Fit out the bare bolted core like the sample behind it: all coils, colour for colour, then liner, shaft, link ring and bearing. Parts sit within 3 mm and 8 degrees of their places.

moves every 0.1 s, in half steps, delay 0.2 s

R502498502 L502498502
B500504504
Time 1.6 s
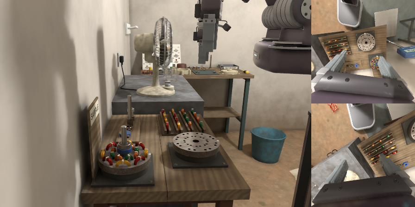C517 R551532514499600500470500405094e589418520 L539514430500600500470500405094e588408436

B501515516
B502529531
B503541544
L497504482 B503551554
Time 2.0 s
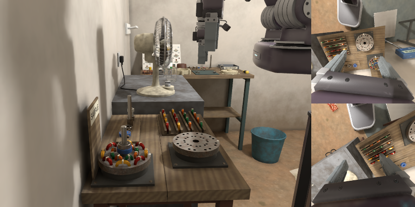C517 R549532509499600499473499404094e588418517 L540513425500600499473499404094e588408433

B502557560
B502558562
R508498502 B502555559
B502548551
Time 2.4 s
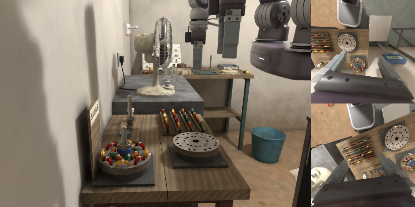C517 R537533472500600500489500401094e576418490 L542514387501600500489500401094e588408407

B502538541
B502525527
B501511512
hold
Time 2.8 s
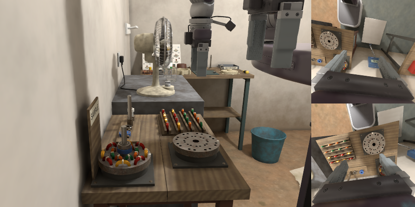C517 R533532440499600500503500400094e568418462 L551514357500600500503500400094e594408382

hold
hold
hold
hold
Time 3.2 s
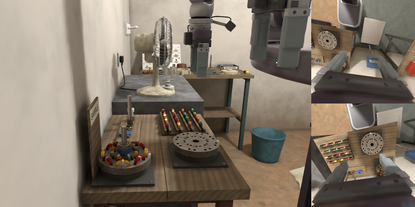C517 R533533440499600499504499400094e567418458 L551513357500600499504499400094e595408379

hold
hold
hold
R492498517500500500460
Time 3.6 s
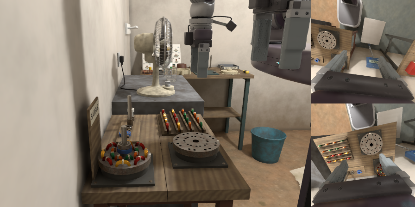C517 R533533438499600500504500400094e567418458 L551514355500600500504500400094e594408378

R478500532500500500460
R459506552500500500460
R443516569500500500462
R442536573
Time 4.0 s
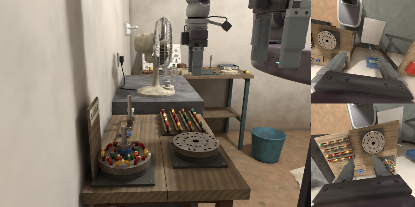C517 R530533443500600500504500400053e565419459 L551514356500600500504500400094e594408378

R452552565
R467546546
R482530527
R493516513
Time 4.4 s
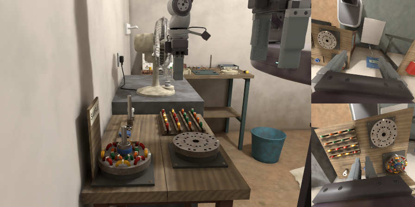C517 R519540455500600499504499400016e555425466 L551514356500600500504500400094e595408378

hold
hold
hold
hold
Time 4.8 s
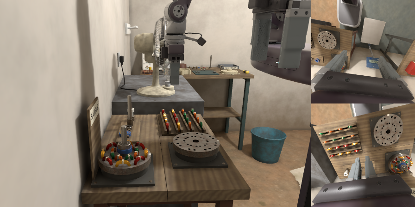C517 R516544459500600500504500400016e551428467 L551514356500600500504500400094e595408378

hold
hold
hold
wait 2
R504498501
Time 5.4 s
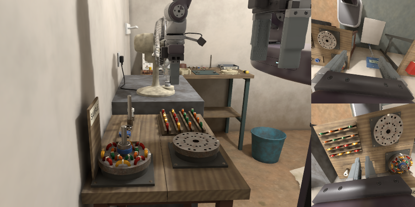C517 R516544459500600500504500400016e551428467 L551514356500600500504500400094e595408378

hold
R504498501
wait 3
R502506500e500508500 L502506500e500508500
R502518500e500520500 L502518500e500520500
R504532501e500534500 L504532501e500534500
R503544503e496544499 L504544501e496542499
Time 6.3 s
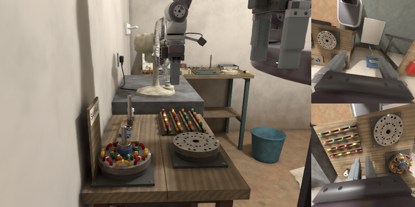C517 R516545459500600500504500400016e551428467 L551514356500600500504500400094e594409378

R502552502e492550500 L502552500e493544496
R502546500e496546499 L502546502e497542497
R502538500e500540500 L502540502e500540500
R502536500e500540500 L504536501e502540500
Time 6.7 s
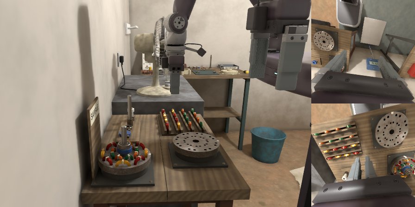C517 R516554459500600500504500400016e550437467 L551524356500600500504500400094e593417378

R504538501e500540500 L504536501e502540500
R502538500e500540500 L502538500e500540500
R502538500e500540500 L502540500e498540500
R502538500e500540500 L502538500e500540500
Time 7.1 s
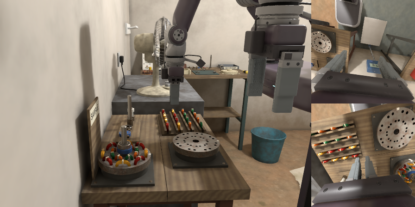C517 R516562459500600500504500400016e550446467 L551532356500600500504500400094e593426378

R502538500e500540500 L502538502e502540500
R502536502e502540502 L502536502e502540500
R502528502e505536503 L502528500e507538504
R502518500e508524502 L504518501e509528504
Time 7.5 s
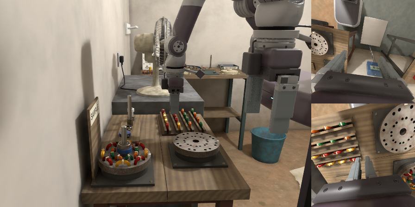C517 R516572459500600500504500400016e550455467 L551542356500600500504500400094e593435378

hold
hold
hold
hold
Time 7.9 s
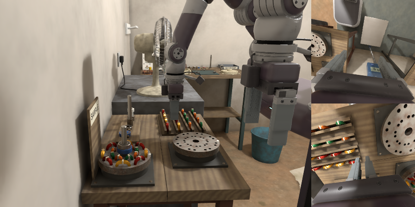C517 R517576459500600500504500400016e551460467 L551546356500600500504500400094e595440378

hold
R503498503500488500500 L502498500
R507498504500476500500
R511498505500468500500
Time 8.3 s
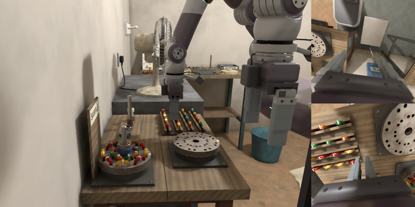C517 R516576459500600500504500400016e551460467 L551546356500600500504500400094e594440378

R515498506500464500500
R519500508500462500500
R524500512500460500500
R528498513500460500500
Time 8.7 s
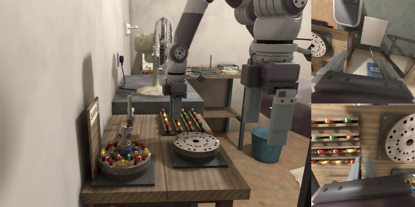C517 R518576460500600500526500403016e552459467 L551546356500600500504500400094e594440378

R534498514500462500500
R538498515500462500500
R539498517500462500500
R539498517500462500500
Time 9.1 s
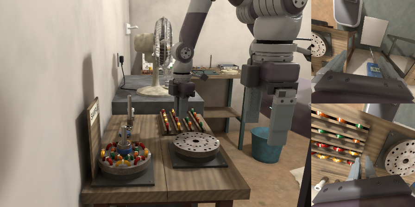C517 R524576462499600500553500415016e554457468 L551546356500600500504500400094e594440378

R539500517500462500500
R538498515500462500500
R536498514500462498500
R530498513500462498500
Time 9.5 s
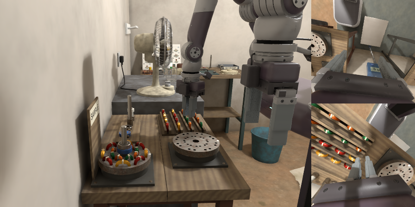C517 R532576466499600500575501434016e557455470 L551546356500600500504500400094e594440378

R528500513500462500500
R524500512500462500500
R523498509500462500500
R519498508500462500500
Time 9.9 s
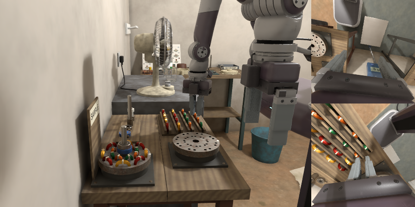C517 R538576468499600500591501458016e560453472 L551546356500600500504500400094e594440378

R517498508500462500500
R513500505500462500500
R511502505500466500500
R509506504500474500500
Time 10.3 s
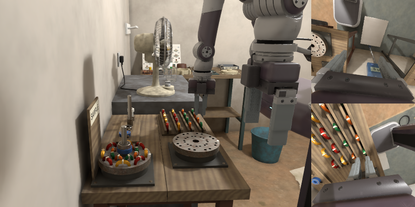C517 R542576470499600500599501486016e561452473 L551546356500600500504500400094e594440378

R506512501500484500500e500510502 Le500498500
R504510501e500510500
R502504500e502504500
Re502500500
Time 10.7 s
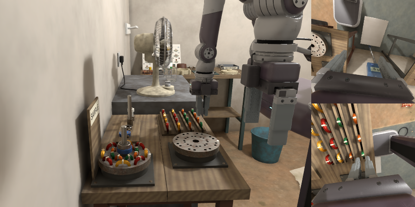C517 R544578471499600500600501506016e561454473 L551546356500600500504500400094e594440378

hold
hold
hold
R501518506
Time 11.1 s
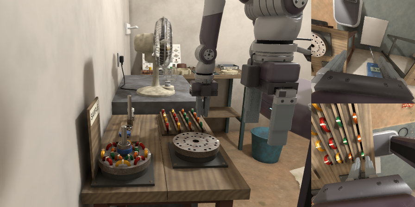C517 R544578471499600500600501507016e561454473 L551546356500600500504500400094e595440378

R499536512
R500538510
R501528504
R502516500
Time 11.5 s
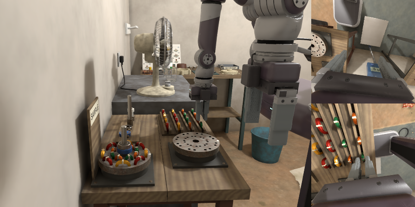C517 R544583472499600500600501507016e557457473 L551546356500600500504500400094e595440378

R502506500
hold
hold
hold
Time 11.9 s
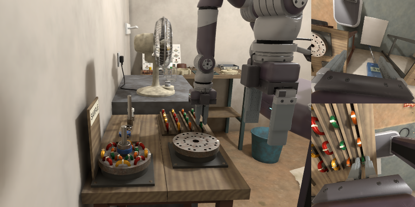C517 R544587472499600500600501507016e554461473 L551546356500600500504500400094e595440378

R502498500500500500484
hold
hold
hold
R502490500
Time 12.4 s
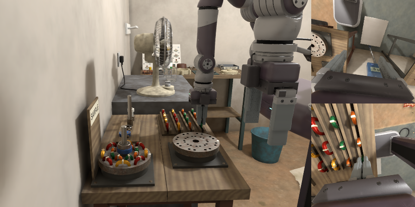C517 R544587472499600500600501507007e554461473 L551546356500600500504500400094e595440378

R502476500
R500452500
R498428498500496500500
R502426484500490500500
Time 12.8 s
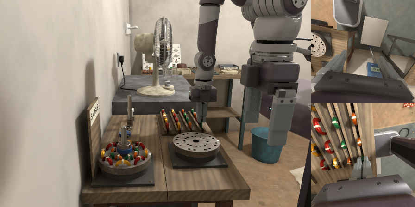C517 R544583472499600500600501507007e556459474 L551546356500600500504500400094e595440378

R500448465500484500500
R495472441500480498500
R490488420500480498500
R490498408498480500500
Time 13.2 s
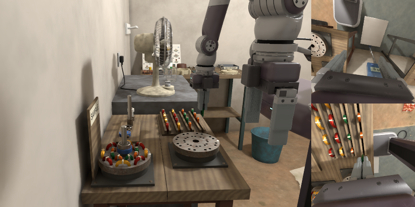C517 R544570467499600500599501515007e569449473 L551546356500600500504500400094e594440378

R491500404498480500500
R493500404498480500500
R494500408498480500500
R494500419496482499500
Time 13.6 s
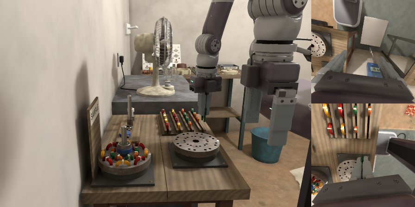C517 R541569448499600501596500529007e569450463 L551546356500600499504499400094e595440378

R495500433496486499500
R497504452498490500500
R496510470498494502500
R499512485
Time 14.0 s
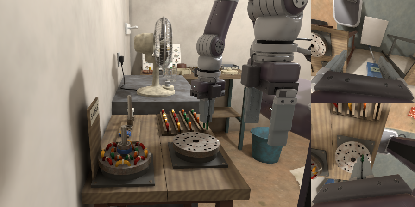C517 R540570432500600500592500540007e569453454 L551546356500600500504500400094e595440378

R501508494500498500500
hold
hold
hold
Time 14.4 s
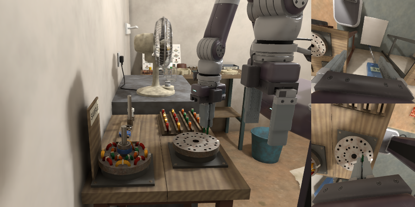C517 R539572428500600500591500542007e567455450 L551546356500600500504500400094e595440378

hold
R502514502
R501528504498500502500
R500526502
R500518502
R502516502
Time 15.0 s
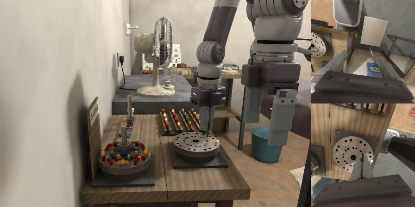C517 R540574429500600500591500543007e565457449 L551546356500600500504500400094e595440378

R503518503
R502516500
R502512500
hold
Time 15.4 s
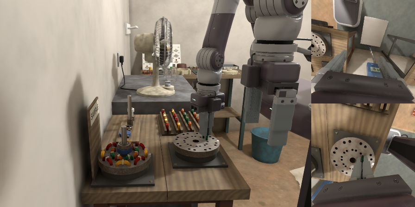C517 R539579429499600499591501542007e563460447 L551546356500600500504500400094e595440378

R502500502
hold
hold
R502500500500500500510
R502500500500500500507
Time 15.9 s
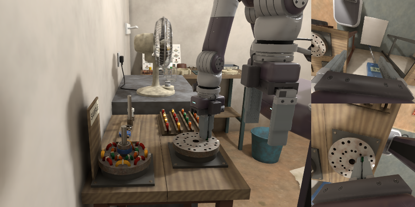C517 R539581429499600499591501542007e562461447 L551546356500600500504500400094e595440378

hold
hold
R502496502 L502498502
R502484502
R501472504
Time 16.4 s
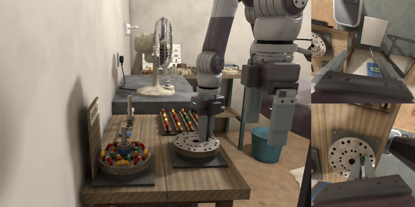C517 R539581429499600499591501543014e562461447 L551546356500600500504500400094e595440378

R498472516500506500500
R497482532500512500500
R493492558500518500500
R488496579500522500500
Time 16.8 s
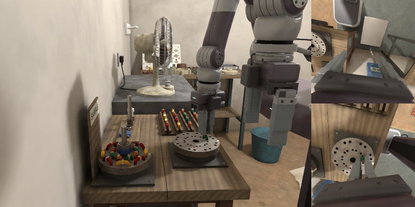C517 R539577430499600499591501541014e564458449 L551546356500600500504500400094e595440378

R487498593500522500500
R488498598502522500500
R488500596502522500500
R488498590502522500500
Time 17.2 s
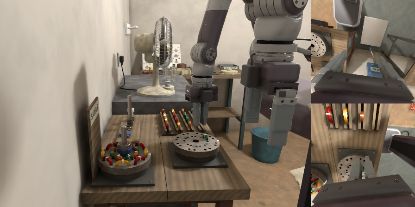C517 R537576445499600499596501527014e563456459 L551546356500600500504500400094e595440378

R491500576502520500500
R493502560502516500500
R495508540502510500500
R499514524502506500500
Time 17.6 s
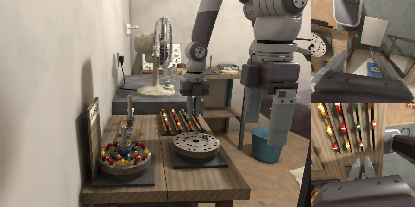C517 R534576464499600499599501512014e560455470 L551546356500600500504500400094e595440378

R501512513
hold
hold
hold
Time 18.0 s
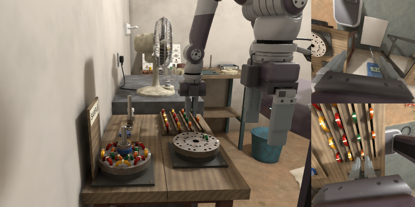C517 R533578470499600499600501506014e558457473 L551546356500600500504500400094e595440378

hold
R500518510
R498536518
R499538514
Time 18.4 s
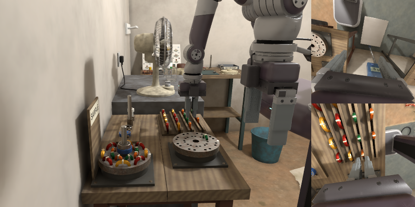C517 R533578470499600500600501506014e558457473 L551546356500600500504500400094e595440378

R503528507
R502516500
R502508500
R502502500
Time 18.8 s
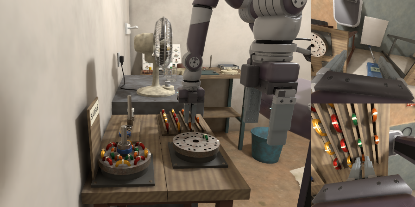C517 R532586472499600500600501506014e552462474 L551546356500600500504500400094e595440378

hold
hold
R502498500500500500486
hold
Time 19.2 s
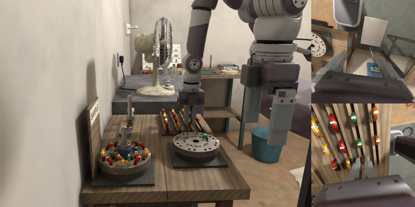C517 R533587472499600500600501506014e551463474 L551546356500600500504500400094e595440378

hold
hold
R502490500
R502476500
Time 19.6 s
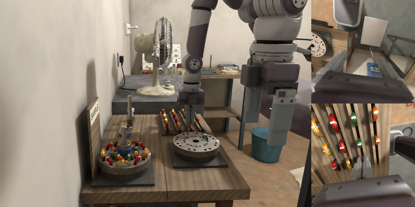C517 R533587472499600500600501506007e551463474 L551546356500600500504500400094e595440378

R502452500500494500500
R500428498500486500500
R502426492500476498500
R502446482500466498500
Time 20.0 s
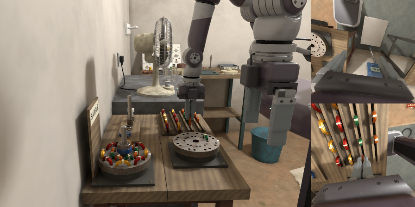C517 R533580472499600500600501509007e555459474 L551546356500600500504500400094e595440378

R503470470500462500500
R502488455500460500500
R502498445500460500500
R502500437498460500500
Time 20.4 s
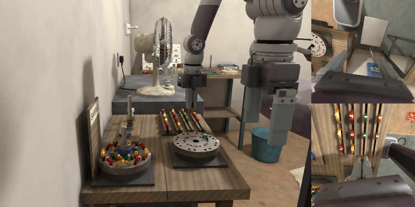C517 R533570467499600500594501534007e565451473 L551546356500600500504500400094e595440378

R503500433498462500500
R503498431498462500500
R505498433498460500500
R504500437498460500500
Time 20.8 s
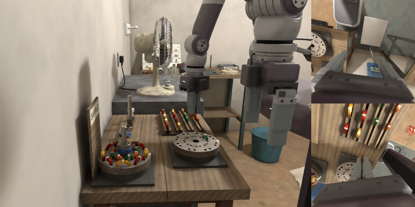C517 R533570453499600501580500560007e565452466 L551546356500600500504500400094e595440378

R503500443498460500500
R501498451498460500500
R503498462498462500500
R503500470498464500500
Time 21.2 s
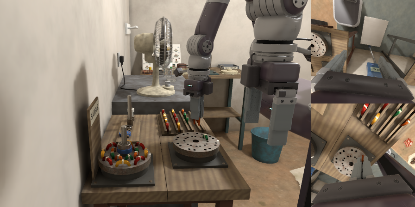C517 R534570440499600500559500581007e565454458 L551546356500600500504500400094e595440378

R501504478498470502500
R501510486500478502500
R502510492500488500500
R502506498
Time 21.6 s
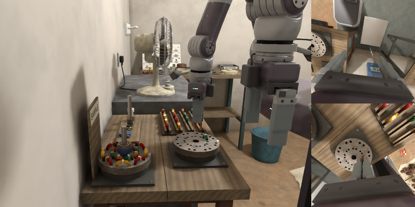C517 R534571434499600500537501593007e565455454 L551546356500600500504500400094e595440378

hold
hold
hold
hold
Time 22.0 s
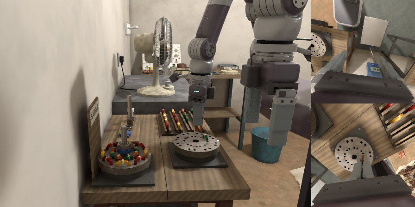C517 R534572433499600500534500594007e564456453 L551546356500600500504500400094e595440378

R502514502
R502528502
R500526502
R502518502
R502518500
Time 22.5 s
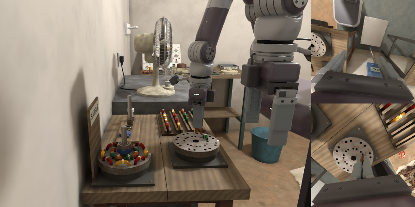C517 R534575433500600500534500594007e562458452 L551546356500600500504500400094e595440378

R502518500
R502516502
R502512502
hold
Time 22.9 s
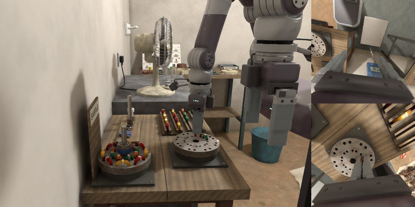C517 R534579433500600500534500594007e560461450 L551546356500600500504500400094e595440378

R502500500
hold
hold
R502500502498498500510
R502500502498498500507
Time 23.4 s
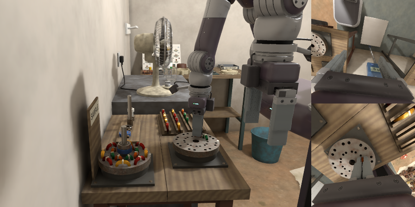C517 R534581433499600500534500594007e559462450 L551546356500600500504500400094e595440378

R502498502500500500500
hold
R502496500
R502484500
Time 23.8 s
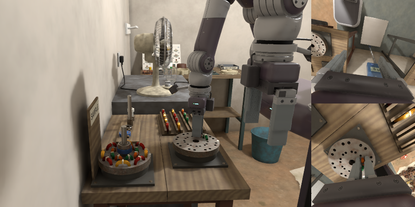C517 R534581433500600499534501594014e559462450 L551546356500600500504500400094e595440378

R502472502500502500500
R502474511500514500500
R501482521500526500500
R500492535500532500500
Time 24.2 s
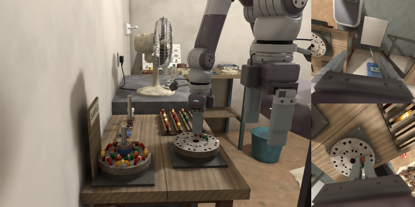C517 R534578433500600499534501594014e561460451 L551546356500600500504500400094e595440378

R499496549500536500500
R500498564500538500500
R500498572502538500500
R499500576502538500500
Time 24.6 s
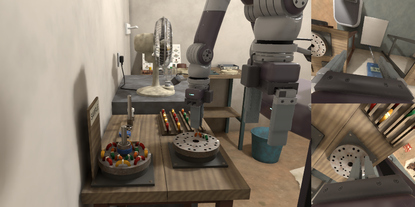C517 R534576439499600499551501586014e561458456 L551546356500600500504500400094e595440378

R499500576500538500500
R501498576500538500500
R499498576502538500500
R499500576502538500500
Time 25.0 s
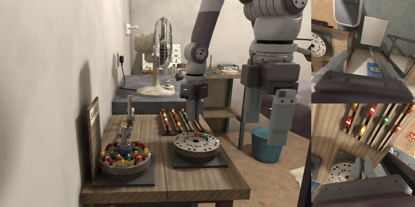C517 R533576456499600499576501565014e560456465 L551546356500600500504500400094e595440378

R498500571502538500500
R500498564502540500500
R500498555502538498500
R500500543502536498500
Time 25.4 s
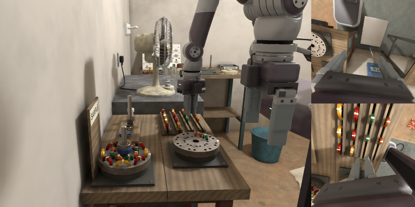C517 R532576472499600499591501541014e560455475 L551546356500600500504500400094e595440378

R501502533502534500500
R501508523502526500500
R503514515500516500500
R502510509500508500500
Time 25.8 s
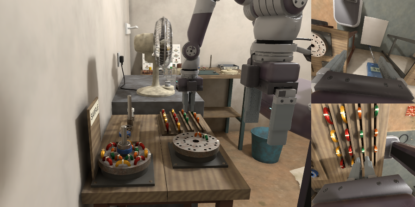C517 R532576481499600500599501514014e559456480 L551546356500600500504500400094e595440378

R502504502
hold
hold
hold
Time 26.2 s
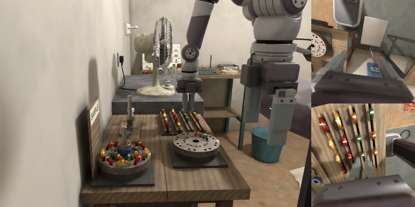C517 R532579483499600500600501506014e557457482 L551546356500600500504500400094e595440378

R501516506
R500534510
R500536508
R502528502
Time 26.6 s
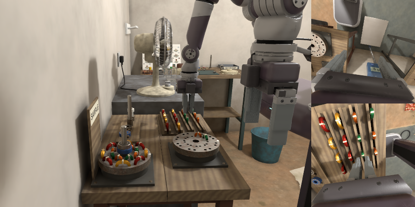C517 R532580484499600500600501506014e556458482 L551546356500600500504500400094e595440378

R502516500
R502508500
R502502500
hold
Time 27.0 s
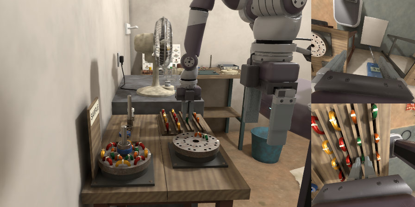C517 R532586485500600500600500506014e551463483 L551546356500600500504500400094e595440378

hold
R502498500502500500486
hold
hold
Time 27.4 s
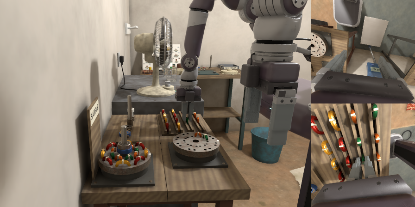C517 R532587485499600500600501506014e551463483 L551546356500600500504500400094e595440378

hold
R502490500
R502476500
R502452498498504500500
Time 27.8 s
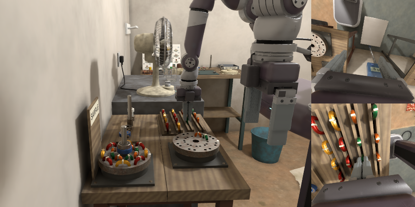C517 R532587485499600501600501506007e551463483 L551546356500600500504500400094e595440378

R500426498498512500500
R500426492500522500500
R501446480500530500500
R498470465500534500500
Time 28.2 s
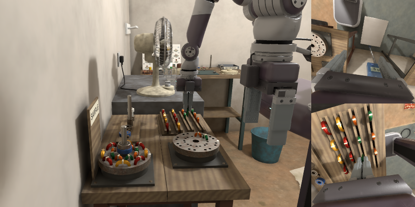C517 R532575484499600500600501500007e559456482 L551546356500600500504500400094e594440378

R495488450500536500500
R496498437500536500500
R496500429498536500500
R497500425498536500500
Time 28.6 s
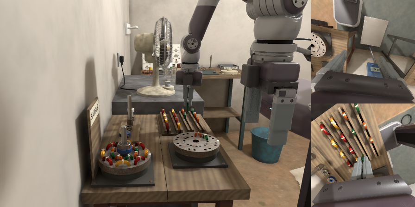C517 R531570475499600501597501475007e564452478 L551546356500600500504499400094e595440378

R495498425498536500500
R495498425498538500500
R495500425498538500500
R496500427498536502500
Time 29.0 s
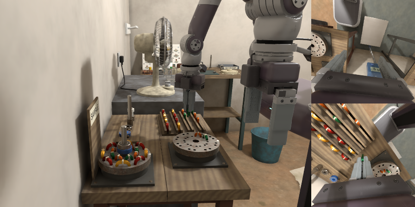C517 R530570460500600501586501450007e564453469 L551546356500600500504499400094e595440378

R496500429498536502500
R494500435498536502500
R497500442498536500500
R499498452498536500500
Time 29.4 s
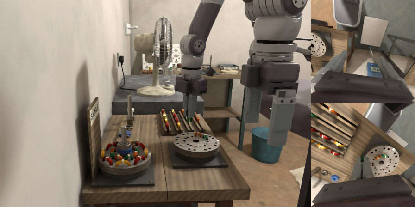C517 R528570444499600501569501428007e563455461 L551546356500600500504500400094e595440378

R498500463498534502500
R498502473498526502500
R500510484498518500500
R502510492500510500500
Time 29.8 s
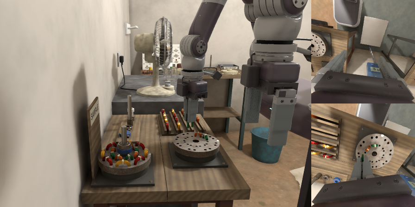C517 R528570434499600500549500413007e563457455 L551546356500600500504500400094e595440378

R500506498500504500500
hold
hold
hold
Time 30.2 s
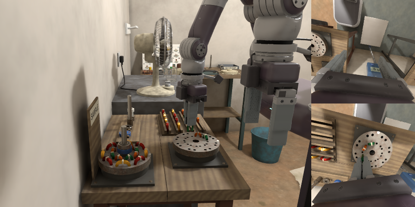C517 R527572432500600500543500410007e561458453 L551546356500600500504500400094e595440378

hold
R503514503
R503528503
R502528502
R502520502
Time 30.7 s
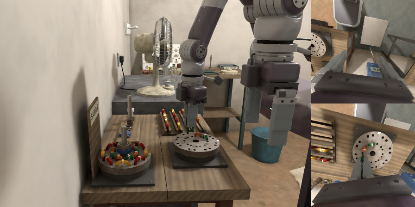C517 R528574433500600500543500410007e561459453 L551546356500600500504500400094e595440378

R502516502
R502516502
R502516500
R502512500
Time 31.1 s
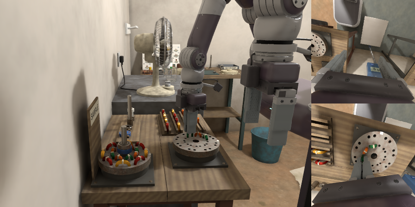C517 R528578433500600500543500410007e558462451 L551546356500600500504500400094e595440378

R502506502
hold
hold
R502498500500500502510
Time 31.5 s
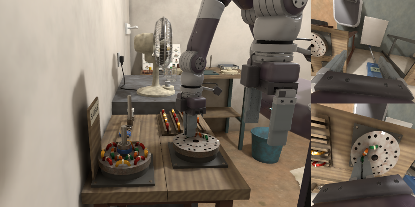C517 R527581433500600500543500410007e557464450 L551546356500600500504500400094e595440378

R502498500500500502507
hold
hold
R502496502
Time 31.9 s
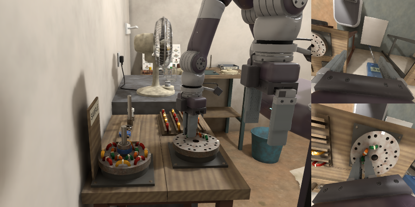C517 R527581433499600500543500410014e557464450 L551546356500600500504500400094e595440378

R502484502
R502472502500498500500
R506474512500486500500
R509482523500474498500
R514492538500466498500
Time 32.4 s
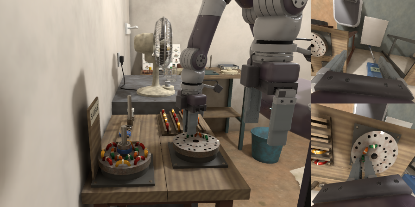C517 R527578433499600500543500410014e558462451 L551546356500600500504500400094e595440378

R515496551500462500500
R520500564500462500500e501484533
R524498573500462500500e500482535 Le496498499
R526498576500460500500
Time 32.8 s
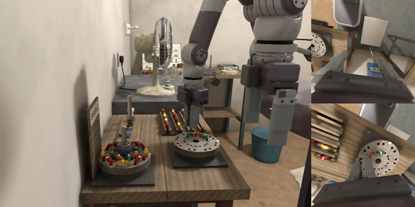C517 R530576440499600499563500422014e560459456 L551546356500600500504500400094e595440378

R526498576502460500500
R526500576502460500500
R524498575502460500500
R524498575502462500500
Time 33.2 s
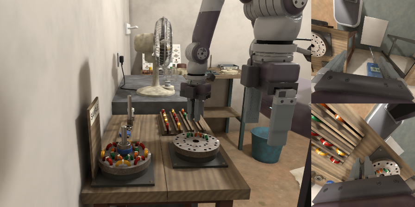C517 R534576454499600499581500441014e561455465 L551546356500600500504500400094e594440378

R524500573502462500500
R522500567502460500500
R518498557502460498500
R514498546502462498500
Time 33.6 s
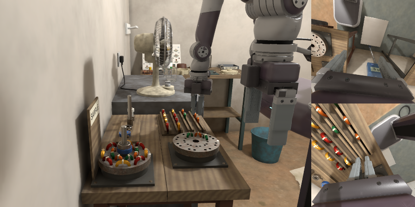C517 R539576472499600499596501471014e562454474 L551546356500600500504500400094e594440378

R512502536500466500500
R509508525500474500500
R507514516502482500500
R503510507
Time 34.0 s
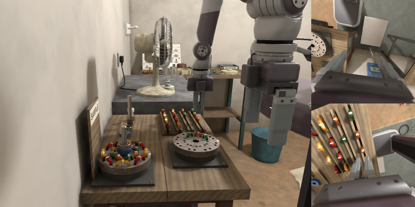C517 R543576482499600499600501498014e563453481 L551546356500600500504500400094e594440378

R502504502
hold
hold
hold
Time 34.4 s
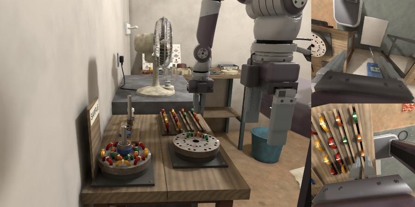C517 R543579484499600500600501507014e561455482 L551546356500600500504500400094e594440378

R501518506
R500536510
R500536508
R501528504
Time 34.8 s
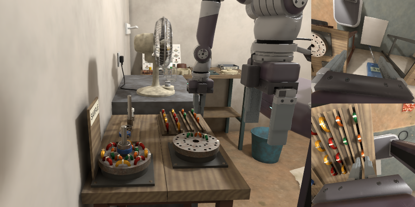C517 R543580484499600500600501506014e560456483 L551546356500600500504500400094e594440378

R502516500
R502506500e500506500
Re504504501
R502500500
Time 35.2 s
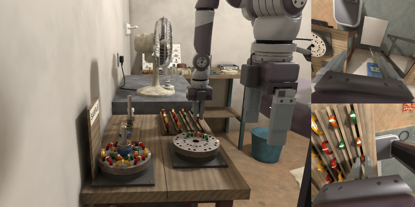C517 R543587485499600500600501506014e554461484 L551546356500600500504500400094e594440378

hold
hold
R502498500500500500486
hold
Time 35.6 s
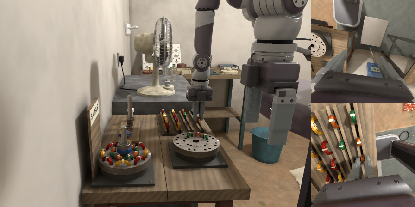C517 R543587485499600500600501506014e554462484 L551546356500600500504500400094e595441378

hold
hold
hold
hold
R500496498
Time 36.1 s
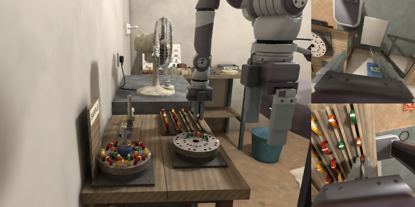C517 R543587485499600500600501506013e554462484 L551546356500600500504500400094e595441378

R500484498
R502466500
R500440498500502500500
R498422491500504500500
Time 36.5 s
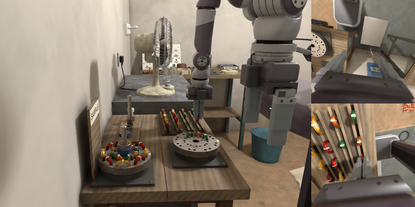C517 R543585485499600500600501506007e555461484 L551546356500600500504500400094e595441378

R492434472498510500500
R485458449498516500500
R474480426500518500500
R468494408500518500500
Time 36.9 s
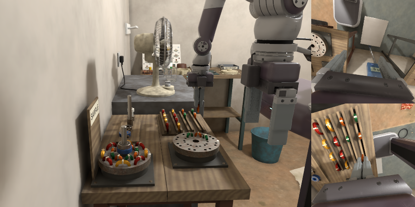C517 R542571481499600500600501501007e567451481 L551546356500600500504500400094e595441378

R466500398498520500500
R468500398496520499500
R468500398496518499500
R466500398498518502500
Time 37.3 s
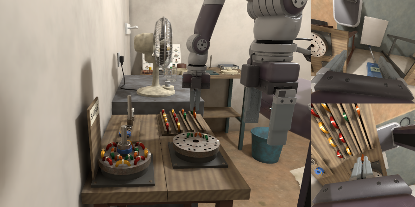C517 R535570462499600501599501486007e566451471 L551546356500600499504499400094e595441378

R467500400498518502500
R470500407498516500500
R475500420498514500500
R480502436498512502500
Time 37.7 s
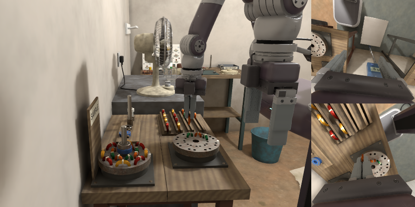C517 R527570441499600500596501473007e563455459 L551546356500600499504499400094e595441378

R487508456
R494512474498504500500
R498510489
R500504498
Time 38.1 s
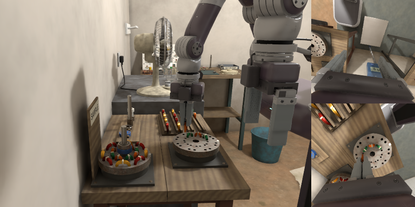C517 R524571428499600500594501467007e560459452 L551546356500600500504500400094e595441378

R502500500500500502500
hold
hold
R502498502
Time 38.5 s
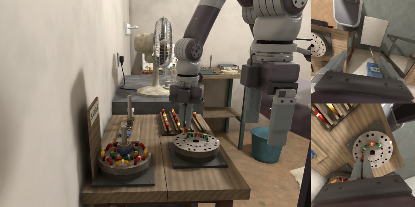C517 R523572427499600499594501466007e559460451 L551546356500600500504500400094e595441378

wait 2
R502514502
R502528502
R502528502
R502518502
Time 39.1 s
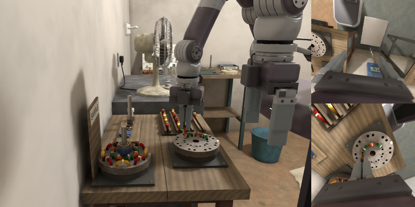C517 R523574427499600500594501466007e559461450 L551546356500600500504500400094e595441378

R502516502
R502516502
R504516501
R504512501
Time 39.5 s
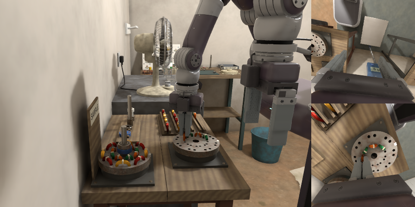C517 R523579428499600499594501466007e556464449 L551546356500600500504500400094e595441378

R502506500
hold
hold
R502500502500500500510
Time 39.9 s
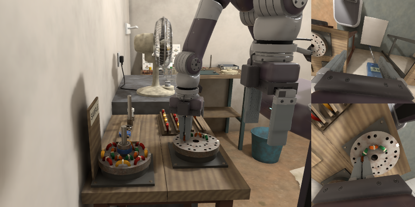C517 R523581427499600500594501466007e555466448 L551546356500600500504500400094e595441378

R502500502500500500507
hold
hold
R502494500
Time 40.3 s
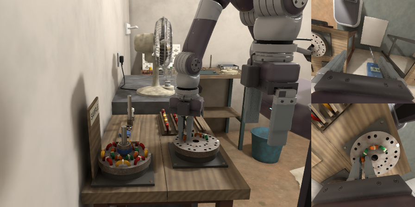C517 R523581427499600500594501466014e555466448 L551546356500600500504500400094e595441378

R502482502
R503472505
R504474519500496500500
R507484541500492500500
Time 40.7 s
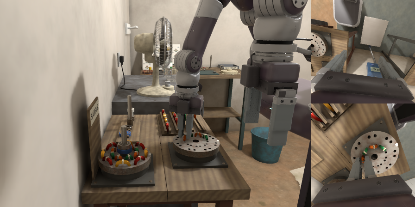C517 R523579428499600499594501466014e556465448 L551546356500600500504500400094e595441378

R509490568500488500500
R513496589500484500500
R514498602500482500500
R515498606502480500500
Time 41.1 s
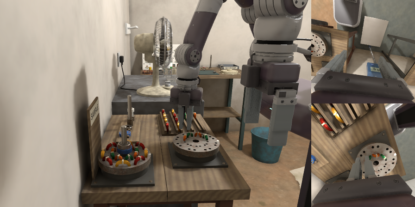C517 R524576438499600499596501473014e557461454 L551546356500600500504500400094e595441378

R514498608502480500500
R514500608502482498500
R514498608502482498500
R514498608502482500500
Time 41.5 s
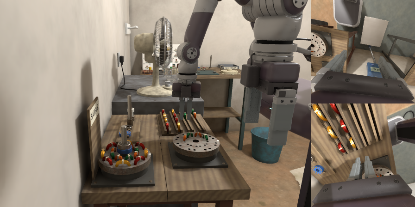C517 R527576460499600499599501487014e558458466 L551546356500600500504500400094e595441378

R515500606502482500500
R514500600502484500500
R511498585502488500500
R509500568502492500500
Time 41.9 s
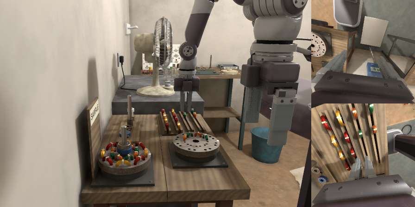C517 R530576483499600499600501500014e558456480 L551546356500600500504500400094e595441378

R506508546502494500500
R504514528502496500500
R503510513
R503504505
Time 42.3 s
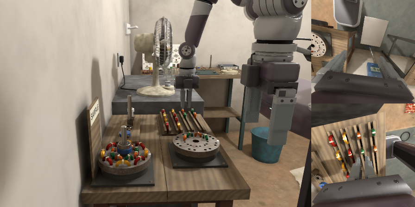C517 R531577496499600499600501506014e559457489 L551546356500600500504500400094e595441378

hold
hold
hold
hold
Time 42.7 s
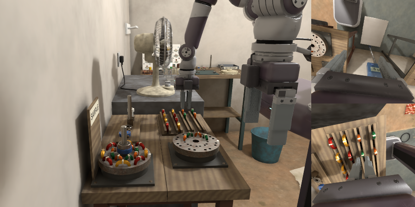C517 R531579497499600500600501506014e558458490 L551546356500600500504500400094e595441378

hold
R500500500
hold
R500498498
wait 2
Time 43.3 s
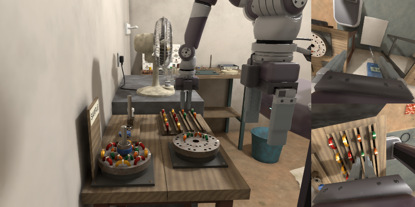C517 R531579497499600500600501506014e558458490 L551546356500600500504500400094e595441378

R503518507
R502534511502498500500
R500536508
R502528502500500500500
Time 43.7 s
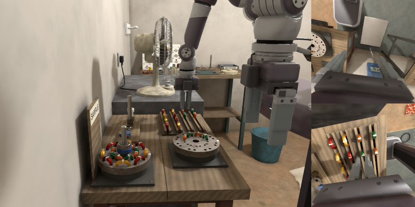C517 R531580497499600500600501506014e557459491 L551546356500600500504500400094e595441378

R502516500
R500506500
hold
hold
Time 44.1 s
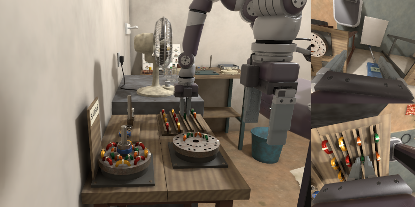C517 R531587498499600500600501507014e552464492 L551546356500600500504500400094e595441378

hold
R502498500500500500486
hold
hold
hold
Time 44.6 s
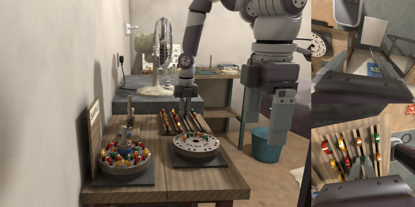C517 R531587498499600500600501507014e552464492 L551546356500600500504500400094e595441378

R502490500
R502476500
R502452498
R501426494500498500500
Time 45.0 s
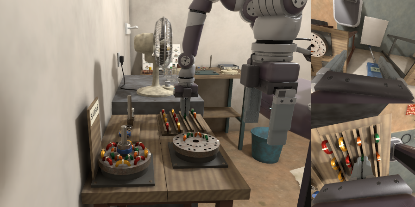C517 R531586498499600500600501507007e553464492 L551546356500600500504500400094e595441378

R501426478500494500500
R498446454500490500500
R494470427498486498500
R491488404498484498500
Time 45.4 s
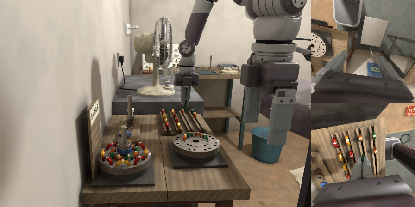C517 R531573496499600501600501509007e562455489 L551546356500600500504499400094e595441378

R490498393498484500500
R490500389498484502500
R491498385498484502500
R491498385498484500500
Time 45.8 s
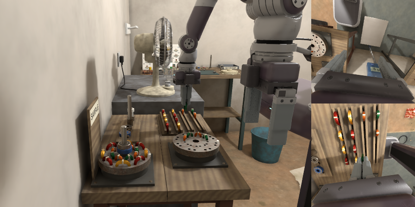C517 R529570478499600501598500519007e563453478 L551546356500600499504499400094e595441378

R491500387496484499500
R492502390496484499500
R492502390498484500500
R492500390498486500500
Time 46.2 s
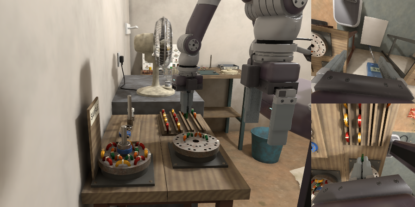C517 R527569453499600501595500530007e562454465 L551546356500600499504499400094e595441378

R492500400498490502500
R494500417498492502500
R496504438498494500500
R499510461498496500500
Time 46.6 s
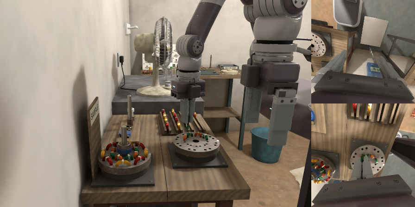C517 R525570431499600501592500539007e561459453 L551546356500600500504499400094e595441378

R501512480
hold
R502502500
hold
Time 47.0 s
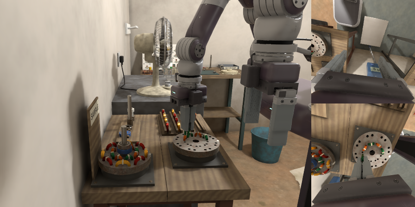C517 R524571421499600500591501542007e560462447 L551546356500600500504500400094e595441378

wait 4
R503498503
hold
R502498502
hold
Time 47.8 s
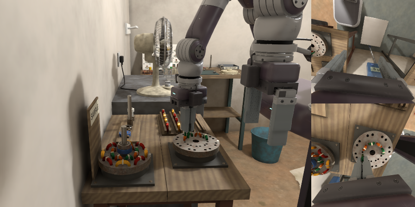C517 R524572421499600500591501542007e560462447 L551546356500600500504500400094e595441378

R502498502
R502500502
R502514502
R502528502
R502526502
R502518502
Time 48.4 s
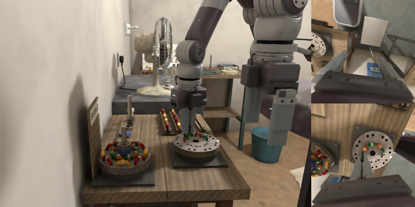C517 R524574421499600500591501542007e559463447 L551546356500600500504500400094e595441378

R502516500
R503516503
R502516502
R502512502
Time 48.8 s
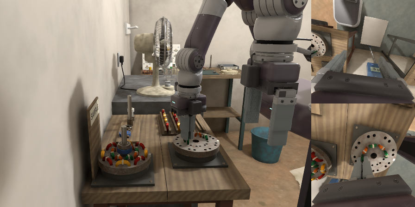C517 R524579421500600500591500542007e557466445 L551546356500600500504500400094e595441378

R502506502
hold
hold
R502498502500500500510
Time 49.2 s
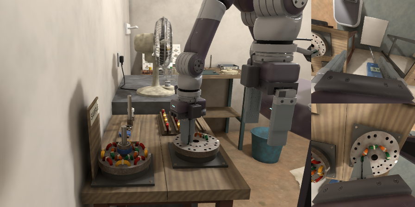C517 R524581421499600500591501542007e556468444 L551546356500600500504500400094e595441378

R502498502500500500507
hold
hold
R502496500
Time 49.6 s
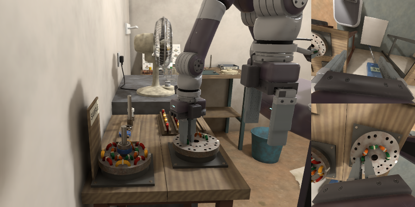C517 R524581421499600500591501542014e556468444 L551546356500600500504500400094e595441378

R502484500
R503472505
R508474520500502500500
R510482539498506500500
R516492565500510500500
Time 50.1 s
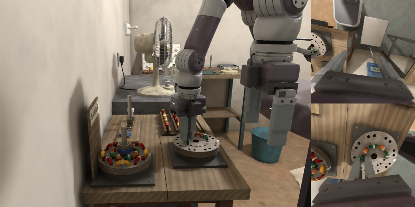C517 R524578421499600500591501542014e557466445 L551546356500600500504500400094e595441378

R522496585500512500500
R525498596500514500500
R526498602502516500500
R527498605502516500500
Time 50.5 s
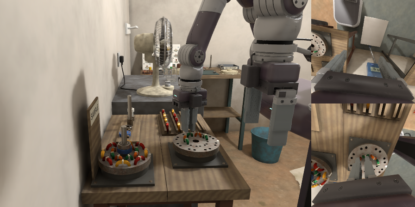C517 R527576433499600499593501536014e559461453 L551546356500600500504500400094e595441378

R528498603502516500500
R526498602502516500500
R526498602502514500500e501488558
R526500602502514498500
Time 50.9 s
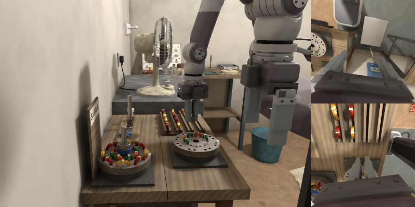C517 R532576455499600499597501525014e561457465 L551546356500600500504500400094e595441378

R526500602502514498500
R526500600502514500500
R524498594502512500500
R521498581502508500500
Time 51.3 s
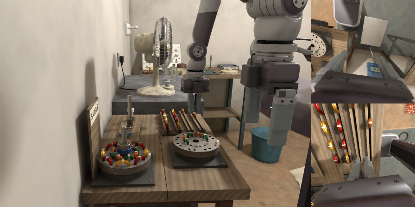C517 R537576477499600499599501515014e562454478 L551546356500600500504500400094e594440378

R516500565502506498500
R511508543502504498500
R506514526502502500500
R503512513
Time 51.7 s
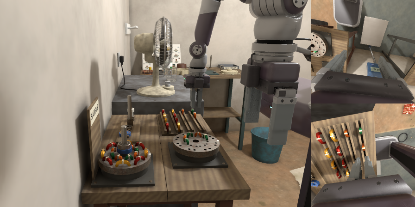C517 R541576494499600499600501508014e564454489 L551546356500600500504500400094e594440378

hold
hold
hold
hold
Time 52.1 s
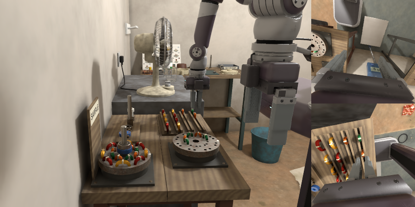C517 R542579498499600500600501507014e563456491 L551546356500600500504500400094e594440378

hold
hold
R502500498
hold
hold
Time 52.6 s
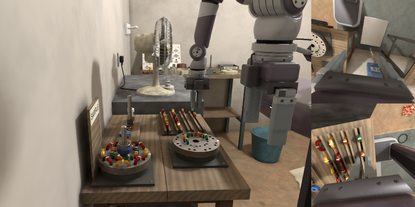C517 R542579497499600500600501507014e563456491 L551546356500600500504500400094e594440378

R500498500
hold
R502502500
R501518504
R500532510
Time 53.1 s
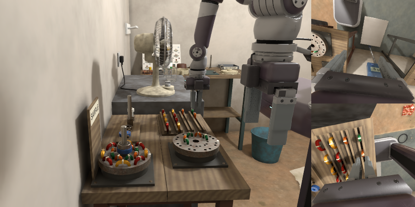C517 R542579497499600500600501507014e562456491 L551546356500600500504500400094e594440378

R500534508
R502528502
R502516500
R500506500
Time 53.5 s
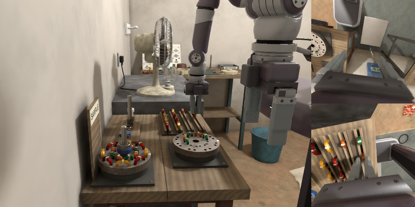C517 R542585499499600500600501507014e558460494 L551546356500600500504500400094e594440378

hold
hold
hold
R502500500500500500486
hold
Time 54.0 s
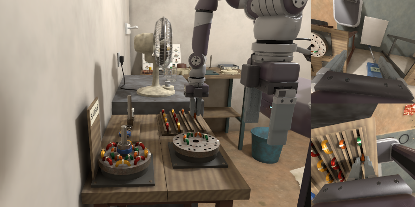C517 R542587499499600500600501507014e556462494 L551546356500600500504500400094e594440378

hold
hold
R502490500
R502476500
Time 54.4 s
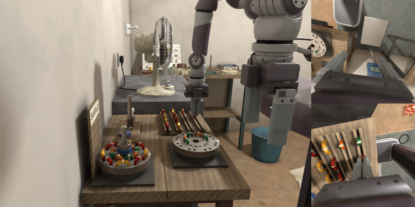C517 R542587499499600500600501507007e556462494 L551546356500600500504500400094e594440378

R500452498500496500500
R499426496500488500500
R498426481500480500500
R497446460500472498500
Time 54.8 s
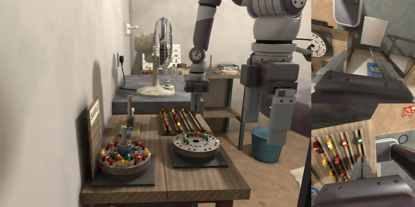C517 R542580499499600500600501509007e560458493 L551546356500600500504500400094e594440378

R490470434500466498500
R485486412498464500500
R484496398498464500500
R485500394498464500500
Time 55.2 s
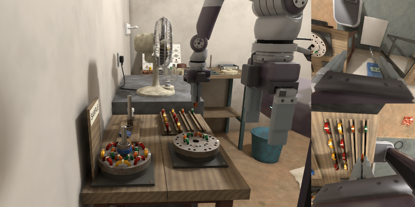C517 R540570488499600501595500530007e569450485 L551546356500600499504499400094e594440378

R485500394498462500500
R485500394496464501500
R485500394496464501500
R485500394496464499500
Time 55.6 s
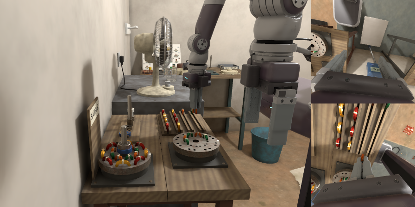C517 R537569466499600502584500554007e568451473 L551546356500600499504499400094e594440378

R485500394498464500500
R485500396498464500500
R485500396498464500500
R486500398496464501500
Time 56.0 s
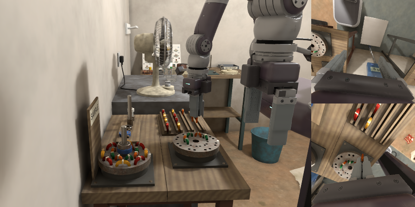C517 R533570443499600501567500574007e566453461 L551546356500600499504499400094e594440378

R488500409496464501500
R490500426498466500500
R492504445498472500500
R496510464498482500500
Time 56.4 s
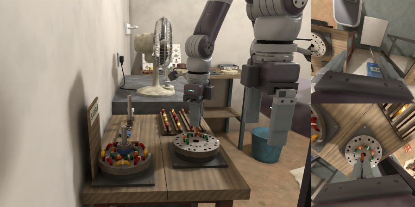C517 R530570423499600500545500589007e564458450 L551546356500600500504500400094e594440378

R498512483498490502500
R501506494
R502502500
hold
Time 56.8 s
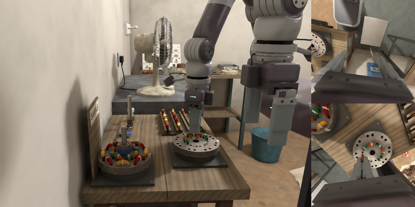C517 R529571416499600500534501594007e563461445 L551546356500600500504500400094e594440378

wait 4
R503498503
hold
hold
R502498502
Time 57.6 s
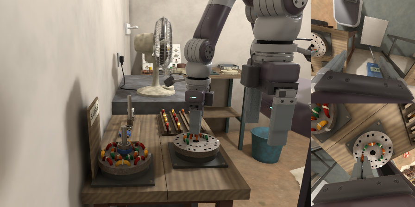C517 R529572416499600499534501594007e563461445 L551546356500600500504500400094e594440378

hold
R502500502
R502514502
R502526502
R500526502500500500500
R502518502
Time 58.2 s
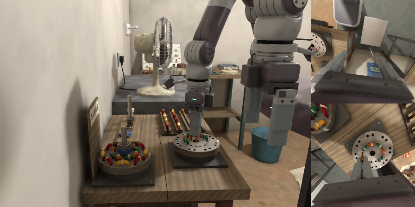C517 R529574417499600499534501594007e562462444 L551546356500600500504500400094e594440378

R502516502
R502518502
R502516502
R502512500
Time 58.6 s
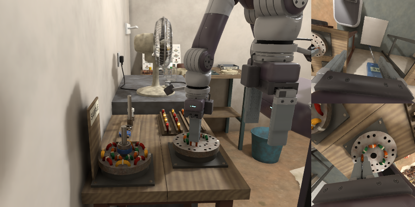C517 R529579417499600500534501594007e560465443 L551546356500600500504500400094e594440378

R502506500
hold
R502498502
hold
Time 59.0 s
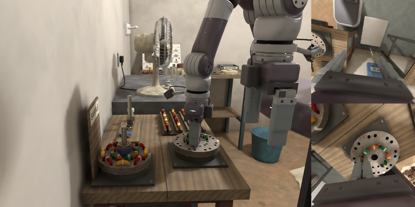C517 R529581416499600499534501594007e559467442 L551546356500600500504500400094e594440378

R502498502500500500510
R502498502500500500507
hold
hold
R502496502
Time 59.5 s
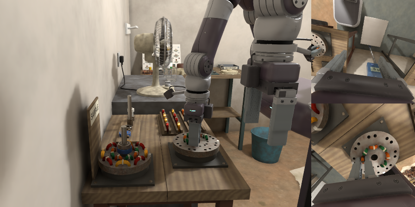C517 R529581417499600500534501594014e559467442 L551546356500600500504500400094e594440378

R502484502
R503472505500502500500
R506474520500512500500
R507482541500522500500
R511492570500528500500
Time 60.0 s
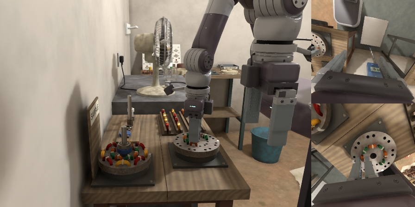C517 R529577417499600499536501593014e560465443 L551546356500600500504500400094e594440378

R514496593500532500500
R515498606500536500500
R516498608502536500500
R518500611502534498500
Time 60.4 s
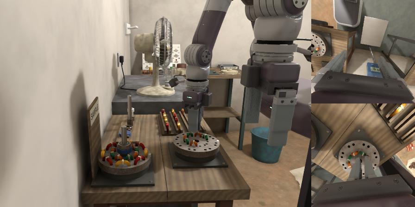C517 R531576433499600499555501583014e561460451 L551546356500600500504500400094e594440378

R516498610502534498500
R516498608502534500500
R516500608502534500500
R516500610502534500500
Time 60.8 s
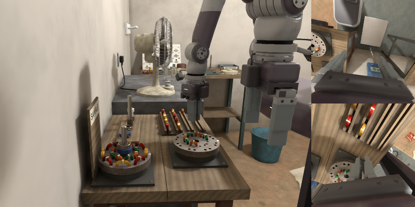C517 R534576456499600499575501566014e561456464 L551546356500600500504500400094e594440378

R516498610502534500500
R516498610502536500500
R516500610502536498500
R516500608502534498500
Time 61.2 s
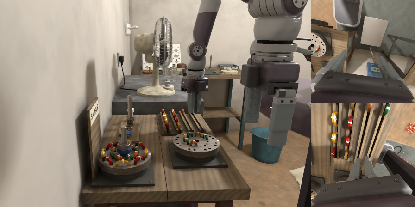C517 R537576479499600499589502545014e562454478 L551546356500600500504500400094e594440378

R516500602502534498500
R515500588504532499500
R511502570504528501500
R507508551502522500500
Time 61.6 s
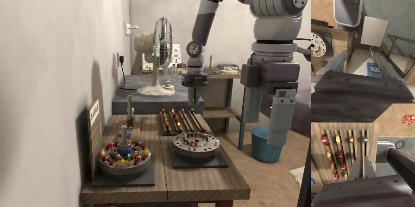C517 R540576501499600499598501521014e564455492 L551546356500600500504500400094e594440378

R505514530502514498500
R503512515
R501504504502502500500
hold
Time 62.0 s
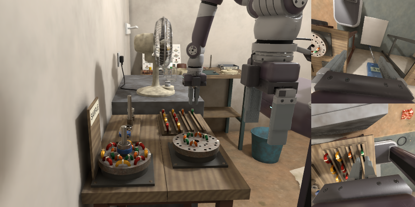C517 R541578511500600500600500507014e564457499 L551546356500600500504500400094e594440378

hold
hold
hold
hold
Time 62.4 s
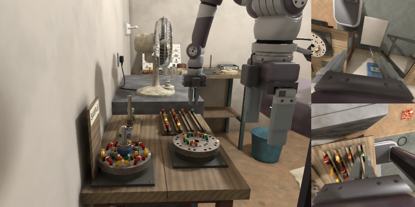C517 R541579511499600500600501506014e564457499 L551546356500600500504500400094e594440378

R500500498
hold
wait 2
R500516510e482510516 Le500502500
R500534518
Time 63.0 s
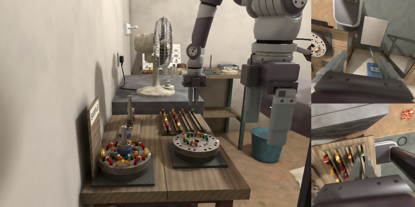C517 R541579511499600500600501506014e564457499 L551546356500600500504500400094e594440378

R499536514
R501528504
R502516498
R500506498
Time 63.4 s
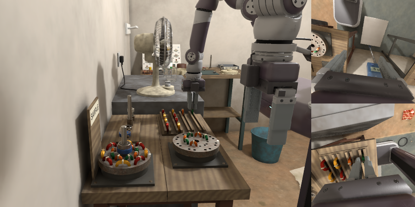C517 R541585513500600500600500506014e559461503 L551546356500600500504500400094e594440378

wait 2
R502498500
hold
R502498500500500500486
hold
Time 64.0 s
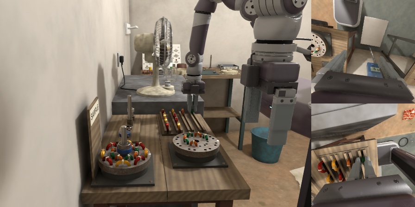C517 R541587513499600500600501506014e558463504 L551546356500600500504500400094e594440378

hold
hold
R502496498
R502484498
R500466500
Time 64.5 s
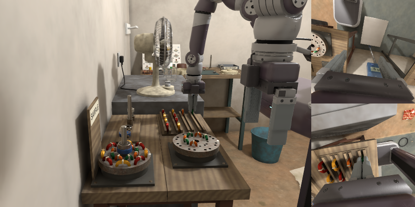C517 R541587513499600500600501506007e558463504 L551546356500600500504500400094e594440378

R500440498500508500500
R500422490500516500500
R501434469500524500500
R498456444498530498500
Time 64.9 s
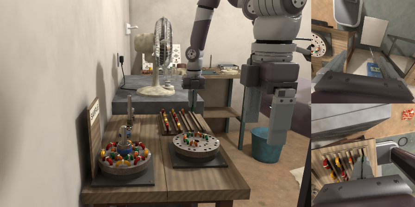C517 R541580513499600501600501504007e562458501 L551546356500600499504499400094e594440378

R496478419498532498500
R494494402498532500500
R496500392498534500500
R496500390498534500500
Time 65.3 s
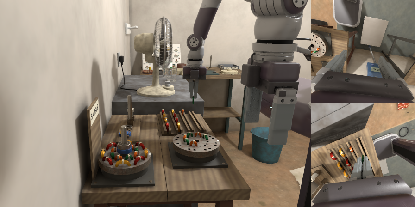C517 R540569502500600501599501484007e569450491 L551546356500600499504499400094e594440378

R496500390498534502500
R496500392498534502500
R496500392498534500500
R496500392496532499500
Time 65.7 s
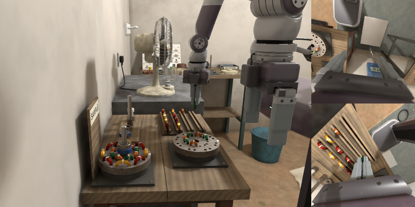C517 R539570480500600502592501460007e568450479 L551546356500600499504499400094e594440378

R496500390496532501500
R496500390498534502500
R496500390498534500500
R495500394496534499500
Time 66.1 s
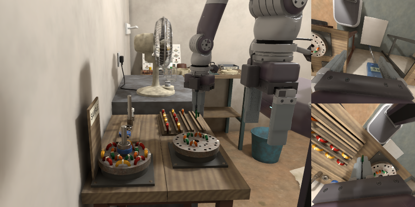C517 R538570457500600501579501439007e568451466 L551546356500600499504499400094e594440378

R495500396496534501500
R496500401498532502500
R497500415498530500500
R499502432498528500500
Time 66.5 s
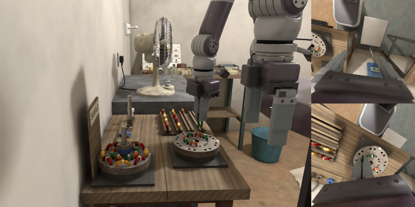C517 R536570434499600501562501421007e567454454 L551546356500600499504499400094e594440378

R500508455498522502500
R500512473498514502500
R501508488
R501504496
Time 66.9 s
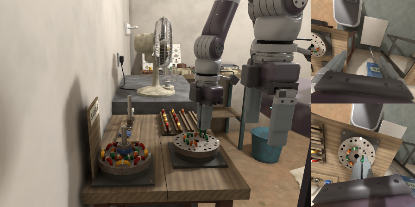C517 R536570419499600500545501411007e567458446 L551546355500600500504500400094e594440378

hold
hold
hold
hold
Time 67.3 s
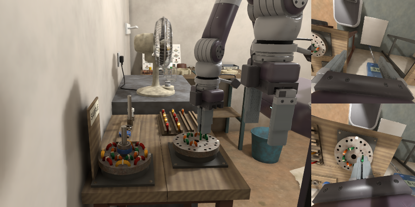C517 R536572417499600500543500409007e566459445 L551546356500600500504500400094e594440378

hold
R501498504
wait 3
R503514503
R503528505
R501526504
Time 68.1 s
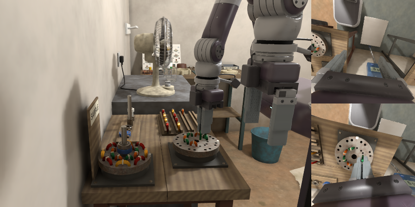C517 R536572417499600499543500409007e566459445 L551546356500600500504500400094e594440378

R502520502
R502516500
R502516500
R502516502
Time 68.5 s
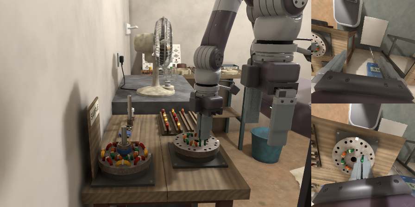C517 R536577417499600500542500409007e564462443 L551546356500600500504500400094e594440378

R502514502
hold
hold
hold
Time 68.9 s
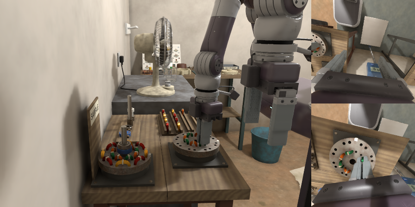C517 R536581417499600500543500409007e562465441 L551546356500600500504500400094e594440378

R503498503500500500510
R502500502500500500507
hold
R502498502
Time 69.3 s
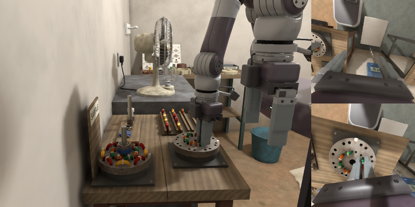C517 R536581417499600500543500409016e562465441 L551546356500600500504500400094e594440378

R502490502
R502476502
R501472513500492500500
R501480531500482500500
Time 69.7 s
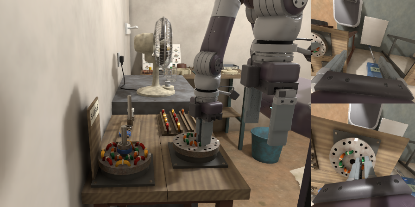C517 R536580417499600500543500409014e562464442 L551546356500600500504500400094e594440378

R498488555500472500500
R496494581500466498500
R496498600500466498500
R496500608500466500500
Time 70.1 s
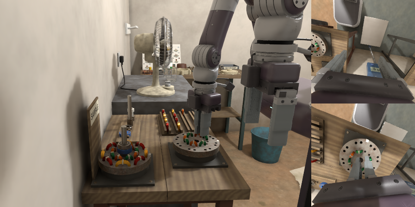C517 R535576426499600499556500417014e564460447 L551546355500600500504500400094e594440378

R496498608500464500500
R496498608502464500500
R496500608502464500500
R494500607502464500500
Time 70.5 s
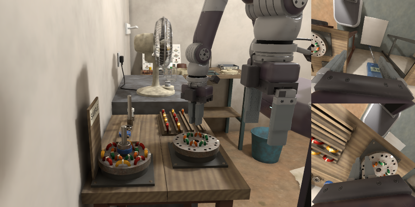C517 R534576448500600499576499435014e561457459 L551546356500600500504500400094e594440378

R495498610502464500500
R496498608502466500500
R496500608502466500500
R496500608504464501500
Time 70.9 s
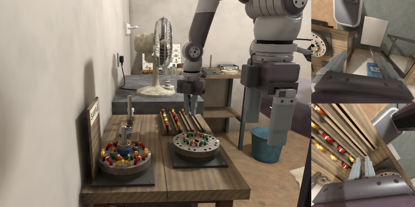C517 R532576471500600499590499457014e560456473 L551546356500600500504500400094e594440378

R496500606504464501500
R495498603502464500500
R495498595502466502500
R496500579502468502500
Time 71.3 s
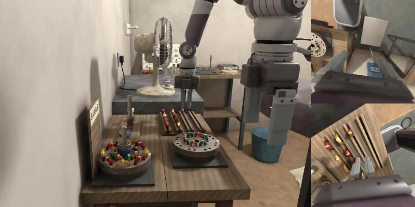C517 R531576494500600499598500482014e559456486 L551546356500600500504500400094e594440378

R497506557502472500500
R498512536504482501500
R499514520502490500500
R500508508
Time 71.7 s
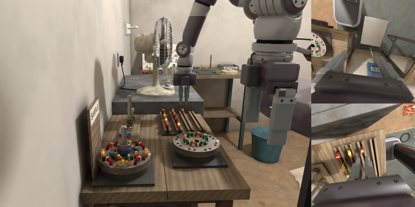C517 R530577509499600499600501504014e559458497 L551546356500600500504500400094e594440378

hold
R502498500502500500500
hold
hold
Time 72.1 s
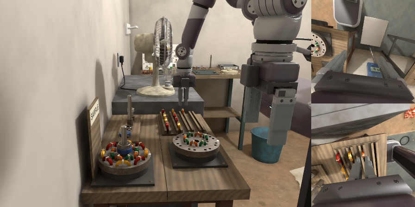C517 R530579510499600500600501506014e558460499 L551546356500600500504500400094e594440378

hold
hold
R502500498
R503500497
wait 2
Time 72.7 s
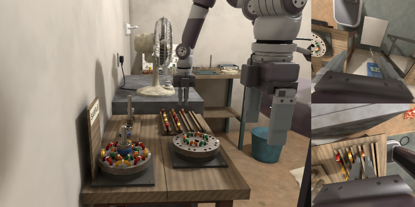C517 R530579510499600500600501506014e558460498 L551546356500600500504500400094e594440378

hold
R501514506
R501530513
R502532511
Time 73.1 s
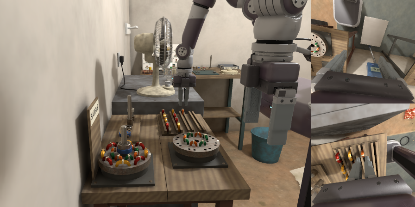C517 R530579510499600500600501507014e558460498 L551546356500600500504500400094e594440378

R503524505
R502514498
R502506498
hold
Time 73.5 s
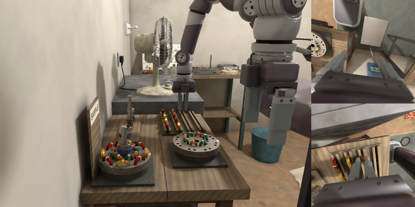C517 R530586512500600500600500506014e554464501 L551546356500600500504500400094e594440378

hold
R502498500500500500486
hold
hold
hold
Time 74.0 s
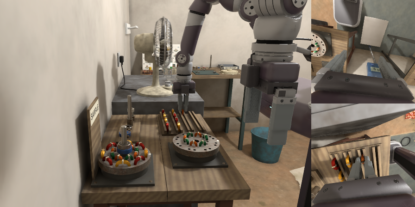C517 R530586512499600500600501507007e554465501 L551546356500600500504500400094e594440378

R500496500
R500482500
R502464498
R503440495500502500500
R503422488500504500500
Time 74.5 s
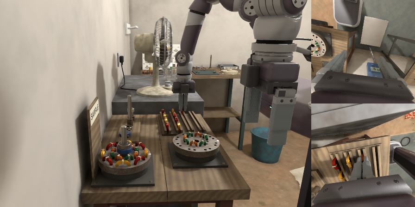C517 R530585512499600500600501507007e555464501 L551546356500600500504500400094e594440378

R504434466500508500500
R508458438498510500500
R512480412498514500500
R513494396498516498500
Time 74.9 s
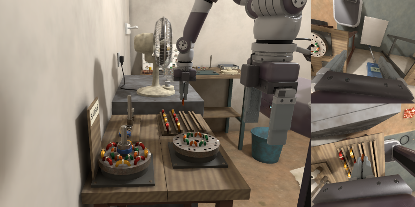C517 R530571509499600501600501503007e563455495 L551546356500600499504499400094e594440378

R513498388498514498500
R514500386498514500500
R514500386498516502500
R516500387496516499500
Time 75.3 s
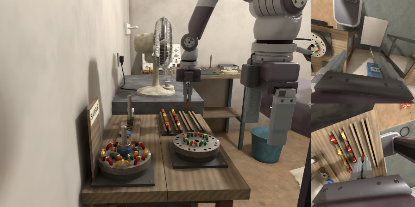C517 R532569491500600501600501494007e566451483 L551546356500600499504499400094e594440378

R516500387496514499500
R514500386498514500500
R514500386498516500500
R516500387496514499500
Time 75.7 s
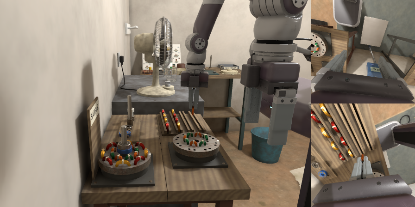C517 R535569464499600501598501482007e567451471 L551546356500600499504499400094e594440378

R515500389496512499500
R514500394498510500500
R511500408498508500500
R509500424496508499500
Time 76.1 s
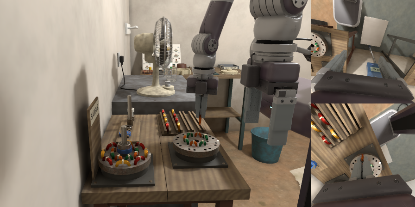C517 R538569440499600501596501472007e569453458 L551546356500600499504499400094e594440378

R508506448
R505512470498502500500
R503510486
hold
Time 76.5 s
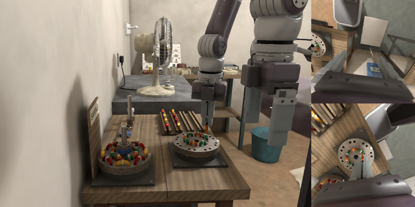C517 R540570424500600500594500467007e569456449 L551546355500600500504500400094e594440378

hold
R502500502
hold
hold
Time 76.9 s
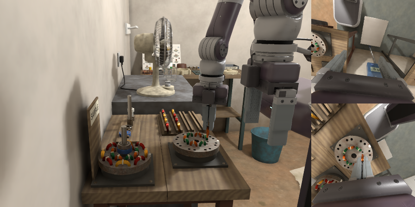C517 R540571422500600499594500466007e569457448 L551546356500600500504500400094e594440378

hold
hold
R502498502
R503498505
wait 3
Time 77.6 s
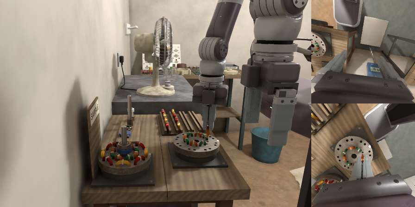C517 R540571422500600499594500466007e569457448 L551546356500600500504500400094e594440378

R502514500
R502530500500500502500
R502528502
R502518502
R500516502
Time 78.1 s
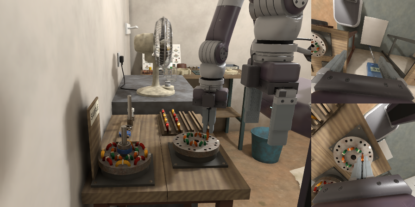C517 R540574422500600500594500466007e567459446 L551546356500600500504500400094e594440378

R502518502
R502516502
R502512502
R502506502
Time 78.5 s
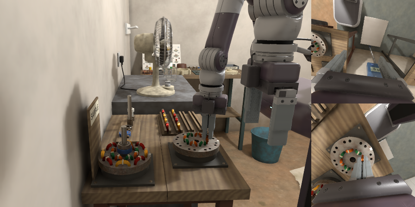C517 R540579422499600499594501466007e565461445 L551546356500600500504500400094e594440378

hold
hold
R502498502500500500510
R502498502500500500507
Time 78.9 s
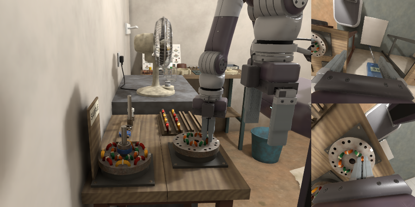C517 R540581422499600499594501466007e564463444 L551546356500600500504500400094e594440378

hold
hold
hold
R502486502
R501472506
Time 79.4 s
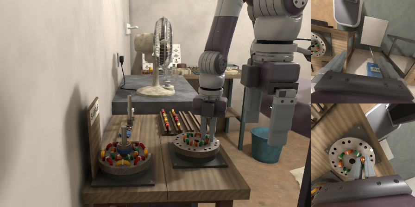C517 R540581422499600499594501466014e564463444 L551546356500600500504500400094e594440378

R495474521500494500500
R486484542500486500500
R476492570500480500500
R467498591500476500500
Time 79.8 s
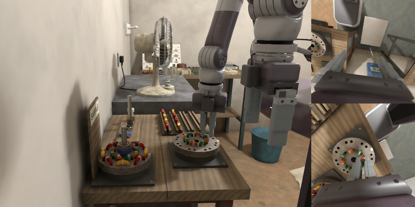C517 R539577424499600499595501468014e566460447 L551546356500600500504500400094e594440378

R462500602500476500500
R462500604502476500500
R464498605502476500500
R465498599502476500500
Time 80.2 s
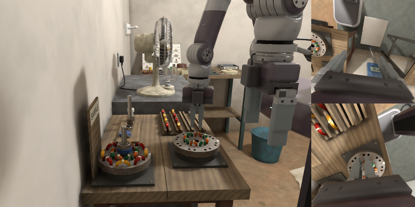C517 R532576441499600498599500484014e562458457 L551546356500600500504500400094e594440378

R470500586502480500500
R476502570504484501500
R483508549503488503500
R491514529502494502500
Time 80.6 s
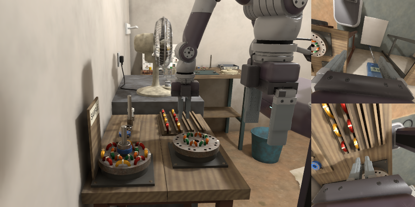C517 R525576461500600499600500501014e557458469 L551546356500600500504500400094e594440378

R497510514e483506504 Le500502500
R499504504
hold
R502500500
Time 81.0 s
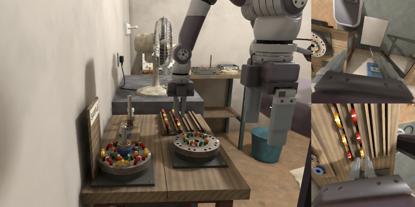C517 R522578469499600499600501506014e554460473 L551546356500600500504500400094e594440378

hold
hold
R502516509500498500500
R501534515
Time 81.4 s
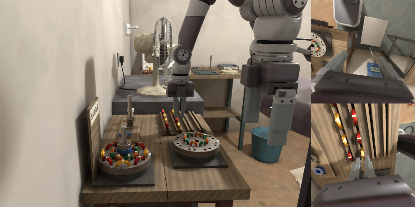C517 R522579469499600500600501506014e553460473 L551546356500600500504500400094e594440378

R501536513
R501528504
R502516500
R504506501
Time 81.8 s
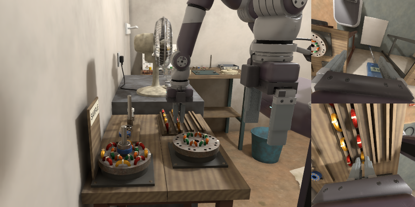C517 R522585471499600500600501507014e550464474 L551546356500600500504500400094e594440378

R502502500
R502500500
hold
hold
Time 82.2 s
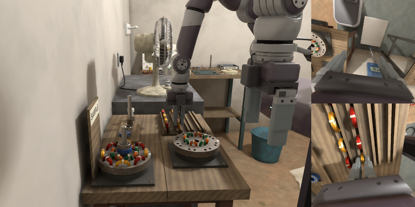C517 R522587471499600500600501507014e548466473 L551546356500600500504500400094e594440378

R502498500500500500486
hold
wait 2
R502490500
R502476500
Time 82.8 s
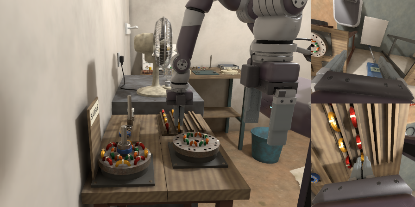C517 R522587471499600500600501507008e548466473 L551546356500600500504500400094e594440378

R502452498
R503426497
R510424484
R523448462
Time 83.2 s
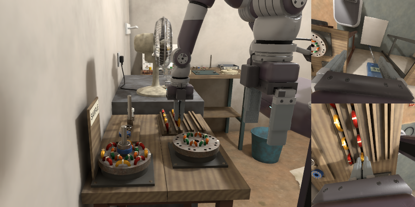C517 R522580471499600500600501507008e551462474 L551546356500600500504500400094e594440378

R535470438500502500500
R545488420
R551496409498502498500
R555500404
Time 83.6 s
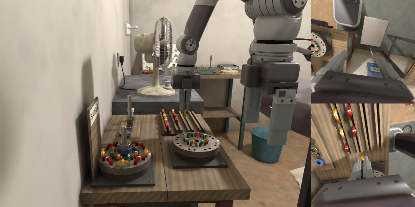C517 R527570461498600501600502506008e561454470 L551546356500600500504500400094e594440378

R554500406
R551500409
R547498418
R540498433
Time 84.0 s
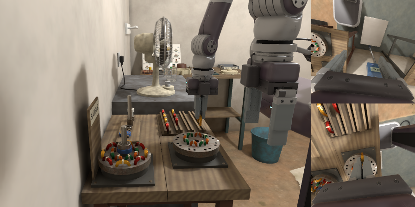C517 R538570441499600501600501505008e567453459 L551546356500600500504500400094e594440378

R530504451498502500500
R520510468
R510512482
hold
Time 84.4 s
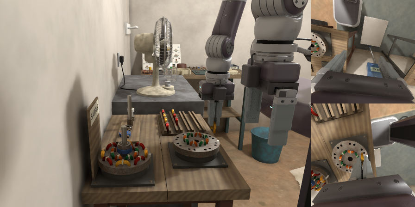C517 R546570427499600500600501504008e572453451 L551546356500600500504500400094e594440378

R502502500
hold
hold
hold
R502514502
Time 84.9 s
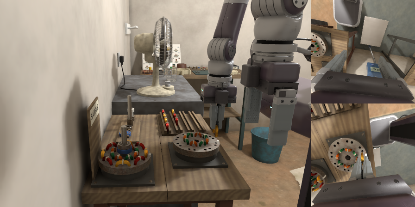C517 R546572426499600500600501505008e571455449 L551546356500600500504500400094e594440378

R502528502
R502528502
R502518500
R502516500
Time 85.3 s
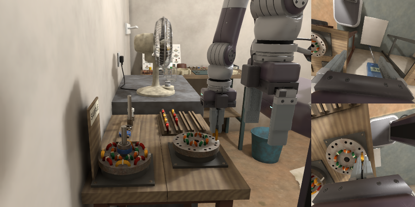C517 R546576426500600500600500504008e570457448 L551546356500600500504500400094e594440378

R502516502
R502516502
R502514502
hold
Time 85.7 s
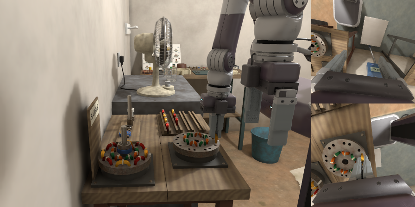C517 R546580426499600500600501505008e568459445 L551546356500600500504500400094e594440378

hold
R502498502
hold
R502498502500500500510
R502498502500500500504
hold
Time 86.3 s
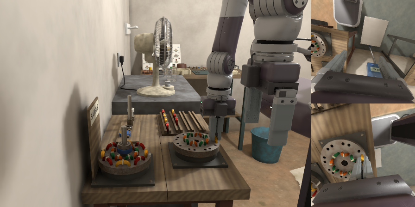C517 R546581426499600499600501504008e567461445 L551546356500600500504500400094e594440378

hold
hold
R502484502
R499472504
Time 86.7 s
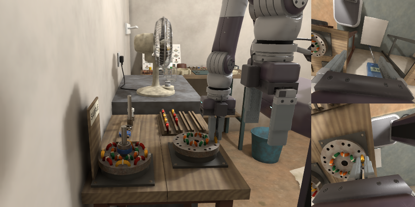C517 R546581426499600500600501504012e567461445 L551546356500600500504500400094e594440378

R491472512
R480482526
R463490547500498500500
R448496566
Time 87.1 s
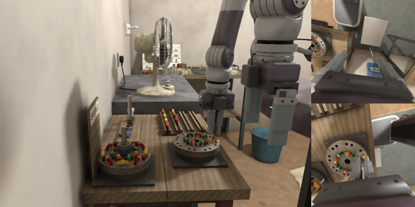C517 R545576428499600499600501505012e568458447 L551546356500600500504500400094e594440378

R440500575
R437500580
R434498581502498500500
R434498581
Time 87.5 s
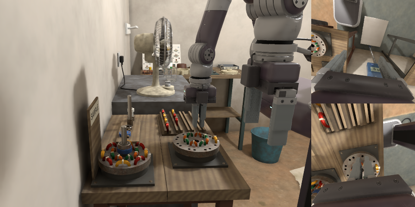C517 R533576441500600499600500505012e563457455 L551546356500600500504500400094e594440378

R437500578502498502500
R440500575
R450500565
R462502551
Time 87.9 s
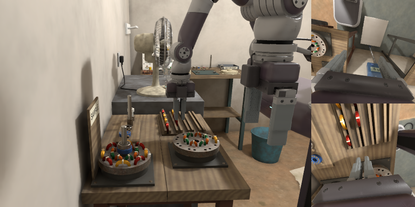C517 R519576458500600499600500507012e555459466 L551546356500600500504500400094e594440378

R474508533
R485514521
R493510511
R499504504
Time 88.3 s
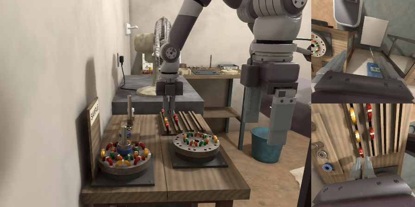C517 R512577467499600500600501507012e550462472 L551546356500600500504500400094e594440378

hold
hold
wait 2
R501518506500500500505
R501536513
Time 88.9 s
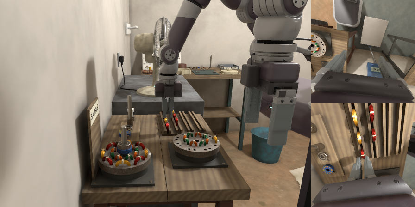C517 R511578468499600500600501507012e549463473 L551546356500600500504500400094e594440378

R502536511
R503528505
R504516501
R502506500
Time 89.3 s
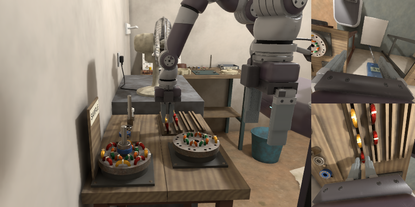C517 R511584470499600500600501507017e546467473 L551546356500600500504500400094e594440378

hold
hold
R502498500500500500483
hold
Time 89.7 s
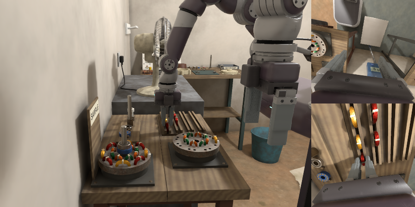C517 R511587470499600500600501507017e544469473 L551546356500600500504500400094e594440378

hold
hold
R502496500
R502484500
R502466500500498500500
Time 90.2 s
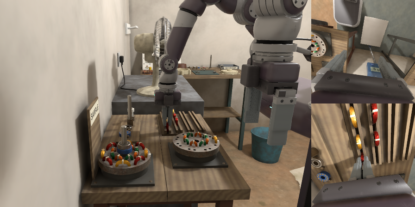C517 R511587470499600500600501507008e544469473 L551546356500600500504500400094e594440378

R502440498500490500500
R508422494500482500500
R521434480500474500500
R535460465500468498500
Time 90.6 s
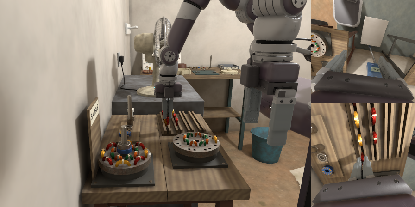C517 R511577470499600500599501512008e548464473 L551546356500600500504500400094e594440378

R549480446498466498500
R560492434498464500500
R567498429498464500500
R570500428498464500500
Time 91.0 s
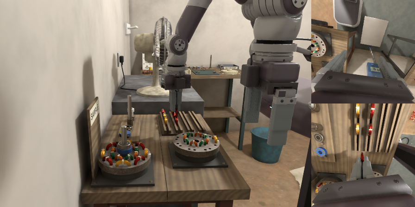C517 R519570460499600500594501534008e557456470 L551546356500600500504500400094e594440378

R565498429498466500500
R563498432500466498500
R554500445498466498500
R543502456498468500500
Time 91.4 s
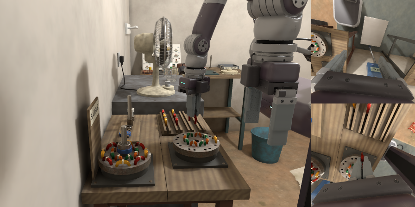C517 R533570445498600500582501558008e565454462 L551546356500600500504500400094e594440378

R529506472498478500500
R518510484498486498500
R508510494
R502504498500498500500
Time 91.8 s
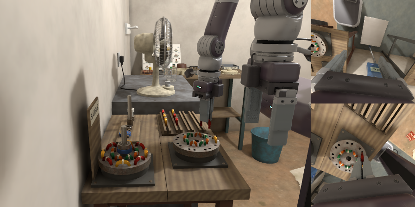C517 R541571437499600500569501573008e569453456 L551546356500600500504500400094e594440378

hold
hold
hold
R502516500
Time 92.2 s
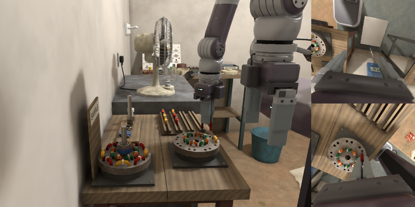C517 R541572436500600500567500574008e569454455 L551546356500600500504500400094e594440378

R500530500
R500528502
R502518502498500502500
R503516503
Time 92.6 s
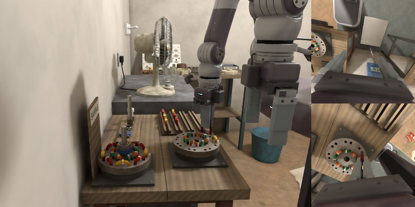C517 R541575436500600500567500574008e567456453 L551546356500600500504500400094e594440378

R503518503
R502516500
R502512500
hold
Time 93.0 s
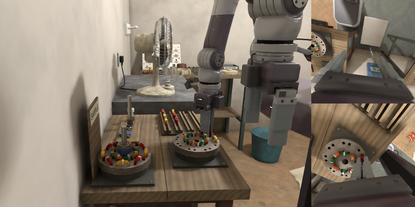C517 R541580436499600499567501574008e564459452 L551546356500600500504500400094e594440378

hold
hold
R500500502500500500510
R500500502500500500504
hold
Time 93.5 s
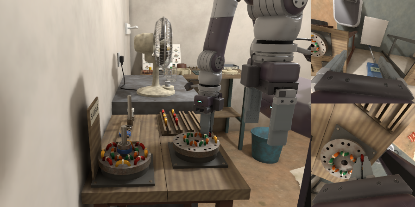C517 R542581436499600499567501574008e563460451 L551546356500600500504500400094e594440378

R502498500
R502496500
R502484500
R499472504500502500500
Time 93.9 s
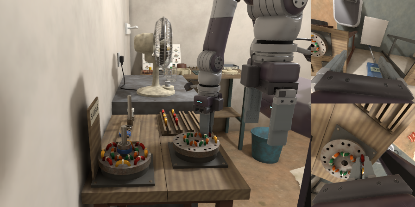C517 R541581436499600499567501574012e563460451 L551546356500600500504500400094e594440378

R493472515500510500500
R483480529500520500500
R468490552500528500500
R453498569500534500500
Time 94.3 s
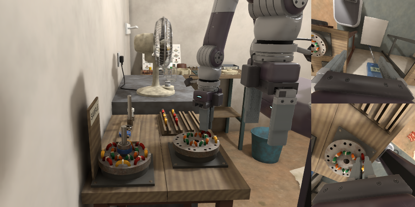C517 R540577437499600499570501572012e565457454 L551546356500600500504500400094e594440378

R447500580502534500500
R444500586502534500500
R443500588502536500500
R443498588502536500500
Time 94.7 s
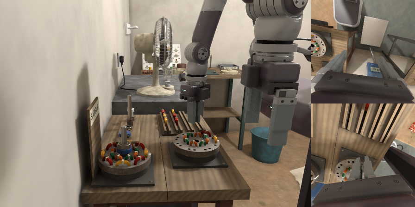C517 R531576450499600499584501554012e561457462 L551546356500600500504500400094e594440378

R446500584502534500500
R447500580502534502500
R453500569502532502500
R467502554502530500500
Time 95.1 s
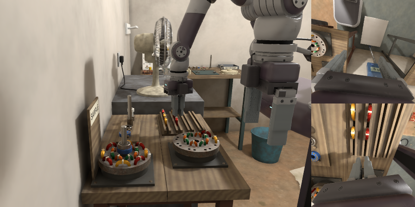C517 R519576468500600499595500531012e554459473 L551546356500600500504500400094e594440378

R477508536502522500500
R487514522502514500500
R493510511
R499504504
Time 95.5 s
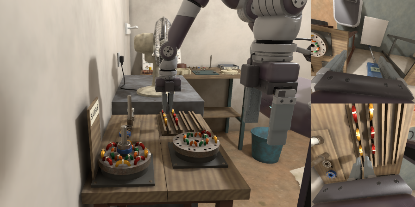C517 R511577480500600499600500510012e550463480 L551546356500600500504500400094e594440378

R502500500
hold
hold
hold
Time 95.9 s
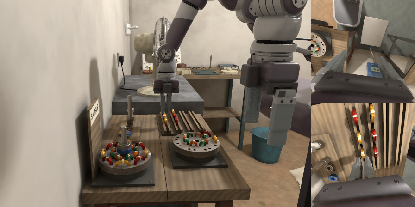C517 R510578482499600500600501507012e548464481 L551546356500600500504500400094e594440378

hold
R502498498
hold
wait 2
R502518509500502500505
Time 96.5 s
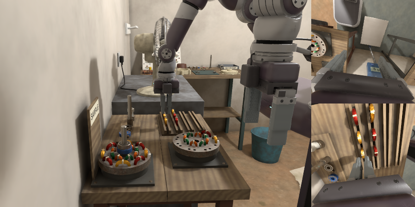C517 R510578481499600500600501507012e548464480 L551546356500600500504500400094e594440378

R501534515
R502536511
R503528505
R502516500
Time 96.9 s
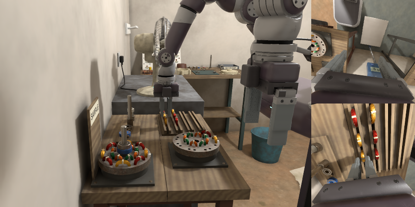C517 R510583483500600500600500506017e546467481 L551546356500600500504500400094e594440378

R502506500
hold
hold
R500498500500500502483
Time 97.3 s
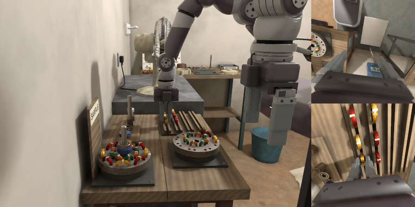C517 R510587483500600500600500506017e544470482 L551546356500600500504500400094e594440378

hold
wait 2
R502496500
R502482500
R502464500500498500500
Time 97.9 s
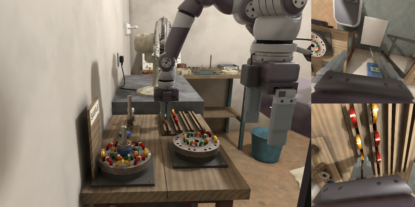C517 R510587483499600500600501506008e544469482 L551546356500600500504500400094e594440378

R502440498500490500500
R503424497500480500500
R506436491500472498500
R510458484500464498500
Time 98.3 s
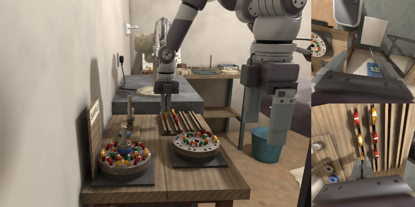C517 R510577483498600500599502512008e548464482 L551546356500600500504500400094e594440378

R514480476500462500500
R518494467500462500500
R522498458500462500500
R525498452500462500500
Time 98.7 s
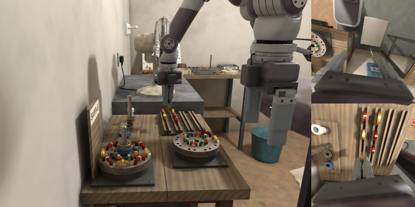C517 R512570479499600500593501537008e554458479 L551546356500600500504500400094e594440378

R528498451498462500500
R526498449498462500500
R526498449498462500500
R527498447500462500500
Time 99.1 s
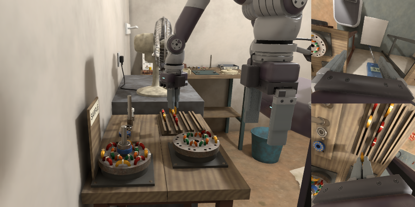C517 R517570469499600500579501562008e557457474 L551546356500600500504500400094e594440378

R528500447500464500500
R528498449498464500500
R526498450498462500500
R525498452498462498500
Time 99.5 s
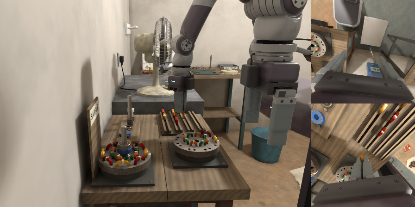C517 R522570457499600500558500581008e560456468 L551546356500600500504500400094e594440378

R524498456500462498500
R521498460500462500500
R518500465498462500500
R514500473498464500500
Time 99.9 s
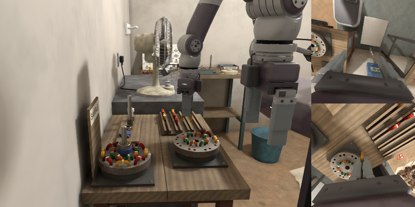C517 R527570447499600501533500595008e563455462 L551546356500600500504500400094e594440378

R513498478498464500500
R510500484498466500500
R509506490500476500500
R506510493500484500500
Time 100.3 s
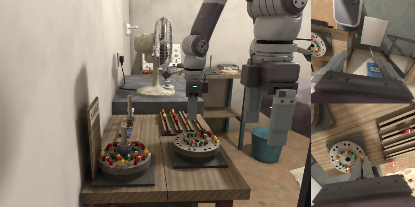C517 R530570441499600500505500600008e564455459 L551546356500600500504500400094e594440378

R502508498
hold
hold
hold
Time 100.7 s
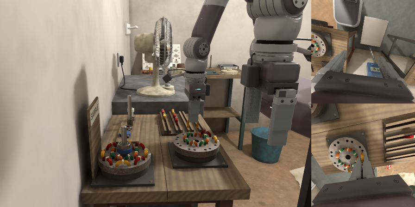C517 R531572439500600500495500600008e564456457 L551546356500600500504500400094e594440378

hold
R502500500
R502502500
R502514500
R502526502
R502526502500500502500
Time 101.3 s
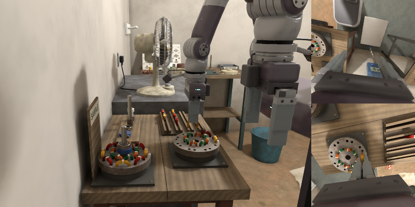C517 R531572439500600500495500600008e563457457 L551546356500600500504500400094e594440378

R502520502
R502516500
R502516500
R502516500
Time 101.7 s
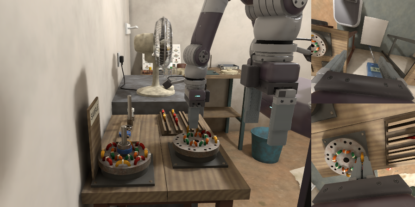C517 R531577440499600500495500600008e560460456 L551546356500600500504500400094e594440378

R502512502
R502506502
hold
hold
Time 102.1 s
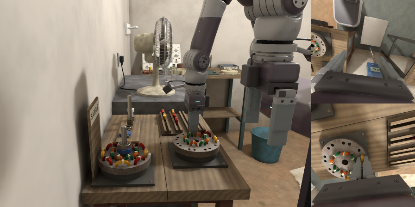C517 R531581439499600500495500600008e558462454 L551546356500600500504500400094e594440378

R502498500500500500510
R502498500500500500504
hold
hold
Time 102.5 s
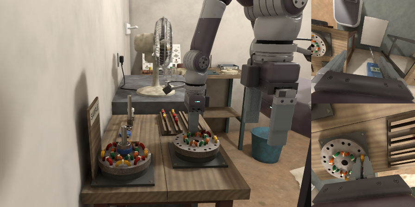C517 R531581439499600500495500600018e558462454 L551546356500600500504500400094e594440378

R502496502
R502484502
R502472502500502500500
R501474504500512500500
R500482510500524500500
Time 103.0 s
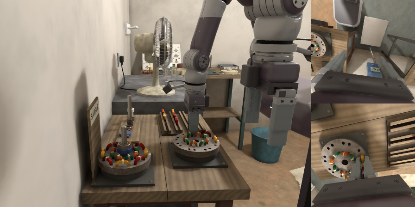C517 R531580440499600500495500600012e559461455 L551546356500600500504500400094e594440378

R498490518500532500500
R497496524500536500500
R495500532500538500500
R493500539500538500500
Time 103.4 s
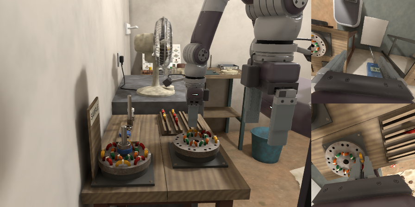C517 R530576441499600500511500599012e561459457 L551546356500600500504500400094e594440378

R492498545500538500500
R491498549500536500500
R490498551500536500500
R490498551502536500500
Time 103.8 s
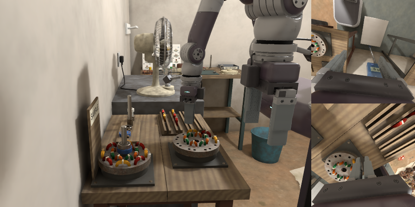C517 R529576449499600499538501592012e560458462 L551546356500600500504500400094e594440378

R491498549502538500500
R491500549500538500500
R490500551500536500500
R490498551502536500500
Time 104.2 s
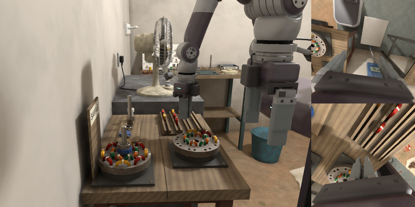C517 R526576460499600500562501578012e558458468 L551546356500600500504500400094e594440378

R489498547502536500500
R490498543502538500500
R493498539500538500500
R494498536500536500500
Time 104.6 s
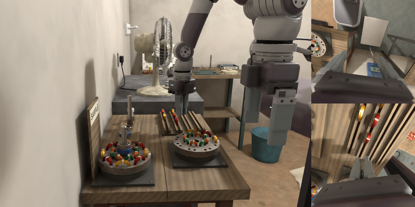C517 R524576471499600499581501558012e557458474 L551546356500600500504500400094e594440378

R495500530502536500500
R496500526502538500500
R498500520500536500500
R498500516500532500500
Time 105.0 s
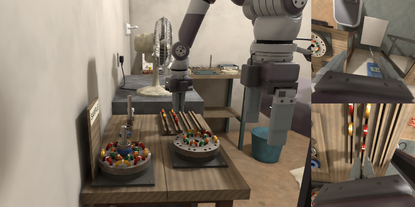C517 R522576478499600500594501533012e556459479 L551546356500600500504500400094e594440378

R500508510502524500500
R501514506502516500500
R502510502
R502504500
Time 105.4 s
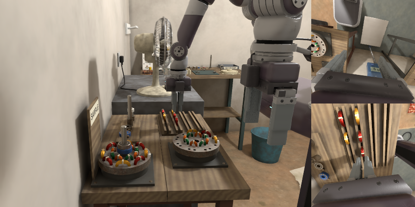C517 R521577482499600500599501510012e555459481 L551546356500600500504500400094e594440378

hold
hold
hold
R502516509500500500505
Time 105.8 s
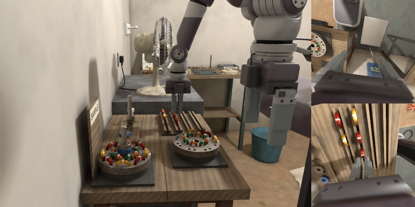C517 R521579482499600500600501507012e554461481 L551546356500600500504500400094e594440378

R501534515
R499536512
R501528504500500502500
R504516501
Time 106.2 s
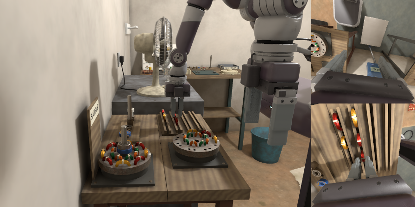C517 R521583484500600500600500507017e551463482 L551546356500600500504500400094e594440378

R502506500
R502500500
hold
hold
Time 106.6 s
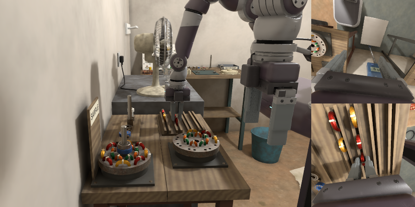C517 R521587484499600500600501507017e549466482 L551546356500600500504500400094e594440378

R502498500500500500483
hold
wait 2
R502490500
R502476500
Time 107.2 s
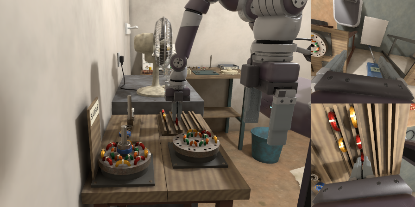C517 R521587484499600500600501507008e549466482 L551546356500600500504500400094e594440378

R500452498500504500500
R501426496500514500500
R502424482500522500500
R501446459498530498500
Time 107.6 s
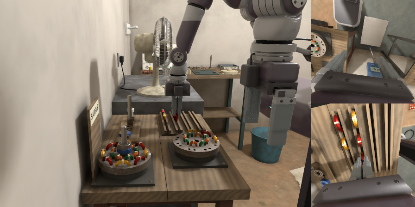C517 R521580484498600500600502504008e552463482 L551546356500600500504500400094e594440378

R501470433498536498500
R500488410500538500500
R501498398500538500500
R502500394498538500500
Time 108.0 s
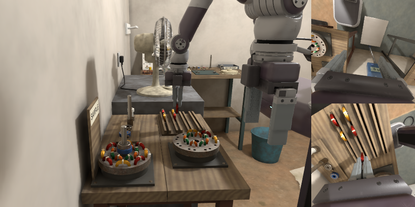C517 R521570473499600500598501481008e559455477 L551546356500600499504499400094e594440378

R501500396496538499500
R501500398498536500500
R500498408498536502500
R501500424498536502500
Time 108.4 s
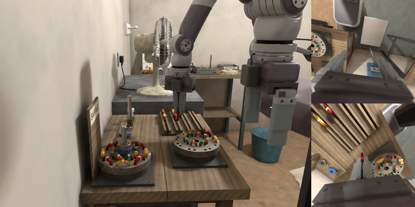C517 R521570451499600501589501454008e559457465 L551546356500600500504499400094e594440378

R502504445498530500500
R502510464498520500500
R502510482498510500500
R501506494
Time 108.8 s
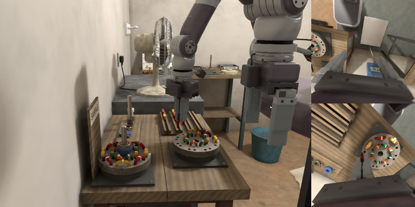C517 R521570436499600500576501435008e559459456 L551546356500600500504500400094e594440378

R502502500
hold
hold
hold
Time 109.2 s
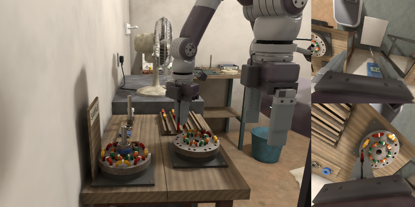C517 R521572435500600500574500433008e558460455 L551546356500600500504500400094e594440378

hold
hold
R502498502
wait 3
R502514502500502502500
R502528502
R504526501
R502518500
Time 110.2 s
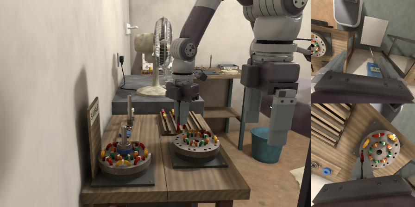C517 R521573435499600500574500433008e558461455 L551546356500600500504500400094e594440378

R502516500
R502518502
R503516503
R502512502
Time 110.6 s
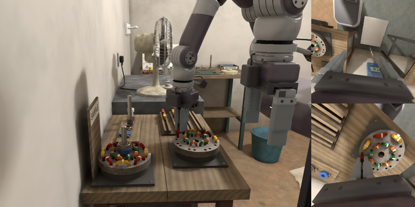C517 R521577435499600500574501432008e555464453 L551546356500600500504500400094e594440378

R502506500
hold
hold
hold
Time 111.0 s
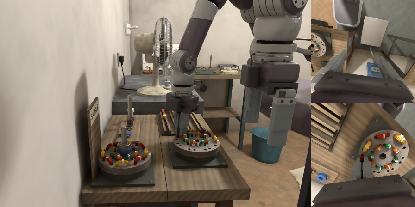C517 R521581435499600500574501432008e554466453 L551546356500600500504500400094e594440378

R502498502500500500510
R502498502500500500504
hold
hold
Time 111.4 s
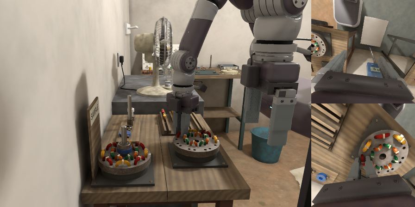C517 R521581435499600500574501432018e554466453 L551546356500600500504500400094e594440378

R502492500
R502476500
R499470512500492500500
R497476530500482500500
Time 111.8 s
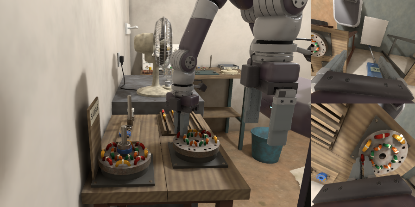C517 R521580435499600500574501432012e554466453 L551546356500600500504500400094e594440378

R493488556500474500500
R486494581500468500500
R484498599500464500500
R481498609500464500500
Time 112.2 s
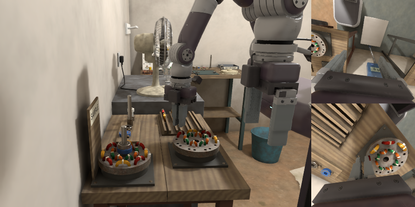C517 R519576443499600499583501444012e556462458 L551546356500600500504500400094e594440378

R481498611502464500500
R483500611502464500500
R483500611502464500500
R481498609502464500500
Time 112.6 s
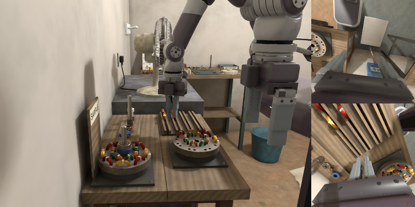C517 R515576463499600499594500465012e553461470 L551546356500600500504500400094e594440378

R482498596502464500500
R488500581502466500500
R491506559504472501500
R493512539504482501500
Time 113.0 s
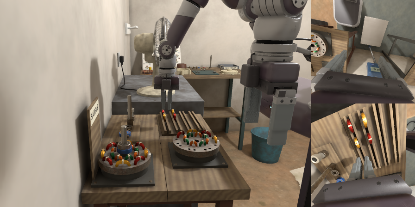C517 R510576488499600499600500495012e551462483 L551546356500600500504500400094e594440378

R497514522502490502500
hold
hold
R502498500
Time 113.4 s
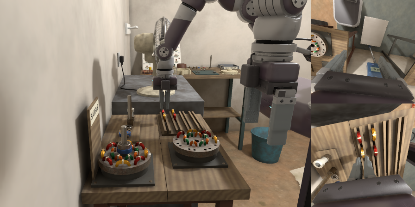C517 R509578495499600500600501507012e549465488 L551546356500600500504500400094e594440378

R502500500
hold
hold
hold
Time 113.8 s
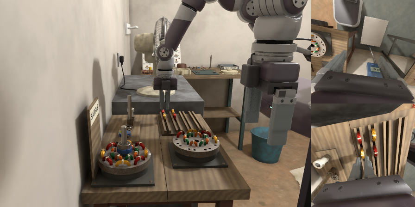C517 R509578495499600500600501507012e549465488 L551546356500600500504500400094e594440378

hold
hold
R502498498
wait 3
R503516507500500500505
R501534513
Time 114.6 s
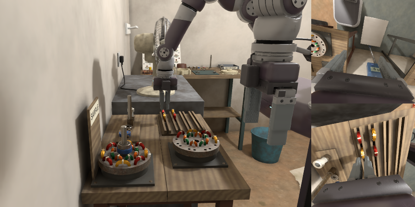C517 R509578495499600500600501507012e549465488 L551546356500600500504500400094e594440378

R502536511
R501528504
R502516500500500500500
R502506500
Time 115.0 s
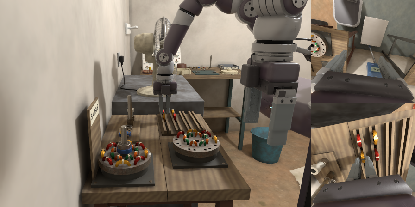C517 R509583496499600500600501507017e546469490 L551546356500600500504500400094e594440378

hold
hold
R502498500500500500483
hold
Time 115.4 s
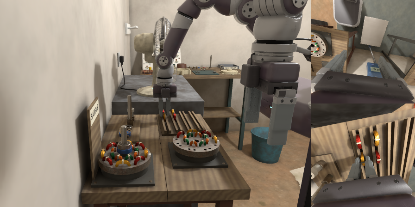C517 R509587497499600500600501507017e545471490 L551546356500600500504500400094e594440378

hold
hold
R500496498
R500482498
R502464500
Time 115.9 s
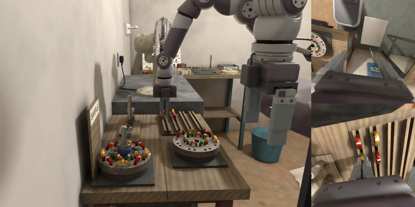C517 R509587497499600500600501507008e545471490 L551546356500600500504500400094e594440378

R502440498
R502422490
R505434468
R506458446
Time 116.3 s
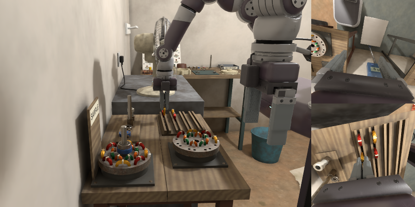C517 R509577496499600500600501507008e548466489 L551546356500600500504500400094e594440378

R510480420
R512492402
R514498394500502500500
R514498392
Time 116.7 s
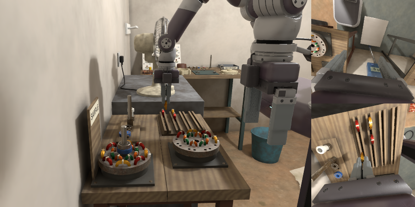C517 R510569483499600500600501507008e554459482 L551546356500600499504499400094e594440378

R516500395
R514500394
R514500394
R514500392496502499500
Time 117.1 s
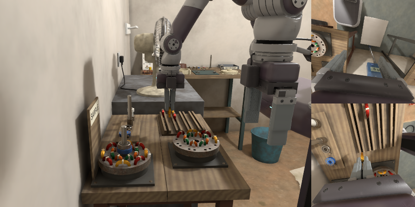C517 R513569460499600501600501506008e556459470 L551546356500600500504499400094e594440378

R513500396
R512500402
R511498416
R509500432
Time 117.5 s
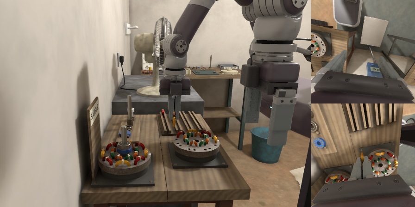C517 R515569438499600500600501505008e557460459 L551546356500600500504500400094e594440378

R508506455
R506512475
R503510488
hold
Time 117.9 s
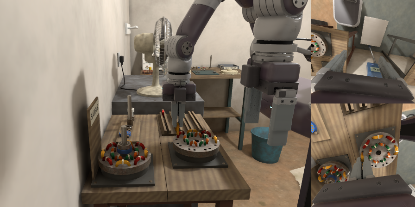C517 R517570425499600500600501505008e557463451 L551546356500600500504500400094e594440378

hold
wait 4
R501498504
hold
hold
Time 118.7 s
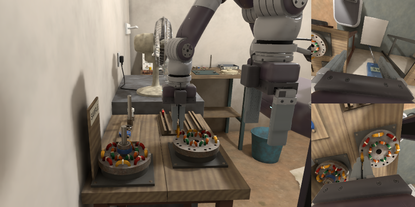C517 R517571424500600499600501505008e557464449 L551546356500600500504500400094e594440378

hold
R504516501
R504530501
R502526502502500502500
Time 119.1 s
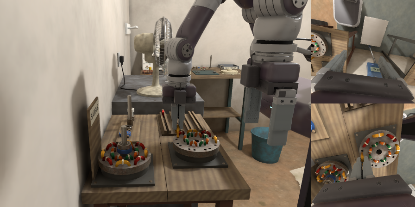C517 R517572424499600499600501505008e557464450 L551546356500600500504500400094e594440378

R502518502
R504516501
R502516500
R502516502
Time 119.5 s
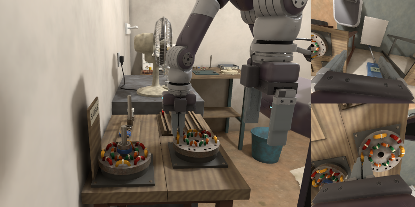C517 R517578424499600500600501505008e555467448 L551546356500600500504500400094e594440378

R502512502
R502506502
hold
hold
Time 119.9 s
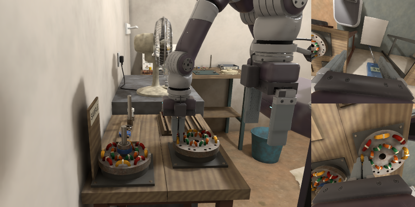C517 R517581424499600500600501505008e553469447 L551546356500600500504500400094e594440378

R503498503500500500510
R503498503500500500504
R502496500
R502484500
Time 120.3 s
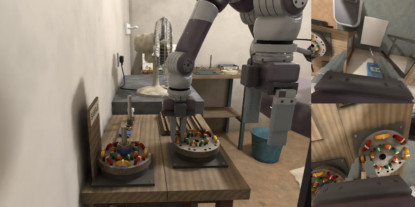C517 R517581424499600500600501505018e553470447 L551546356500600500504500400094e594440378

R503472505
R503474521
R503482542
R504490571
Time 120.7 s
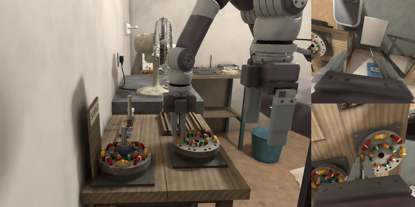C517 R517578424499600500600501505012e555468448 L551546356500600500504500400094e594440378

R506496592
R507498604500498500500
R508498610
R508498610
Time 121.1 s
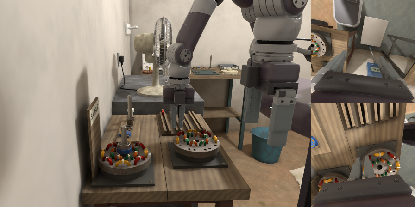C517 R518576441499600500600501505012e555463456 L551546356500600500504500400094e594440378

R508498610
R506498610
R506498608502498498500
R506500608
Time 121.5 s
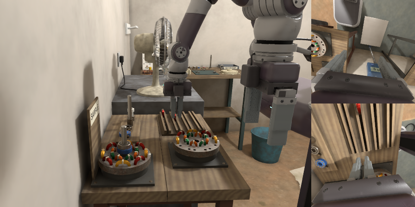C517 R519576464499600499600501506012e555460469 L551546356500600500504500400094e594440378

R507500604
R507500588502500500500
R504502571
R503508548
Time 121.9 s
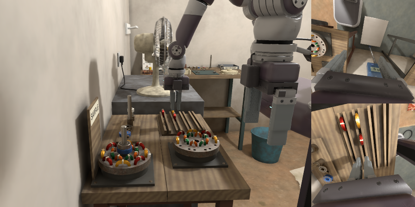C517 R520576486499600499600501507012e555460482 L551546356500600500504500400094e594440378

R502514529
R501512515
hold
hold
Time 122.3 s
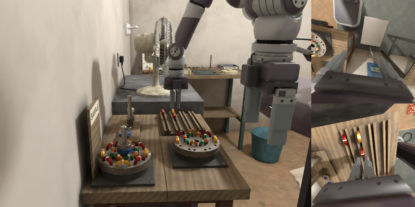C517 R520578496499600500600501507012e555461489 L551546356500600500504500400094e594440378

hold
hold
hold
R503518507500500500505
R501536513
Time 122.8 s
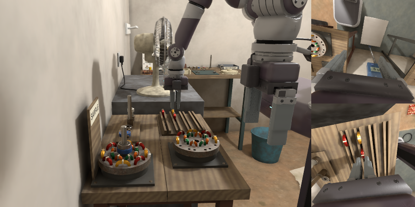C517 R520578496499600500600501507012e554462489 L551546356500600500504500400094e594440378

R500536510
R501528504
R502516500500500502500
R502506498
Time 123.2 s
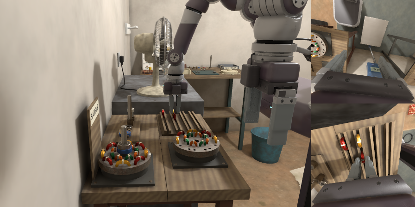C517 R520584498500600500600500507017e551466491 L551546356500600500504500400094e594440378

hold
hold
hold
hold
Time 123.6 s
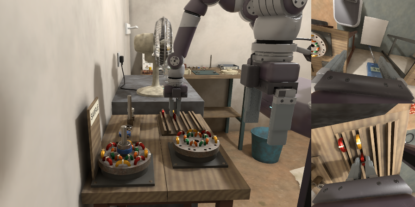C517 R520587498499600500600501507017e550467491 L551546356500600500504500400094e594440378

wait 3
R500498498500500500483
hold
R502500500
hold
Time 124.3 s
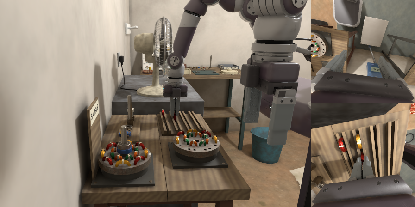C517 R520587497499600500600501507008e550467491 L551546356500600500504500400094e594440378

R502490500
R502476500
R502452498500498500500
R503428497500494500500
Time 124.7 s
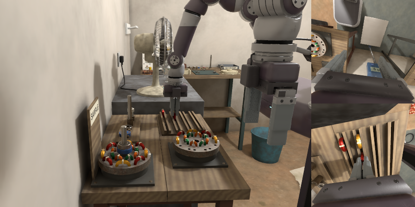C517 R520585498499600500600501507008e550467491 L551546356500600500504500400094e594440378

R502424482500488500500
R503444458500480500500
R501470433500476500500
R502488410498474498500
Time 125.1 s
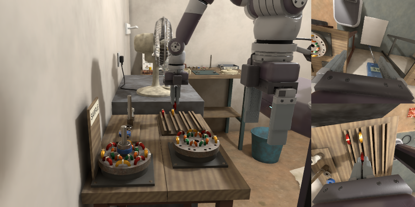C517 R520572495498600500599502513008e557458488 L551546356500600500504499400094e594440378

R503496398498474498500
R504498394498476500500
R506500395498476502500
R506500393498474502500
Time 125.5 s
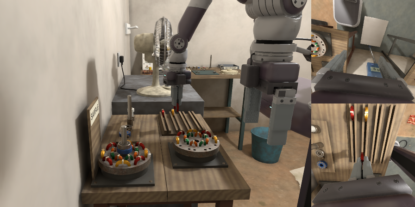C517 R520569476499600501595500531008e560456478 L551546356500600499504499400094e594440378

R504500392498474500500
R504500394498476500500
R504500394498476500500
R504500394498474500500
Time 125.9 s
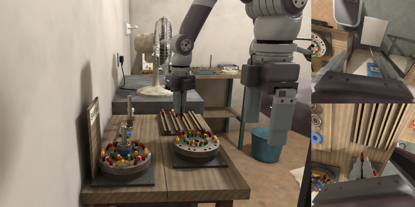C517 R521569453499600501587501548008e560457466 L551546356500600499504499400094e594440378

R504500394498474500500
R505500399496476499500
R504500409496478499500
R503500425498480500500
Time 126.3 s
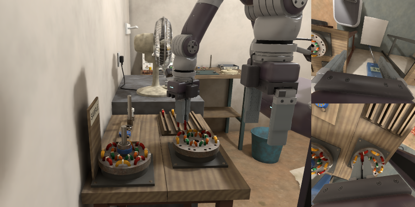C517 R521569430499600501577500564008e560460454 L551546356500600500504499400094e594440378

R504504446498486500500
R504510466498490502500
R502512482
hold
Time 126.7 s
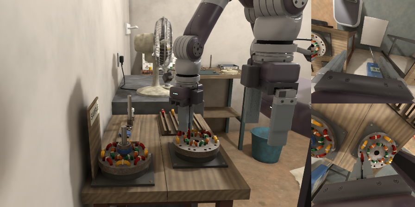C517 R522570415499600500568501573008e560464446 L551546355500600500504500400094e594440378

hold
hold
hold
hold
hold
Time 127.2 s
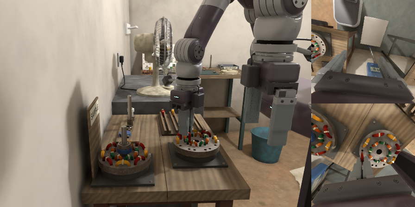C517 R522571414499600499567501574008e560465444 L551546356500600500504500400094e594440378

hold
R502500502
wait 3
R503512503
R503528505
R502526502
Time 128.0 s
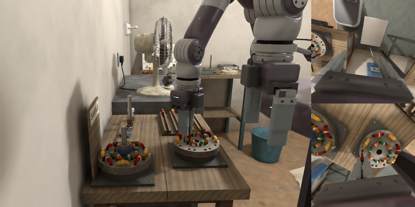C517 R522572414499600499567501574008e560465444 L551546356500600500504500400094e594440378

R502518502
R502516502
R503518503
R503516503
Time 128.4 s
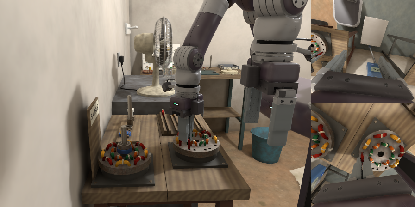C517 R522577414499600499567501574008e558468443 L551546356500600500504500400094e594440378

R502512502
R502506502
hold
hold
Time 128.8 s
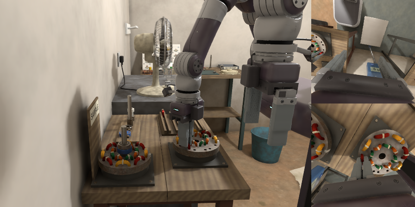C517 R522581414499600499567501574008e556470442 L551546356500600500504500400094e594440378

R502498502500500498510
R502498502500500498504
hold
hold
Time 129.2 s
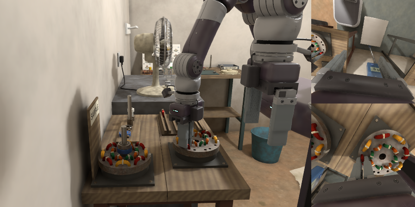C517 R522581414500600499567501574010e556471441 L551546356500600500504500400094e594440378

R502496502
R502484500
R503472505
R501472521500506502500
R501480541500512500500
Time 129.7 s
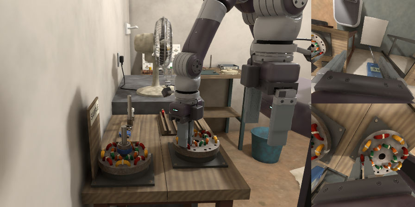C517 R522580414500600500567500574012e556470442 L551546356500600500504500400094e594440378

R500492570500518500500
R499498594500522500500
R500498607500524500500e490476553 Le500502500
R499498611502524500500
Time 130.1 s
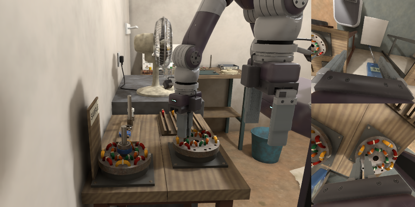C517 R521576422499600499573501568012e558465448 L551546355500600500504500400094e594440378

R499498611502524500500
R499498611502524500500
R499498613502524500500
R499500613502524500500
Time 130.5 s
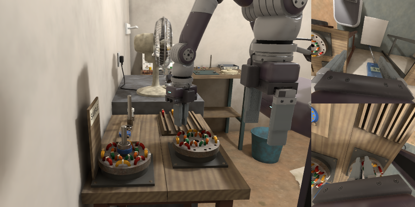C517 R521576445499600499584501554012e556461460 L551546356500600500504500400094e594440378

R499498611502524500500
R499498611502524498500
R499498611502526498500
R499500611502524500500
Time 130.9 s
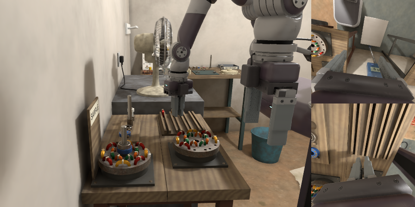C517 R520576469499600499592502538012e555459473 L551546356500600500504500400094e594440378

R498500608502524500500
R499500604502524500500
R498500588502520500500
R500500572502516500500
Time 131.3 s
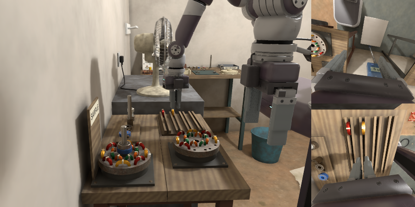C517 R520576492499600499598501521012e555460487 L551546356500600500504500400094e594440378

R499508549502510500500
R500514529502506500500
R501512513
hold
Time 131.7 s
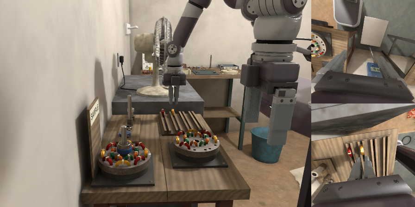C517 R519577508499600499600501509012e555462496 L551546356500600500504500400094e594440378

R502500500
hold
hold
hold
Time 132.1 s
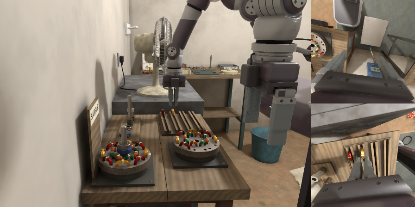C517 R519579509499600500600501507012e554463497 L551546356500600500504500400094e594440378

hold
R502498498
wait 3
R501516506502500500505
R499534512
R500536510
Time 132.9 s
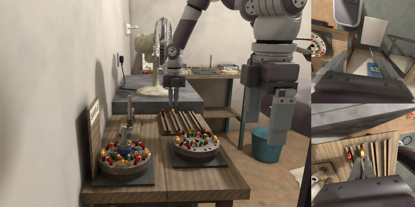C517 R519579509499600500600501507012e554463497 L551546356500600500504500400094e594440378

R503528505
R502516500
R502506498
hold
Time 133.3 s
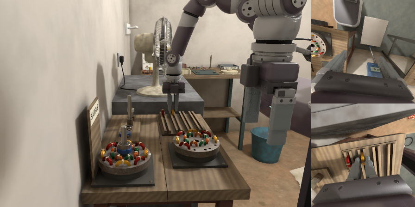C517 R519586511499600500600501507017e550468499 L551546356500600500504500400094e594440378

R502498500
hold
hold
R502498498500500500483
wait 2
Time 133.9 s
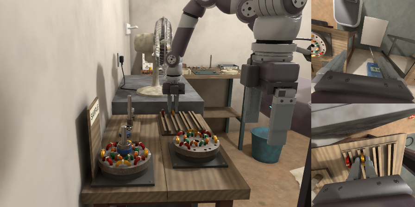C517 R519587511499600501600501507017e549469499 L551546356500600500504500400094e594440378

hold
R502496500
R502482500
R500464500
R500438498500492500500
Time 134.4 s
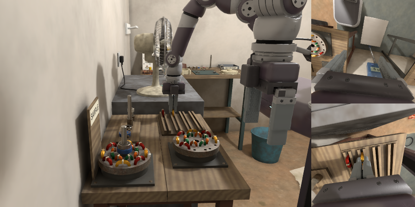C517 R519587511499600501600501507008e549469499 L551546356500600500504500400094e594440378

R504424491500482500500
R507434471498472500500
R509458451498464498500
R509478426500462498500
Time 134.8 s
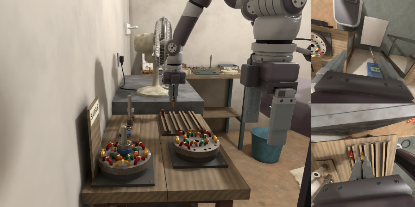C517 R519573510498600501599502516008e556461497 L551546356500600500504499400094e594440378

R513492409500462500500
R515498399498462500500
R517500397498460500500
R517500399498460500500
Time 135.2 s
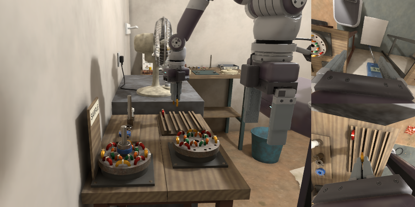C517 R521570493499600501590501543008e560456488 L551546356500600499504499400094e594440378

R517500399498462500500
R515498397498462500500
R515498397496462499500
R515500397496462499500
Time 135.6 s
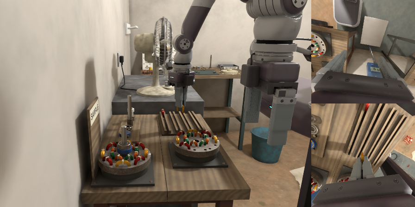C517 R524570471499600501574500567008e561454476 L551546356500600499504499400094e594440378

R515500399498462500500
R515500399498460500500
R515500399498462500500
R515500397498462500500
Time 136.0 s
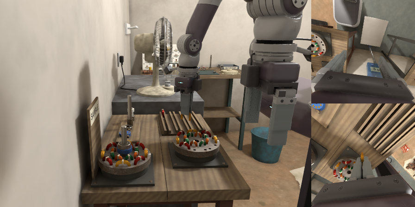C517 R527570449499600501552500585008e563455464 L551546356500600499504499400094e594440378

R515500399496462499500
R516500403496462499500
R515500409498460500500
R511500423498462500500
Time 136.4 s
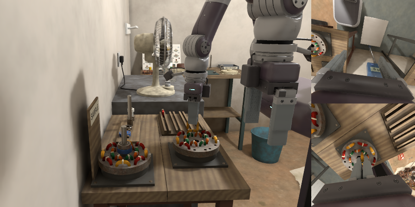C517 R530570428499600500527500596008e564457453 L551546356500600500504500400094e594440378

R510500439498466500500
R507506459498474500500
R505512477498484500500
R502508490498492502500
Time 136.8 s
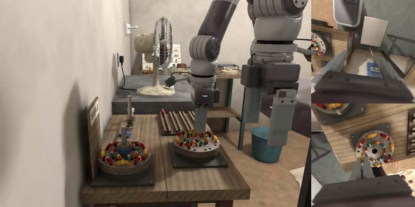C517 R532570413499600500503500600008e565461444 L551546355500600500504500400094e594440378

R502504498
hold
hold
hold
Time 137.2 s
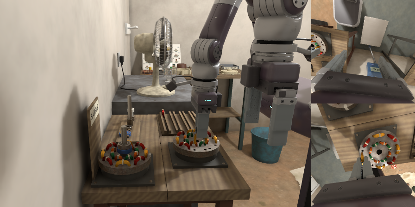C517 R532572410499600499495501600008e565462442 L551546356500600500504500400094e594440378

hold
hold
R501498504
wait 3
R502514502
R502528502
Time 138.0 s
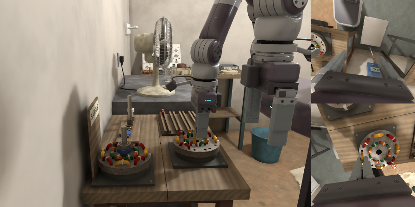C517 R532572410499600499495501600008e565462442 L551546356500600500504500400094e594440378

R500526502500500500500
R502518502
R502516502
R503518503
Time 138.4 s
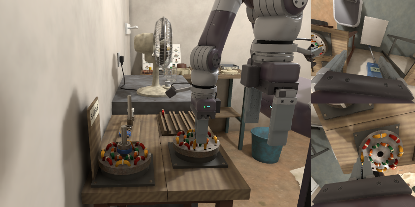C517 R532577410499600500495500600008e563465440 L551546356500600500504500400094e594440378

R502518502
R502514502
hold
hold
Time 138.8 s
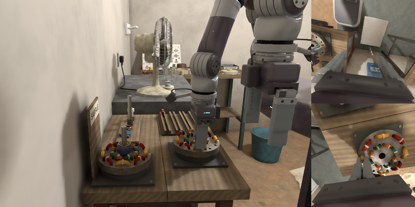C517 R532581410499600499495500600008e562468439 L551546356500600500504500400094e594440378

R502498502
hold
R502498502500500500510
R502498502500500500504
hold
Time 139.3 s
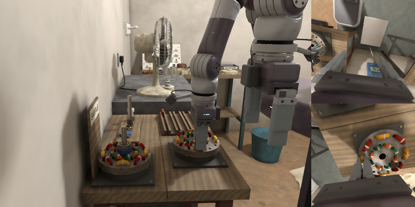C517 R532581410499600499495501600008e562468438 L551546356500600500504500400094e594440378

hold
R502496502
R502484502
R501472504500502500500
R499472514500512500500
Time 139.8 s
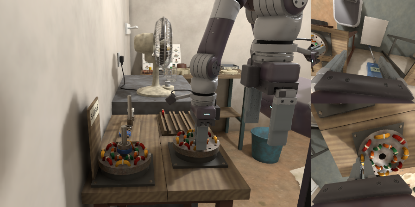C517 R532581410499600500495500600012e562468439 L551546356500600500504500400094e594440378

R495482532500524500500
R488490555500532500500
R483496574500536500500
R480498586500538500500
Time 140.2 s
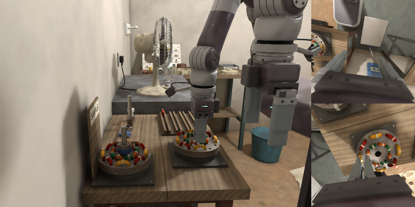C517 R532576413499600499504501600012e563464442 L551546355500600500504500400094e594440378

R479498594500538500500
R478498596502538500500
R480498596502538500500
R481500594502536500500
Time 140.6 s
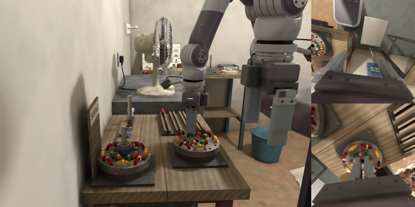C517 R527576431500600499531501595012e560462452 L551546356500600500504500400094e594440378

R479500594502536500500
R478500596502538500500
R478498596502538500500
R479498594502536500500
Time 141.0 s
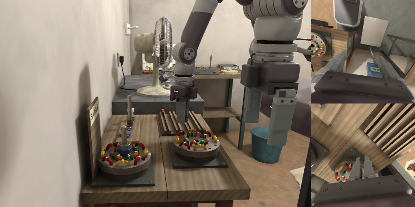C517 R522576450500600499556501583012e557460463 L551546356500600500504500400094e594440378

R478498596502538500500
R478500596502538500500
R479500594502538500500
R479500594502538500500
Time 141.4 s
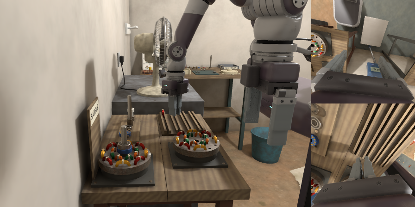C517 R517576471500600499577501564012e554460475 L551546356500600500504500400094e594440378

R479498594502538500500
R480498590502536500500
R481498584502536500500
R484500570502536500500
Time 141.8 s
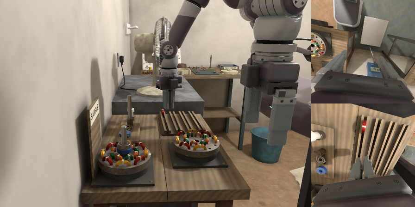C517 R513576488500600499590501543012e552462486 L551546356500600500504500400094e594440378

R490502553502534500500
R492508535504524501500
R495514521502514500500
R500510510502508500500
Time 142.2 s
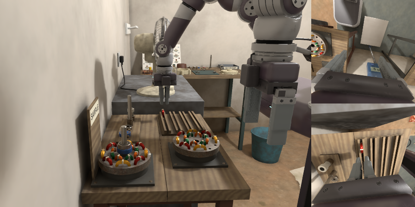C517 R509576504500600499599500517012e550465494 L551546356500600500504500400094e594440378

R501504504
hold
hold
hold
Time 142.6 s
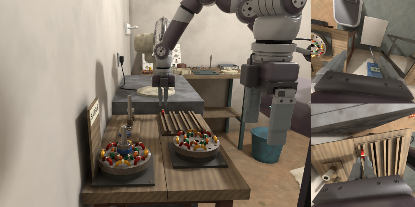C517 R508578509500600500600500507012e549467496 L551546356500600500504500400094e594440378

hold
R502498498
R503498497
hold
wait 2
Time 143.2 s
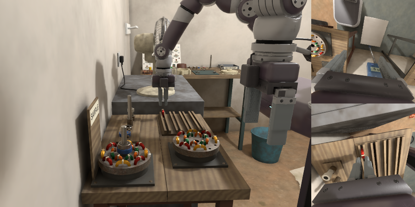C517 R508578508500600500600500507012e549467496 L551546356500600500504500400094e594440378

R503516507500500502505
R501534513
R502536511
R503528505
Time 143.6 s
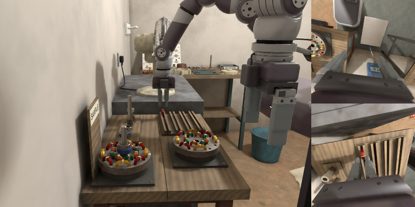C517 R508581509499600500600501507017e548468496 L551546356500600500504500400094e594440378

R502516500500500500500
R502506498
R502500498
hold
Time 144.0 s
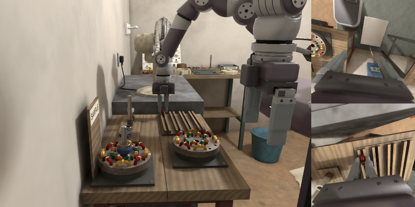C517 R508586510499600500600501507017e545472498 L551546356500600500504500400094e594440378

hold
R502498500500500500483
hold
hold
hold
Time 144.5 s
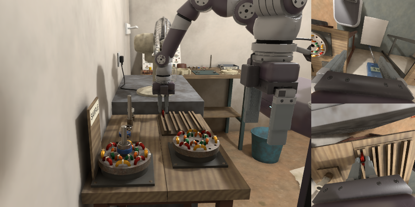C517 R508587510499600500600501507008e545473498 L551546356500600500504500400094e594440378

R502490500
R502476500
R500452498500502500500
R501426494500506500500
R509424479500512500500
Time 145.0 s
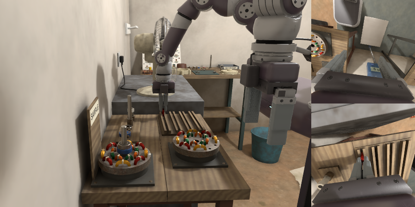C517 R508585510499600500600501507008e546471498 L551546356500600500504500400094e594440378

R518446455500518500500
R527470428498522498500
R533488409498522498500
R538496398498524500500
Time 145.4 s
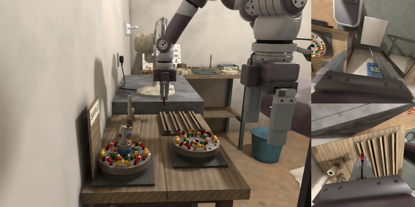C517 R510571506498600501600502498008e553461493 L551546356500600499504499400094e594440378

R541498394498524500500
R542500395498524500500
R542500395498522498500
R540500394498522498500
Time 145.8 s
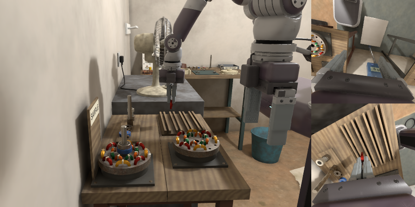C517 R516570488499600501599501483008e558457482 L551546356500600499504499400094e594440378

R539500394498524500500
R540500394498524500500
R542498395498524500500
R540498396498524500500
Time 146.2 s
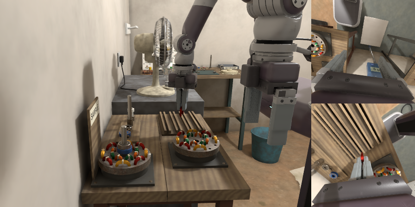C517 R525570462499600501593501464008e562455470 L551546356500600499504499400094e594440378

R540500394496524499500
R540500394496524499500
R538500398498522500500
R535500408498520500500
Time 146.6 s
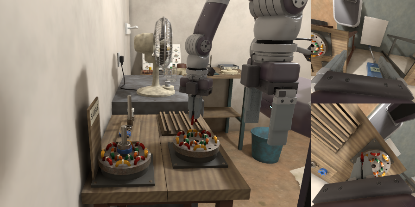C517 R533570440499600501585501448008e567455458 L551546356500600499504499400094e594440378

R530500423496518499500
R523504444498514500500
R514510464498508500500
R509512479
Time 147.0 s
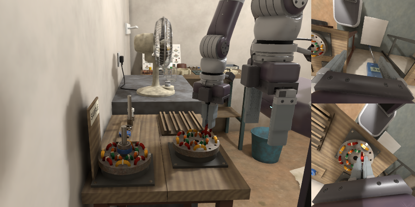C517 R541570420499600500577501436008e570457448 L551546355500600500504500400094e594440378

R504506493
R502502500
hold
hold
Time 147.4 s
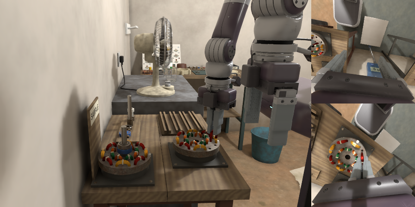C517 R542572415499600499574500433008e571459444 L551546356500600500504500400094e594440378

hold
hold
hold
R501500504
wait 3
R502512502500502500500
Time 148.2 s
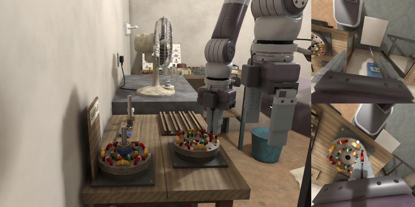C517 R542572415499600499574500433008e570459444 L551546356500600500504500400094e594440378

R502526500
R502526500
R500518500
R502516502
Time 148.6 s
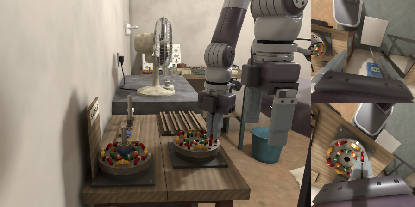C517 R542576415500600500574500432008e569461443 L551546356500600500504500400094e594440378

R502518502
R502516502
R502512502
R502506502
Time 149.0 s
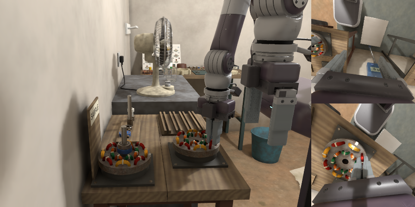C517 R542580415499600499574500432008e567463441 L551546356500600500504500400094e594440378

hold
hold
R502498502500500500510
R502498502500500500504
hold
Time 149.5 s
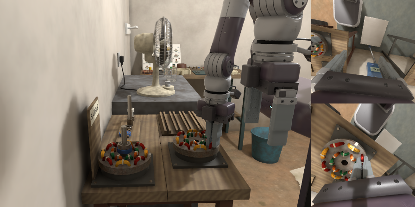C517 R542581415499600499574500432008e567465440 L551546356500600500504500400094e594440378

hold
hold
hold
R502494502e497492495 L502494502
R502482502e497478495 L502480502
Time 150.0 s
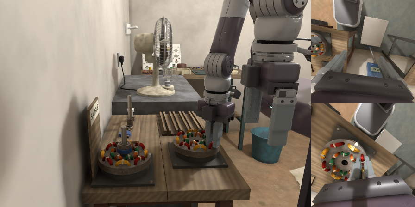C517 R542581415500600499574500432012e567464440 L551546356500600500504500400094e594440378

R502466502e497464497 L502464502e502468500
R502454502e500454498 L503454503e504460501
R502450502e500452500 L503450503e502454500
R502456502e500456498 L502454502e498454500
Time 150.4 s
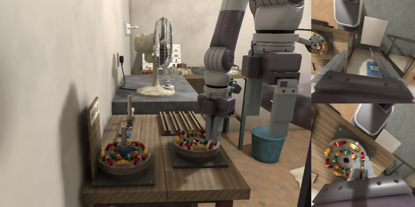C517 R542577415500600499574500432012e566460440 L551542356500600500504500400094e594436378

R502470502e500470498 L502470502e496470499
R502486500
hold
hold
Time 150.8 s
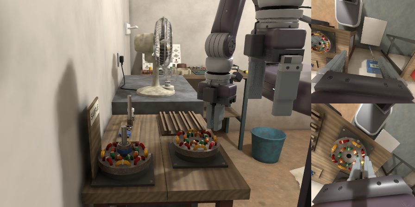C517 R542568415500600499574500432012e566451440 L551533356500600500504500400094e594427378

L502496502
hold
R501498504500502500526
R498498510500512500500
R494498517500524500500
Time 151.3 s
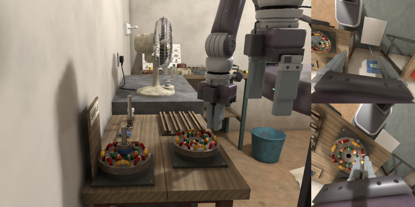C517 R542568415500600499574500432012e566451440 L551533356500600500504500400094e594427378

R487498528500532500500
R479498540500536500500
R471498555500540502500
R469498563500540502500
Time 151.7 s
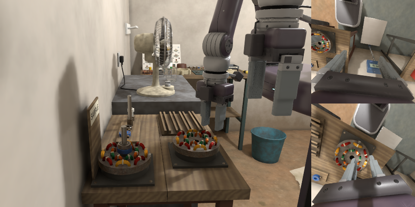C517 R541568418500600500562500422038e565451442 L551533356500600500504500400094e594427378

R468498567500538500500
R464498566502538500500
R464500568502540500500
R464500566500540500500
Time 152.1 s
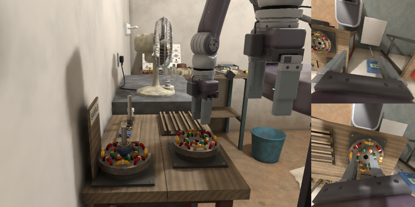C517 R534568430500600499537499407038e560450449 L551533356500600500504500400094e594427378

R464498566500540500500
R463498565502538500500
R463498565502538500500
R463498563502540500500 L502498500
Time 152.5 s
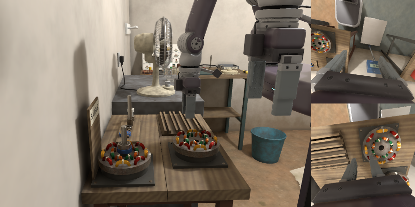C517 R526568444500600499508499400038e555450458 L551533356500600500504500400094e594427378

R463498563502540500500
R461498563502538502500
R461500565502538502500
R459500564502540500500
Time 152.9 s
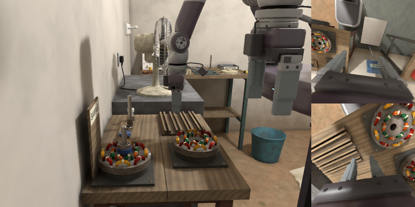C517 R517568458500600499479499402038e551451466 L551533356500600500504500400094e594427378

R459498562502540500500
R460498561500538500500
R458498560500538500500
R456498560502538500500
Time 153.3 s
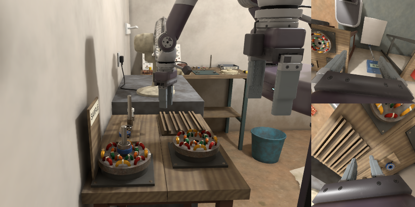C517 R508568472500600499451499413038e547453475 L551533356500600500504500400094e594427378

R454500557502540502500
R453500555502540502500
R451500554502538500500
R448498550502538500500
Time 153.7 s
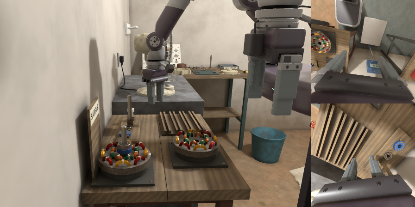C517 R498568484500600499428499431038e542458482 L551533356500600500504500400094e594427378

R445498545502540500500
R444498537502540502500
R448500523500538502500
R453502508500538502500
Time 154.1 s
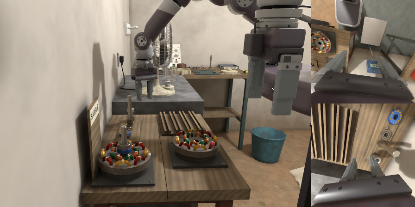C517 R487568495500600500411500455038e537464488 L551533356500600500504500400094e594427378

R462514497502538502500
R473526492502534500500
R484528490500524500500
R492524492500516502500
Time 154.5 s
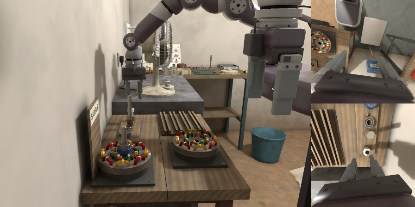C517 R476569498500600500402499483038e532472490 L551533356500600500504500400094e595427378

R497512495
R502504498
hold
R502498500
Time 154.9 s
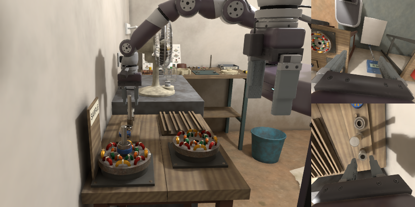C517 R473574497499600500400499496038e530478489 L551533356500600500504500400094e595427378

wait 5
R502498498
hold
hold
R502500498
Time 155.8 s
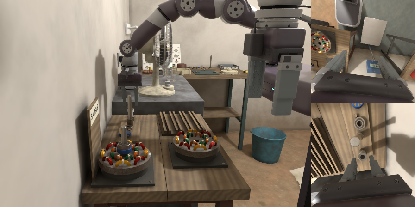C517 R473575496499600500400499496038e530478489 L551533356500600500504500400094e595427378

R503508495500502500500
R502516492
R501522494
R503522497
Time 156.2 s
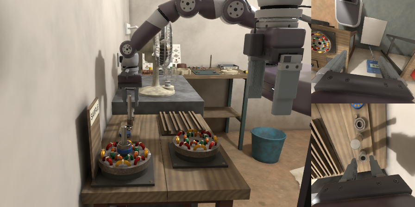C517 R474576496499600500400499497038e530478489 L551533356500600500504500400094e595427378

R502514498
R502506500
hold
hold
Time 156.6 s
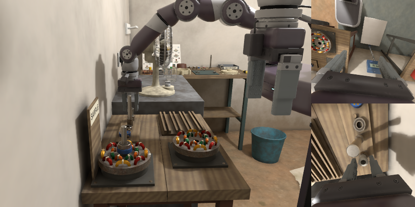C517 R473580495499600500400499497038e529481488 L551533356500600500504500400094e595427378

hold
R500498500500500500462
hold
hold
hold
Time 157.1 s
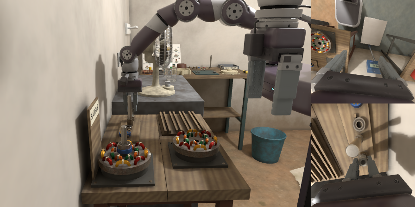C517 R473580495499600500400499497027e529482488 L551533356500600500504500400094e595427378

R504490499
R502474498
R504452501
R507432504
R523432499
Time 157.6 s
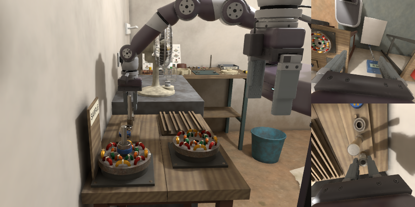C517 R473578495499600500400499497027e529480488 L551533356500600500504500400094e595427378

R550456487
R569480467
R579492442
R581496424
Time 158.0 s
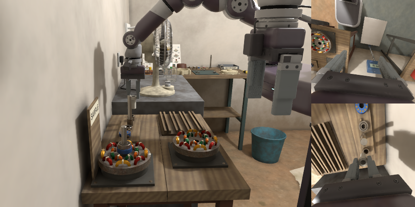C517 R479566494499600500400499497027e534468488 L551533356500600500504500400094e595427378

R579498415
R573498412
R571498412
R570500409498498498500
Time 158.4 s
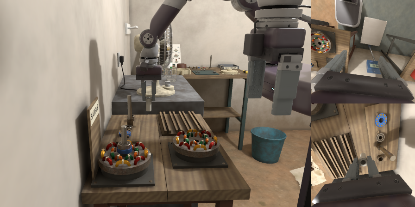C517 R495565480498600500400498497027e542457479 L551533356500600500504500400094e594427378

R568500409
R568500409
R568500409
R564498408
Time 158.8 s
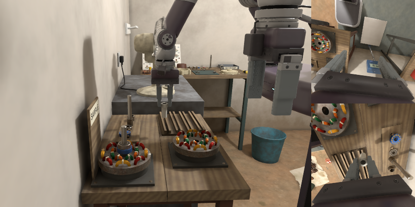C517 R509565460499600500400499496027e549452468 L551533356500600500504499400094e594427378

R562498409
R558500417
R549500431
R536500449
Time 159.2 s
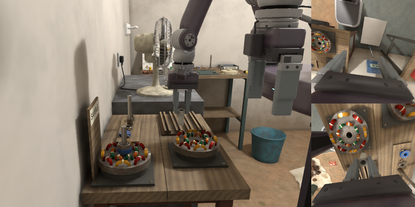C517 R523565441499600500400499496027e556450456 L551533356500600500504500400094e594427378

R524500467500498500500
R514502483
hold
hold
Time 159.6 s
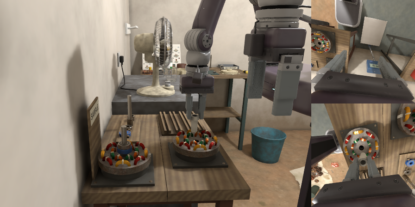C517 R531565429499600500400499495027e561449449 L551533356500600500504500400094e594427378

R500500502
hold
hold
R502498500
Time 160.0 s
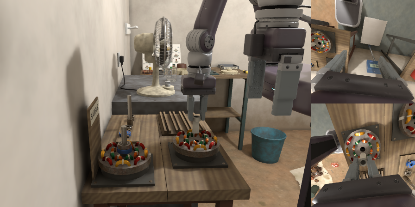C517 R531566428500600500400500495027e561450449 L551533356500600500504500400094e594427378

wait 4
R501498504
hold
R502500502
hold
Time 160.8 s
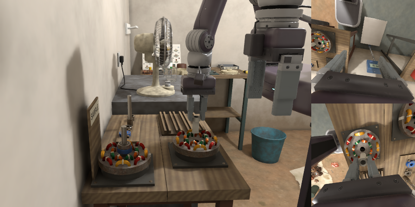C517 R531566428499600500400499495027e561450449 L551533356500600500504500400094e594427378

hold
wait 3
R502506490
R502514480498502500500
R502520482
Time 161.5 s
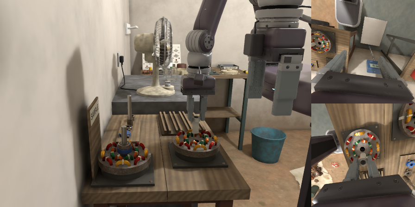C517 R531566428499600500400499495027e561450449 L551533356500600500504500400094e594427378

R504522491
R503516497
R502510500
R502506502
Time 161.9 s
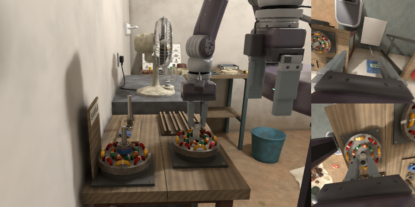C517 R531570425500600499400500496027e559453446 L551533355500600500504500400094e594427378

R503506503500500502500
hold
hold
hold
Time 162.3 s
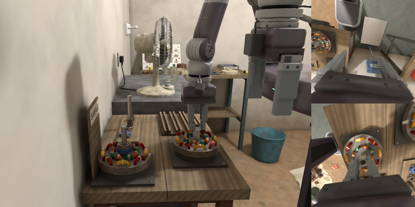C517 R531572424499600499400499496027e558454445 L551533356500600500504500400094e594427378

R502502500
R502500500
R500500500
R500500502
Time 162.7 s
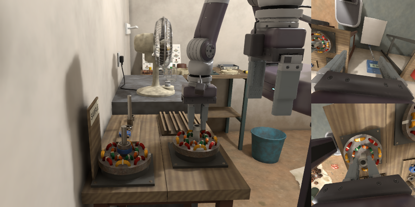C517 R531572424499600499400499496027e559454445 L551533356500600500504500400094e594427378

R499500504
R501500506
hold
R505500505
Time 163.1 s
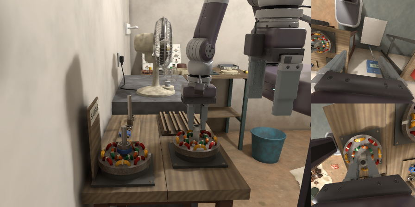C517 R531572424499600499400499496027e558454445 L551533356500600500504500400094e594427378

hold
R505500503
R504500501
R504498499
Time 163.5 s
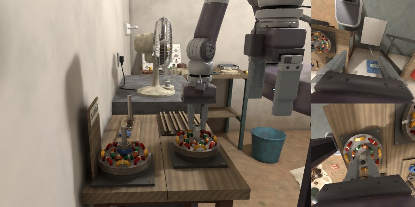C517 R531572425499600499400499496027e559454445 L551533355500600500504500400094e594427378

R502498498
R500498498
R500498500
R502500502
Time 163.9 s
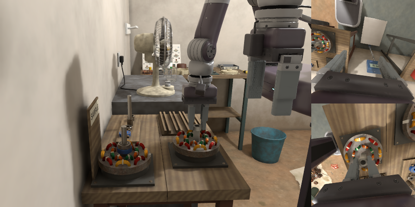C517 R532572425499600500400499496027e559454445 L551533356500600500504500400094e594427378

hold
R502502502
hold
hold
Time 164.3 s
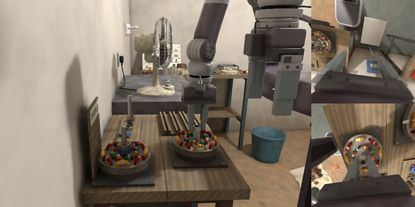C517 R531572425499600499400499496027e558455445 L551533356500600500504500400094e594427378

R502504502
R502510502
R502516502
R502520502
R502516502
hold
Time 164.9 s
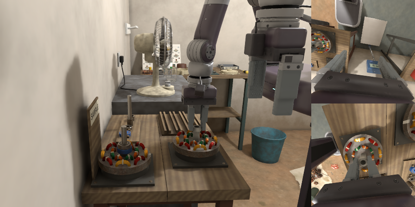C517 R531573425499600499400499496027e558455445 L551533356500600500504500400094e594427378

hold
R502506502
R502500502
hold
hold
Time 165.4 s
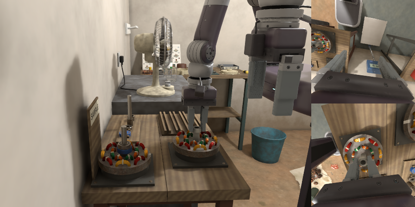C517 R531573424499600499400499496027e558455445 L551533356500600500504500400094e594427378

hold
R502500502500500500510
R502500502500500500505
hold
hold
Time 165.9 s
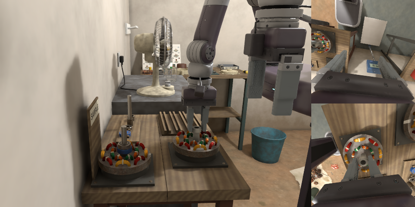C517 R531573425499600499400499496037e558455445 L551533356500600500504500400094e594427378

R502494502
R502486502
R502482502
R502484502
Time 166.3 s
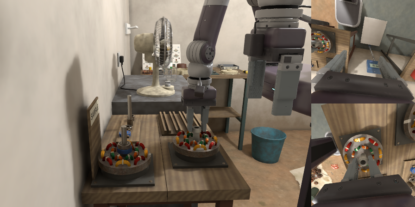C517 R531573425499600499400499496032e558455445 L551533356500600500504500400094e594427378

R502488502
hold
hold
R502500500
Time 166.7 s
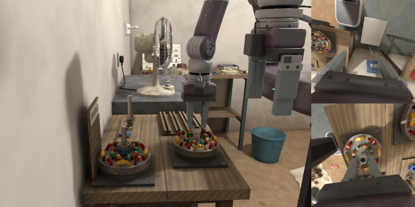C517 R531570425499600499400499496032e559453446 L551533356500600500504500400094e594427378

hold
hold
R502498502500500500481
hold
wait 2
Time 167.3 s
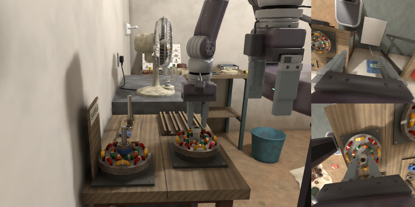C517 R531570425499600499400499496017e559453446 L551533356500600500504500400094e594427378

R502500500
R502510500
R502520502
R502528502
R502542502
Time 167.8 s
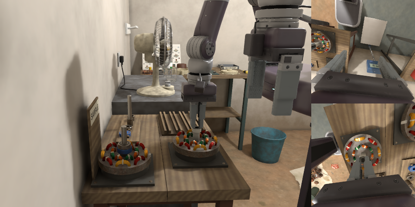C517 R531571425499600499400499496013e559454445 L551533356500600500504500400094e594427378

R502552502
R502554502500498498500
R502548502
R502540502
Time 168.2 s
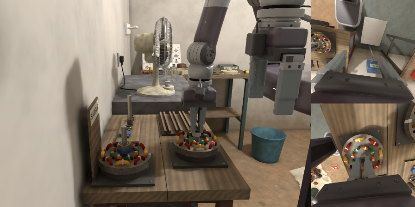C517 R531575425499600499400499496013e557457444 L552533356500600500504500400094e594427378

R503530503
R502520502
R502512502
R502504502
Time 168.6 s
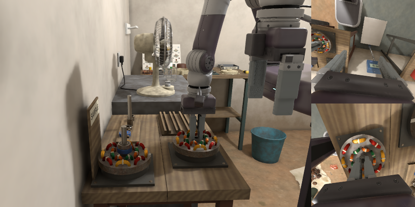C517 R531580425499600499400499495013e555460443 L552533356500600500504500400094e594427378

R503502503
hold
hold
R502502502500500500518
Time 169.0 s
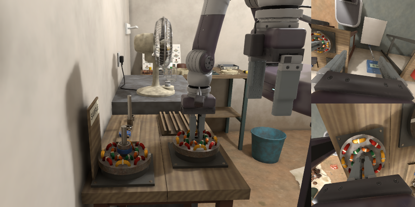C517 R531580425499600499400499495013e555460443 L551533356500600500504500400094e594427378

hold
hold
hold
R505500503
R503486503
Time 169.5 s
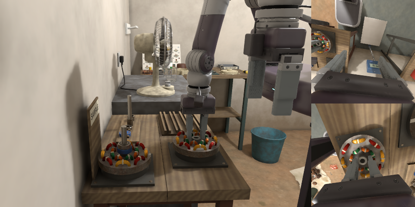C517 R531580425499600499400499495031e555460443 L551533356500600500504500400094e594427378

R501466504
R494438509
R485418519
R468412532
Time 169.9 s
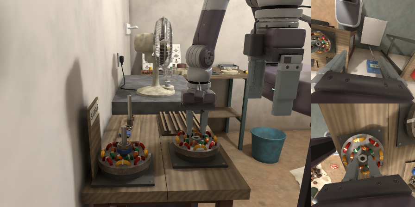C517 R531575425499600499400499495031e556458444 L551533355500600500504500400094e594427378

R457420546
R446446555
R439474562
R436492563502502500500
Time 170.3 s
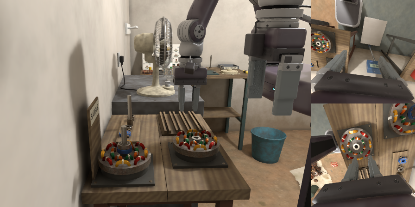C517 R524558432499600499400499495031e561447453 L551533356500600500504500400094e594427378

R438498564
R440500564
R440500564
R440498564
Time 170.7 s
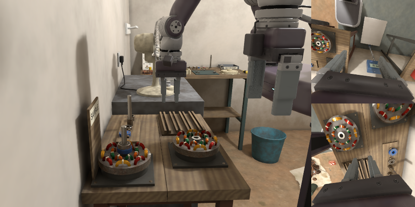C517 R510556446500600499400500496031e555448461 L551533356500600500504500400094e594427378

R438500564
R438500564500502502500
R438500564
R440498564
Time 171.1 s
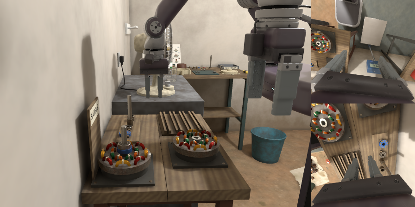C517 R497556459500600500400500496031e548452468 L551533356500600500504500400094e594427378

R441500562
R445500559
R451500552
R460498542
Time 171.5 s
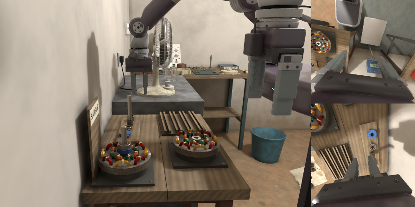C517 R484556472500600499400500497031e541458475 L551533356500600500504500400094e595427378

R468500534
R481500522
R489498514
hold
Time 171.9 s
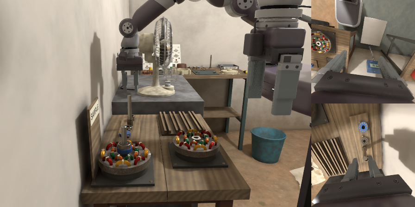C517 R475556480499600499400499497031e536464480 L551533356500600500504500400094e595427378

R500500502
hold
hold
hold
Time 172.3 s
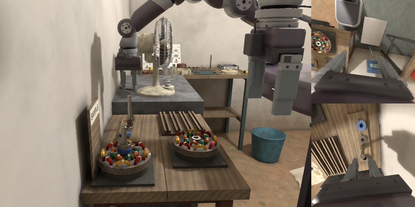C517 R474556482499600500400499497031e535466481 L551533356500600500504500400094e595427378

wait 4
R502498498
hold
hold
hold
R501508494500502500500
R500518490500504498500
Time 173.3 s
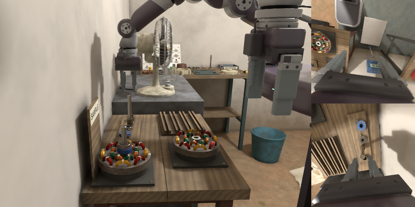C517 R474556481499600500400499497031e535466480 L551533356500600500504500400094e595427378

R502530492
R502538498
R502538500
R502530500
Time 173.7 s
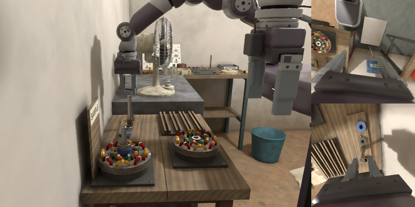C517 R474560480500600500400500499031e533469479 L551533356500600500504500400094e595427378

R502518500
R502508500
hold
hold
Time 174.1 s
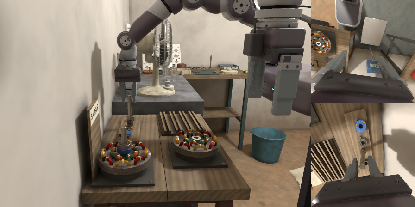C517 R474567480500600500400500499031e531473479 L551533356500600500504500400094e595427378

R504498501500500502469
hold
R502498500
hold
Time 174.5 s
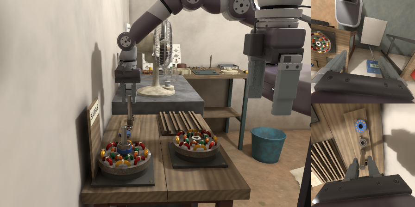C517 R474568480499600500400499499014e532472480 L551533356500600500504500400094e595427378

R502496500
R502482500
R502464500
R502438498
R505420497
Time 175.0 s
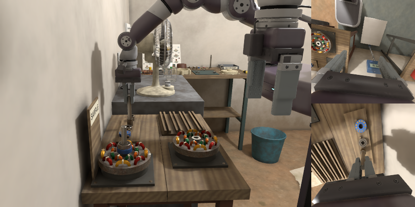C517 R474567480499600500400499499014e532472480 L551533356500600500504500400094e595427378

R518432486
R531456470
R552478452
R566490437500498498500
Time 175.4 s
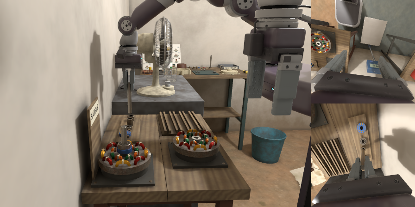C517 R475553479499600500400499499014e536463479 L551533356500600500504500400094e595427378

R576496429
R578496428
R578496428498498500500
R578498429
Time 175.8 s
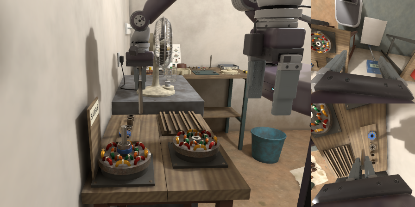C517 R488551466499600500400499498014e544454472 L551533356500600500504500400094e595427378

R578498429
R578498429
R578498428500498498500
R576498429
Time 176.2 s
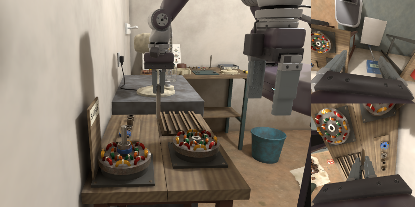C517 R504551451499600500400499497014e554447465 L551533356500600500504500400094e594427378

R573496431
R572498434
R560498446
R547498457
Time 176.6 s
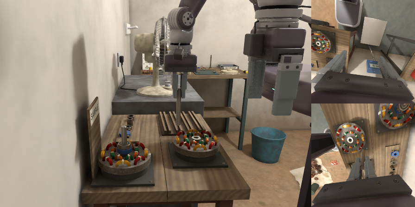C517 R520551436499600500400499496014e562443457 L551533356500600500504500400094e594427378

R533498471
R522500483
R510500492
R504500499
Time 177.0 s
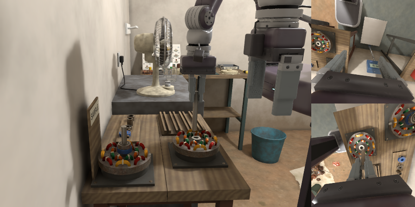C517 R531551426499600500400499496014e568442453 L551533356500600500504500400094e594427378

hold
hold
hold
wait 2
R502498502
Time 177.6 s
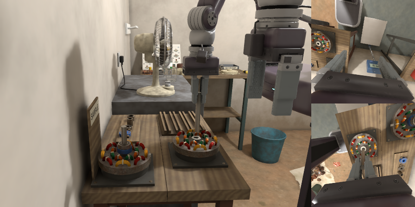C517 R532551425500600500400500496014e568442452 L551533356500600500504500400094e594427378

hold
hold
R502498502
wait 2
R500502500500498502500
R500508500
R502514500
R502518500e486506489 Le500502500
R502516500
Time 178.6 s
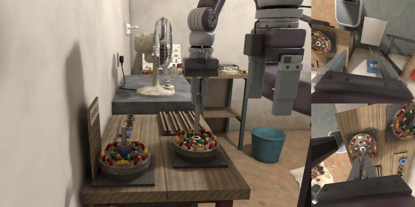C517 R532552425499600500400499495014e568443452 L551533356500600500504500400094e594427378

R502510502
R502506502
R502506502
hold
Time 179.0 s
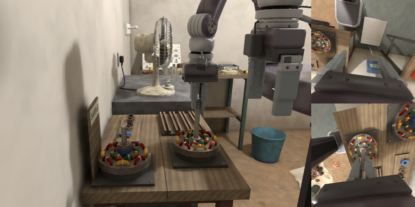C517 R531556424499600500400499495014e565444450 L551533356500600500504500400094e594427378

R502500502
hold
hold
R502510502
R502524502
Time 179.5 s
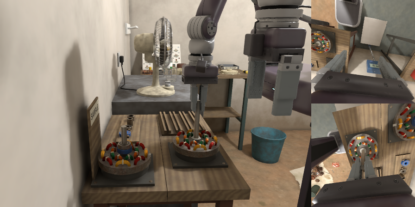C517 R531557424499600499400499495014e565445450 L551533356500600500504500400094e594427378

R502538502
R502544502
R502536502
R502522502
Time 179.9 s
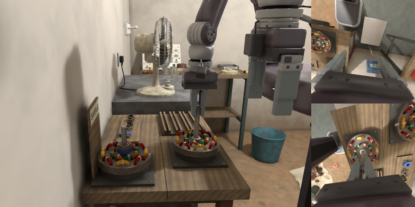C517 R531562424499600499400499495014e562448448 L551533356500600500504500400094e595427378

R502510502
R502506502
hold
hold
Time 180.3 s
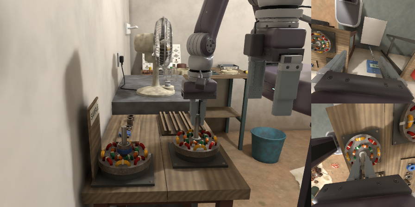C517 R531568424499600499400499495014e560452446 L551533356500600500504500400094e594427378

hold
R502500502500500500540
hold
hold
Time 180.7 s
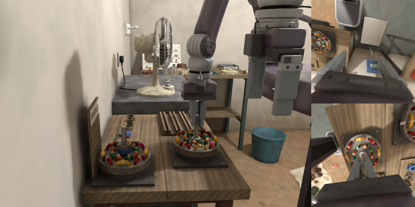C517 R531569424499600499400499495017e559452446 L551533356500600500504500400094e594427378

hold
R504490501
R504474501
R502456502
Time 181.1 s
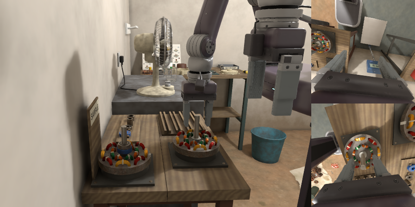C517 R531569424499600500400499495054e559452446 L551533356500600500504500400094e594427378

R499442504
R488448509
R469472518500502500500
R446492531
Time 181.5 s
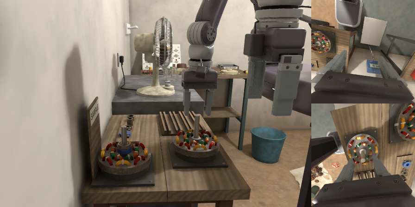C517 R531559425499600499400499495054e563447449 L551533356500600500504500400094e594427378

R425500542
R413500550500502500500
R408500553
R406500554
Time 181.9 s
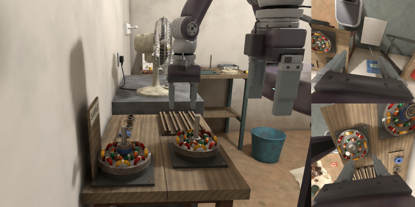C517 R518557432500600499400499496054e559447453 L551533356500600500504500400094e595427378

R406500554502502502500
R408500555
R408500555
R410512551
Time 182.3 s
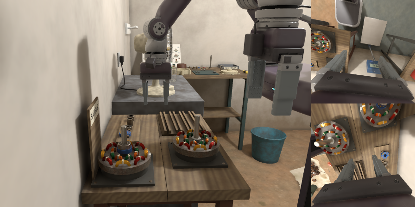C517 R498557443500600499400500498054e548454459 L551533356500600500504500400094e595427378

R415532548500502502500
R429558541
R448580531
R467588519502500502500
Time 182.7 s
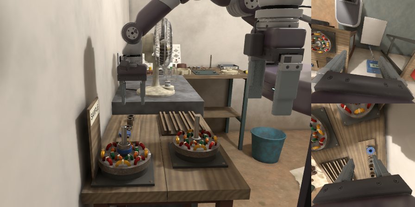C517 R479562453500600499400500499054e537465465 L551533356500600500504500400094e595427378

R483584511
R495568505
R500546502
R502524500
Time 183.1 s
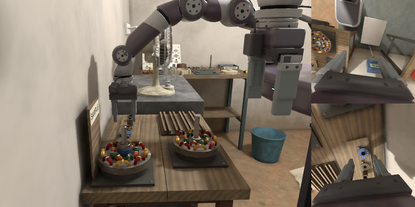C517 R472580457500600500400500499054e529482466 L551533356500600500504500400094e595427378

R502510498
hold
hold
hold
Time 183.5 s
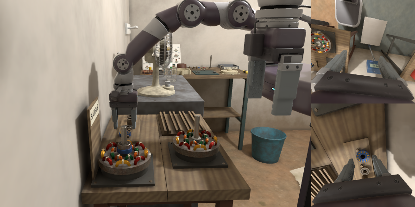C517 R472585457499600500400499499054e527487466 L551533356500600500504500400094e595427378

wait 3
R501508496
R502518492
R501520494
R500518498
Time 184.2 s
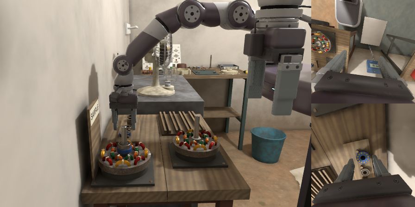C517 R472586456499600500400499499054e527488466 L551533356500600500504500400094e595427378

R502512500
hold
R502500502
hold
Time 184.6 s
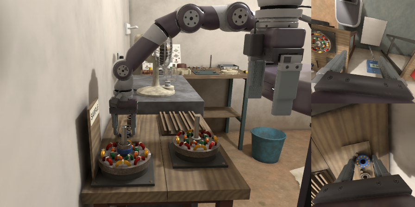C517 R472590456499600500400499499054e527491465 L551533356500600500504500400094e595427378

hold
R502498500
R502498500500500500460
R502498500500500500460
R502498500500500500460
R502498500500500500490
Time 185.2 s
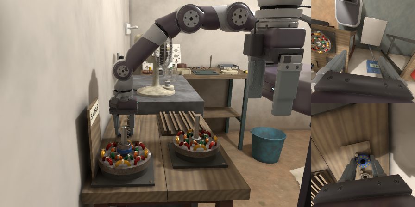C517 R472590456499600500400499499043e527492465 L551533356500600500504500400094e595427378

R502496500500500500490
R502482500500500500490
R502464500
R504438501
R506416499
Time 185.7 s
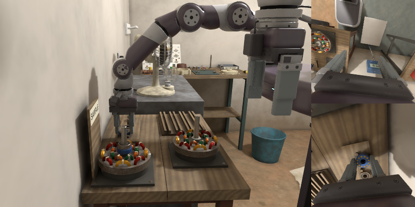C517 R471588456499600500400499499041e527491465 L551533356500600500504500400094e595427378

R520404494
R536402488
R554408479500502498500
R570422473
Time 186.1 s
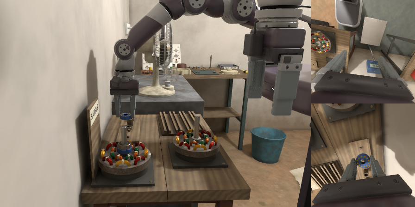C517 R474570455498600500400498499041e531477466 L551533356500600500504500400094e595427378

R581452469498502498500
R583478468
R583494468500502498500
R583498468500502498500
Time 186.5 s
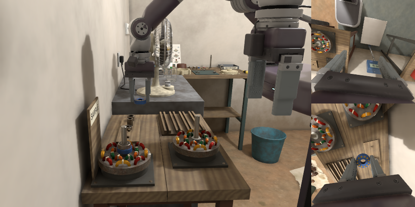C517 R489557449499600499400499500041e541459463 L551533356500600500504500400094e595427378

R585498468
R585498468500502500500
R585498468
R583500468498502498500
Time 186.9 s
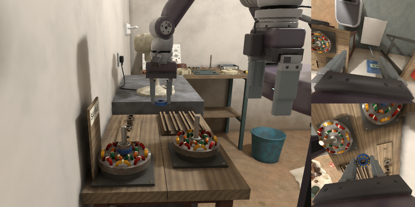C517 R504557443499600500400499501041e551451460 L551533356500600500504500400094e595427378

R577500470498502498500
R567498474
R558498478
R547500484
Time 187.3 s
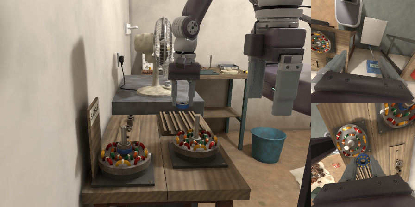C517 R523557435498600500400499503041e560446456 L551533356500600500504500400094e594427378

R531500491
R518500494
R511502498
hold
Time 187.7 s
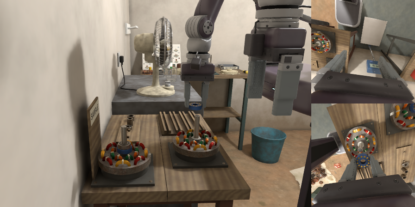C517 R531557432499600499400499503041e565444454 L551533356500600500504500400094e594427378

hold
hold
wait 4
R500500490500502500500
R501500480
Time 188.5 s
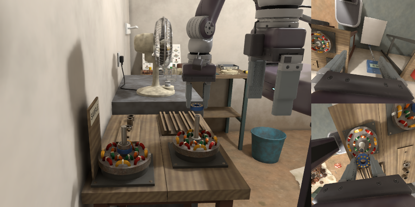C517 R532557431499600499400499503041e565444454 L551533356500600500504500400094e594427378

R502500474
R500500473
R500506482
R502514492
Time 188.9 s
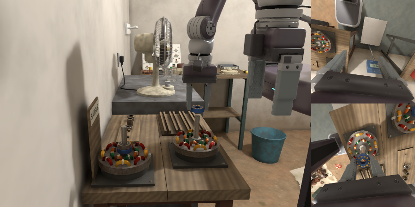C517 R532557427499600500400499504041e565445452 L551533356500600500504500400094e594427378

R500512500
R502508502
R503508503
R503508503
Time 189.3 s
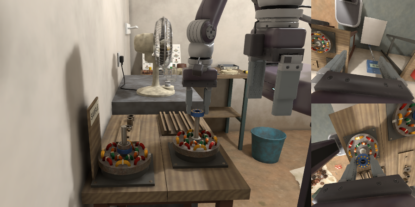C517 R531560425499600499400499504041e564446449 L551533356500600500504500400094e594427378

R502504500
hold
hold
R502498502
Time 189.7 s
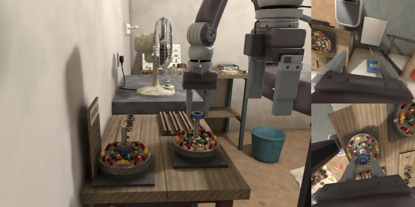C517 R532561425499600499400499504041e563447449 L551533356500600500504500400094e594427378

R502500502
R502510502
R502522502
R502538502
R502552502
R502552502
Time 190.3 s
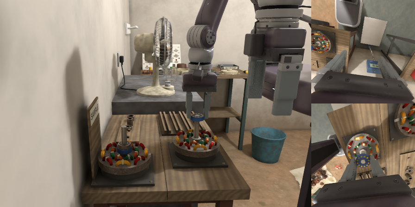C517 R531564425499600499400499504041e562449448 L551533356500600500504500400094e594427378

R502546502
R502532500
R502520500
R502510502
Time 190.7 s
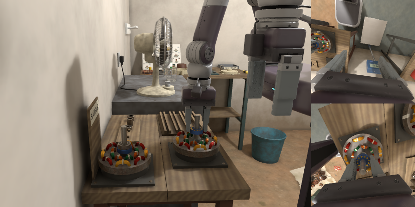C517 R531575425500600499400500504041e557457444 L551533356500600500504500400094e595427378

R502506502
hold
hold
R502500500500500500510
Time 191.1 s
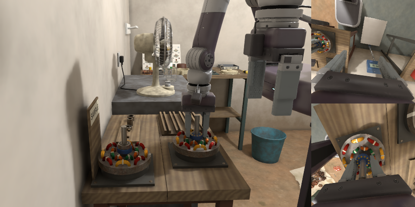C517 R531578425499600499400499504041e556459443 L551533356500600500504500400094e594427378

R502500500500500500506
hold
R502498502
R502490502
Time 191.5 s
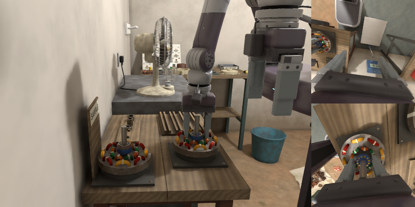C517 R531578425499600499400499504051e556459443 L551533356500600500504500400094e594427378

R502476502
R502452500
R502426502
R500416502
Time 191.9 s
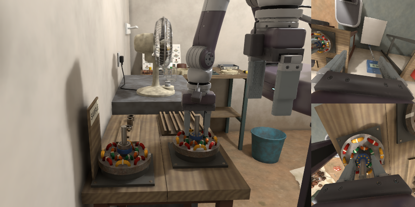C517 R531576425499600499400499504047e557457444 L551533356500600500504500400094e594427378

R499424504
R486448515
R464476531
R442492548500498498500
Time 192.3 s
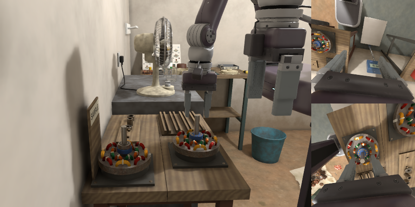C517 R531560425499600499400499504047e564447449 L551533356500600500504500400094e594427378

R424498565
R414500573500496500500
R411502574
R411500574502498502500
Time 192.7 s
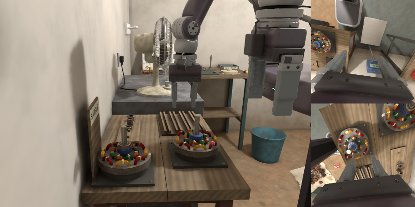C517 R519557434500600499400500503047e558447455 L551533356500600500504500400094e595427378

R413500575502498502500
R413500575
R411500574502498502500
R414512573
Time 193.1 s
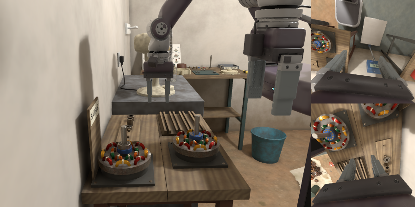C517 R500557450500600499400500501047e548453464 L551533356500600500504500400094e595427378

R419534568502498502500
R431558558
R447580545
R466590531
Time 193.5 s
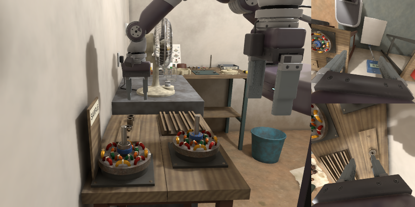C517 R481561465500600499400500499047e537464472 L551533356500600500504500400094e595427378

R484586517
R495566505
R500544500
R502524500
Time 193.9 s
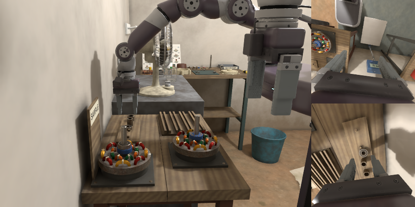C517 R473578472500600500400500499047e529481475 L551533356500600500504500400094e595427378

R502510500
hold
hold
hold
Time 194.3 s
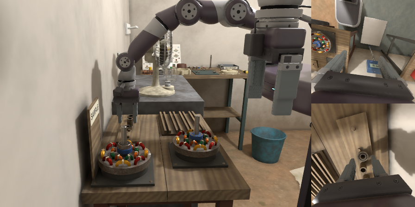C517 R472585472499600500400499499047e527485475 L551533356500600500504500400094e595427378

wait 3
R503510495
R502520490500498500500
R501522494
R500520498
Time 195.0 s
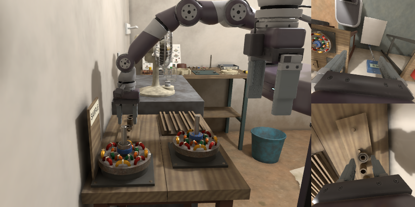C517 R473586471499600500400499499047e527486475 L551533356500600500504500400094e595427378

R502514500
R502508500
hold
R502498500
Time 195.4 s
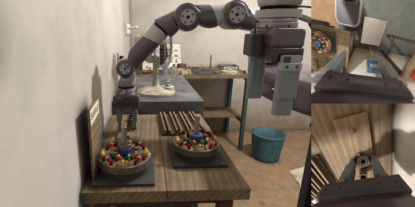C517 R472591471499600500400499498047e527490474 L551533356500600500504500400094e595427378

hold
hold
R502498500500500500460
R502498500500500500460
R502498500500500500465
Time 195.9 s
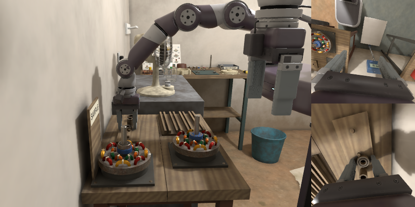C517 R472591471499600500400499498047e526490474 L551533356500600500504500400094e595427378

hold
R502494500
R502482500
R502464500
R502438500
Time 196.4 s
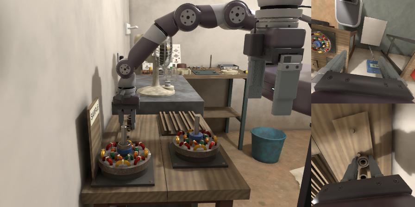C517 R472590471499600500400499498034e527490474 L551533356500600500504500400094e595427378

R505416497
R517404489
R531402480
R548410470
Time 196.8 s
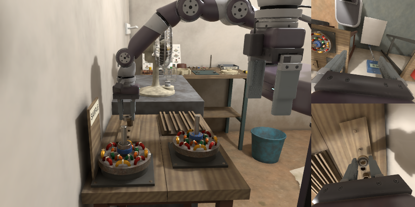C517 R473578471499600500400499498034e529480474 L551533356500600500504500400094e595427378

R560424460
R568450454
R572478453
R572494453
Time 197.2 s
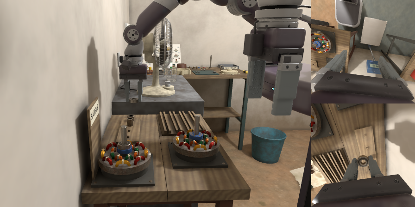C517 R480562466498600500400498498034e538462471 L551533356500600500504500400094e595427378

R573498451
R575498451
R575498451
R574498453
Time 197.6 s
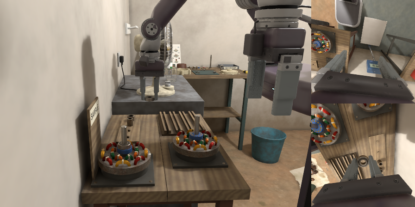C517 R496557454499600500400499498034e547454466 L551533356500600500504500400094e595427378

R574500453
R572500453
R572500453e529480472 Le500502500
R567498456
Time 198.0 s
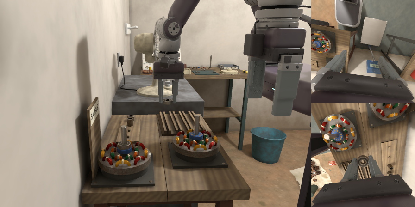C517 R512557444499600500400499498034e555448460 L551533356500600500504500400094e595427378

R558498462
R548498470
R538500478
R526500485
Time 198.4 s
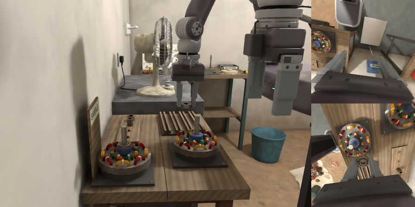C517 R525557434499600500400499498034e561445455 L551533356500600500504500400094e595427378

R518500492
R509502496
hold
hold
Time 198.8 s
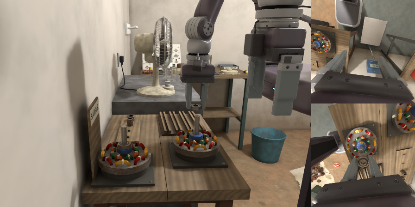C517 R531557431499600500400499498034e564444453 L551533356500600500504500400094e595427378

hold
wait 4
R501498494
R504498484
R503500478
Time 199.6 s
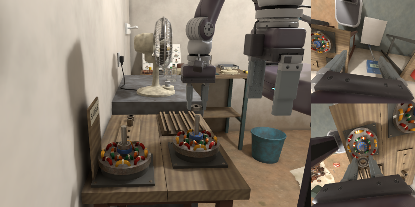C517 R531558430500600499400500498034e564444453 L551533356500600500504500400094e595427378

R503500476
R502506484
R501512494
R502512500
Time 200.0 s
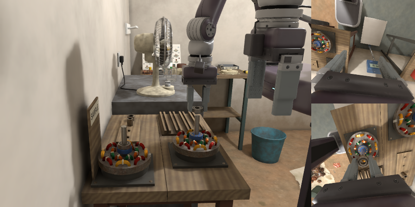C517 R532558426500600500400500498034e564445450 L551533356500600500504500400094e595427378

R502508502
R502506502
R502506502
hold
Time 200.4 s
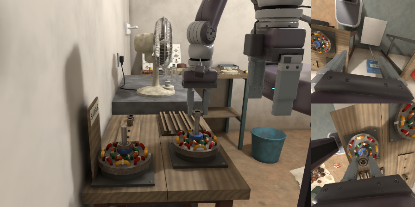C517 R532561425500600500400500498034e563447449 L551533356500600500504500400094e595427378

hold
R502506502
R502510502
R503510503
R503508503
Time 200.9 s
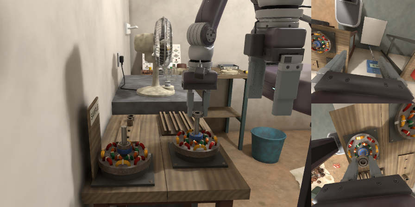C517 R531562425499600499400499498034e563447448 L551533356500600500504500400094e595427378

R502508502500502500500
hold
hold
R502510502500494500500
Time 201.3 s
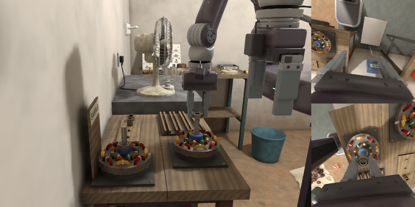C517 R531562425499600499400499499034e562448448 L551533356500600500504500400094e595427378

R502514502500488500500
R503516503500486500500
R502516502500486498500
R502516502500490498500
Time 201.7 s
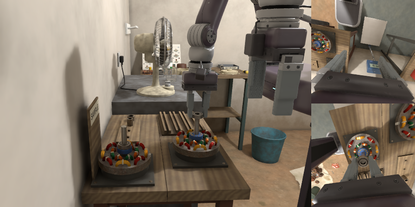C517 R531562425499600499400499495034e562448448 L551533356500600500504500400094e595427378

hold
hold
R503506503
R503500503
hold
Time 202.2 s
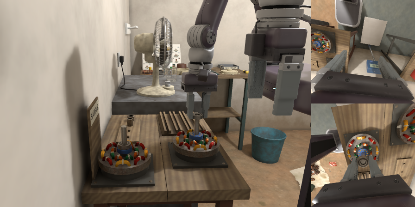C517 R531563425499600499401499488034e562448448 L551533356500600500504500400094e595427378

hold
hold
R502500502500500500510
R502500502500500500504
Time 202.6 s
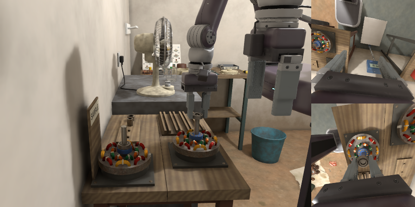C517 R531563425499600499401499488034e562448448 L551533356500600500504500400094e595427378

R502498500
R502490500
R502484502
R502482502
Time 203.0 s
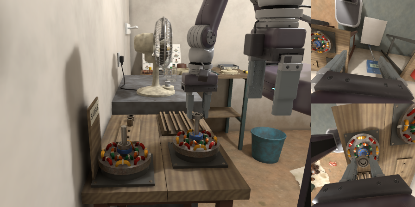C517 R532563425499600499401499488038e562448448 L551533356500600500504500400094e595427378

R502486502
R502492502
hold
R502498500
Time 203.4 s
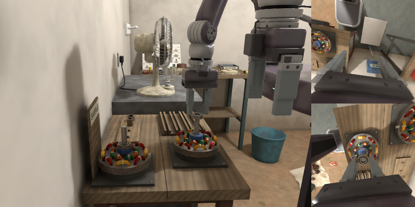C517 R532560425499600499401499488038e564446449 L551533356500600500504500400094e595427378

hold
R502498502500500500482
hold
hold
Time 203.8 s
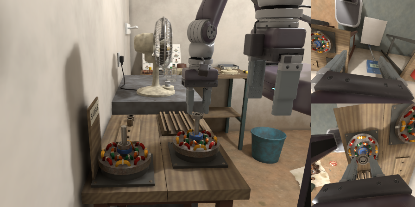C517 R532560425499600499401499488038e564446449 L551533356500600500504500400094e595427378

R502500500
R502502500
R502510502500502500500
R502520502
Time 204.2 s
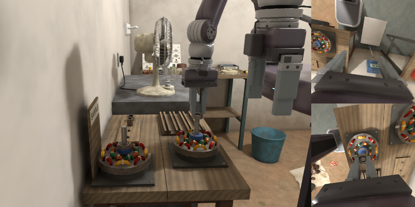C517 R532560425499600499401499488020e564446449 L551533356500600500504500400094e595427378

R502530502500502500500
R503546503
R502554502500504498500
R502556502
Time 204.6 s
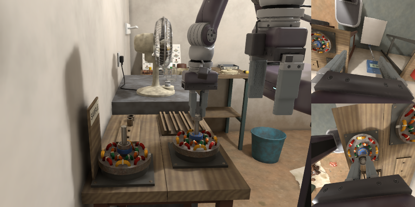C517 R532562425499600499401499490020e562447448 L552533356500600500504500400094e595427378

R503556505500504498500
R503554505
R503546505500502500500
R503538505
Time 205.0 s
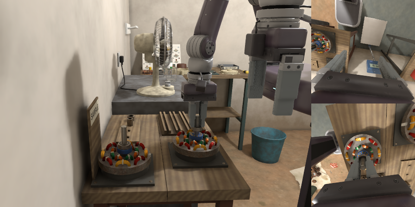C517 R531571425499600499400499492020e559453446 L551533356500600500504500400094e595427378

R503528503
hold
R502512502
R502504502500502498500
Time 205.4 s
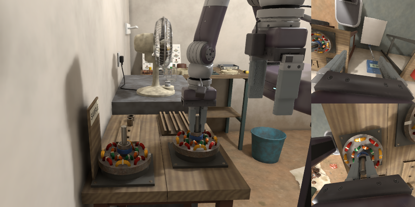C517 R531574425499600499400499493020e557456444 L552533356500600500504500400094e595427378

R503502503
hold
hold
R503502503500500500540
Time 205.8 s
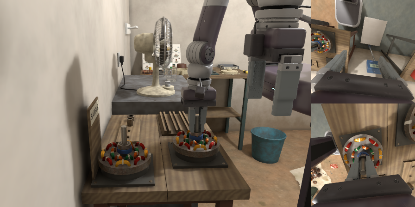C517 R531574425499600499400499494020e557456444 L551533355500600500504500400094e595427378

hold
hold
hold
R502496502
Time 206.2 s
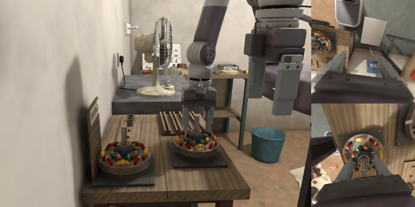C517 R532574425499600499400499494060e557456444 L551533356500600500504500400094e595427378

R502484502
R500466502
R500438500
R504416501
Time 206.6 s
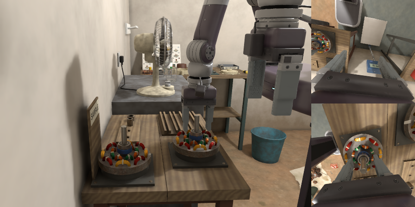C517 R531572425499600499400499494060e558455445 L551533356500600500504500400094e595427378

R512408503
R524410503
R546434504
R563462504
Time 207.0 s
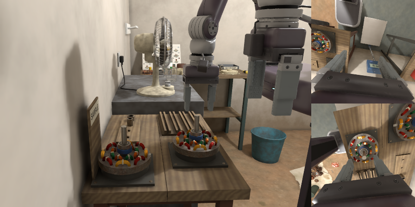C517 R533555425499600499400499494060e565445450 L551533356500600500504500400094e595427378

R565484504
R556494505
R540498503
R524500501
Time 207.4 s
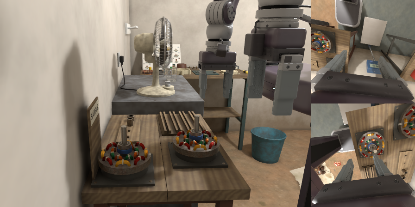C517 R545548426499600499400499494060e576437455 L551533356500600500504500400094e595427378

hold
R504502501
hold
R502500502
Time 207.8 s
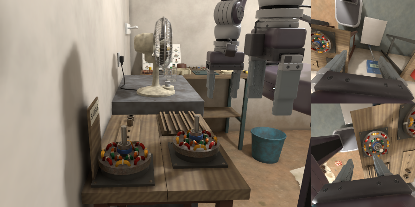C517 R549548426499600499400499494060e579436455 L551533356500600500504500400094e595427378

hold
hold
hold
hold
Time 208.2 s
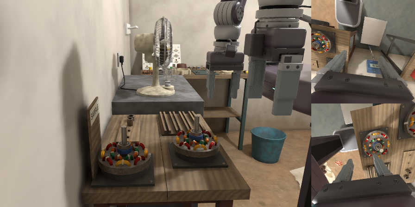C517 R549548426499600499400499494060e579436455 L551533356500600500504500400094e595427378

hold
hold
hold
hold
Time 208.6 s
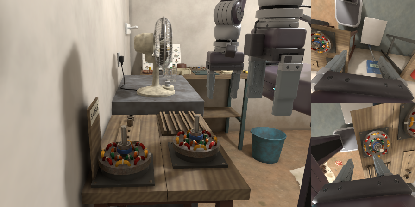C517 R549548426499600499400499494060e579436455 L551533356500600500504500400094e595427378

done
